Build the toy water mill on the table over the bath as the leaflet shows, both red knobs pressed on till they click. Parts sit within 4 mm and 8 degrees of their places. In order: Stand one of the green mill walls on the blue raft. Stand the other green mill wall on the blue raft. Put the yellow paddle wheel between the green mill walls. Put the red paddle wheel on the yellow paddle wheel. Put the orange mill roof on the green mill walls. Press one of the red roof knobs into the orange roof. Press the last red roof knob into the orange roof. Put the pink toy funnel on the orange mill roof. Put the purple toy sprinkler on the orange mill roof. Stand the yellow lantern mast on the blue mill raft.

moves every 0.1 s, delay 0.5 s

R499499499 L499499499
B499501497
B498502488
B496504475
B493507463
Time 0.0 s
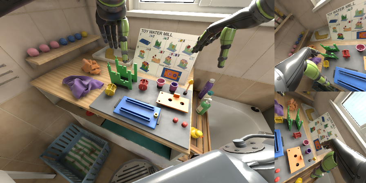C545 R560537333499600500472500596096t515488623i521606624m504606625r487607622l472604602e620521265 L485532334500600499528499404096t515512623i521394624m504394625r487393622l472396602e422505282 E483546

B491510453
B489511444
B488513436
B487514430
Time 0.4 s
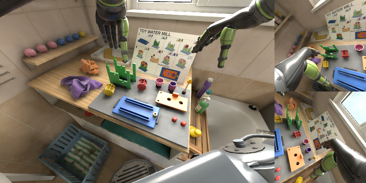C545 R560538333499600500472500596096t515488623i521606624m504606625r487607622l472604602e620521266 L484532333500600499528499404096t515512623i521394624m504394625r487393622l472396602e422505281 E483546

B487515426
B487515424
B487515425
B486515427
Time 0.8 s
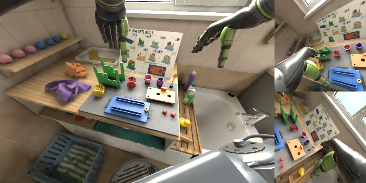C545 R560537333499600500472500596096t515488623i521606624m504606625r487607622l472604602e619521268 L484532333500600499528499404096t515512623i521394624m504394625r487393622l472396602e421505281 E483546

B487514431
B489512437
B490511445
B491509454
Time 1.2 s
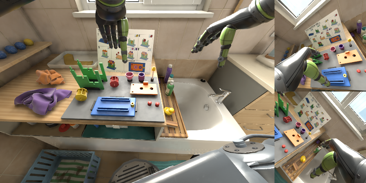C545 R560537333499600500472500596096t515488623i521606624m504606625r487607622l472604602e619521269 L484532333500600499528499404096t515512623i521394624m504394625r487393622l472396602e421505281 E483546

B493507465
B496505477
B498502489
hold
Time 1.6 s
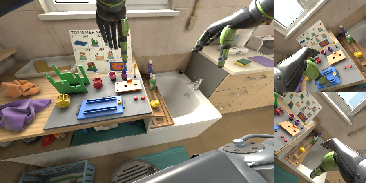C545 R560537333499600500472500596096t515488623i521606624m504606625r487607622l472604602e620521269 L484532334500600499528499404096t515512623i521394624m504394625r487393622l472396602e422505282 E483546

hold
hold
hold
hold
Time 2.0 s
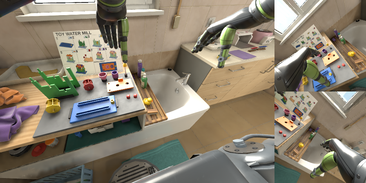C545 R560537333499600500472500596096t515488623i521606624m504606625r487607622l472604602e620521266 L485532334500600499528499404096t515512623i521394624m504394625r487393622l472396602e422505283 E483546

hold
hold
hold
E512500
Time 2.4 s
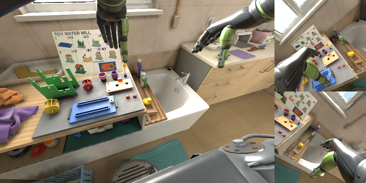C545 R560538333499600500472500596096t515488623i521606624m504606625r487607622l472604602e620521265 L485532333500600499528499404096t515512623i521394624m504394625r487393622l472396602e422505282 E483546

E539500
E570500
E592500
E595500
E577500
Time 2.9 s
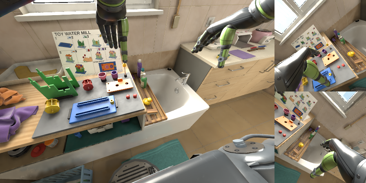C545 R560538333499600500472500596096t515488623i521606624m504606625r487607622l472604602e620521265 L485532334500600499528499404096t515512623i521394624m504394625r487393622l472396602e422505282 E483546

hold
hold
hold
hold
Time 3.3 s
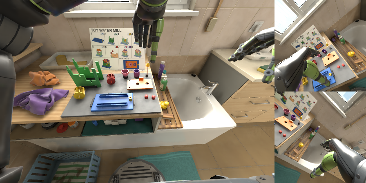C545 R587538310499600500501500600096t515488623i521606624m504606625r487607622l472604602e624521227 L515532333500600499499499400096t515512623i521394624m504394625r487393622l472396602e440505302 E500546

hold
hold
hold
hold
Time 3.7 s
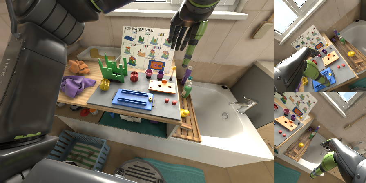C545 R601538290499600500522500598096t515488623i521606624m504606625r487607622l472604602e621521201 L535532327500600499478499402096t515512623i521394624m504394625r487393622l472396602e456505312 E512546

R500499500
R503499500501501501500
R506500499501502503500
R508501499502503504500e503510497
R511502499502503504500e503512496
R513503500502503505500e505516498
R514505501503504506500e506520499
R515506502503504506500e506520502
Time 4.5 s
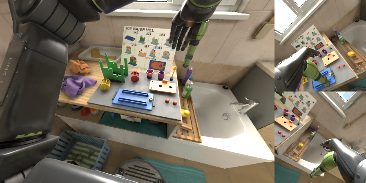C545 R603538289498600501523499597096t515488623i521606624m504606625r487607622l472604602e621522201 L536532327500600499478499403096t515512623i521394624m504394625r487393622l472396602e457505312 E512546

R514508504502503507500e507522504
R513510507502502507500
R512511510502502507500e507523509
R509511513502501507500e507523512
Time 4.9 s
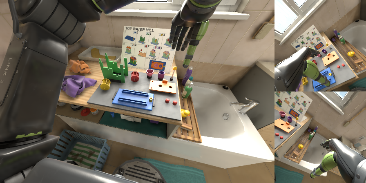C545 R608539289490599505528498596096t515488623i521606624m504606625r487607622l472604602e623528200 L536532327500600499478499403096t515512623i521394624m504394625r487393622l472396602e457505313 E512546

R506511516501500507500e508523518
R503511519500499506500e507520522
R499511522500498504500e505517524
R495509525500498503500e504512526 Le502499499
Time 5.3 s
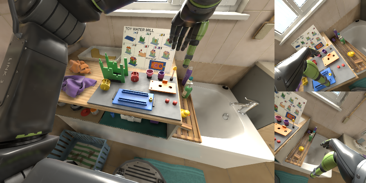C545 R614543292480597509533498594096t515488623i521606624m504606625r487607622l472604602e625537201 L536532327500600499478499403096t515512623i521394624m504394625r487393622l472396602e456505313 E512546

R492506527499497502500e503507529
R489502529499496500500e502502531 Le501498499
R486501528499496498500e501497529 Le501499498
R486498526499496496500e499493528 Le503500498
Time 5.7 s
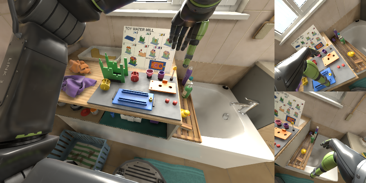C545 R617549299470595511533500595096t515488623i521606624m504606625r487607622l472604602e629547209 L536532327500600499478499403096t515512623i521394624m504394625r487393622l472396602e456505313 E512546

R485496525498496495500e497489528
R486493523498497493500e497487525
R487491520499498492500e496484523 Le502502502
R488490518499499492500e495482519
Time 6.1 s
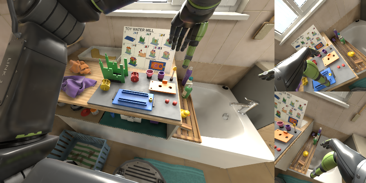C545 R613552311467594508528502596096t515488623i521606624m504606625r487607622l472604602e630551222 L536532327500600499478499402096t515512623i521394624m504394625r487393622l472396602e456505312 E512546

R489489515499499492500e494481517
R491487513499499491500e493480516
R493487510499500491500e494483511
R495488508500501492500e494483509
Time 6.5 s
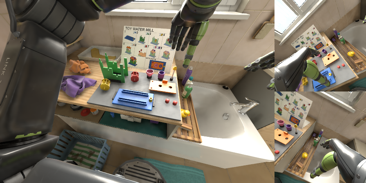C545 R608551322475597503522503597096t515488623i521606624m504606625r487607622l472604602e630547235 L536532327500600499478499403096t515512623i521394624m504394625r487393622l472396602e456505312 E512546

R496489506500501493500e495485506
R497491505500501494500e495488506
R498492503500501496500e496490504
R498494501500500497500e498495501
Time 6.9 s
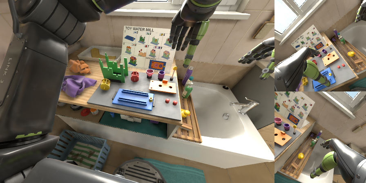C545 R605546329488599500521502598096t515488623i521606624m504606625r487607622l472604602e627537243 L536532327500600499478499403096t515512623i521394624m504394625r487393622l472396602e457505312 E512546

R498496500e499497500
hold
hold
hold
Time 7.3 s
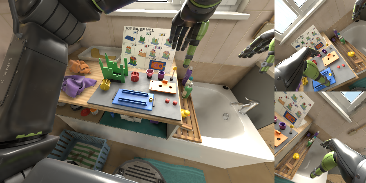C545 R604542332497600500523501597096t515488623i521606624m504606625r487607622l472604602e625531246 L536532327500600499478499403096t515512623i521394624m504394625r487393622l472396602e457505312 E512546

hold
hold
R498498498
hold
R498497499
R498498499
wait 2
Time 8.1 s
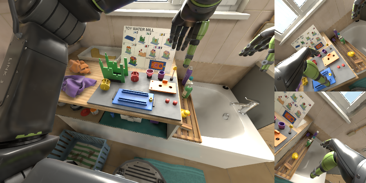C545 R604541332499600500523500597096t515488623i521606624m504606625r487607622l472604602e624529247 L536532327500600499478499403096t515512623i521394624m504394625r487393622l472396602e457505312 E512546

hold
Li501500500r500513502l500503502
Li502500500m501500500r501546492l502524507
Lm502500500r502561468l506556494
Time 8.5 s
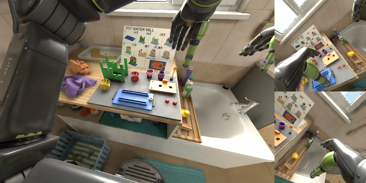C545 R604541332499600500523500597096t515488623i521606624m504606625r487607622l472604602e624529247 L536532327500600499478499403096t515512623i521394624m504394625r487393622l472396602e457505312 E512546

Li502500500r502551450l507562465
Lr501521456l504540454
Lr501505475l502511463
Ll501499487
Lr501501496l500498496
Ll500499498
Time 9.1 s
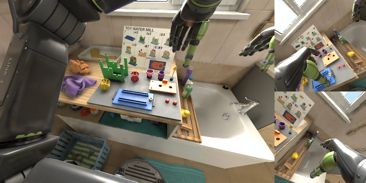C545 R604541332499600500523500597096t515488623i521606624m504606625r487607622l472604602e624529246 L536532327500600499478499403096t515512623i523395624m505394625r488438614l474422609e457505312 E512546

Ri501500500r500487501l500497502 Lr500500498l500500498
Ri502500500m501500500r500460494l502476507
Rm502500500r502439468l506444494
Ri502500500m502500500r503448451l507438465
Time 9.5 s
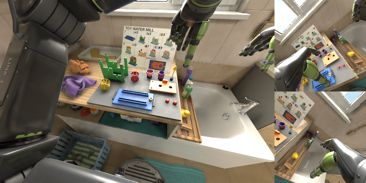C545 R604541332499600500523500597096t515488623i521606624m504606625r487607622l472604602e624529246 L536532327500600499478499403096t515512623i524395624m506394625r490460569l479462562e457505312 E512546

Rr502474452l505460454
Rr501495473l502489463
Rr500500490l500501487
Rt500502501i500497501m500498500r500500497l500502494 Lt500498501i500503501m500502500
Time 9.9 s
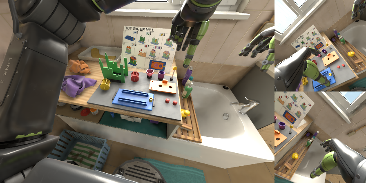C545 R604541332499600500523500597096t515488623i522605624m504606625r487579620l473590608e624529246 L536532327500600499478499403096t515512623i524395624m506394625r490460566l479461560e457505312 E512546

R492499495500497500500t500512501i500485501m500488500 L490502505500500501500t500488501i500515501m500512500e491496499
R483499490500493500500 L479507513501500502500t500489501e480495500
R473498484501488500500t500514501i500489500m500488500 L467511520501500503500t500486501i500511500m500512500e472502504
R466498480501485500500t500503500i500502500m500499500 L459514525501500505500t500488500i500510500m500512500e468510508
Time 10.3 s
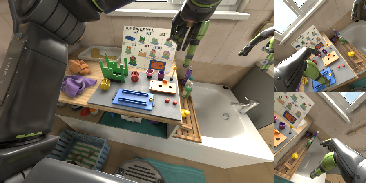C545 R604541332499600500523500597096t515488623i524605624m506606625r490540568l479538563e624529246 L536532327500600499478499403096t515512623i524395624m506394625r490460566l479461560e457505312 E512546

R464498479500484499500t500514501i500496501m500493500r500501499l501500499 L457515528501500505500t500488500i500511500m500512500e467513508
R465498480500483500500t500501500i500501500m500499500r500501500l501500500 L457515529501500505500t500488500i500511500m500512500e467513507
R471499483500486500500t500514500i499492500m500492500r500500499l501500499 L457516529501501506500t500489500i500511500m500512500e467514505
R479500487500490500500t500497499i500503499m500499500 L457516528502501506500t500490500i500512500m500512500e468514503
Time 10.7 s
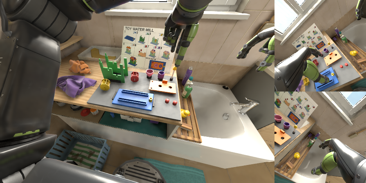C545 R599541329499600500515500599080t515499624i524591626m506596625r490540566l478539559e624529246 L530534331497600500478499403080t515502624i524409626m506405625r490460566l479461560e452504312 E512546

R487499492500494500500t500503500i500500499m500496500r500500501l500499500 L458516528502500505500t500491500i500506500m500511500e469515501
R495499496t500494500i500501500m500501500r500500501l500500501 L457515529501500505500t500492500i500505500m500505500e470515499
Rt500496500l500500501 L457515529501500505500t500497500m500503500e471515498
Ri500499500 L457515528502500505500t500500499e473514497
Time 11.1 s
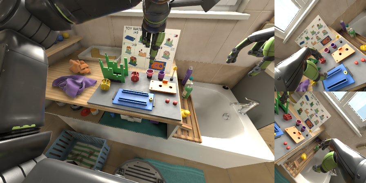C545 R584541321500600501491499600068t515507625i524590626m506590625r490541565l479539559e625530243 L511541344490599501478499403053t515487625i524421626m506419625r490460566l479461560e437509316 E512546

L457516528502500505500t500493499i499505499m500505499r500499499l500499499
L457516529502500505500t500498500i500501500m501501500r500499500
L457516529502500506500
L458516528501500506500r500500501
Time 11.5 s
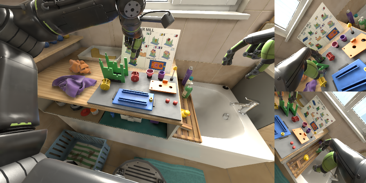C545 R580541318500600501484499599066t515508625i523589625m506588625r490540566l479539559e626530242 L493549357482598503477499403032t515477625i524430626m506430625r490460566l479461560e423515316 E512546

L463519525501500504500i500499500m500499500l501500501
L470525520502500503500
L480527512
L491525505501500501500
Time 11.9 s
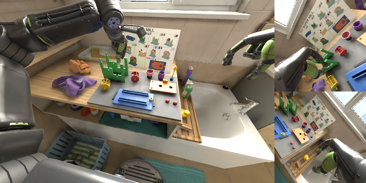C545 R580541318500600501484499599068t515505625i523588625m506589625r490540566l479539559e626530242 L474556370474596506477500403025t515473624i523433625m506433625r490459566l478461559e412522315 E512546

L498516501
L500506499
L500500499500500500500
L500499499
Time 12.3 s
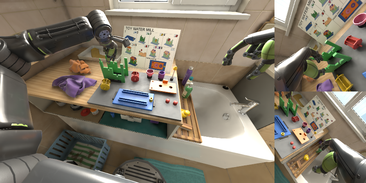C545 R580541318500600501484499599068t515505625i523588625m506589625r490540566l479539559e626530242 L459567381468594507477499403028t515474624i524432626m507432625r490460566l479461560e404529313 E512546

hold
hold
hold
hold
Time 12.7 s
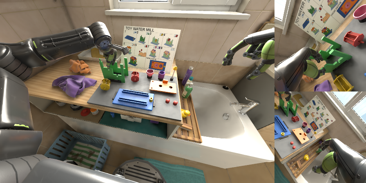C545 R580541318500600501484499599068t515505625i523588625m506589625r490540566l479539559e626530242 L457573382467594507477500403028t515474624i524432626m507432625r490460567l479461560e402533313 E512546

L499498498
R500499499
hold
L500498499
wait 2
L499504499
L498511499500500501500
L498515499
L499516499
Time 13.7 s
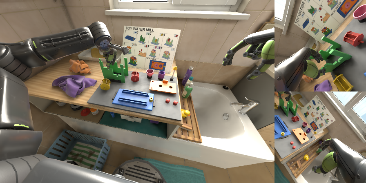C545 R580541318500600501484499599068t515505625i523588625m506589625r490540566l479539559e626530242 L457572382467594507477500403028t515474624i524432626m507432625r490460567l479461560e402533313 E512546

L499515499
L499514499
L500509498
hold
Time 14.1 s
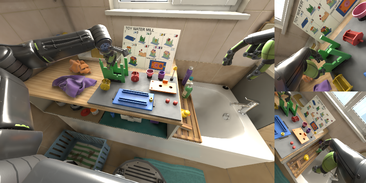C545 R580541318500600501484499599068t515505625i523588625m506589625r490540566l479539559e626530242 L457576382466594507477499403028t515474624i524432626m507432625r490460567l479461560e402534314 E512546

hold
L499499499t500497500i500503500m500502500
Lt500495500i500506500m500505500
Lt500495500
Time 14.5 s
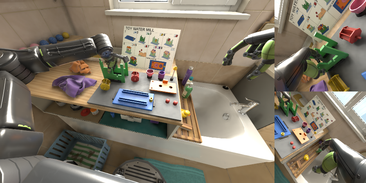C545 R580541318500600501484499599068t515505625i523588625m506589625r490540566l479539559e626530242 L457583381466594507477499403028t515474624i524432626m507432625r490460567l479461560e401537314 E512546

Lt500495500i500506500m500505500
Lt500496500i500506500m500505500
Lt500496500i500506500m500505500
Lt500496500i500506500m500505500
Lt500495500i500506500m500505500
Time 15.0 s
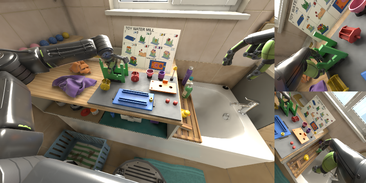C545 R580541318500600501484499599068t515505625i523588625m506589625r490540566l479539559e626530242 L457583381466594507477499403023t515472624i524434626m507433625r490460567l479461560e401538314 E512546

Lt500495500i500506500m500505500
Lt499500500i500502499m500505500
Lt500497499i499503499
Lt501489496i498508497m499503498r500500498l500500499
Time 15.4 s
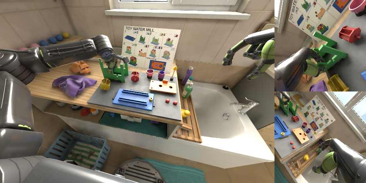C545 R580541318500600501484499599068t515505625i523588625m506589625r490540566l479539559e626530242 L457583381466594507477499403011t515467624i524442626m507440625r490460567l479461560e401538314 E512546

Lt502479493i498508497m499505497r500500497l500500497
Lt503474491i498510496m499506496
Lr500500497l501500497
Lt502476491r500500497l501500498
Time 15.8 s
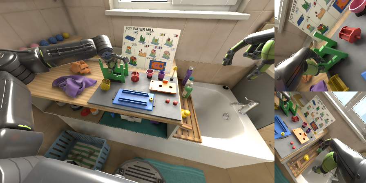C545 R580541318500600501484499599068t515505625i523588625m506589625r490540566l479539559e626530242 L457583381466594507477499403005t515465625i525445627m507445626r490460567l479461560e401538314 E512546

Lt502477491i497510496l501500498
Lr500500497l500500498
hold
Lr500500497l500500498
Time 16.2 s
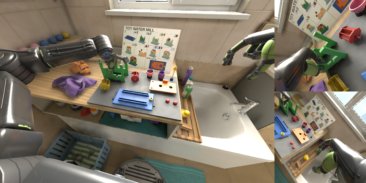C545 R580541318500600501484499599068t515505625i523588625m506589625r490540566l479539559e626530242 L457583381466594507477499403003t515465625i524448626m506447625r490460564l479460557e401538314 E512546

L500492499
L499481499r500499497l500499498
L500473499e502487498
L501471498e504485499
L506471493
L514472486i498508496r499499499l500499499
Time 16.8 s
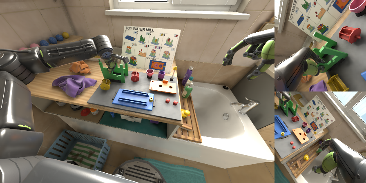C545 R580541318500600501484499599068t515505625i523588625m506589625r490540566l479539559e626530242 L457583381466594507477499403003t515465625i524448626m506447625r490460560l479460554e401538314 E512546

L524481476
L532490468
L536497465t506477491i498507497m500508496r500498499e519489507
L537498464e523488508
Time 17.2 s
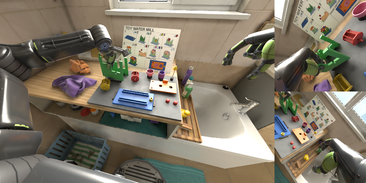C545 R580541318500600501484499599068t515505625i523588625m506589625r490540566l479539559e626530242 L457573381466594507477499403003t514465625i524449626m506446625r490459557l479459552e402533313 E512546

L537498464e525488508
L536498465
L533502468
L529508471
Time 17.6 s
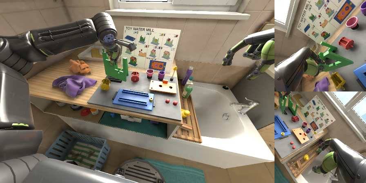C545 R580541318500600501484499599068t515505625i523588625m506589625r490540566l479539559e626530242 L467565372466594507477499403002t512465625i524450626m506445625r490458556l478458551e407529315 E512546

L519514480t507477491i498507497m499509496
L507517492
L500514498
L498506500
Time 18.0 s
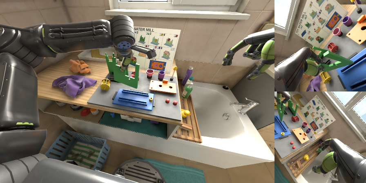C545 R580541318500600501484499599068t515505625i523588625m506589625r490540566l479539559e626530242 L483565356466594508477500403002t513465625i524450626m507445625r490457556l478458551e417523318 E512546

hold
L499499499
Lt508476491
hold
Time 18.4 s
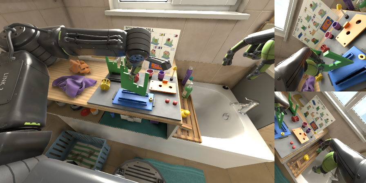C545 R580541318500600501484499599068t515505625i523588625m506589625r490540566l479539559e625530242 L492570348466594507477499403002t513465625i524450626m507445625r490457556l478458551e425524321 E512546

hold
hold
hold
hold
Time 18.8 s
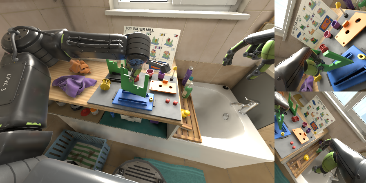C545 R580541318500600501484499599068t515505625i523588625m506589625r490540566l479539559e626530242 L492572348466594507477499403002t513465625i524450626m507446625r490457556l478458551e425525321 E512546

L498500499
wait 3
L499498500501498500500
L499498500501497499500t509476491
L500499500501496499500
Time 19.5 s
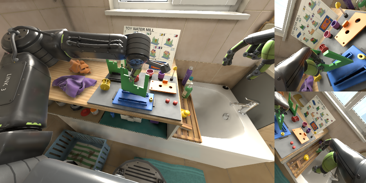C545 R580541318500600501484499599068t515505625i523588625m506589625r490540566l479539559e626530242 L492572348466594507477499403002t514465625i524450626m507446625r490457556l478458551e425525321 E512546

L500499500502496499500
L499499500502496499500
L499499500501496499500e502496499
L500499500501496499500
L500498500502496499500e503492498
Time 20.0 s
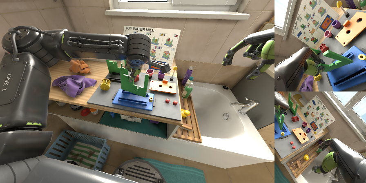C545 R580541318500600501484499599068t515505625i523588625m506589625r490540566l479539559e626530242 L492572348467594507479500402002t514465625i524450626m507446625r490457556l478458551e426525321 E512546

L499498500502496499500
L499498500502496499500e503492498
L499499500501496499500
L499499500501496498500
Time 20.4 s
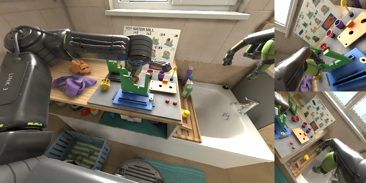C545 R580541318500600501484499599068t515505625i523588625m506589625r490540566l479539559e626530242 L492572348467594507485502401002t514465625i524450626m507446625r490457556l478458551e427524321 E512546

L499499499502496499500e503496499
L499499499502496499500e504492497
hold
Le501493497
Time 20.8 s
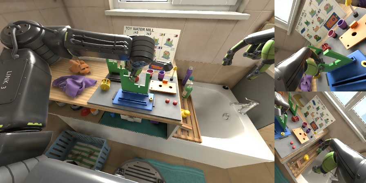C545 R580541318500600501484499599068t515505625i523588625m506589625r490540566l479539559e626530242 L492572349468594508491505400002t514465625i524449626m507446625r490457556l478458551e429521321 E512546

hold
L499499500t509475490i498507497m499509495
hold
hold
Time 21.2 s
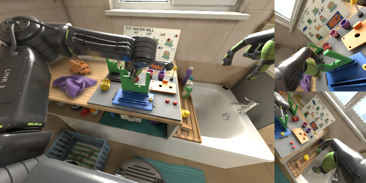C545 R580541318500600501484499599068t515505625i523588625m506589625r490540566l479539559e626530242 L493572349469595508498507400002t514465625i524449626m507446625r490457556l478458551e430519320 E512546

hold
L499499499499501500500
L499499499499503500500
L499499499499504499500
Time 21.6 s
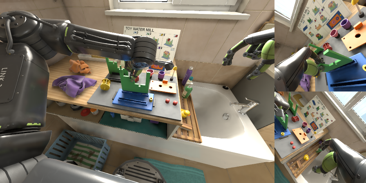C545 R580541318500600501484499599068t515505625i523588625m506589625r490540566l479539559e626530242 L493572349470595508498508400002t514465625i524449626m506446625r490457556l478458551e430517319 E512546

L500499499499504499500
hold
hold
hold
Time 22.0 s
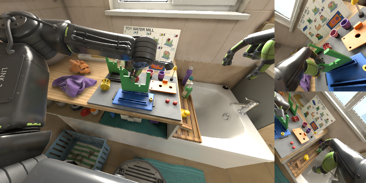C545 R580541318500600501484499599068t515505625i523588625m506589625r490540566l479539559e626530242 L493572349470595507498507400002t515465625i524449626m506446625r490457556l478458551e430518319 E512546

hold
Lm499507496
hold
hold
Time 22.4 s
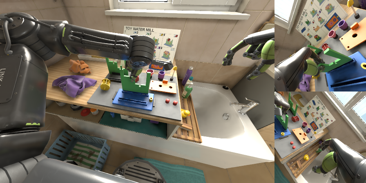C545 R580541318500600501484499599068t515505625i523588625m506589625r490540566l479539559e626530242 L493572349471595508493506400002t515465625i524449626m506447625r490457556l478458551e429518319 E512546

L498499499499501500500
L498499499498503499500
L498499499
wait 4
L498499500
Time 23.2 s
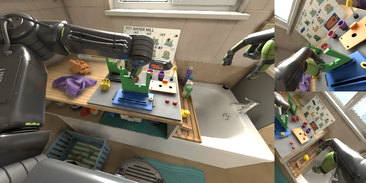C545 R580541318500600501484499599068t515505625i523588625m506589625r490540566l479539559e626530242 L493572349471596507491504401002t515465625i524449626m506447624r490457556l478458551e427518319 E512546

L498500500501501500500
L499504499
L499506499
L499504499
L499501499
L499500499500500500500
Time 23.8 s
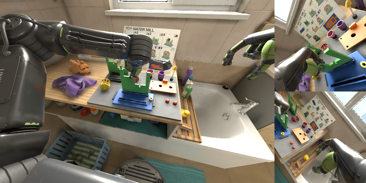C545 R580541318500600501484499599068t515505625i523588625m506589625r490540566l479539559e626530242 L493573349472596507490504401002t515465625i524449626m506447624r490457556l478458551e427519319 E512546

Lt507475490m500506498
hold
hold
L499504499
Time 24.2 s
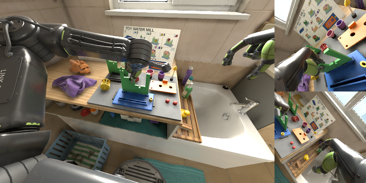C545 R580541318500600501484499599068t515505625i523588625m506589625r490540566l479539559e626530242 L493575349471596508489505401002t515465625i524449626m506447624r490457556l478458551e427520320 E512546

L499508499
L499506499
hold
L499500499
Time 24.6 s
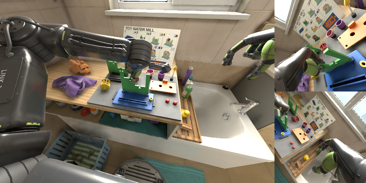C545 R580541318500600501484499599068t515505625i523588625m506589625r490540566l479539559e626530242 L493575349471595507489505401002t515465625i524449626m506446625r490457556l478458551e427520320 E512546

hold
hold
Lt505481493i499504498m500505497
Lt502493498i499502499m500502499
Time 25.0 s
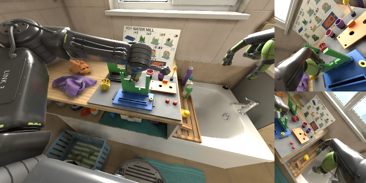C545 R580541318500600501484499599068t515505625i523588625m506589625r490540566l479539559e626530242 L493578349471595508489505401002t515465625i524449626m506446625r490457556l478458551e427521320 E512546

Lt500501500i500499500m500499500
Lt500503500i501494502m500497501
Lt500504500i501492502m500494501
Lt501508499i500484500m500489500r500502504l500502504
Lt500505500m500492500l500501503
Lt500501500i499493498r500502507l501502506
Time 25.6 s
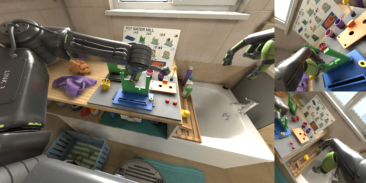C545 R580541318500600501484499599068t515505625i523588625m506589625r490540566l479539559e626530242 L493578349471595508489505401003t515465625i524449626m507446625r490457556l478458551e427521320 E512546

hold
Lt500497500r500500502l500500503
Li500501500r500500502l500500502
Lr500500502l500500502
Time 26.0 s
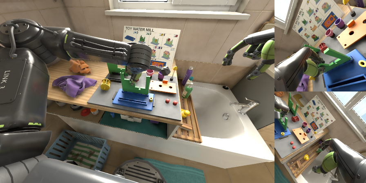C545 R580541318500600501484499599068t515505625i523588625m506589625r490540566l479539559e626530242 L493578349471595507489505401014t515471625i525442628m506440625r490457556l478459552e427521320 E512546

Lr500501503
Lr500500502
Lr500500501
L499497500
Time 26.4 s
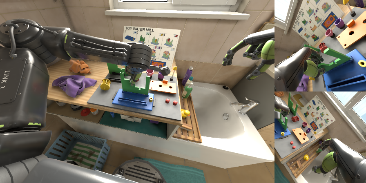C545 R580541318500600501484499599068t515505625i523588625m506589625r490540566l479539559e626530242 L493578349471595507489505401022t515472625i524435626m506436625r490459563l479461557e427521320 E512546

R499499499500500501500 L499487500
L498474499e499486493
R499499499500499501500 L498464500
L497460503500500501500t500504500i500496500m500496500
R499499499500500500500 L491462512500501501500
L486468521499502501500
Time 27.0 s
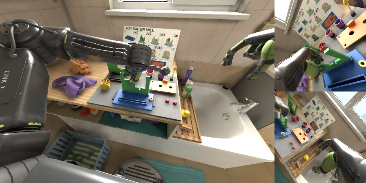C545 R580541318500600501484499599068t515505625i523588625m506589625r490540566l479539559e626530242 L493578349471595507489505401020t515471625i524435626m506436625r490459566l478461559e427521320 E512546

L480483531499502501500
L476497538499503501500
L474506541499503501500e485511500
L474510541500503501500e488511501
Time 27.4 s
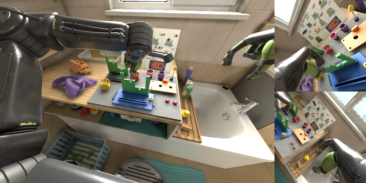C545 R580541318498600501483499599068t515505625i523588625m506589625r490540566l479539559e626531242 L492564350471595507489504401021t515471625i524435626m506435625r490459566l478461559e426515317 E512546

L474512540500503501500e490513503
L475513540500503501500
L475513541500503501500
L475513541500503501500
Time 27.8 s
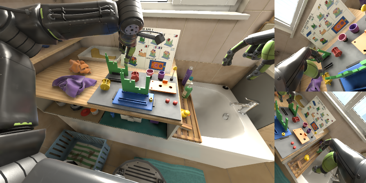C545 R580541318498600501483499599068t515505625i523588625m506589625r490540566l479539559e626531242 L485556363469595507486502401028t515475625i524432626m506432625r490459566l478461559e421516316 E512546

R499499499 L476514539500503501500
L479515534500503501500
L487518521500502501500
L495518508
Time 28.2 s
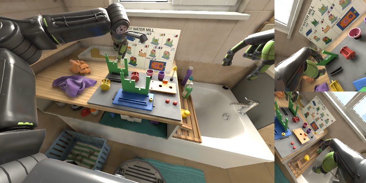C545 R580541318498600501483499599068t515505625i523588625m506589625r490540566l479539559e626531242 L474561381468595507481501402028t515475625i524432626m506432625r490459566l478461559e417521317 E512546

L499511501
L500504499
hold
hold
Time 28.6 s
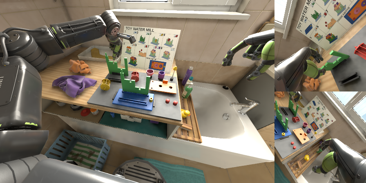C545 R580541318498600501483499599068t515505625i523588625m506589625r490540566l479539559e626531242 L463568399466594507477499403028t515475625i524432626m506432625r490459566l478461559e417528319 E512546

hold
hold
hold
L500499498
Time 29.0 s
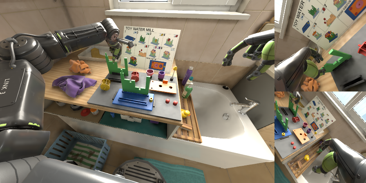C545 R580541318498600501483499599068t515505625i523588625m506589625r490540566l479539559e626531242 L462573401466594507477499403028t515475625i524432626m506432625r490459566l478461559e417531320 E512546

Le502496500
L500499499
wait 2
L498505500
L497512501500499499500
L497515501
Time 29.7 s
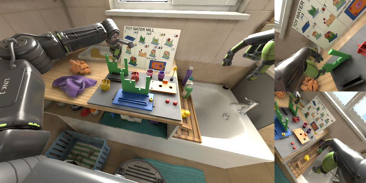C545 R580541318498600501483499599068t515505625i523588625m506589625r490540566l479539559e626531242 L462573401466594507477499403028t515475625i524432626m506432625r490459566l478461559e417530320 E512546

L498514500
L499514499
L499512499
L499507499
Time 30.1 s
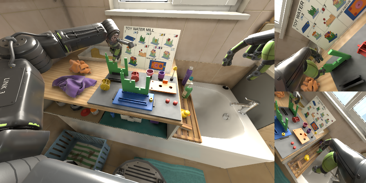C545 R580541318498600501483499599068t515505625i523588625m506589625r490540566l479539559e626531242 L462574401466594507476499403028t515475625i524432626m506432625r490459566l478461559e417530320 E512546

hold
hold
Lt500492500i500507500m500505500
hold
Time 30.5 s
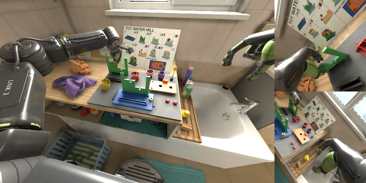C545 R580541318498600501483499599068t515505625i523588625m506589625r490540566l479539559e626531242 L461581401466594507477499403028t515475625i524432626m506432625r490459566l478461559e416533321 E512546

R499499499 Li500507500m500505500
Lt500494500i500507500m500506500
Lt500494500i500507500m500505500
Lt500494500i500507500m500506500
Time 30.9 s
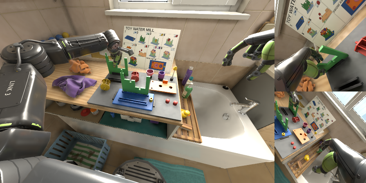C545 R580541318498600501483499599068t515505625i523588625m506589625r490540566l479539559e626531242 L461583401467594507477499403028t515475625i524432626m506432625r490459566l478461559e416534321 E512546

Lt500494499i500508499m500506499
Lt500499499i500502499m500506500
Lt500495499i499505499m500501500
Lt501486496i498507497m499502498r500500499
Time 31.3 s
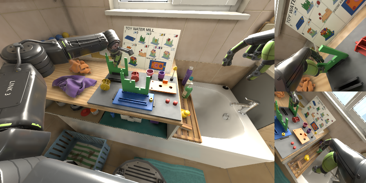C545 R580541318498600501483499599068t515505625i523588625m506589625r490540566l479539559e626531242 L461583401467594507477499403011t515466625i524441626m506439626r490459566l478461559e416534321 E512546

Lt502478493i497510497m499505497r500500497l501500497
Lt502475490i497513495m499509495
Lr500500497
Li497514494r500500497l501500498
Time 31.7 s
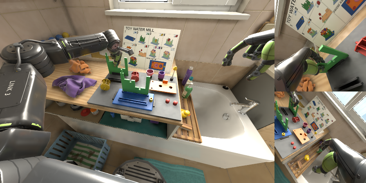C545 R580541318498600501483499599068t515505625i523588625m506589625r490540566l479539559e626531242 L461583401467594507477499403005t515465625i525445626m507445626r490459566l478461559e416534321 E512546

Ll500500498
Lr500500497l500500498
Lr500500497l500500498
L500497499
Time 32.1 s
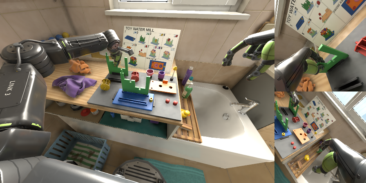C545 R580541318498600501483499599068t515505625i523588625m506589625r490540566l479539559e626531242 L461583401467594507477499403002t515462625i525445627m506444625r490460563l479461557e416534321 E512546

L500488499r500499498l500499498
L499477499
L499470498
L499469495r499499499l500499499e502485496
L496471483
L492475470
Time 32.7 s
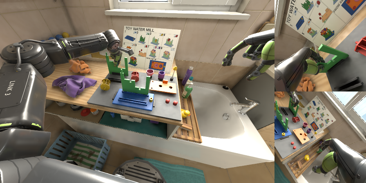C545 R580541318498600501483499599068t515505625i523588625m506589625r490540566l479539559e626531242 L461583401466594507478499403002t515462625i525445626m506444625r490460559l479461554e416534321 E512546

L488484458t504477491r500499499l500499499
L487492449
L486496446e468497478
L487497446e470498477
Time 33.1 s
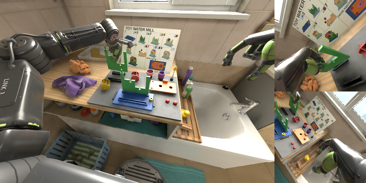C545 R580541318498600501483499599068t515505625i523588625m506589625r490540566l479539559e626531242 L461572401467594507477499403002t514462625i525445626m506443625r490459557l478459552e417529320 E512546

L487498446e472501477
L488498446e475503478
L492497446499500501500e480502481
L499496447e488498486
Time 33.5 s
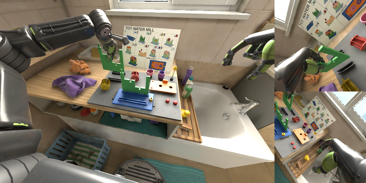C545 R580541318498600501483499599068t515505625i523588625m506589625r490540566l479539559e626530242 L457565384467594508477500403002t515462625i525445626m506443625r490458556l478458551e405526312 E512546

L516496455e504489499
L534496464
L546497475
L551497483
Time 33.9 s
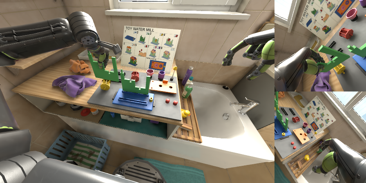C545 R580541318498600501483499599068t515505625i523588625m506589625r490540566l479539559e626530242 L452564361467594508477500403002t515462625i525445626m506443625r490458556l478458551e392526302 E512546

L553497487e551476522
L550500487e552479518
L539510489
L527520492
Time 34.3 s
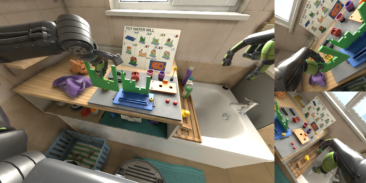C545 R580541318498600501483499599068t515505625i523588625m506589625r490540566l479539559e627531242 L458562342467594508477500403002t515462625i525445626m506443625r490458556l478458551e393522302 E512546

L513524496
L503522498
L499513499
L499504499
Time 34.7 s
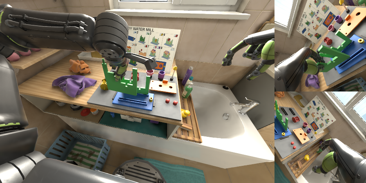C545 R580541318498600500483499599068t515505625i523588625m506589625r490540566l479539559e626530242 L481561335466594507477499403002t515462625i525445626m506443625r490458556l478458551e414512311 E512546

hold
L499499499
hold
hold
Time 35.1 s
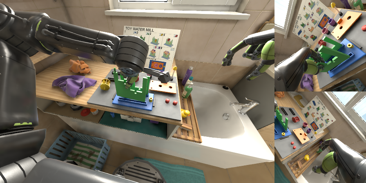C545 R580541318498600501483499599068t515505625i523588625m506589625r490540566l479539559e626531242 L488571333466594507477499403002t515462625i525445626m506443625r490458556l478458551e423514316 E512546

Lt505477491i496514494
hold
hold
L498499500
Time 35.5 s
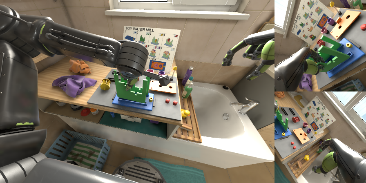C545 R580541318498600501483499599068t515505625i523588625m506589625r490540566l479539559e626531242 L488573333466594507477499403002t515462625i525445626m506443625r490458556l478458551e423515316 E512546

hold
hold
L499499499
hold
L499499499501499500500
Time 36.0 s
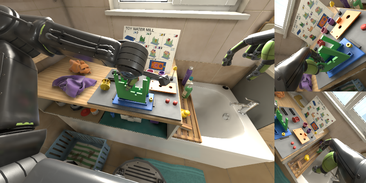C545 R580541318498600501483499599068t515505625i523588625m506589625r490540566l479539559e626531242 L488573333466594507477499403002t515462625i526446626m506443625r490458556l478458551e423515316 E512546

L500500498502498500500
L501501498502497499500
L501501499502497499500
L500501499502497500500
L500500498502497500500
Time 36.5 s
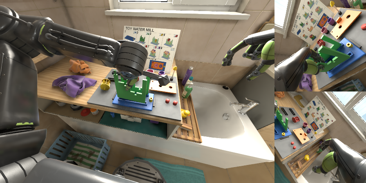C545 R580541318498600501483499599068t515505625i523588625m506589625r490540566l479539559e626531242 L488573333466594507477499403002t515462625i526446626m506443625r490458556l478458551e423515316 E512546

L500500498503498500500e506495499
L500501498503498500500e506492497
L500500499501498500500e505491496
Li495515494m500510495e503492496
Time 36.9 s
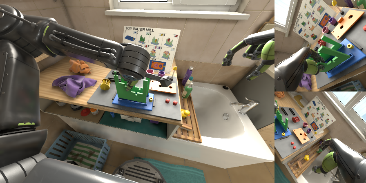C545 R580541318498600501483499599068t515505625i523588625m506589625r490540566l479539559e626531242 L489573333466594508481502402002t515462625i526446626m506443625r490458556l478458551e425515317 E512546

L499499499
hold
hold
hold
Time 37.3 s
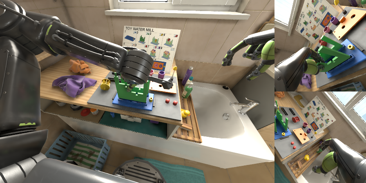C545 R580541318498600501483499599068t515505625i523588625m506589625r490540566l479539559e626530242 L489574332466593510485506401002t515462625i526446626m506443625r490458556l478458551e428513316 E512546

L498500499501499499500
L498501500
L498502500
L499504499
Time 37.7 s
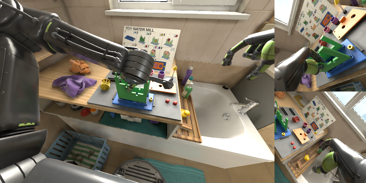C545 R580541318498600501483499599068t515505625i523588625m506589625r490540566l479539559e626531242 L489574332466593510486505401002t515462625i525446626m507444625r490458556l478458551e428511315 E512546

L499505499
L499504499
L499502499
Lt506476491
hold
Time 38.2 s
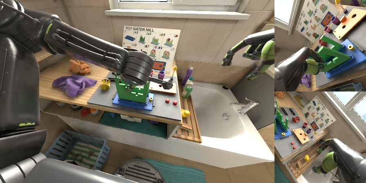C545 R580541318498600501483499599068t515505625i523588625m506589625r490540566l479539559e626531242 L489575333466594510486506401002t515462625i525446626m507444625r490458556l478458551e428511316 E512546

hold
L499499499
hold
hold
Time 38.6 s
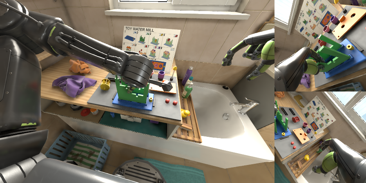C545 R580541318498600501483499599068t515505625i523588625m506589625r490540566l479539559e626531242 L489577332466594510486506401002t515462625i525446626m507444625r490458556l478458551e429512316 E512546

hold
L499504500499500501500
L499508500
Le503500500
L499501499
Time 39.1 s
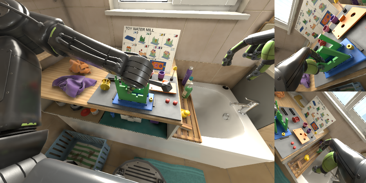C545 R580541318498600501483499599068t515505625i523588625m506589625r490540566l479539559e626531242 L489577332466594510486506401002t516462625i525446626m507444625r490458556l478458551e429512316 E512546

hold
L499500499
hold
hold
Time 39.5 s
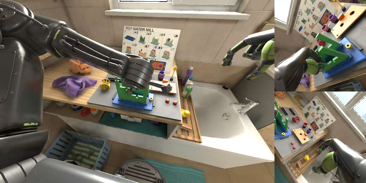C545 R580541318498600501483499599068t515505625i523588625m506589625r490540566l479539559e626531242 L489580333465593509486505401002t516462625i525446626m507444625r490458556l478458551e430513317 E512546

Lt504482494i496511496m499507497
Lt501494498i498504499m499502499
Lt500501500i500499500m500499500
Lt500503500i501497500m500497500
Lt501505500i501495500m501495500
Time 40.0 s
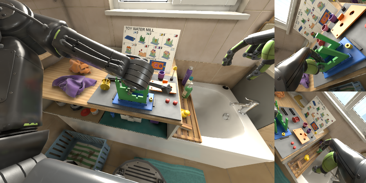C545 R580541318498600501483499599068t515505625i523588625m506589625r490540566l479539559e626530242 L489580333465593510486505401002t516462625i525446626m507444625r490458556l478458551e430513317 E512546

Lt501510499i500490499m500489500r500500503l501502502
Lt500507499i499491499m499493500r500501504l500501503
Lt499503499i498495499m499498500r500502507l501502506
Lm499502500r500501504l500501503
Lr500500504
Lr500500502l500500502
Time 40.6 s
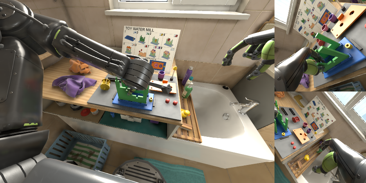C545 R580541318498600501483499599068t515505625i523588625m506589625r490540566l479539559e626530242 L489580333465593509486505401009t515465625i526443626m507441625r490458556l478458551e430513317 E512546

Lr500500502
Lr500500502
Lr500500502l500500502
Lr500501501
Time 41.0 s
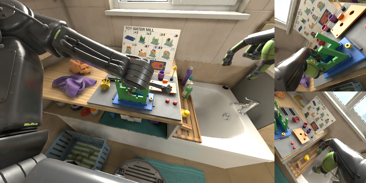C545 R580541318498600501483499599068t515505625i523588625m506589625r490540566l479539559e626530242 L489580333465593509486505401022t515472624i524435625m507435625r490459562l478460556e430513317 E512546

L499497499
L499486499l501501501
R499498499500500499500 L498472499
L498462499
L498458500
L496456502500499499500e491484486
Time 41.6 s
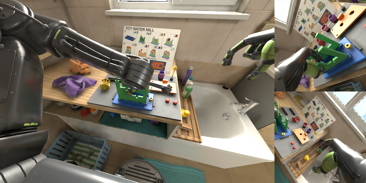C545 R580541318498600501483499599068t515505625i523588625m506589625r490540566l479539559e626530242 L489580333465593509486505401021t515471624i524435625m506436625r490460566l478460559e430513317 E512546

L491458505500499498500t500506500i500494500m500494500e487482482
L480467513500498495500t500518500i500482500m500482500e473492483
L469480521499496492500t500523500i500477500m500478500e461508488
L461497527499496490500i500483500m500482500e455522493
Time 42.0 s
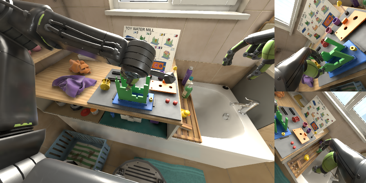C545 R580541318499600501483499599068t515505625i523588625m506589625r490540566l479539559e626530242 L489567333466593509486505401021t515471624i524435625m506436625r490460566l479461560e428509314 E512546

L458510530499496489500e454529493
L459517530499495489500e457532491
L460518530500495489500e461533489
L461519528500496489500e464532486
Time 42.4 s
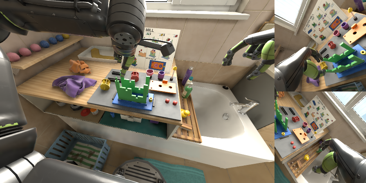C545 R580541318499600501483499599068t515505625i523588625m506589625r490540566l479539559e625530242 L483551337471595508489505401042t515481625i524424626m506425626r490460566l479461560e420503307 E512546

L463520526499496490500
L469525522499497492500
L476530517500497493500
L485532511501498495500
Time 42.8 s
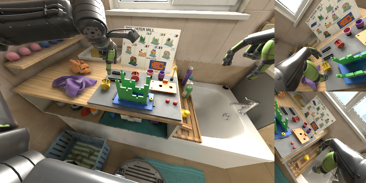C545 R580541318499600500483499599068t515505625i523588625m506589625r490540566l479539559e626530242 L467556350486599504497504400068t515495624i524412625m506412626r490460566l479461560e401514304 E512546

L491532506
L496528502500500499500
L500522499
L500512499
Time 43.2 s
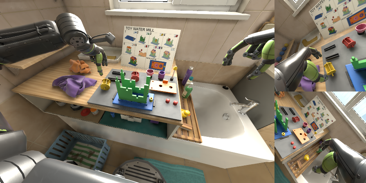C545 R580541318499600501483499599068t515505625i523588625m506589625r490540566l479539559e626530242 L452567362500600502503502400068t515495624i524412625m506411625r490460566l479461560e387528298 E512546

L500503499
L500500499
hold
hold
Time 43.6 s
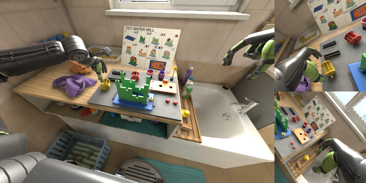C545 R580541318499600500483499599068t515505625i523588625m506589625r490540566l479539559e626530242 L449581364504600502504502400068t515495624i524412625m506411625r490460566l479461560e383535297 E512546

hold
hold
hold
L501498499
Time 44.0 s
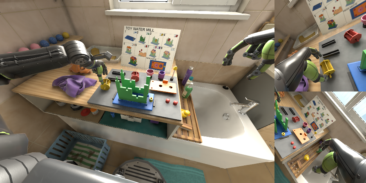C545 R580541318499600500483499599068t515505625i523588625m506589625r490540566l479539559e626530242 L449583364503600503504502400068t515495624i524412625m506411625r490460566l479461560e383537297 E512546

Le501495500
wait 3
L498506500501499500500
L496512500
L497515500
L499513500
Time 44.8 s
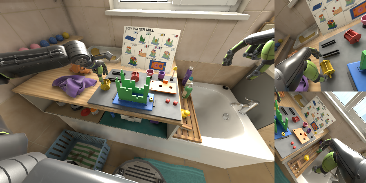C545 R580541318499600500483499599068t515505625i523588625m506589625r490540566l479539559e626530242 L449583364503600503504502400068t515495624i524412625m506411625r490460566l479461560e383536297 E512546

L500508499
hold
hold
Lt500494500i500505500m500505500
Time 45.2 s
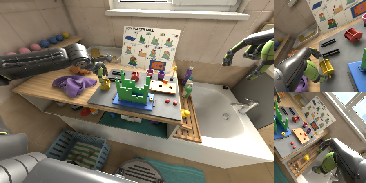C545 R580541318499600500483499599068t515505625i523588625m506589625r490540566l479539559e626530242 L448586365503600503505503400068t515495624i524412625m506411625r490460566l479461560e383537296 E512546

hold
Lm500505500
Lt500495500i500505500m500505500
Lt500496500i500505500m500505500
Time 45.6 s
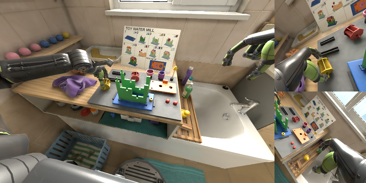C545 R580541318499600500483499599068t515505625i523588625m506589625r490540566l479539559e626530242 L448590365503600503505503400068t515495624i524412625m506411625r490460566l479461560e383538297 E512546

Lt500496500i500505500m500505500
Lt500496500i500505500m500505500
Lt500496500i500505500m500505500
Lt500501500i500502500m500506500
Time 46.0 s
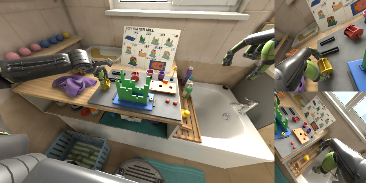C545 R580541318499600500483499599068t515505625i523588625m506589625r490540566l479539559e626530242 L448590365503600503505503400058t515490624i524417625m506416626r490460566l479461560e383538297 E512546

Lt500497500m500501500
Lt501492499i500503499m500502499r500499498l500499498
Lt501486498i499505499m500503498r500500497l501500497
Lm500505498
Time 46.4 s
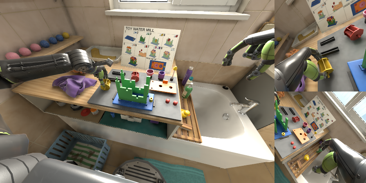C545 R580541318499600500483499599068t515505625i523588625m506589625r490540566l479539559e626530242 L448590365503600503505503400048t515486624i524423626m506423626r490460566l479461560e383538297 E512546

Li499507499m500507498r500500497l501500497
Lr500500497
Ll500500498
Lr500500497l500500498
L499496499
L499485499r500499497l500499498
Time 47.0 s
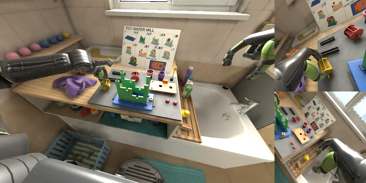C545 R580541318499600500483499599068t515505625i523588625m506589625r490540566l479539559e626530242 L448590365503600503505503400046t515484624i524423625m506423625r490460563l479461557e383538297 E512546

L500472500
L503462500500501501500
L506458500t500488499r499499498l500499498
L514458502500501501500e513478508
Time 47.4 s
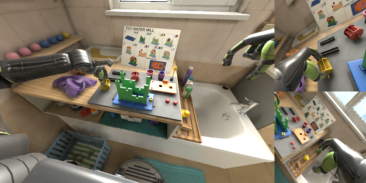C545 R580541318499600500483499599068t515505625i523588625m506589625r490540566l479539559e626530242 L448590365503600503505503400046t515484624i524424625m507424625r490460560l479461555e383538297 E512546

L524462505500503502500
L536469507500504503500m499506499r500498499l500499499
L544478509501505503500
L548485509501505503500
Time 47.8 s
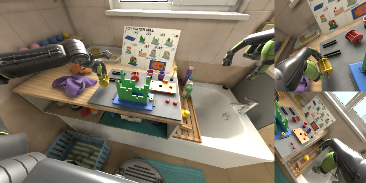C545 R580541318499600500483499599068t515505625i523588625m506589625r490540566l479539559e626530242 L449580365503600503505503400046t515485624i524424625m507424625r490459558l479460553e383536297 E512546

L549488506500506504500e541481521
L549489496500506504500e540481516
L545488484501507504500e534483510
L537488469501507504500e524484503
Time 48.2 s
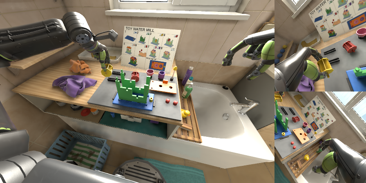C545 R580541318499600500483499599068t515505625i523588625m506589625r490540566l479539559e626530242 L459564367501600503501503400046t515485624i524424625m506424625r490458556l478459551e392526303 E512546

L528489458501506503500e516484498
L521492454501506503500e512485496
L518495455500505503500e512486496
L515506460500505503500
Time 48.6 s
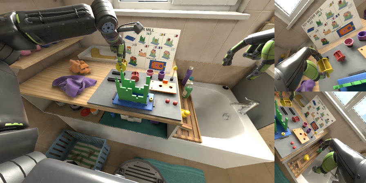C545 R580541318499600500483499599068t515505625i523588625m506589625r490540566l479539559e626530242 L480558369495600503492503400046t515485624i523424625m506424625r490457556l478458550e410517311 E512546

L512517467500504503500
L507526478
L503530488499501500500
L501528495
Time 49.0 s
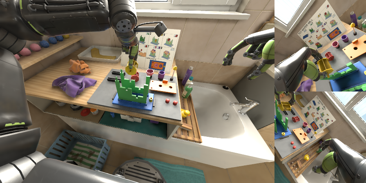C545 R580541318499600501483499599068t515505625i523588625m506589625r490540566l479539559e626530242 L494553353490599506482504402046t515485624i523424625m506424625r490457556l478458550e418510311 E512546

L499522498
L499512499
L499503499
hold
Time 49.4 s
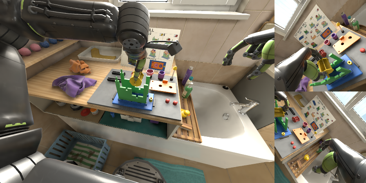C545 R580541318499600500483499599068t515505625i523588625m506589625r490540566l479539559e626530242 L500560339486599507476504403046t515485624i523424625m506424625r490457556l478458550e423508312 E512546

hold
hold
hold
hold
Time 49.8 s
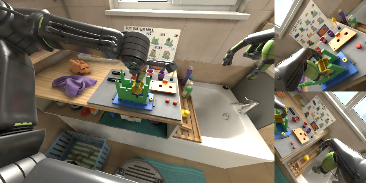C545 R580541318499600500483499599068t515505625i523588625m506589625r490540566l479539559e626530242 L500570337486599506476503403046t515485624i523424625m506424625r490457556l478458550e424512315 E512546

L498500500e499497498
hold
L498499499
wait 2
L502500500499501500500
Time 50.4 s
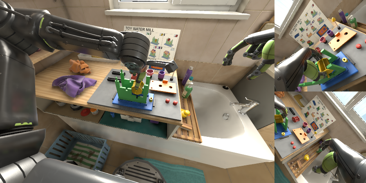C545 R580541318499600500483499599068t515505625i523588625m506589625r490540566l479539559e626530242 L500570338486599506476503403046t515485624i523424625m506424625r490457556l478458550e424512315 E512546

L504501501
L503501501
L500501500
L499500499500500500500
L498501499
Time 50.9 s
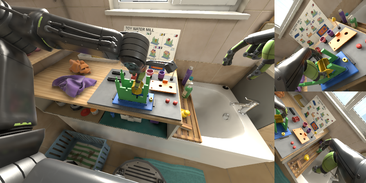C545 R580541318499600500483499599068t515505625i523588625m506589625r490540566l479539559e626530242 L500570338486599506476503403046t515485624i523424625m506424625r490457556l478458550e424511314 E512546

L499506499
L499513499
L499515499
L499514499
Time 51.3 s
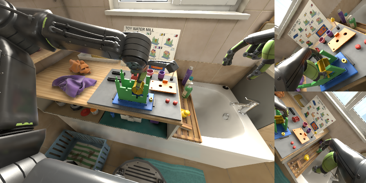C545 R580541318499600500483499599068t515505625i523588625m506589625r490540566l479539559e626530242 L501571338486599505475502403046t515485624i523424625m506424625r490457556l478458550e425512315 E512546

L499508499
hold
hold
L499500499
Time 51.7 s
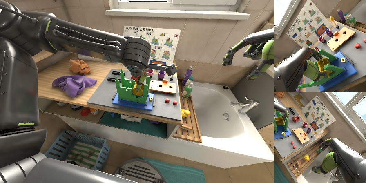C545 R580541318499600501483499599068t515505625i523588625m506589625r490540566l479539559e626530242 L501574338486599505475502403046t515485624i523424625m506424625r490457556l478458550e425513316 E512546

hold
hold
hold
L499503499499500500500
L499507499
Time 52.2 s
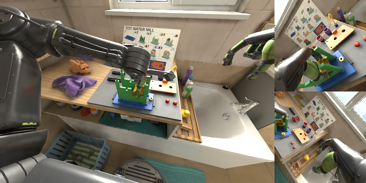C545 R580541318499600500483499599068t515505625i523588625m506589625r490540566l479539559e626530242 L501579338486599505475502403046t515485624i523424625m506424625r490457556l478458550e426515317 E512546

L499505500
L499502499
L499500499
L499500499500500501500
hold
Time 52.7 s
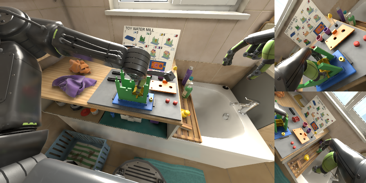C545 R580541318499600500483499599068t515505625i523588625m506589625r490540566l479539559e626530242 L501580338486599505475501403046t515485624i523424625m506424625r490457556l478458550e426516318 E512546

hold
L499500499500500500500t500494500i500503500m500502500
Lt500499500i500500501m500500501
Lt500502500i500498500m500498500
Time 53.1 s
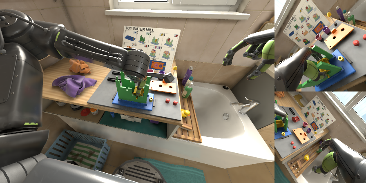C545 R580541318499600500483499599068t515505625i523588625m506589625r490540566l479539559e626530242 L501581338486599504475501403046t515485624i523424625m506424625r490457556l478458550e426517318 E512546

Lt500504500i500496500m500496500
Lt500508499i500492499m500491499r500501502l500501501
Li500491500r500503503l501502505
Lt501506500i500492500m500495500r500502506l500501504
Li500495500r500501504l501502504
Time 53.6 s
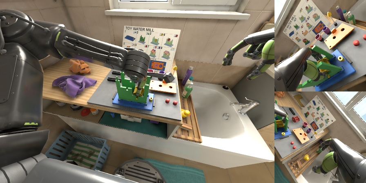C545 R580541318499600500483499599068t515505625i523588625m506589625r490540566l479539559e626530242 L501581338486599504475501403047t515486625i523423626m506423626r490457556l478458550e426517318 E512546

Lr500500503l501501504
Lr500500502l501501504
Lt500499500r500500502
Li500501500r500500502l500500502
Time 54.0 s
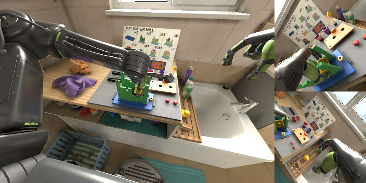C545 R580541318499600500483499599068t515505625i523588625m506589625r490540566l479539559e626530242 L501581338486599504475500403063t514493624i523415625m506415625r490459558l478460553e426517318 E512546

Lt500498500i500502500r500500502
Lt500498500r500500502
R494501503500501500500 L499493499t500498500i501502500r500500502
R484505510500501501500 L499481499t500498500i501502500
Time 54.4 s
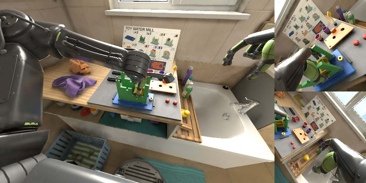C545 R580541318499600500483499599068t515505625i523588625m506589625r490540566l479539559e626530242 L501581338486599504475500403067t515495624i523411625m506414626r490460562l479461558e426517318 E512546

R473510519500502501500 L499469500e497485491
R464513526500503501500 L498461500e496482489
R459515529500502502500 L495458500500501500500e492484488
R459516530500502502500 L489458502500504500500i499500500
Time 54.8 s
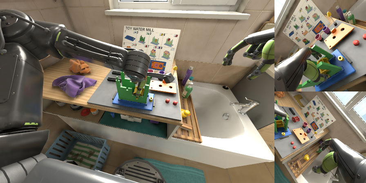C545 R580541318499600501483499599068t515505625i523588625m506589625r490540566l479539559e626530242 L501581338486599504475500403065t515493624i523413625m506414626r490460565l479461559e426517318 E512546

R459517530500503502500 L480462504499507499500
R458516530500503502500 L469470506498512498500
R459516530500503502500 L460482507498515498500
R459515530501503502500 L456492508498517498500
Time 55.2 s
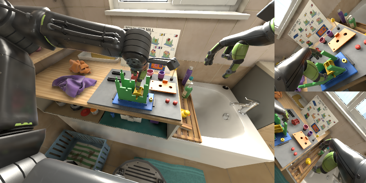C545 R568546328497600500486500599069t515505625i523588625m506589625r490540566l479539559e622528251 L501567338486599504475501403063t515492624i524415625m506414626r490460566l479461559e425512315 E512546

R459515529501503502500e469498531 L456499509498518498500e453528481
R460516529501503502500 L456501509497517498500e458528479
R461516529501503502500 L457501509497517498500e464529479
R461516530501503502500 L457501509498518498500e470527479
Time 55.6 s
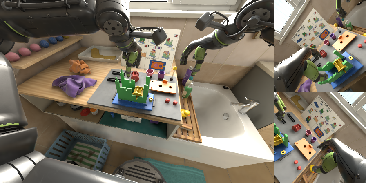C545 R550554342494600499490501600069t515505625i523588625m506589625r490540566l479539559e613526267 L491553341489599504461499408062t515492624i523415625m506414626r490460566l479461559e413511309 E512546

R461516530500503502500 L457503509498518498500
R461515529500502502500 L457506509498518498500
R461516529501502502500 L462514508498516498500
R461516529501503502500 L471527506498513499500
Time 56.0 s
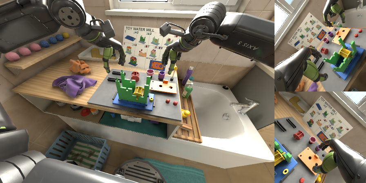C545 R533562355491600499494500600069t515505625i523588625m506589625r490540566l479539559e600526282 L472552345493600503439498421062t515492624i523415625m506414626r490460566l479461559e393523301 E512546

R463517529501503502500 L482534503499508499500
R464517528501503502500 L492530501
R471519522501502502500 L499520499500501500500
R484520511 L502508498
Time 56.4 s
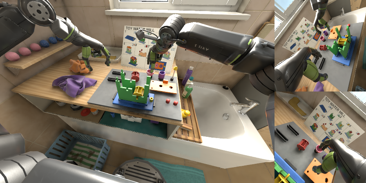C545 R515569369488599499498501600069t515505625i523588625m506589625r490540566l479539559e583529294 L453555350498600501420499440062t515492624i523415625m506414626r490460566l479461559e381534293 E512546

R497516504
R502508500
R501502499
hold
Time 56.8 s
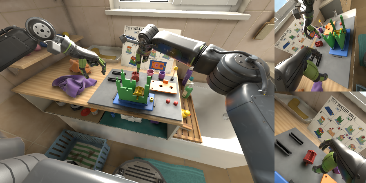C545 R498577382485599499502501600069t515505625i523588625m506589625r490540566l479539559e561534301 L446569351499600499414499448062t515492624i523415625m506414626r490460566l479461559e377542288 E512546

hold
L500499499
hold
hold
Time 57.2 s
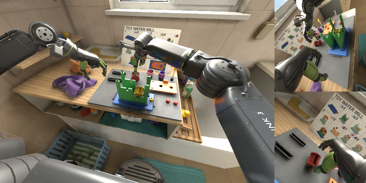C545 R496584384485599500502500600069t515505625i523588625m506589625r490540566l479539559e555539302 L446570351499600499414499449062t515492624i523415625m506414626r490460566l479461559e377542287 E512546

hold
hold
R502499498 L502499498
L503498498
R502498499
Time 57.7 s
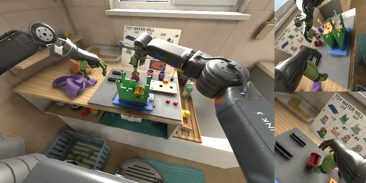C545 R496584384485599500503500600069t515505625i523588625m506589625r490540566l479539559e555539302 L446570351499600499414499448062t515492624i523415625m506414626r490460566l479461559e377542287 E512546

hold
hold
R500506497
R500513497
R501515498
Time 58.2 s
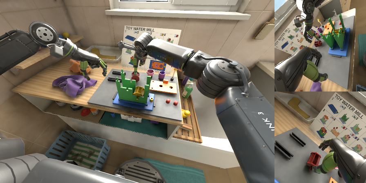C545 R496584384485599500502500600069t515505625i523588625m506589625r490540566l479539559e556539302 L447570351499600499414499449062t515492624i523415625m506414626r490460566l479461559e377542288 E512546

R502512498500500501500
R501507498
hold
hold
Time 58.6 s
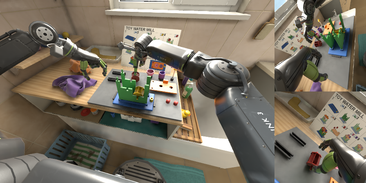C545 R496586384485599500502500600069t515505625i523588625m506589625r490540566l479539559e556539302 L447570351499600499414499448062t515492624i523415625m506414626r490460566l479461559e377542288 E512546

Rt500504500i500495500m500495500
hold
Ri500495500m500495500 L501499499
Rt500504500i500495500m500495500
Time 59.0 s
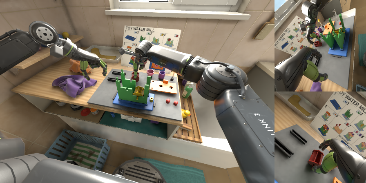C545 R496590383484599500502501600069t515505625i523588625m506589625r490540566l479539559e557542303 L447570351499600499414499448062t515492624i523415625m506414626r490460566l479461559e377542288 E512546

Ri500495500m500495500
Rt500504500i500495500m500495500
Rt500504500i500495500m500495500
Rt500504500i500495500m500495500
Rt500504500i500495500m500495500
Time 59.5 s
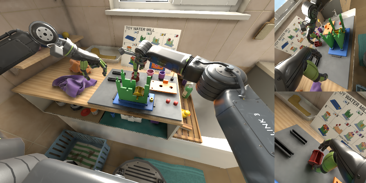C545 R496590383484599500503501600061t515509625i523584625m506584625r490540566l479539559e557542303 L447570351499600499414499448062t515492624i523415625m506414626r490460566l479461559e377542288 E512546

Rt500500499i501500500m500499500
Rt500505499i500499500m500498499r500500499l500500499
Rt500510499i500497500m500497499r500500497l500500497
Rt501512499i499495499m500495498l501500497
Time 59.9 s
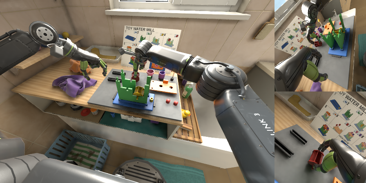C545 R496590383484599500503501600051t515513625i523578625m506578626r490540566l479539559e557542303 L447570351499600499414499448062t515492624i523415625m506414626r490460566l479461559e377542288 E512546

Rr500500497
Rt501512499i499493499m500493499r500500497l501501498
Rm500493499l501500498
Rr500500497l500500498
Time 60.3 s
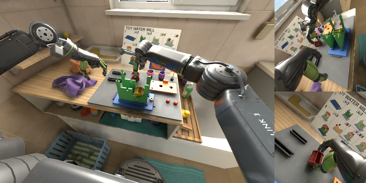C545 R496590383484599500503501600048t515513624i524576625m506576626r490540566l479539559e557542303 L447570351499600499414499448062t515492624i523415625m506414626r490460566l479461559e377542288 E512546

R501496499r500500497l500500498
R501486499
R501473498t501513498r500501497l500501498
R501463495
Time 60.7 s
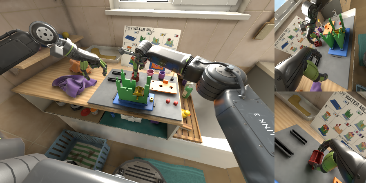C545 R496590383484599500502501600046t515515624i524576625m506576625r490540562l479539556e557542303 L447570351499600499414499448062t515492624i523415625m506414626r490460566l479461559e377542288 E512546

R503458492500501500500
R507459483500502500500r500501499l500501499
R510463473500503500500
R513470463500505500500
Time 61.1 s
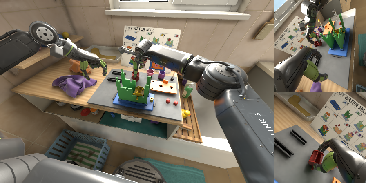C545 R496588383484599500503501600046t515514624i523575625m506575625r490540559l479540554e557541302 L447570351499600499414499448062t515492624i523415625m506414626r490460566l479461559e377542288 E512546

R513477457500506500500r499501499
R506481453500506500500
R497482452499506500500 L500499499
R485482455499506500500
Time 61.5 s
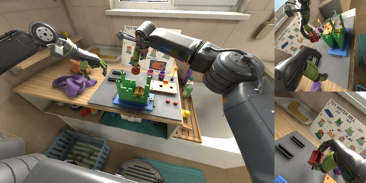C545 R497572380484599500504500600046t515515624i523575625m506575625r490541557l478541552e559532301 L447570351499600499414499448062t515492624i523415625m506414626r490460566l479461559e377542288 E512546

R477484458499506499500
R474491462499506499500
R477498468499505500500
R487508481
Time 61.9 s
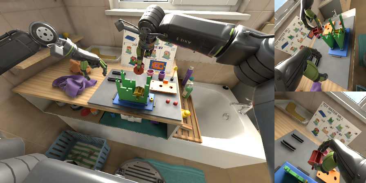C545 R501561363484599502512500599046t515515624i523575625m506575625r490542556l478541551e571522295 L447570351499600499414499449062t515492624i523415625m506414626r490460566l479461559e377542288 E512546

R496515493
R501512499500500500500
R501504500
hold
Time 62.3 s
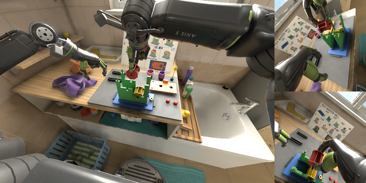C545 R492555345485599503522500598046t515515624i523575625m506575625r490542556l478542551e567514293 L446570351499600499414499448062t515492624i523415625m506414626r490460566l479461559e377542288 E512546

R500499498
R501499498
hold
hold
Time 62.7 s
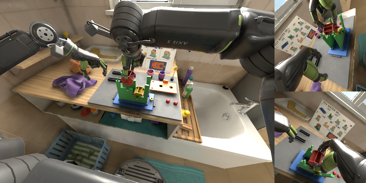C545 R488560340485599503524501597046t515515624i523575625m506575625r490542556l478542551e564515293 L447570351499600499414499448062t515492624i523415625m506414626r490460566l479461559e377542288 E512546

hold
R501500499
R502501499501499500500
R502508499
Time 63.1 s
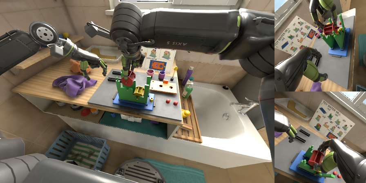C545 R488560340485599503524501597046t515515624i523575625m506575625r490542556l478542551e564515294 L447570351499600499414499448062t515492624i523415625m506414626r490460566l479461559e377542288 E512546

R501515499
R501517499t500512499r500501500
R500515499
R501509499
R501503498
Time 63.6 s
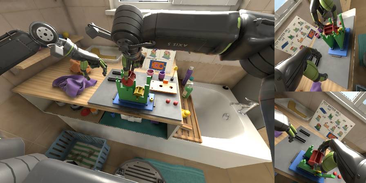C545 R489561340485599503523500597046t515515624i523575625m506575625r490542556l478542551e565515294 L447570351499600499414499448062t515492624i523415625m506414626r490460566l479461559e377542288 E512546

hold
R501499499
hold
hold
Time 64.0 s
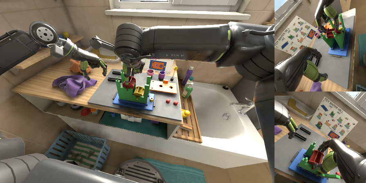C545 R488568340485599503523500597046t515514624i523575625m506575625r490543556l478542551e565518295 L447570351499600499414499448062t515492624i523415625m506414626r490460566l479461559e377542288 E512546

hold
R501503498
R500507498
hold
R501501499
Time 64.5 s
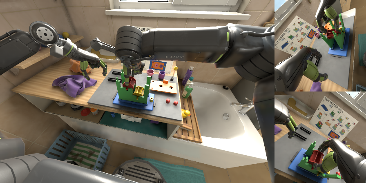C545 R489569340485599503523500597046t515514624i523575625m506575625r490543556l478542551e566519295 L447570351499600499414499448062t515492624i523415625m506414626r490460566l479461559e377542288 E512546

R501500499
hold
hold
hold
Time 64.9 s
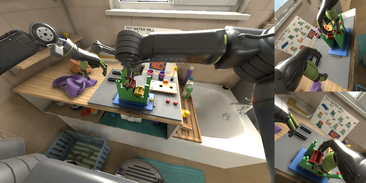C545 R488571340485599503523500597046t515514624i523575625m506575625r490543556l478542551e565520296 L447570351499600499414499448062t515492624i523415625m506414626r490460566l479461559e377542288 E512546

hold
R501500499
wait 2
Rt500507499i500497499m500497499
Rt499500500i500499500m500499500
Rt500498500i500502500m500502500
Rt500496500i500504500m500504500
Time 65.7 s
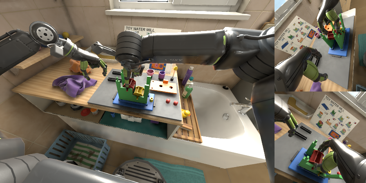C545 R488571340485599503523500597046t515514624i523575625m506575625r490543556l478542551e565520296 L447570351499600499414499448062t515492624i523415625m506414626r490460566l479461559e377542288 E512546

Rt500492500i500511500m500511500r500499502l500499501
Rt500493500i500509500r500498504l500499504
Rt500498500m500506500r500499503l500499503
Ri500501500r500499506l501499506
Rl501499504
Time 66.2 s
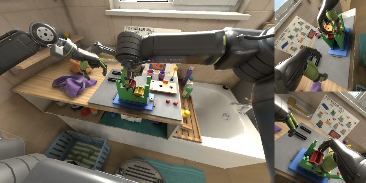C545 R489571340485599503523501597049t515512624i524576625m506576626r490543556l478542551e565520296 L447570351499600499414499448062t515492624i523415625m506414626r490460566l479461559e377542288 E512546

Rr500499505l501499504
Rr500500502
Rr500500502
hold
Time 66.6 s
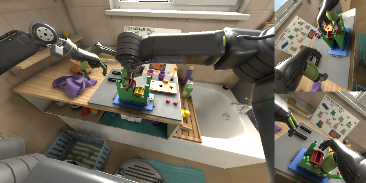C545 R489571340485599503523500597064t515506624i524586625m506586626r490541560l478540555e566520296 L447570351499600499414499448062t515492624i523415625m506414626r490460566l479461559e377542288 E512546

R501492499 L497496499
R502479500 L491490501
R509476508t500512500i500488500m500488500 L484484502
R520485520500500498500 L480481502
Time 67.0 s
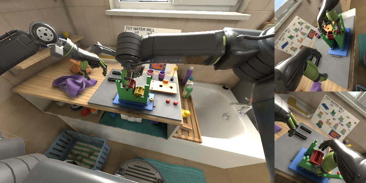C545 R488571340485599503523500597063t515508624i524585625m506586626r490540565l479539559e566520296 L447570351499600499414499448062t515492624i523415625m506414626r490460566l479461559e377542288 E512546

R529497530499500497500t500511500i500488500m500488500 L481482503500501499500
R533507535499500497500t500509500 L485485503
R535513534499500498500t500503500i500495500m500495500 L491490501
R537515530499500497500t500503500i500497500 L497495499
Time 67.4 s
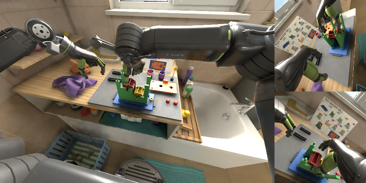C545 R489566341485599503523500597063t515508624i524585625m506586626r490540566l479539559e566518295 L444567352499600499414499449062t515492624i523415625m506414626r490460566l479461559e377542287 E512546

R541514524500500497500m500498499
R544514517500500497500t500507499i500496499m500496499r500500499l500500499
R547515511500500497500t500501500i500500499m501500500r500499500l500500501
R548514506500500497500i500501500
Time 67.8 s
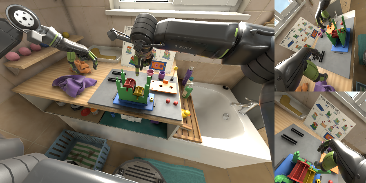C545 R502566355489599502523501597035t515522625i524572626m506572626r490540566l479539559e570520295 L436561353501600499414500449062t515492624i523415625m506414626r490460566l479461559e376542286 E512546

R548515503499500497500t500498500m500502500r500500501
R546516502499500498500
R535518502500500498500
R519519501
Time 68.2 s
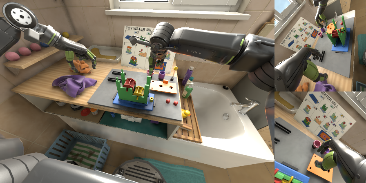C545 R520573364493600501523501597027t515526624i524568625m506568625r490540565l479539559e579525294 L435560353501600499414500449062t515492624i523415625m506414626r490460566l479461559e376542286 E512546

R506516499
R501507499
R500501499
hold
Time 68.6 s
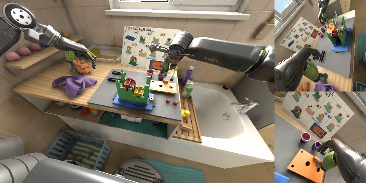C545 R541581366497600500523501597030t515525624i524570625m506570625r490540566l478539560e592530289 L435560353501600499414500449062t515492624i523415625m506414626r490460566l479461559e376542286 E512546

hold
R501499499
hold
hold
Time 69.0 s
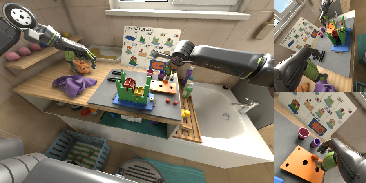C545 R543587366498600500522501597030t515524624i524570625m506570625r490540566l478539560e595533288 L435561353501600499414500449062t515492624i523415625m506414626r490460566l479461559e376542286 E512546

R501506501
R501514503
R501517502
R501514500
R501508499
R500502499501500500500
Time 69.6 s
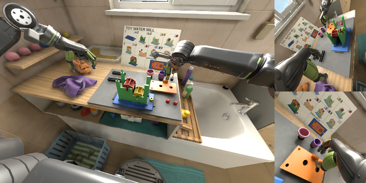C545 R543587367498600500522501597030t515524624i524570625m506570625r490540566l478539560e595533289 L435560353501600499414500449062t515492624i523415625m506414626r490460566l479461559e376542286 E512546

hold
Rt500505500i500495500m500496500
hold
Ri500495500m500496500
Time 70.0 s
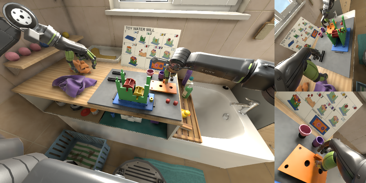C545 R543594367498600500522501597030t515524624i524570625m506570625r490540566l478539560e594537289 L435560353501600499414500449062t515492624i523415625m506414626r490460566l479461559e376542286 E512546

Rt500504500i500495500m500496500
Rt500503500i500495500m500496500
Rt500503500i500495500m500496500
Rt500503500i500495500m500496500
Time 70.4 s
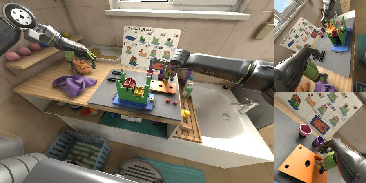C545 R543594368498600500522500597026t515527624i524567625m506568625r490540566l478539560e594537290 L435560353501600499414500449062t515492624i523415625m506414626r490460566l479461559e376542286 E512546

Rt500504500i500495500m500496500
Ri500494500m500496500
Rt500499500i500499499m500496500
Rm500496500
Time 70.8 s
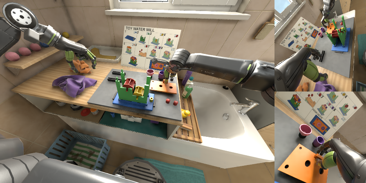C545 R543594368498600500523500597016t515531624i524561626m506563625r490540566l478539560e594537290 L435560353501600499414500449062t515492624i523415625m506414626r490460566l479461559e376542286 E512546

Rm500495500
Rt500505499i499497500m500500499l501500499
Rt501513497i499494499m500498498r500500498l501500498
Rt502519494i498491497m500495496r500500497l501500497
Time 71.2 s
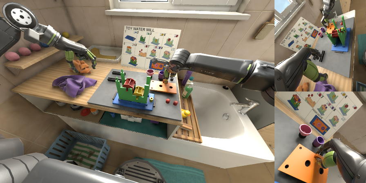C545 R543594368498600500523500597010t515533625i524557626m506558625r490540566l478539560e594537290 L435560353501600499414500449062t515492624i523415625m506414626r490460566l479461559e376542286 E512546

Rt502518494m499493497
Ri498490496m499492496r500500497l501500497
Rm499492497r500500497
Rl500500498
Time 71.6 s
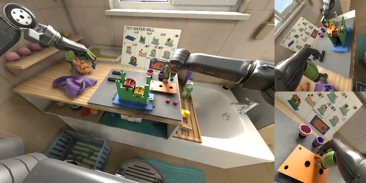C545 R543594368498600500523500597010t515532625i524556625m506556625r490540566l479539560e594537290 L435560353501600499414500449062t515492624i523415625m506414626r490460566l479461559e376542286 E512546

Rr500500497l500500498
hold
R501496499i498491497r500501497l500501498
R501486498
R501473498
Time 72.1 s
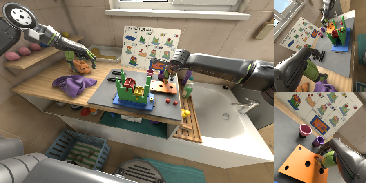C545 R543594368498600500523500597007t515534624i524556625m506556625r490540562l479539556e594537290 L435560353501600499414500449062t515492624i523415625m506414626r490460566l479461559e376542286 E512546

R500463498r500501498l500501498
R500459498
R498457497
R495457496r499501499l500501499
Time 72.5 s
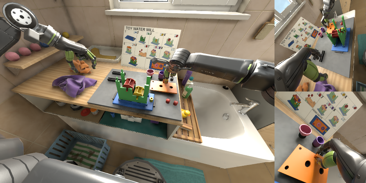C545 R543593368498600500523500597007t515534624i524556625m506556625r490540559l479540553e594537290 L435560353501600499414500449062t515492624i523415625m506414626r490460566l479461559e376542286 E512546

R489458492
R483460487499500500500
R474466482
R468472479500501500500
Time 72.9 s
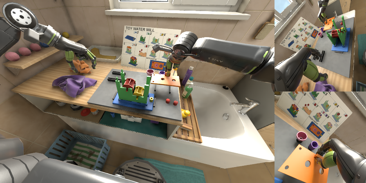C545 R543578367498600501523500597007t515534624i524556626m506556625r490541557l478541551e594531288 L435560353501600499414500449062t515492624i523415625m506414626r490460566l479461559e376542286 E512546

R463478476
R461481475
R460482475499501500500
R460484474
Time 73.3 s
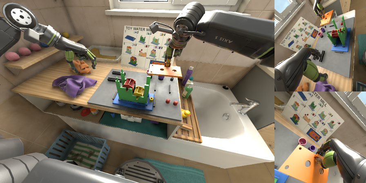C545 R537560364498600500523500597007t515534624i524556625m506556625r490542556l478542551e590522287 L435560353501600499414500449062t515492624i523415625m506414626r490460566l479461559e376542286 E512546

R463491476500501500500
R470498480
R483508488
R495514495
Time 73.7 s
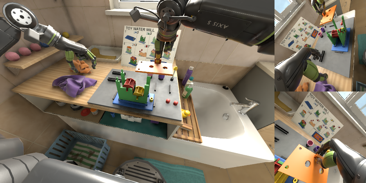C545 R520551354498600500524500597007t515534624i524556626m506556625r490542556l478542551e581514288 L435560353501600499414500449062t515492624i523415625m506414626r490460566l479461559e376542286 E512546

R501511499
R502504499
R501500499
hold
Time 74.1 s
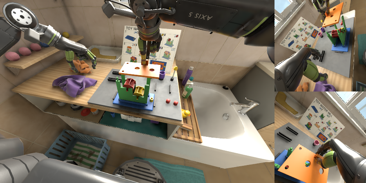C545 R505548345499600500525500597007t515534624i524556626m506556625r490542556l478542551e570509289 L435560353501600499414500449062t515492624i523415625m506414626r490460566l479461559e376542286 E512546

hold
Rt501517494i498490496m500493497r500501500
hold
hold
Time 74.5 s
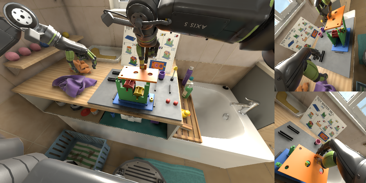C545 R504553345498600500525501597007t515534624i524556626m506556625r490542556l478542551e570511290 L435560353500600499414500449062t515492624i523415625m506414626r490460566l479461559e376542286 E512546

R495499500500500501500
R490499502500500502500
R489500502500500502500
R490500501
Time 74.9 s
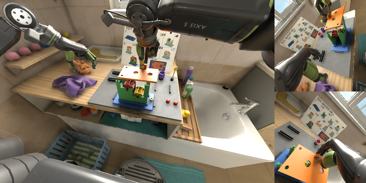C545 R504553345498600500525501597007t515534624i524556625m506556625r490542556l478542551e570511290 L435560353501600499414500449062t515492624i523415625m506414626r490460566l479461559e376542286 E512546

R494500500
R498501500
R500501499
R501502499
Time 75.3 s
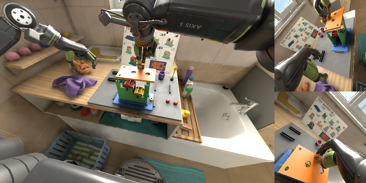C545 R501553346497600499525501597007t515534624i524555625m507556625r490543556l478542551e568511291 L435560353501600499414500449062t515492624i523415625m506414626r490460566l479461559e376542286 E512546

R501503499
R501504499e499499500
hold
R501500498t503517495
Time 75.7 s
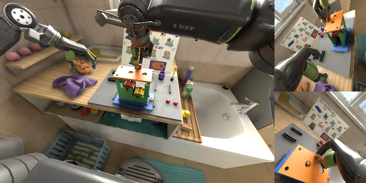C545 R499554347496600499525502597007t515534624i524555625m507556625r490543556l478542551e566512291 L435560353501600499414500449062t515492624i523415625m506414626r490460566l479461559e376542286 E512546

R501500498
hold
hold
hold
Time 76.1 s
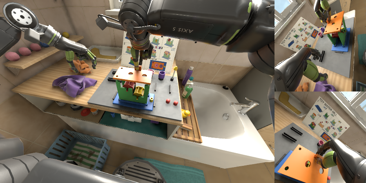C545 R499556347496600499525502597007t515534624i524555625m507556625r490543556l478542551e566512292 L435561353501600499414500449062t515492624i523415625m506414626r490460566l479461559e376542286 E512546

R501502499
R501506499499500500500
R501507499498501500500
R500506499498501500500
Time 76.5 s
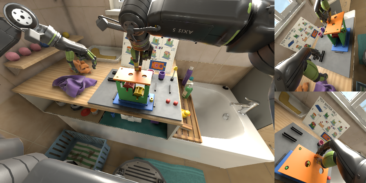C545 R499556347496600499525502597007t515534625i524555625m507556625r490543556l478542551e566512292 L435561353501600499414500449062t515492624i523415625m506414626r490460566l479461559e376542286 E512546

R500503499
hold
R501499499
hold
hold
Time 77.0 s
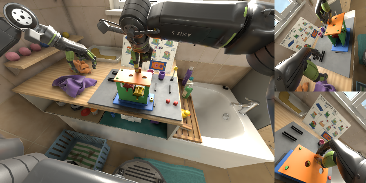C545 R499558347496600498525503597007t515534625i524555625m507556625r490543556l478542551e566513292 L435561353501600499414500449062t515492624i523415625m506414626r490460566l479461559e376542286 E512546

R501500498t501509497i499495498m499497498
Rt499500500i500499500m500499500
Rt500498500i500502500m500502500
R501499499t500496500i500504500m501504500
Rt500492499i501512500m500510500r500499502l500499501
Rt500493499i500510500m500509500r500499504l501497503
Rt500497500i500507500l500499504
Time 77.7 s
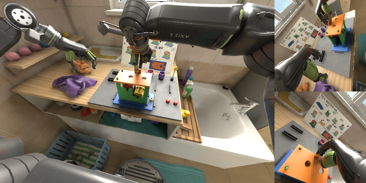C545 R499560347496600497526504597007t515534625i524555625m507556625r490543556l478542551e565514293 L435561353501600499414500449062t515492624i523415625m506414626r490460566l479461559e376542286 E512546

Rt500501500i499501500r500499506l501499503
Rl500501504
Rr500499505l501499505
Rr500499503
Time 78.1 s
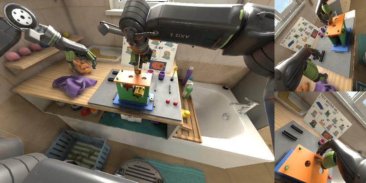C545 R499560347496600497526504597016t515529625i524560625m507561625r490543556l478542551e565514293 L435561353501600499414500449062t515492624i523415625m506414626r490460566l479461559e376542286 E512546

Rr500500502
Rr500500501
R502492498
R503479498
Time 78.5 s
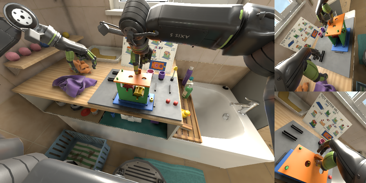C545 R499560347496600497526504597025t515526624i523566625m507567625r490541563l478540555e565514293 L435561353501600499414500449062t515492624i523415625m506414626r490460566l479461559e376542286 E512546

R513477494t500494500i500506500m500505500
R529488488
R542501485501499499500t500495500
R546512484
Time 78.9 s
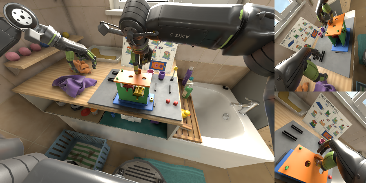C545 R499560347496600497526504597025t515527624i523566625m507567625r490540566l479539559e565514293 L435561353501600499414500449062t515492624i523415625m506414626r490460566l479461559e376542286 E512546

R546518484500499500500
R545519484500499500500
R545518483501499499500
R545519483
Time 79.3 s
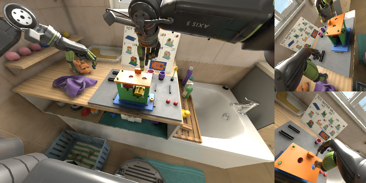C545 R507553343497600498525503597034t515522624i523571625m507571625r490540566l479539559e571511290 L435561353501600499414500449062t515492624i523415625m506414626r490460566l479461559e377542286 E512546

R542521485
R536525487500499499500
R529529489
R522531492e518516487
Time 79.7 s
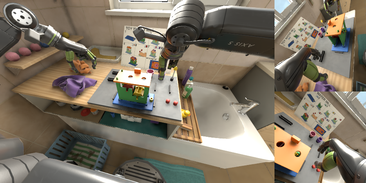C545 R527561336497600499524502597036t515521624i523572625m507572625r490540566l479539559e591515283 L435561353501600499414500449062t515492624i523415625m506414626r490460566l479461559e376542286 E512546

R515533495 Le499497497
R508533497
R504529498501500500500
R503525498
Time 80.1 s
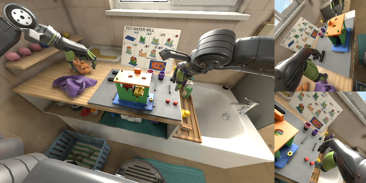C545 R544571330498600500523501597036t515521624i523572625m507572625r490540566l479539559e607523273 L435561353501600499414500449062t515492624i523415625m506414626r490460566l479461559e376542286 E512546

R501517499
R501507499
R501501499
hold
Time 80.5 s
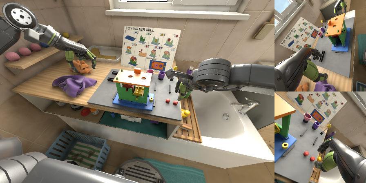C545 R549586328498600499522501597036t515521624i523572625m507572625r490540566l479539559e613530270 L435560354501600499414500449062t515492624i523415625m506414626r490460566l479461559e376541286 E512546

hold
hold
R500506500
R500512501499500500500
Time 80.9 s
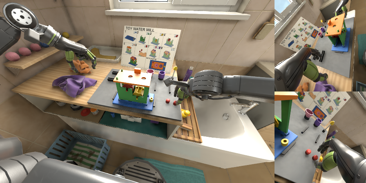C545 R549592328498600500522500597036t515521624i523572625m507572625r490540566l479539559e614534271 L435561353501600499414500449062t515492624i523415625m506414626r490460566l479461559e376541286 E512546

R501514501
R501513500
R501508499
hold
hold
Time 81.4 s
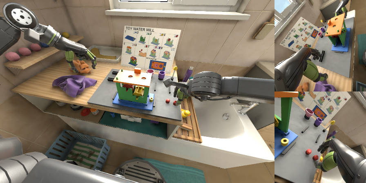C545 R549594329498600500522500597036t515521624i523572625m507572625r490540566l479539559e614535271 L435560354501600499414500449062t515492624i523415625m506414626r490460566l479461559e376541286 E512546

Rt500505500i500495500m500495500
hold
Rt500505500i500495500
Rt500504500i500494500m500495500
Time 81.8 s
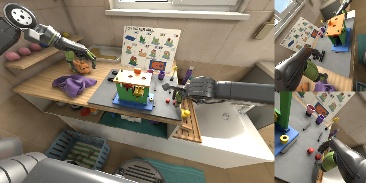C545 R549599329498600499522501597036t515521624i523572625m507572625r490540566l479539559e614538272 L435560353500600499414500449062t515492624i523415625m506414626r490460566l479461559e376541286 E512546

Rt500504500i500495500m500495500
Rt500504500i500494500
Rt500504500i500494500m500495500
Rt500504500i500494500m500495500
Rt500499500i500494500m499500500
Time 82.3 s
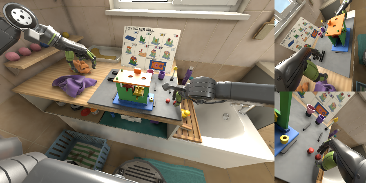C545 R549599329498600499522501597027t515526624i523567626m507567625r490540566l479539559e614538272 L435560353501600499414500449062t515492624i523415625m506414626r490460566l479461559e376541286 E512546

Rt500504499i500498499m499499499
Rt501512497i499496498m499496498r500500498l500500498
Rt501515496i499496498m500494498r500500497l501500497
Rt501511497i499496498m500495498
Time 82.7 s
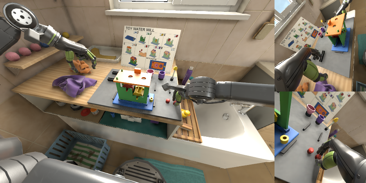C545 R549599329498600499522501597017t515530624i523561626m507562625r490540566l479539559e614538272 L435561353501600499414500449062t515492624i523415625m506414626r490460566l479461559e376541286 E512546

Rt501511497i499494498m500494498r500500497l501501497
Rr500500497
Rl500500498
Ri499495498r500500497l500500498
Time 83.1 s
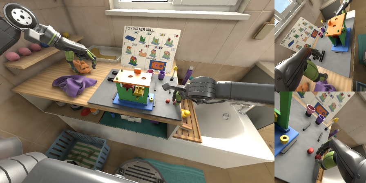C545 R549599329498600499522501597015t515530624i524558626m506561625r490540566l479539559e614538272 L435561353501600499414500449062t515492624i523415625m506414626r490460566l479461559e376541286 E512546

R501497499
R501486498r500501497l500501498
R500473498
R500464498
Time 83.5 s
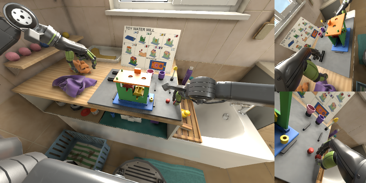C545 R549599329498600499522501597013t515531624i524558625m506561625r490540561l479540555e614538272 L435561353501600499414500449062t515492624i523415625m506414626r490460566l479461559e376541286 E512546

R500458499m500494497r500501498l500501498
R500457499e497477493
R498457499
R492457500500499500500r499501499
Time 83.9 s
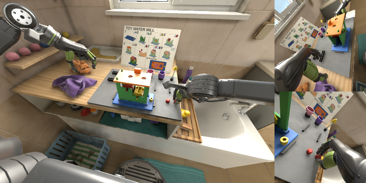C545 R549595329498600499522501597013t515531624i524558625m506561625r490541558l479540553e614536272 L435561353501600499414500449062t515492624i523415625m506414626r490460566l479461559e376541286 E512546

R484459503500498500500
R474464506500497500500
R465470508500496500500
R458477511500495500500
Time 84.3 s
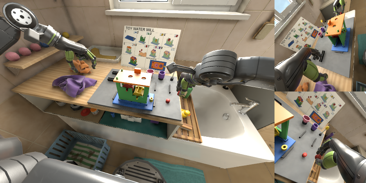C545 R549577329498600499523501597013t515531624i524558625m506561625r490542556l478541551e613528269 L435560353501600499414500449062t515492624i523415625m506414626r490460566l479461559e376541286 E512546

R455482512500495500500
R454485512501495500500e461486520
R454486512501495501500t502513496i499494498r500501500e460487518
R453486512500495501500t502514496m500493497
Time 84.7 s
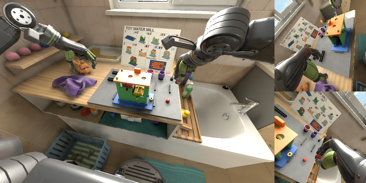C545 R540560332499600499519501598013t515531624i524558625m506561625r490542556l478542551e606519272 L435560354500600499414500449062t515492624i523415625m506414626r490460566l479461559e376541286 E512546

R453486512501495500500
R454487512501495500500t501514495
R454486512501495501500t501516495i498493498m499492497
R454486511501495501500
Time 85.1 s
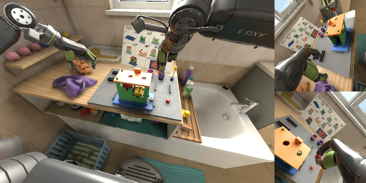C545 R520553338499600499511501599013t515531624i524558625m506561625r489542556l478542551e591512281 L435560353500600499414500449062t515492624i523415625m506414626r490460566l479461559e376541286 E512546

R455489511501495500500
R464503509501496500500i498492497
R475516506501497501500
R489522503
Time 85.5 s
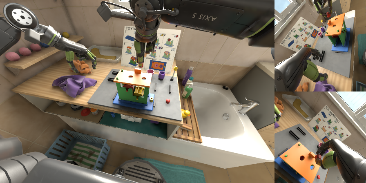C545 R499548344499600499504501600013t516532624i524558625m507561625r490543556l478542551e572509288 L435561353500600499414500449062t515492624i523415625m506414626r490460566l479461559e376541286 E512546

R498520501t500510497i499495498m500494497
R502512499
hold
hold
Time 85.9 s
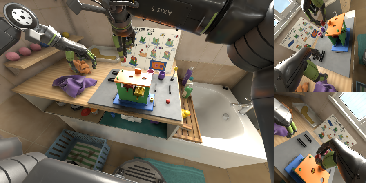C545 R481547349499600499497501600013t516532624i523559625m506561625r490543556l478542551e553510292 L435561353501600499414500449062t515492624i523415625m506414626r490460566l479461559e376541286 E512546

R500499499
hold
hold
hold
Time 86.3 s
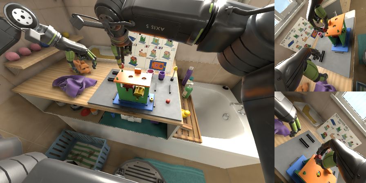C545 R479554350498600500496500600013t516532624i523559625m506561625r490543556l478542551e552513294 L436561353500600499414500449062t515492624i523415625m506414626r490460566l479461559e376541286 E512546

hold
hold
R502499498
hold
hold
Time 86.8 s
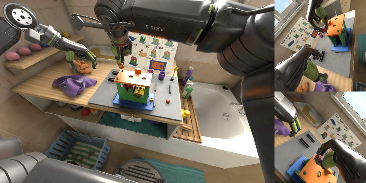C545 R479554350498600500496500600013t516531624i523559625m506561625r490543556l478542551e552513294 L435561353501600499414500449062t515492624i523415625m506414626r490460566l479461559e376541286 E512546

hold
R501499499498500501500
R502501499497500502500
R502504499
R501505499
R501504498
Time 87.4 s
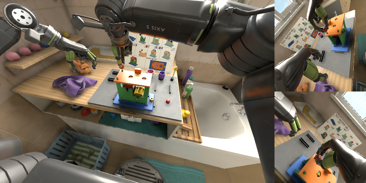C545 R479554350498600500496500600013t516531624i523559625m506561625r490543556l478542551e552513294 L435561353501600499414500449062t515492624i523415625m506414626r490460566l479461559e376541286 E512546

R501504498
R501502499
hold
Rt499511497
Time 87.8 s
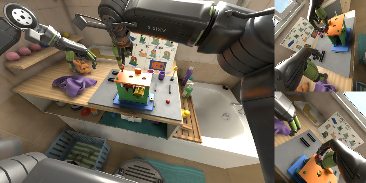C545 R480556350496600497496503600013t516531624i523559625m506561625r490543556l478542551e553514294 L435561353501600499414500449062t515492624i523415625m506414626r490460566l479461559e376541286 E512546

R500500498
hold
R501499499
hold
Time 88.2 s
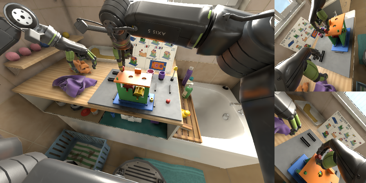C545 R480557350497600497496503600013t516531624i523559625m506561625r490543556l478542551e553515295 L435561353501600499414500449062t515492624i523415625m506414626r490460566l479461559e376541286 E512546

hold
R501502499t501514495i499494498m500493497
R501506499t502522492i499490497m500489495l500500501
R501509498t502524490i498489496m499488494
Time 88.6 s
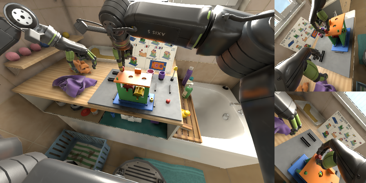C545 R480558350497600497496503600013t515531624i523558625m506561625r490543556l478542551e553515295 L435561353501600499414500449062t515492624i523415625m506414626r490460566l479461559e376541286 E512546

R501509497t502524491m499487494
R501512497500499500500t503527489i497488496m499486494l501500500
R501515498t503530487i497486494m500484493
R502515498t504532485i497484493
hold
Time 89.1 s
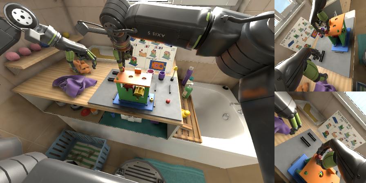C545 R480559350497600497496503600013t515532624i524558625m506561625r490543556l478542551e553516295 L435561353501600499414500449062t515492624i523415625m506414626r490460566l479461559e376541286 E512546

Rt504532486
hold
R502509499
R502503500
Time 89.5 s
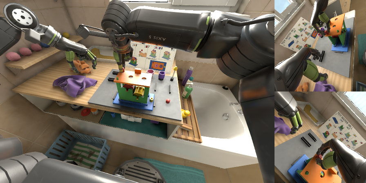C545 R479560350496600499496501600011t515533623i523557625m506561624r490543556l478542551e554517296 L435561354501600499414500449062t515492624i523415625m506414626r490460566l479461559e376541286 E512546

R502498501
R502496501
R501496499
R501496498
R501496498
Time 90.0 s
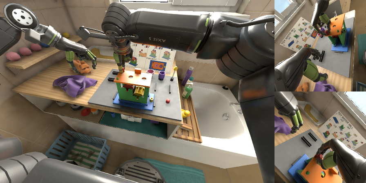C545 R479561350496600499496501600011t515533623i523556624m506561624r490543556l478542551e554517296 L435561353501600499414500449062t515492624i523415625m506414626r490460566l479461559e376541286 E512546

hold
hold
hold
R501499498
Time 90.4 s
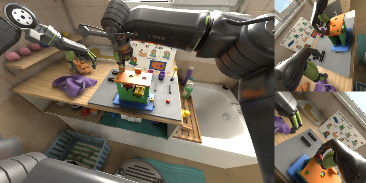C545 R480560350496600497496502600011t515533624i523556625m506561625r490543556l478542551e554517295 L435561353500600499414500449062t515492624i523415625m506414626r490460566l479461559e376541286 E512546

R501500498t503524491i498489496m499487495
Rt501509498i499496499m500495499
R500500499t500499500i500501500m500501500
Rt500497500i500503500m501503500
Rt500496499i500505499m500505499
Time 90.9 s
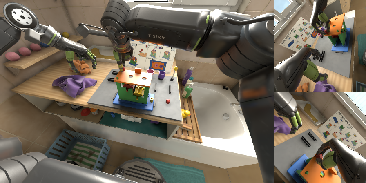C545 R480560350496600497496502600011t515533624i523556625m506561625r490543556l478542551e554516295 L435561353501600499414500449062t515492624i523415625m506414626r490460566l479461559e376541286 E512546

Rt500492500i500511500m500509500r500498503l500499501
Ri500512500r500499503l501498505
Rt500496501i500508501m500503501r500498507l500499504
Ri500502500r500500504l500499503
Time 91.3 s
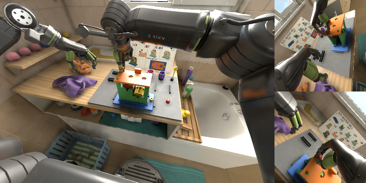C545 R479560350496600498496502600014t515531624i524558625m506562625r490543556l478542551e554516295 L435561353501600499414500449062t515492624i523415625m506414626r490460566l479461559e376541286 E512546

Rr500500504l500500502
Rt500501500r500500502
Rr500500502l501500502
Rr500500502
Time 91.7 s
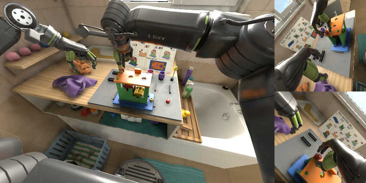C545 R479560350496600497496502600031t515524624i524569625m506571625r490542559l478540554e554517295 L435561353501600499414500449062t515492624i523415625m506414626r490460566l479461559e376541286 E512546

R501496498r500500502l500500502
R502485498
R504472498t500497500i500502501m500503500r500499501
R512465495
R523467491i500502500
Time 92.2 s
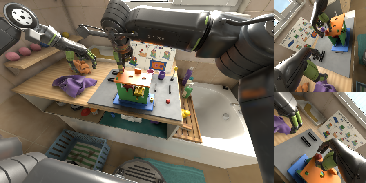C545 R479560350496600497496502600031t515524624i524570625m506570626r490541564l478540557e554517295 L435561353501600499414500449062t515492624i523415625m506414626r490460566l479461559e376541286 E512546

R536482488l501499501
R546499486500501500500
R550510486
R550514486500500499500
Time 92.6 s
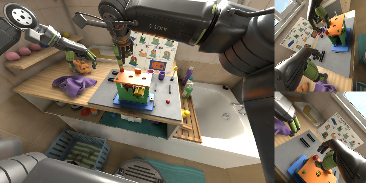C545 R481552350496600497496502600033t515523624i524571625m506571626r490541566l478540559e553514294 L435561353501600499414500449062t515492624i523415625m506414626r490460566l479461559e376541286 E512546

R549516485
R549516485500500499500
R549516485
R547517486500500499500
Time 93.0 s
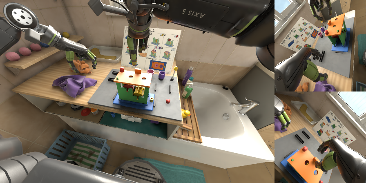C545 R497547345496600498496502600036t515521624i524572625m506573626r490540566l479539560e567510290 L436561353501600499414500449062t515492624i523415625m506414626r490460566l479461559e376541286 E512546

R542521487e536514479
R536526489
R528530492
R520532494
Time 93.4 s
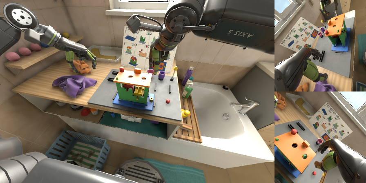C545 R518555338497600499496501600036t515521624i524572625m506573626r490540566l479539560e589515284 L435561353501600499414500449062t515492624i523415625m506414626r490460566l479461559e376541286 E512546

R512533496
R506533498501501500500
R503532499
R502531499
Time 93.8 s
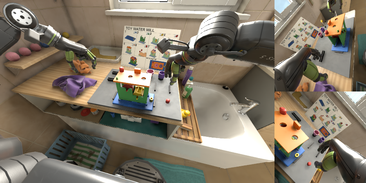C545 R535565333498600499496501600036t515521624i524572625m506573626r490540566l479539560e605522275 L435561353501600499414500449062t515492624i523415625m506414626r490460566l479461559e376541286 E512546

R501527499
R501522499
R501512499
R501504499
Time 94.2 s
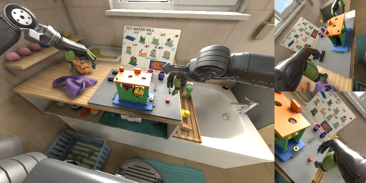C545 R540580332498600499497500600036t515521624i524572625m506573626r490540566l479539560e611530273 L435561353501600499414500449062t515492624i523415625m506414626r490460566l479461559e376541286 E512546

hold
hold
hold
R500507500500499500500
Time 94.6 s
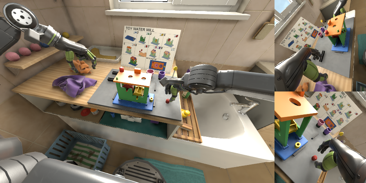C545 R540591332498600499497501600036t515521624i524572625m506573626r490540566l479539560e612536274 L435561353501600499414500449062t515492624i523415625m506414626r490460566l479461559e376541286 E512546

R500514500500499499500e498503503
R500516500
R501513500
R501508499
hold
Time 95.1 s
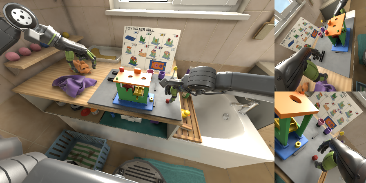C545 R540592332498600500497500600036t515521624i524572625m506573626r490540566l479539560e612537274 L435561353501600499414500449062t515492624i523415625m506414626r490460566l479461559e376541286 E512546

hold
Rt500505500i500496500m500494500
hold
Rt500505500i500496500m500494500
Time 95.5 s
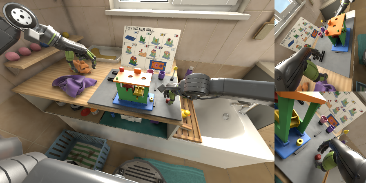C545 R540599332499600499496501600036t515521624i524572625m506573626r490540566l479539560e611539276 L435560353501600499414500449062t515492624i523415625m506414626r490460566l479461559e376541286 E512546

Rt500505500i500496500m500494499
Rt500504500i500496500m500494500
Rt500504500i500496500m500495500
Rt500504500i500496500m500495500
Rt500502500i500496500m500499500
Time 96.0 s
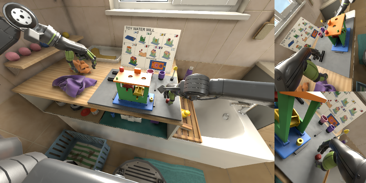C545 R540599332499600499496501600029t515525624i524569625m506568626r490540566l479539560e611540276 L435560353501600499414500449062t515492624i523415625m506414626r490460566l479461559e376541286 E512546

Rt500499499i500496500
Ri500496500
Ri500495500
Ri500495500
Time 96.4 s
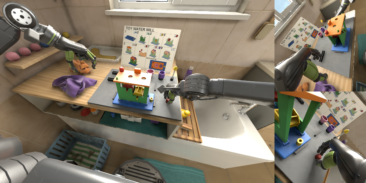C545 R540599332499600499496501600019t515529625i524565625m506562626r490540566l479539560e611540276 L435560353501600499414500449062t515492624i523415625m506414626r490460566l479461559e376541286 E512546

Rt500501500i499500500m500498499
Rt501507499i499499499m500496498r500500499l500500499
Rt501509498m500496498r500500497l501500497
Rt501509498i500497498
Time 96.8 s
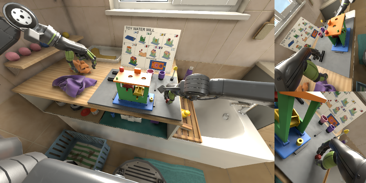C545 R540599332499600499496501600017t515529624i524560625m506562626r490540566l479539560e611540276 L435560353501600499414500449062t515492624i523415625m506414626r490460566l479461559e376541286 E512546

Rt501509498i499495499m500495499r500500497
Rt501510497i499495498m500494498r500500497l501500497
hold
Rt500512497i499494498m500493497r500500497
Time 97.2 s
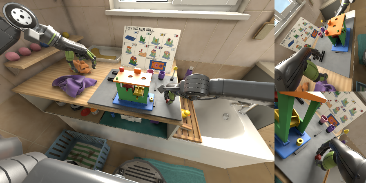C545 R540599332499600499496501600016t515528624i523559625m506560625r490540566l479539560e611540276 L435560353501600499414500449062t515492624i523415625m506414626r490460566l479461559e376541286 E512546

Rr500500497l500500498
Rl500500498
Rt501513497m499493497r500501497l500501498
Ri499494498
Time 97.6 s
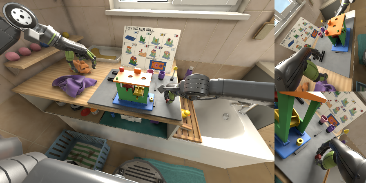C545 R540599332499600499496501600014t515530624i523558625m506560625r490540563l479539556e611540276 L435560353501600499414500449062t515492624i523415625m506414626r490460566l479461559e376541286 E512546

R500499499m499492497l500501499
Rt501514496r500501499l500501499
hold
Rr500501499l500501499
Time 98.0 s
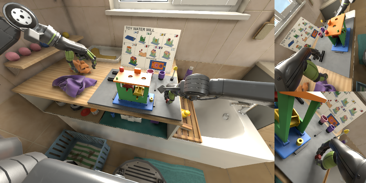C545 R540599332499600499496501600014t515530624i524558625m507560625r490540559l479539553e611540276 L435560353501600499414500449062t515492624i523415625m506414626r490460566l479461559e376541286 E512546

Rr499501499
R501492499
R501479499
R501467499t500514496r500502499l500501500
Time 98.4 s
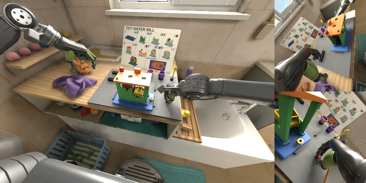C545 R540599332499600499496501600013t515531624i524558625m506559625r490541557l479540552e611540276 L435560353501600499414500449062t515492624i523415625m506414626r490460566l479461559e376541286 E512546

R500460498
R500457498
R500456498
R497457499
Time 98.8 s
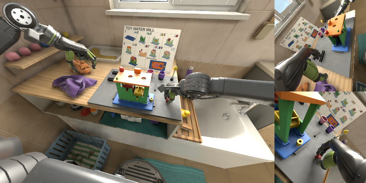C545 R540597332499600499496501600013t515531624i524558625m506559625r490542556l478541551e611539276 L435560353501600499414500449062t515492624i523415625m506414626r490460566l479461559e376541286 E512546

R493457499e491477499
R485458499e485475504
R474462499e477476510
R464471499e470479516
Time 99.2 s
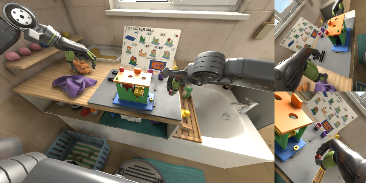C545 R540579332499600500496500600013t515531624i524558625m506560626r490543556l478542551e611532274 L435560353501600499414500449062t515492624i523415625m506414626r490460566l479461559e376541286 E512546

R456480499e464481519
R451485500e459482519
R450489500
R450490499
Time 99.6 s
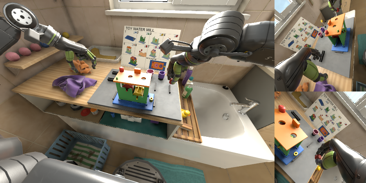C545 R534561333499600500496500600013t515531624i524558625m506560626r490543556l478542551e606522274 L435561354501600499414500449062t515492624i523415625m506414626r490460566l479461559e376541286 E512546

R450490499501500501500
R450490500
R450490500
R452493499
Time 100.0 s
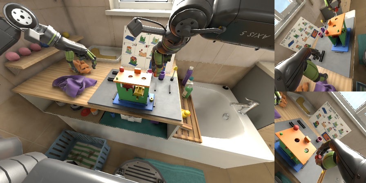C545 R515553333499600499496501600013t515531624i524558625m506560626r490543556l478542551e591513282 L435561353500600499414500449062t515492624i523415625m506414626r490460566l479461559e376540286 E512546

R456499499t501516495m500491496
R469507499i499493498
R487516499
R499515500
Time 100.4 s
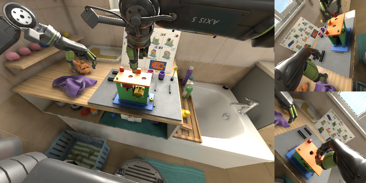C545 R492549334499600499496501600013t515531624i524558625m506560626r490543556l478542551e571508288 L435560353500600499414500449062t515492624i523415625m506414626r490460566l479461559e376540286 E512546

R502507499
R502501499
hold
hold
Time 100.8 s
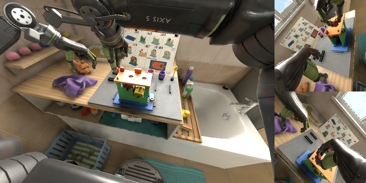C545 R476550335499600499496501600013t515531624i524557625m506560625r490543556l478542551e553507290 L436560353501600499414500449062t515492624i523415625m506414626r490460566l479461559e377540286 E512546

R501500499
hold
R501499498
hold
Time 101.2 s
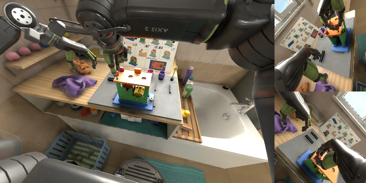C545 R475554335498600500496500600013t515531624i524557625m506560625r490543556l478542551e553509291 L435560353500600499414500449062t515492624i523415625m506414626r490460566l479461559e376540286 E512546

hold
hold
hold
hold
hold
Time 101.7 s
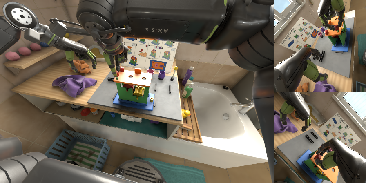C545 R476554335498600500496500600013t515531624i524557625m506560625r490543556l478542551e553509291 L435560353501600499414500449062t515492624i523415625m506414626r490460566l479461559e376540286 E512546

R502501499501500501500
R502503499
R501505499
R501505499
R501504499
hold
R501500498
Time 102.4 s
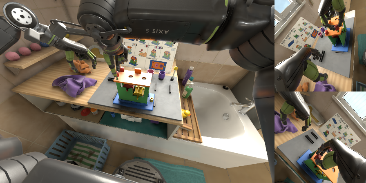C545 R476555335498600500496500600013t515531624i524557625m506560625r490543556l478542551e553509291 L435560353501600499414500449062t515492624i523415625m506414626r490460566l479461559e376540286 E512546

hold
hold
R501499499
hold
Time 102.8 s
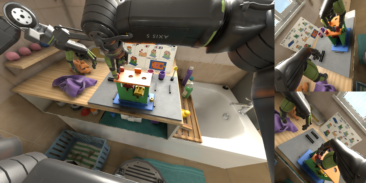C545 R476557335497600500496500600013t515531624i524557625m506560625r490543556l478542551e554510292 L435560353501600499414500449062t515492624i523415625m506414626r490460566l479461559e376540286 E512546

hold
R501503499500500499500t503525490i497490496m499486493r500499501
R501506499t504533485i497486494m499483491
R501508499
R501510498t504533485i497484493m499481490r500501499
R501513497i496485494
R500516497
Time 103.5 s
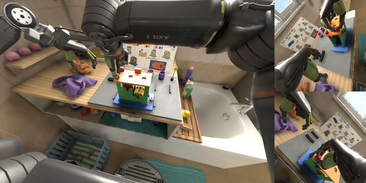C545 R476557335498600500496500600013t515531624i524557625m506560625r490543556l478542551e554510292 L435560353501600499414500449062t515492624i523415625m506414626r490460566l479461559e376540286 E512546

R500516498i496484493m496482492
hold
hold
hold
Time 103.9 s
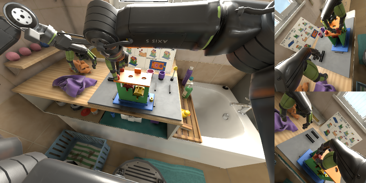C545 R476559335498600501496499600012t516532624i525556625m509559625r490543556l478542551e554511293 L435560353500600499414500449062t515492624i523415625m506414626r490460566l479461559e376541286 E512546

R501504499
R500498500
R500496501
R501496500
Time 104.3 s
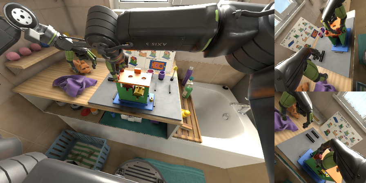C545 R476561335498600502497498600012t515531624i525555624m510559625r490543556l478542551e554511293 L435560354501600499414500449062t515492624i523415625m506414626r490460566l479461559e376541286 E512546

R501496498t504532487i495487495m495484492
R501496498t503525491i496490496m495487494
hold
R501497499
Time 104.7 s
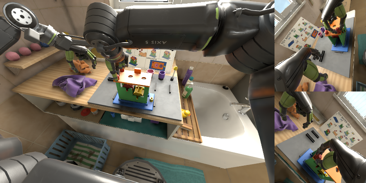C545 R476560335498600500496500600012t515531624i526555624m510559625r490543556l478542551e553511293 L435560353501600499414500449062t515492624i523415625m506414626r490460566l479461559e376541286 E512546

Rt505526490i497488495m499486493
Rt505529488i496487494m499484492
Rt505532486i496485493m499483491
Rt506534485i496484493m499482491
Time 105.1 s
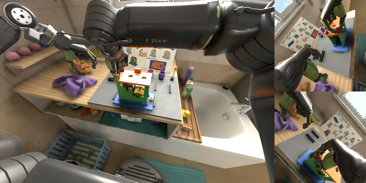C545 R476559335498600500496500600012t514531624i524556625m507559626r490543556l478542551e553511292 L435560353500600499414500449062t515492624i523415625m506414626r490460566l479461559e376540286 E512546

hold
R500500498t506534485
R500501498
R500501499t502518494i499492497m497491496
R501500499t500501500i501500500m499500500
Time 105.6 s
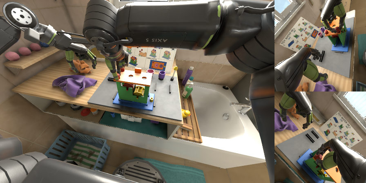C545 R476559335498600500496500600012t513531624i523556625m506559625r490543556l478542551e554511292 L435560353501600499414500449062t515492624i523415625m506414626r490460566l479461559e376540286 E512546

Rt500498500i500502500m500502500
Rt500496500i500504500m501504500
Rt500492499i500511500m501511499r500499502l500499501
Rt501492500i500513500m499511500r500496504l501498505
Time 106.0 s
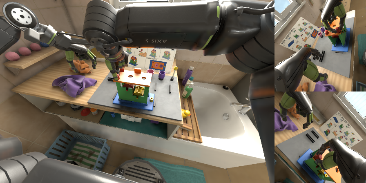C545 R476560335498600500496500600012t514530624i523556625m510559625r490543556l478542551e553511292 L435560353501600499414500449062t515492624i523415625m506414626r490460566l479461559e376540286 E512546

Rt501498500i500509500m498507500r500499505l500499503
Rm497501500r500499503l501498505
Rt501503500r500500506l500500503
Rl500500503
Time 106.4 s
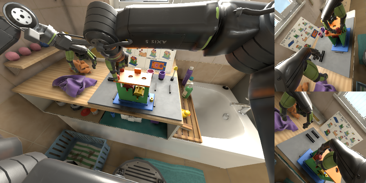C545 R476560335498600500496500600018t514527624i523558625m509561626r490543556l478542551e553511292 L435560353501600499414500449062t515492624i523415625m506414626r490460566l479461559e376540286 E512546

Rl500500502
Rm500499500r500500502
hold
R501492499l501500501
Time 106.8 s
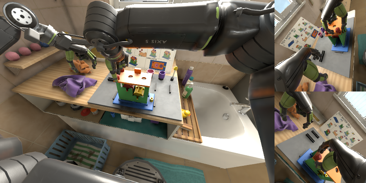C545 R476560335498600500496500600033t514522624i523570625m508571625r490541560l478540555e553511293 L435560353501600499414500449062t515492624i523415625m506414626r490460566l479461559e376540286 E512546

R502478499
R507469505t500488500i500512500m500513500
R516468516t500481500i500519500m500519500l500499501
R525478527t500483500
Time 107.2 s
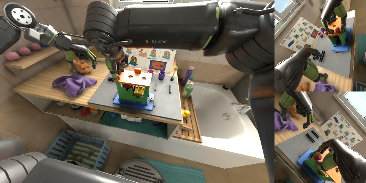C545 R476560335498600500496500600031t515524624i523570625m507570625r490540566l478540558e553511293 L435560353501600499414500449062t515492624i523415625m506414626r490460566l479461559e376540286 E512546

R531493535499500500500
R534503539
R535506540
R535505540
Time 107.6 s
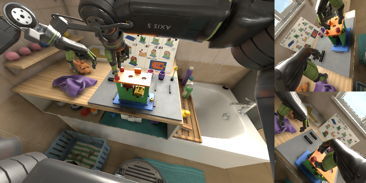C545 R478551337498600500496499600042t515519624i523575625m507575625r490540566l479540559e554509291 L435560353501600499414500449062t515492624i523415625m506414626r490460566l479461559e376540286 E512546

R534505539500500501500
R534506539
R534507539
R532509537
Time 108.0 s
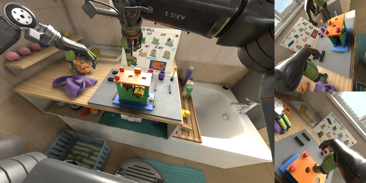C545 R491548353499600499496501600068t515505624i523588625m507588625r490540566l479539560e560511292 L435560353500600499414500449062t515492624i523415625m506414626r490460566l479461559e376540286 E512546

R530514534
R525520528
R519527520
R512531513
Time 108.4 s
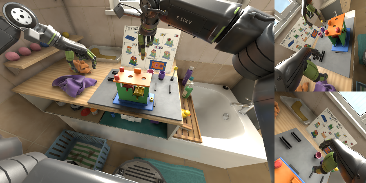C545 R506551371498600499496501600068t515505624i523588625m507588625r490540566l479539560e564518295 L435560353501600499414500449062t515492624i523415625m506414626r490460566l479461559e376541286 E512546

R508532507
R504532503500500500500
R502532500
R500530499
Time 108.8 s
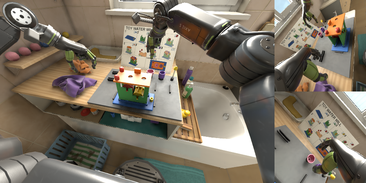C545 R519559385498600499496501600068t515505624i523588625m507588625r490540566l479539560e563525298 L435560353501600499414500449062t515492624i523415625m506414626r490460566l479461559e376541285 E512546

R501525499
R501517499
R501507498
R500501498
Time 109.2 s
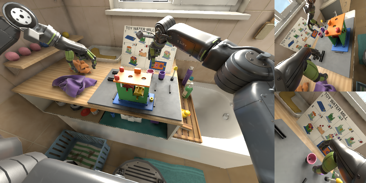C545 R521574388498600499496501600068t515505624i523588625m507588625r490540566l479539560e565532300 L435560353501600499414500449062t515492624i523415625m506414626r490460566l479461559e376541285 E512546

hold
hold
hold
R501505501501500500500
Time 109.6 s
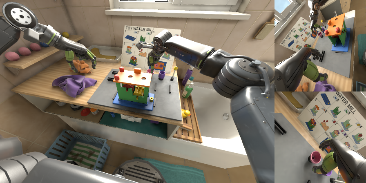C545 R521584388498600499496501600068t515505624i523588625m507588625r490540566l479539560e567538301 L435560353501600499414500449062t515492624i523415625m506414626r490460566l479461559e376541285 E512546

R501511504502500499500
R501513503
R500512500
R501507499
hold
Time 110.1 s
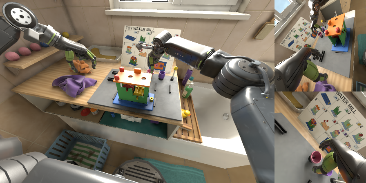C545 R521585389498600499496501600068t515505624i523588625m507588625r490540566l479539560e567538301 L435560353501600499414500449062t515492624i523415625m506414626r490460566l479461559e376541285 E512546

hold
Rt500506500i500494500m500495500
hold
Rt500506500i500494500m500495500
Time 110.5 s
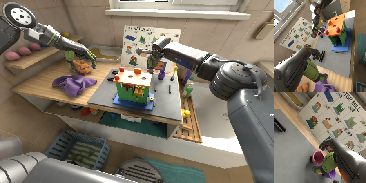C545 R521591390499600500496500600068t515505624i523588625m507588625r490540566l479539560e566541301 L435560353501600499414500449062t515492624i523415625m506414626r490460566l479461559e376541285 E512546

Rt500505500i500495500m500495500
Rt500504500i500495500m500495500
Rt500504500i500495500m500495500
Rt500504500i500495500m500495500
Rt500504500i500495500m500495500
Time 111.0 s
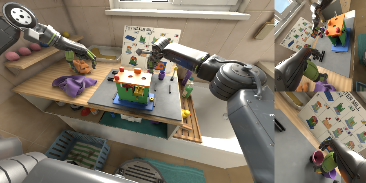C545 R521591390499600500496500600061t515509624i523584625m507585625r490540566l479539560e566541301 L435560353501600499414500449062t515492624i523415625m506414626r490460566l479461559e376541285 E512546

Rt500499500i500499500m499500500
Rt500504500m500499500r500500499l500500499
Rt500509499i500498500m500497499r500500497l501500497
hold
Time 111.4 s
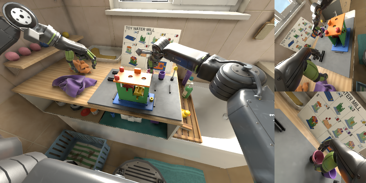C545 R521591390499600500496500600050t515514624i523578625m507579625r490540566l479539560e566541301 L435560353501600499414500449062t515492624i523415625m506414626r490460566l479461559e376541285 E512546

Rt500509499i500495500m500495499r500500497l501501497
Rm500494499r500500497l501500497
Rt501509499
Rr500500497l500500498
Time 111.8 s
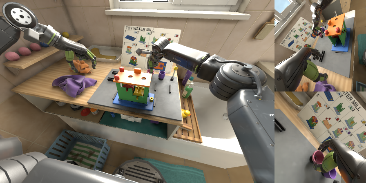C545 R521591390499600500496500600048t515514624i524576625m506577625r490540566l479539560e566541301 L435560353501600499414500449062t515492624i523415625m506414626r490460566l479461559e376541285 E512546

Rr500500497l500500498
R501497498
R500485498i499496499r500501497l500501498
R500471498
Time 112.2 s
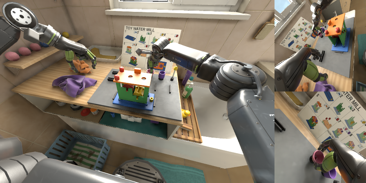C545 R521591390499600500496500600046t515516624i524576626m506577625r490540562l479539556e566541301 L435560353501600499414500449062t515492624i523415625m506414626r490460566l479461559e376541285 E512546

R500461497
R499457494r499501499l500501499
R495455489
R491456483
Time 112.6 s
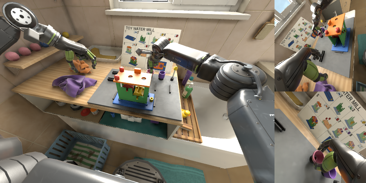C545 R521591390499600500496500600046t516516624i524576626m507577625r491540559l479539553e566541301 L435560353501600499414500449062t515492624i523415625m506414626r490460566l479461559e376541285 E512546

R486460474t500509499r500501499l500501499
R483464468
R480469463
R477473460
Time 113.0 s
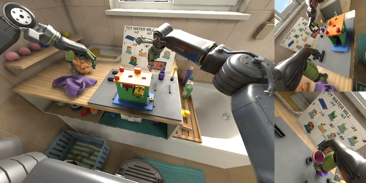C545 R521575389499600501496499600046t516516624i523576625m506576625r490541557l479540552e565534300 L435560353501600499414500449062t515492624i523415625m506414626r490460566l479461559e376541285 E512546

R476475458
R477475458
R477475458
R476476458
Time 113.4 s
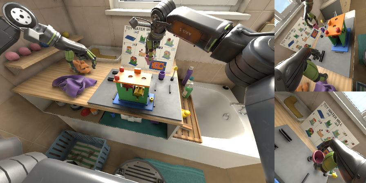C545 R515558379499600501496499600046t516516624i523576625m506576625r490542556l478542551e566523297 L435560353501600499414500449062t515492624i523415625m506414626r490460566l479461559e376541285 E512546

R476479459
R478486461500500500500
R483503470
R490520481
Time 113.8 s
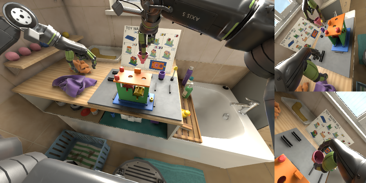C545 R504547362499600501496499600046t516516624i523576625m506576625r490542556l478542551e567514292 L435560353501600499414500449062t515492624i523415625m506414626r490460566l479461559e376540286 E512546

R496526491e501505503
R500523497
R501512499
R501503499
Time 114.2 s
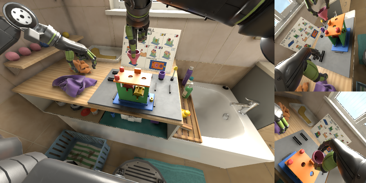C545 R493538345499600501496499600046t516516624i523576625m506576625r490542556l478542551e564506288 L435560353501600499414500449062t515492624i523415625m506414626r490460566l479461559e376540286 E512546

hold
hold
R501500499
hold
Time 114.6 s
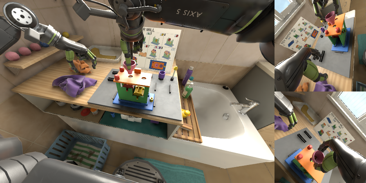C545 R490548340499600501496499600046t516516624i523576625m506576625r490542556l478542550e564507289 L435560353501600499414500449062t515492624i523415625m506414626r490460566l479461559e376540286 E512546

R501499499
hold
hold
R501499498
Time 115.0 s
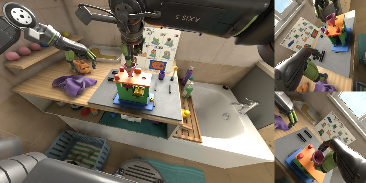C545 R490549340499600500496500600046t516516624i523576625m506576625r490542556l478542550e565508289 L435560353501600499414500449062t515492624i523415625m506414626r490460566l479461559e376540286 E512546

R501500497499500500500
R501502498
R501504499
R501505499
R501504499
hold
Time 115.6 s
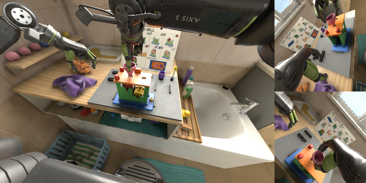C545 R490549340499600500496500600046t516516624i523576625m506576625r490542556l478542550e565508289 L435560353501600499414500449062t515492624i523415625m506414626r490460566l479461559e376540286 E512546

R501500498
hold
hold
R501499499
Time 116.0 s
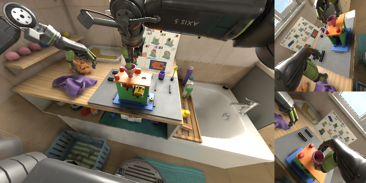C545 R490551339499600499496501600046t516516624i523576625m506576625r490542556l478542550e565509290 L435560353501600499414500449062t515492624i523415625m506414626r490460566l479461559e376540286 E512546

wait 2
R501502499
R501505499
R501506499
R502504499500500501500
R502502499
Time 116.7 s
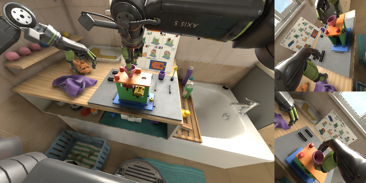C545 R490552339499600499496501600046t516516624i523576625m506576625r490542556l478542550e565509290 L435560353501600499414500449062t515492624i523415625m506414626r490460566l479461559e376540286 E512546

hold
R501500499
hold
hold
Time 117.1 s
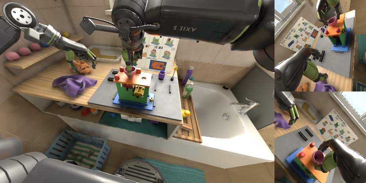C545 R490554339499600499496501600046t516516624i523576625m506576625r490542556l478542550e565510290 L435560353501600499414500449062t515492624i523415625m506414626r490460566l479461559e376540286 E512546

Rt499507499i500497499m500496499
Rt500502500i500499500m500499500
Rt500499500i500501500m500501500
Rt500497500i500504500m500504500
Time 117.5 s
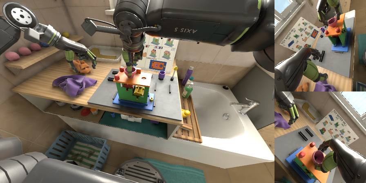C545 R490555340498600499496501600046t516516624i523576625m506576625r490542556l478542550e566510291 L435560353501600499414500449062t515492624i523415625m506414626r490460566l479461559e376540286 E512546

Rt500495500i500505500m500505500
Rt500492500i500509500m500509500r500500503l500498504
Rt500495500m500506500r500499503l500499503
Rr500498507l501498506
Rr500500504l500499502
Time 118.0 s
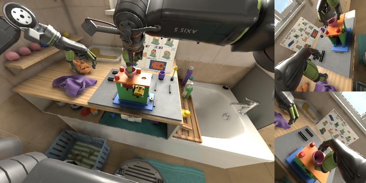C545 R490555340498600499496501600047t515514624i524576625m507577625r490542556l478542550e566510291 L435560353501600499414500449062t515492624i523415625m506414626r490460566l479461559e376540286 E512546

Rr500499503l501498503
Rr500500502l501499503
hold
Rr500500502
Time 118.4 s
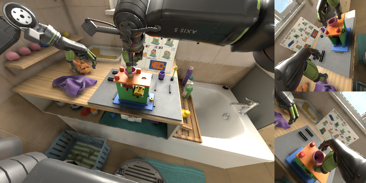C545 R490555340498600499496501600062t515508624i524585625m507585625r490542558l478540553e566511291 L435560353501600499414500449062t515492624i523415625m506414626r490460566l479461559e376540286 E512546

Rr500500502
Rl500501501
R501497498
R501486499
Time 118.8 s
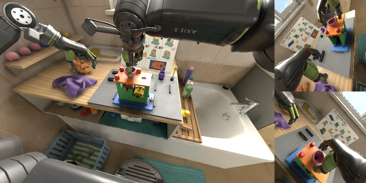C545 R490555340498600499496501600064t515507624i524586625m507586625r490541563l479538558e566511291 L435560353501600499414500449062t515492624i523415625m506414626r490460566l479461559e376540286 E512546

R504474501t500501500i500499500
R513475509t500505500i500497500m500497500l500500499
R523484519t500503500m500498500l500499500
R531502526t500505500i500497500m500497500l500499500
R534517529t499500500i500499500m500499500l500500501
R534524529t500499500
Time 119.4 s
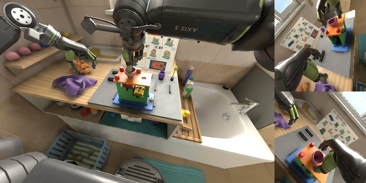C545 R490553340498600499496501600064t515507624i524586625m507586625r490541565l479539559e566510290 L435560353501600499414500449062t515492624i523415625m506414626r490460566l479461559e376540286 E512546

R534524528i500501500
R533524528t500499500
R534524529
R534524529
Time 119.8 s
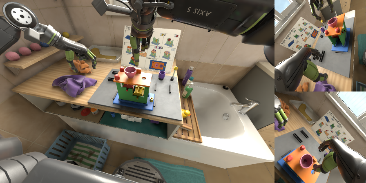C545 R499547348498600499496501600058t515511624i524583625m507583625r490541565l479539559e570510290 L435560353501600499414500449062t515492624i523415625m506414626r490460566l479461559e376540286 E512546

R534524529
R533525528
R533524528
R532525527
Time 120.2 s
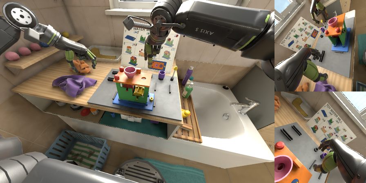C545 R514558360498600499496501600058t515510624i524583625m507583625r490541566l479539560e579519291 L435560353501600499414500449062t515492624i523415625m506414626r490460566l479461559e376540286 E512546

R529526523
R518524514
R507520505
R502511500
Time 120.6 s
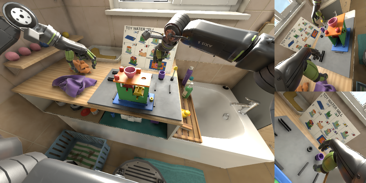C545 R529570374498600499496501600058t515510624i524583625m507583625r490541566l479539560e583528293 L435560353501600499414500449062t515492624i523415625m506414626r490460566l479461559e376541286 E512546

R501503499
hold
R501500499
hold
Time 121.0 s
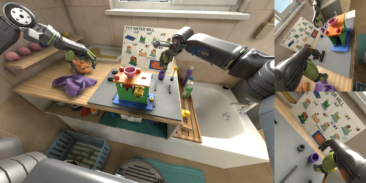C545 R540581383498600499496501600058t515510624i524583625m507583625r490541566l479539560e584536295 L435560353500600499414500449062t515492624i523415625m506414626r490460566l479461559e376541285 E512546

hold
hold
R500505501
R500512502
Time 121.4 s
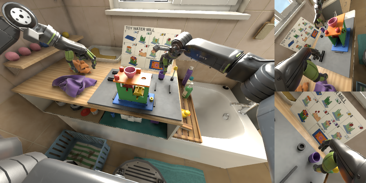C545 R541584384498600500496500600058t515510624i524583625m507583625r490541566l479539560e585538295 L435560353501600499414500449062t515492624i523415625m506414626r490460566l479461559e376541285 E512546

R501515502
R501513500
R500507499
R501501499501501500500
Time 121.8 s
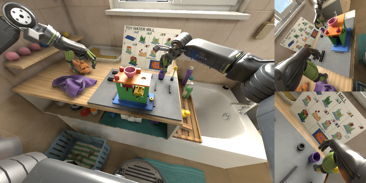C545 R541585384498600500496500600058t515510624i524583625m507583625r490541566l479539560e585538295 L435560353501600499414500449062t515492624i523415625m506414626r490460566l479461559e376541285 E512546

hold
Rt500505500i500495500m500495500
hold
Rt500505500i500495500m500495500
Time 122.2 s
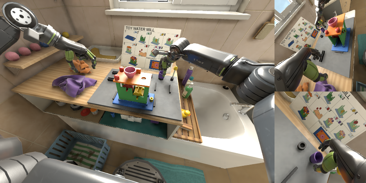C545 R541591385498600500496500600058t515510624i524583625m507583625r490541566l479539560e584541296 L435560353501600499414500449062t515492624i523415625m506414626r490460566l479461559e376541285 E512546

Rt500504500i500495500m500495500
Rt500504500i500495500m500495500
Rt500504500i500495500m500495500
Rt500504500i500496500m500495500
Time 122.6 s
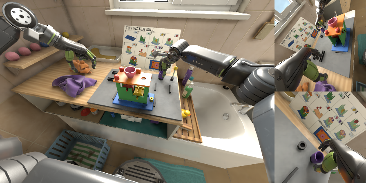C545 R541591385498600500497499600057t515511624i524583625m507582625r490541566l479539560e584541296 L435560353501600499414500449062t515492624i523415625m506414626r490460566l479461559e376541285 E512546

Rt500504500i500496500m500495500
Rt500501500i500496500m500499500
Rt500499500i500496500
Rt500501500i500501500m500498499
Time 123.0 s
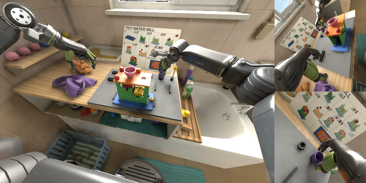C545 R541591385498600500497499600044t515517624i524576625m506575626r490541566l479539560e584541296 L435560353501600499414500449062t515492624i523415625m506414626r490460566l479461559e376541285 E512546

Rt500507499i500499500m500496499l500500499
Rt500509499m500495499r500500497l501500497
Rt500507499m500497499
Ri499498499m500496499r500500497
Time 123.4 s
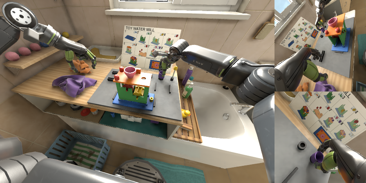C545 R541591385498600500497499600038t515519625i524571625m506571626r490541566l479539560e584541296 L435560353501600499414500449062t515492624i523415625m506414626r490460566l479461559e376541285 E512546

Ri499497499r500500497l500500498
Rl500500498
R500496498r500500497l500500498
R500485498t500507499r500501498l500501498
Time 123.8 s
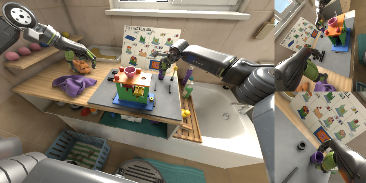C545 R541591385498600500497500600037t515519624i524571625m506571626r490541565l479539559e584541296 L435560353501600499414500449062t515492624i523415625m506414626r490460566l479461559e376541285 E512546

R500471498
R496461492500501500500r499501499
R491458485500504500500r499501499l500501499
R485461475500507500500m500495499
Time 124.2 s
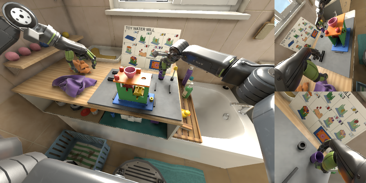C545 R541591385498600500497499600036t515520624i523570625m507571626r490541561l479539556e584541296 L435560353501600499414500449062t515492624i523415625m506414626r490460566l479461559e376541285 E512546

R479466466500510500500r500501499l500501499
R476469462500511500500t501508499
R475470462500511500500t501509498r500501498l500500499e491471493
R474471461499512500500i500497499l500500498
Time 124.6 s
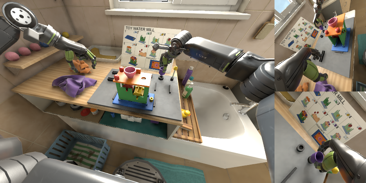C545 R540581384498600500498500600036t515520624i523570625m507571626r490541559l479540554e584536295 L435560353501600499414500449062t515492624i523415625m506414626r490460566l479461559e376541285 E512546

R474471461499512500500
R474471461499511501500m500494498r500500499
R474470461499511500500
R475470461499511500500
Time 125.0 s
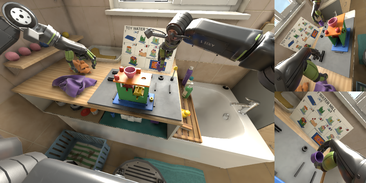C545 R531565371498600501511499599036t515520624i523570625m507571626r490542558l478541553e584524292 L435560353501600499414500449062t515492624i523415625m506414626r490460566l479461559e376541285 E512546

R475473462500511500500
R478487466500510500500
R482503473499508500500
R490514485
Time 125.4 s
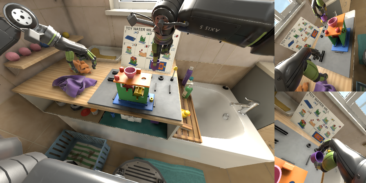C545 R519553355498600501528500596036t516520624i524571625m507571626r490543556l478541551e578513288 L435561353501600499414500449062t515492624i523415625m506414626r490460566l479461559e376541286 E512546

R498518495
R501513499
R501505499
hold
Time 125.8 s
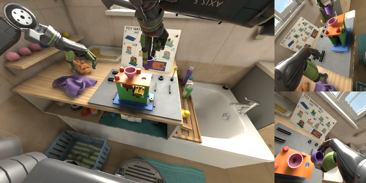C545 R508543340498600501544500590036t516520624i524570625m507571626r490543556l478541551e569504286 L435561353501600499414500449062t515492624i523415625m506414626r490460566l479461559e376541286 E512546

hold
R501499499
hold
hold
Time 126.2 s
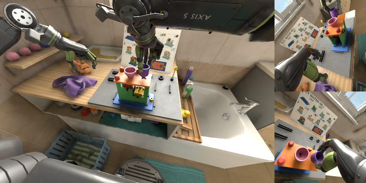C545 R505550336498600500547501588036t516520624i524570625m507571626r490543556l478541551e567505287 L435561353501600499414500449062t515492624i523415625m506414626r490460566l479461559e376541286 E512546

hold
R502499499500501498500
R502500500499501497500t499509499i500497500
R501501499499500498500
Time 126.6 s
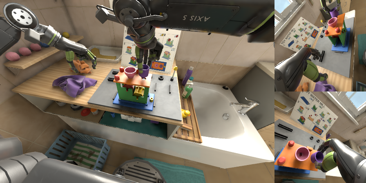C545 R505550336498600500547501589036t516520624i524570625m507571626r490543556l478541551e567505287 L435561353501600499414500449062t515492624i523415625m506414626r490460566l479461559e376541286 E512546

R501502499
R502504499
R501506499500500500500t500506499i499499500m499496498
R501504499r500500501l501500501
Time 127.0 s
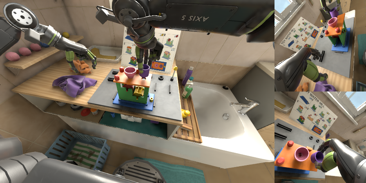C545 R506550336500600500547500588036t516520624i524570625m507571626r490543556l478541551e566505287 L435561353501600499414500449062t515492624i523415625m506414626r490460566l479461559e376541286 E512546

hold
R501500498i500498500r500499502l501500502
hold
hold
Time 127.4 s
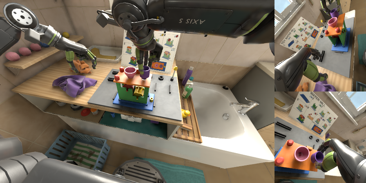C545 R506552336501600499547501588036t515520624i524570625m507571626r490543556l478541551e566505287 L435561353501600499414500449062t515492624i523415625m506414626r490460566l479461559e376541286 E512546

hold
R501504499
R501508499500500501500
R501506499
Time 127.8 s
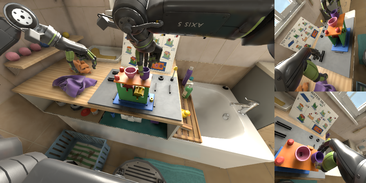C545 R506553336501600499547501588036t515520624i524571625m506571625r490542558l478541552e566506288 L435561353501600499414500449062t515492624i523415625m506414626r490460566l479461559e376541286 E512546

R501502499
R501500499
R501500499
hold
hold
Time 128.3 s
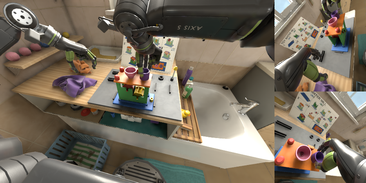C545 R506555336501600499547501588036t515520624i524570626m506571625r490542558l479541553e566507288 L435561353501600499414500449062t515492624i523415625m506414626r490460566l479461559e376541286 E512546

hold
hold
Rt500503500i500499500m500498500
Rt500501500i500500501m500499500
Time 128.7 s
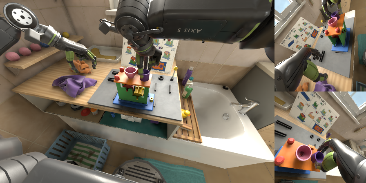C545 R506556336501600498547501588036t515520624i524570626m506571625r490542558l479541553e567507289 L435561353501600499414500449062t515492624i523415625m506414626r490460566l479461559e376541286 E512546

Rt500498500i500502500m500502500
Rt500496500i500505500m500504500
Rt500492500i500510499m500509500r500500502l500499501
Rm500508500r500499505
Rt500497500l500499502
Rr500499505l501498503
Rr500499503l501498503
Rm501500500r500500502l501499503
Rr500500501
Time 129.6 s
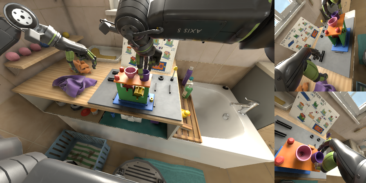C545 R506556336501600498547501588045t515515624i524575626m506575625r490542559l478541553e567507289 L435561353501600499414500449062t515492624i523415625m506414626r490460566l479461559e376541286 E512546

Rr500500501
Rl500500501
R501492499l500500501
R502480499501500501500
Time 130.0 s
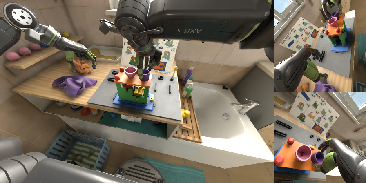C545 R506556336501600498547501588054t515512624i524581625m506581625r490540565l479538557e567507289 L435561353501600499414500449062t515492624i523415625m506414626r490460566l479461559e376541286 E512546

R510476505501499502500t500505500i500495500m500495500l500501501
R523481515501497504500
R533491524502496506500t500505500i500495500m500495500
R538502529503495507500t500504500i500496500m500496500
R539509530503494507500t501502500i500499500m500499500
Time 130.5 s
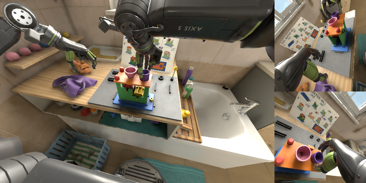C545 R506554336500600499547501588054t515512624i524581625m507581625r490540566l479538559e567507288 L435561353501600499414500449062t515492624i523415625m506414626r490460566l479461559e376541286 E512546

R539510530503495508500t501506499i499497499m500497499r500500498l500500498
R538509529503495508500t500501500i500499500m500499500r499500500l500499500
R538509529503495507500t500505499i500497500m500497500r500500499l500500499
R539509530503495507500t500501500i500501500m500500501r500500501l500500501
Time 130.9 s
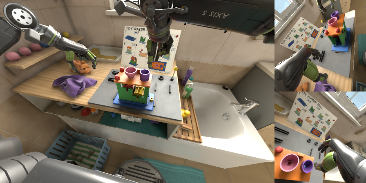C545 R516548345494600501543502590044t515517624i524576625m507575625r490540566l479539560e575507286 L435561353501600499414500449062t515492624i523415625m506414626r490460566l479461559e376541286 E512546

R539509530503495507500t500499500i500500501
R538510529503495508500i500501500
R538510529503494508500m500501500
R534514526503495506500
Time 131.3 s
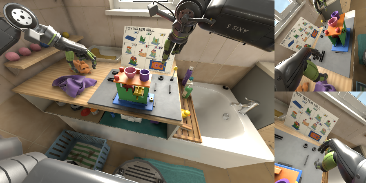C545 R532553358482598504535502594037t515521624i524573625m507573625r490540565l479539559e590517285 L435561353501600499414500449062t515492624i523415625m506414626r490460566l479461559e376541286 E512546

R527521520503497505500
R517524512502498504500
R508522505
R502515500
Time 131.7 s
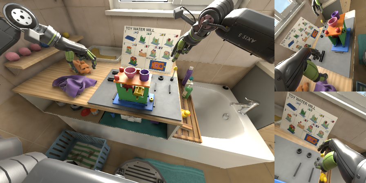C545 R549557372471595506527502596037t515521624i524573625m507573625r490540566l478539559e599527283 L435561353501600499414500449062t515492624i523415625m506414626r490460566l479461559e376541286 E512546

R500507499
hold
R501500499
Re500495498
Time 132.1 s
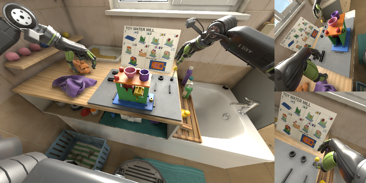C545 R559567380464593507522501597038t515520624i524573625m507573625r490540566l478539559e602536283 L435561353500600499414500449062t515492624i523415625m506414626r490460566l479461559e375541285 E512546

R501499498
hold
hold
hold
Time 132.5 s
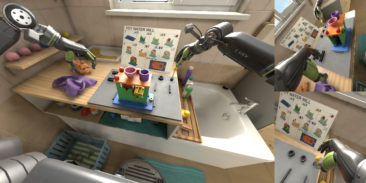C545 R559570380464593508523501597038t515520624i524573625m507573625r490540566l478539559e603538283 L435561353501600499414500449062t515492624i523415625m506414626r490460566l479461559e376541285 E512546

R502505501
R502511503
R502514502
R502514501
R502513500
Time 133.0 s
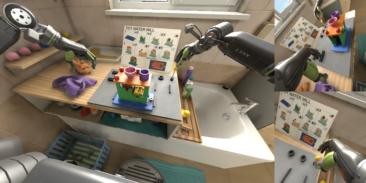C545 R559570380464593508523501597038t515520624i524573625m507573625r490540566l478539559e603537283 L435560353501600499414500449062t515492624i523415625m506414626r490460566l479461559e376541285 E512546

R501512499
hold
R501501499
hold
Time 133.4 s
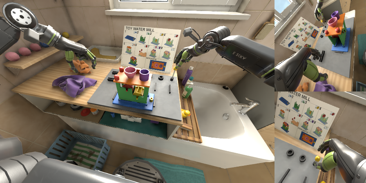C545 R559574381464593507523501597038t515520624i524573625m507573625r490540566l478539559e603539284 L435560353501600499414500449062t515492624i523415625m506414626r490460566l479461559e376541285 E512546

Rt500504500i500496500m500495500
hold
Rt500504500m500495500
Rt500503501i500496501m500495500
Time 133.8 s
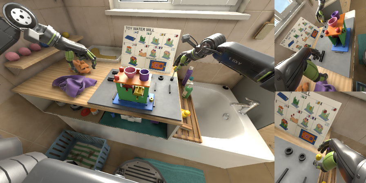C545 R559579381464593507523501597038t515520624i524573625m507573625r490540566l478539559e603541284 L435560353501600499414500449062t515492624i523415625m506414626r490460566l479461559e376541285 E512546

Rt500503500i500496500m500495500
Rt500504500i500495500m500495500
Rt500505500i500494500m500494500
Rm500495500
Rt500501500i500495500m500497500
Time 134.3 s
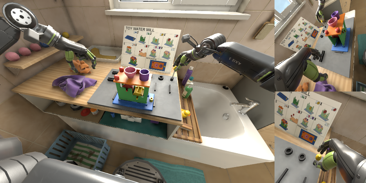C545 R560579381464593508523501597030t515524624i524570625m507569625r490540566l478539559e603541284 L435560353501600499414500449062t515492624i523415625m506414626r490460566l479461559e376541285 E512546

Rt500499500i500494500m500500499
Ri500494499
Rt500505499i500499499m500497499
Rt501511498i499499499m499495499r500500498l501500499
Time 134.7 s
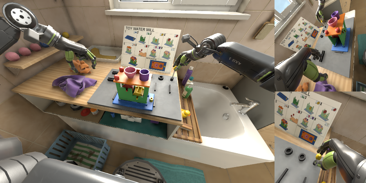C545 R560579381464593508523501597021t515528624i524564625m507563626r490540566l478539559e603541284 L435560353501600499414500449062t515492624i523415625m506414626r490460566l479461559e376541285 E512546

Rr500500497l501500497
Rt501510498i499497499
Ri499495499m500495498r500500497
Rr500500497l501500498
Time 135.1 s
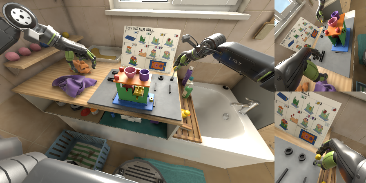C545 R560579381464593508523501597019t515526625i524559626m507561625r490540566l478539559e603541284 L435560353501600499414500449062t515492624i523415625m506414626r490460566l479461559e376541285 E512546

Rl501501498
Rt500510497i499495498r500500497l500501498
R500494498m500494498l500500498
R500483498r500501497l500500498
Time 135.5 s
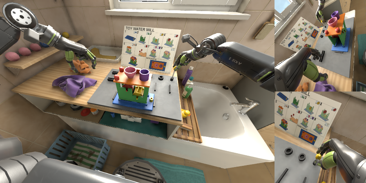C545 R560579381464593508523501597017t515529625i524561626m506561626r490540563l479539557e603541284 L435560353501600499414500449062t515492624i523415625m506414626r490460566l479461559e376541285 E512546

R500473498l500501498
R499470497t501511498r500501498l500501498
R492473489t501512497r500501498
R480480475500500499500l500501499
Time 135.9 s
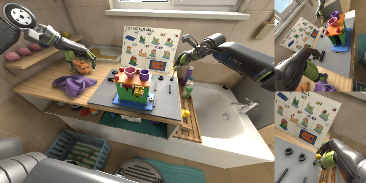C545 R560579381464593508523501597017t515529625i524560626m506560625r490540560l479540554e603541284 L435560353501600499414500449062t515492624i523415625m506414626r490460566l479461559e376541285 E512546

R472486464r499501499l500501499
R468490460t501512497m499493497r499502499
R467492459
R467492460
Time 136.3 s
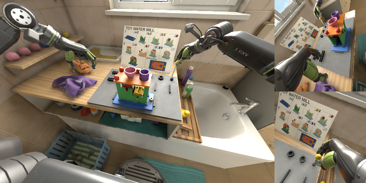C545 R559568380464593508523501597017t515528625i523560625m507560626r490541557l479541552e602537284 L435560353501600499414500449062t515492624i523415625m506414626r490460566l479461559e376541285 E512546

R467492460i499495498
R466492459500500500500
R466492459
R466492459
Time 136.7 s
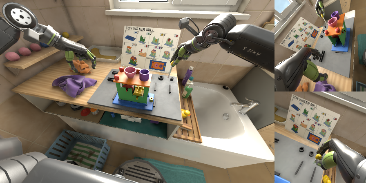C545 R546563365465593508523500597016t515529625i524560625m506560626r490542556l478542551e605532279 L435560353501600499414500449062t515492624i523415625m506414626r490460566l479461559e376541286 E512546

R471500465
R478513473
R487522483e495501505
R495523493
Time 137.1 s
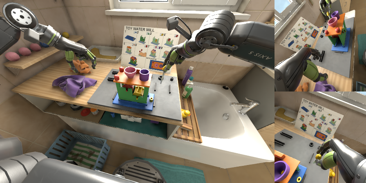C545 R530559348465593508523500597016t515529625i523560625m506560625r490543556l478542551e606527277 L435560353501600499414500449062t515492624i523415625m506414626r490460566l479461559e376541286 E512546

R500517498
R501508499
hold
hold
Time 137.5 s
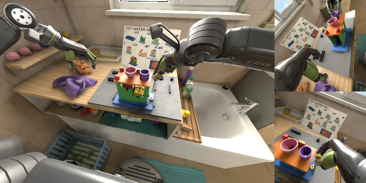C545 R518562335465593508523500597016t515529625i523560625m506560625r490543556l478542551e602523279 L435560353501600499414500449062t515492624i523415625m506414626r490460566l479461559e376541286 E512546

R501500499
R501500499
hold
hold
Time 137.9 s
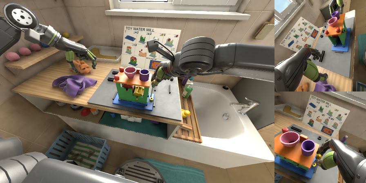C545 R518569334465593507522501597016t515529625i523560625m506560625r490543556l478542551e602525280 L435561353500600499414500449062t515492624i523415625m506414626r490460566l479461559e376541286 E512546

R500499497500500498500
R500499495499500497500
R500500496499500498500
R501501498
R501502499
R501501499
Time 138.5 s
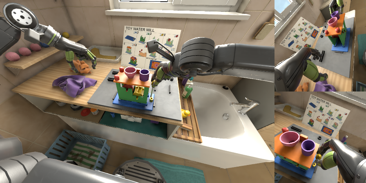C545 R518569334465593507522501597016t515529625i523560625m506560625r490543556l478542551e602526280 L435561353501600499414500449062t515492624i523415625m506414626r490460566l479461559e376541286 E512546

R501503499
R501505499
R501504499t500512497i500495499m500492496
hold
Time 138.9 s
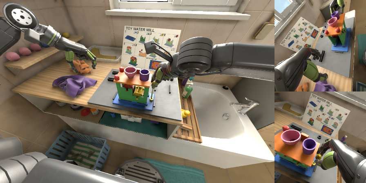C545 R518569333468595506522501597016t515529625i523560625m506560625r490543556l478542551e601525281 L435561353501600499414500449062t515492624i523415625m506414626r490460566l479461559e376541286 E512546

hold
hold
R500500499
hold
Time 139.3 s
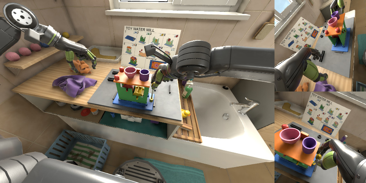C545 R518571333468595506522501597016t515529625i523560625m506560625r490543556l478542551e601526281 L435561353501600499414500449062t515492624i523415625m506414626r490460566l479461559e376541286 E512546

R501499499
hold
hold
hold
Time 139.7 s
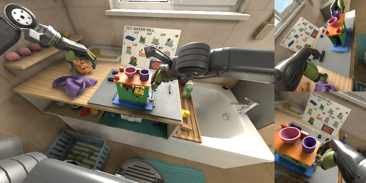C545 R518572333468594506522502597016t515529625i524560625m506560625r490543556l478542551e601526281 L435561353501600499414500449062t515492624i523415625m506414626r490460566l479461559e376541286 E512546

R501503498
R501507498
R501508499
R501507499
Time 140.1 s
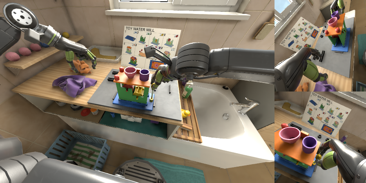C545 R518572333468594506522502597016t515529625i524560625m506560625r490543556l478542551e601526281 L435561353501600499414500449062t515492624i523415625m506414626r490460566l479461559e376541286 E512546

R501505499
hold
hold
hold
R501500499
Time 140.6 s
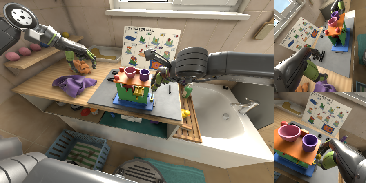C545 R518575333468594506522501597016t515529625i524560625m506560625r490543556l478542551e601527282 L435561353501600499414500449062t515492624i523415625m506414626r490460566l479461559e376541286 E512546

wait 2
Rt500509498i499497499m500495498
Rt500503499i500499499m500498499
Rt500499500i500501500m500501500
Rt500497500i500503500m500503500
Rt500495500i500505500m500505500
Rt500492500i500511500m500511500r500498504l500498504
Rt500496500i500509500m500509500r500499504l500499503
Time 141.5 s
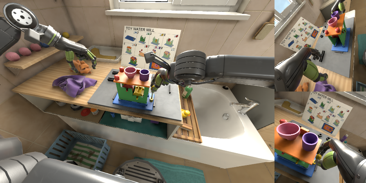C545 R518576333468594506522502597017t515528625i524560625m506560625r490543556l478542551e601528282 L435561353501600499414500449062t515492624i523415625m506414626r490460566l479461559e376541286 E512546

Rt500499500m500505500r500498507l501498506
Rt500502500r500500504l501500503
Rr500500504l500500503
Ri500499500r500500502l500500502
Rr500500502
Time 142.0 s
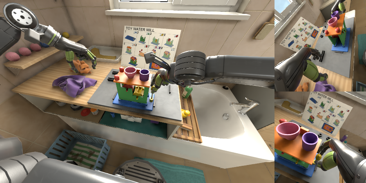C545 R518576333468594506522502597028t515523625i524565625m506566625r490543556l478541551e601528282 L435561353501600499414500449062t515492624i523415625m506414626r490460566l479461559e376541286 E512546

hold
Rr500500501l501500501
Rr500499501
R501496499t500495500i500506500m500506500
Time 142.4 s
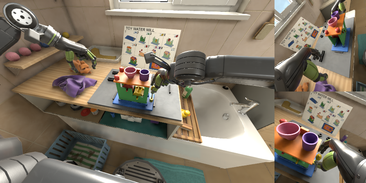C545 R518576333468594506522502597034t515523625i524571625m506571625r490541563l478540557e601528282 L435561353501600499414500449062t515492624i523415625m506414626r490460566l479461559e376541286 E512546

R503484498t500492500i500509500m500509500r500499501l500499501
R508471496500500498500
R521466492498500492500
R534465489497500487500
R539466488497500485500
R538469488497500485500
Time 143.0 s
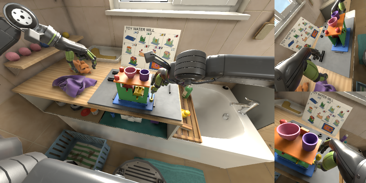C545 R518575333468594506522502597038t515521625i524573625m506573625r490540566l479540559e601528282 L435561353501600499414500449062t515492624i523415625m506414626r490460566l479461559e376541286 E512546

R531475490497500488500
R522482493498500491500e502488488
R512491496499500495500
R504496498
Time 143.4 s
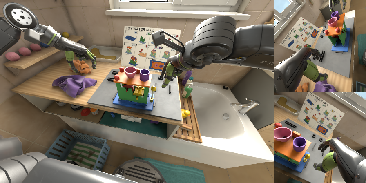C545 R529561330481598504523501597050t515515625i524579625m506580625r490540566l479539560e604520276 L435561353501600499414500449062t515492624i523415625m506414626r490460566l479461559e376541286 E512546

hold
R501499499
hold
hold
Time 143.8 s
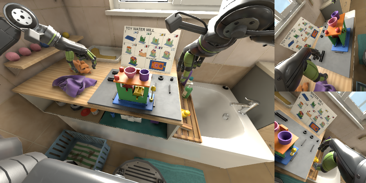C545 R541551326497600500523500597050t515515625i524579625m506580625r490540566l479539560e606514269 L435561354501600499414500449062t515492624i523415625m506414626r490460566l479461559e376541286 E512546

hold
hold
hold
hold
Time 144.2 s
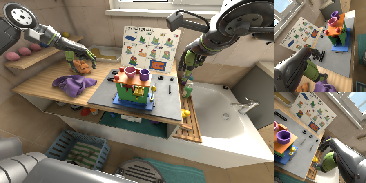C545 R542551326498600500523501597050t515515625i524579625m506580625r490540566l479539560e606513268 L435561353501600499414500449062t515492624i523415625m506414626r490460566l479461559e376541286 E512546

hold
hold
hold
hold
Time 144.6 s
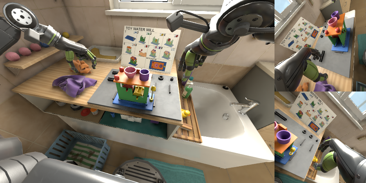C545 R542551326498600500523501597050t515515625i524579625m506580625r490540566l479539560e606513268 L435560353501600499414500449062t515492624i523415625m506414626r490460566l479461559e376541286 E512546

hold
hold
hold
hold
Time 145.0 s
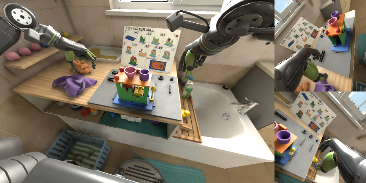C545 R542551326498600500523501597050t515515625i524579625m506580625r490540566l479539560e606513268 L435560353501600499414500449062t515492624i523415625m506414626r490460566l479461559e376541286 E512546

done
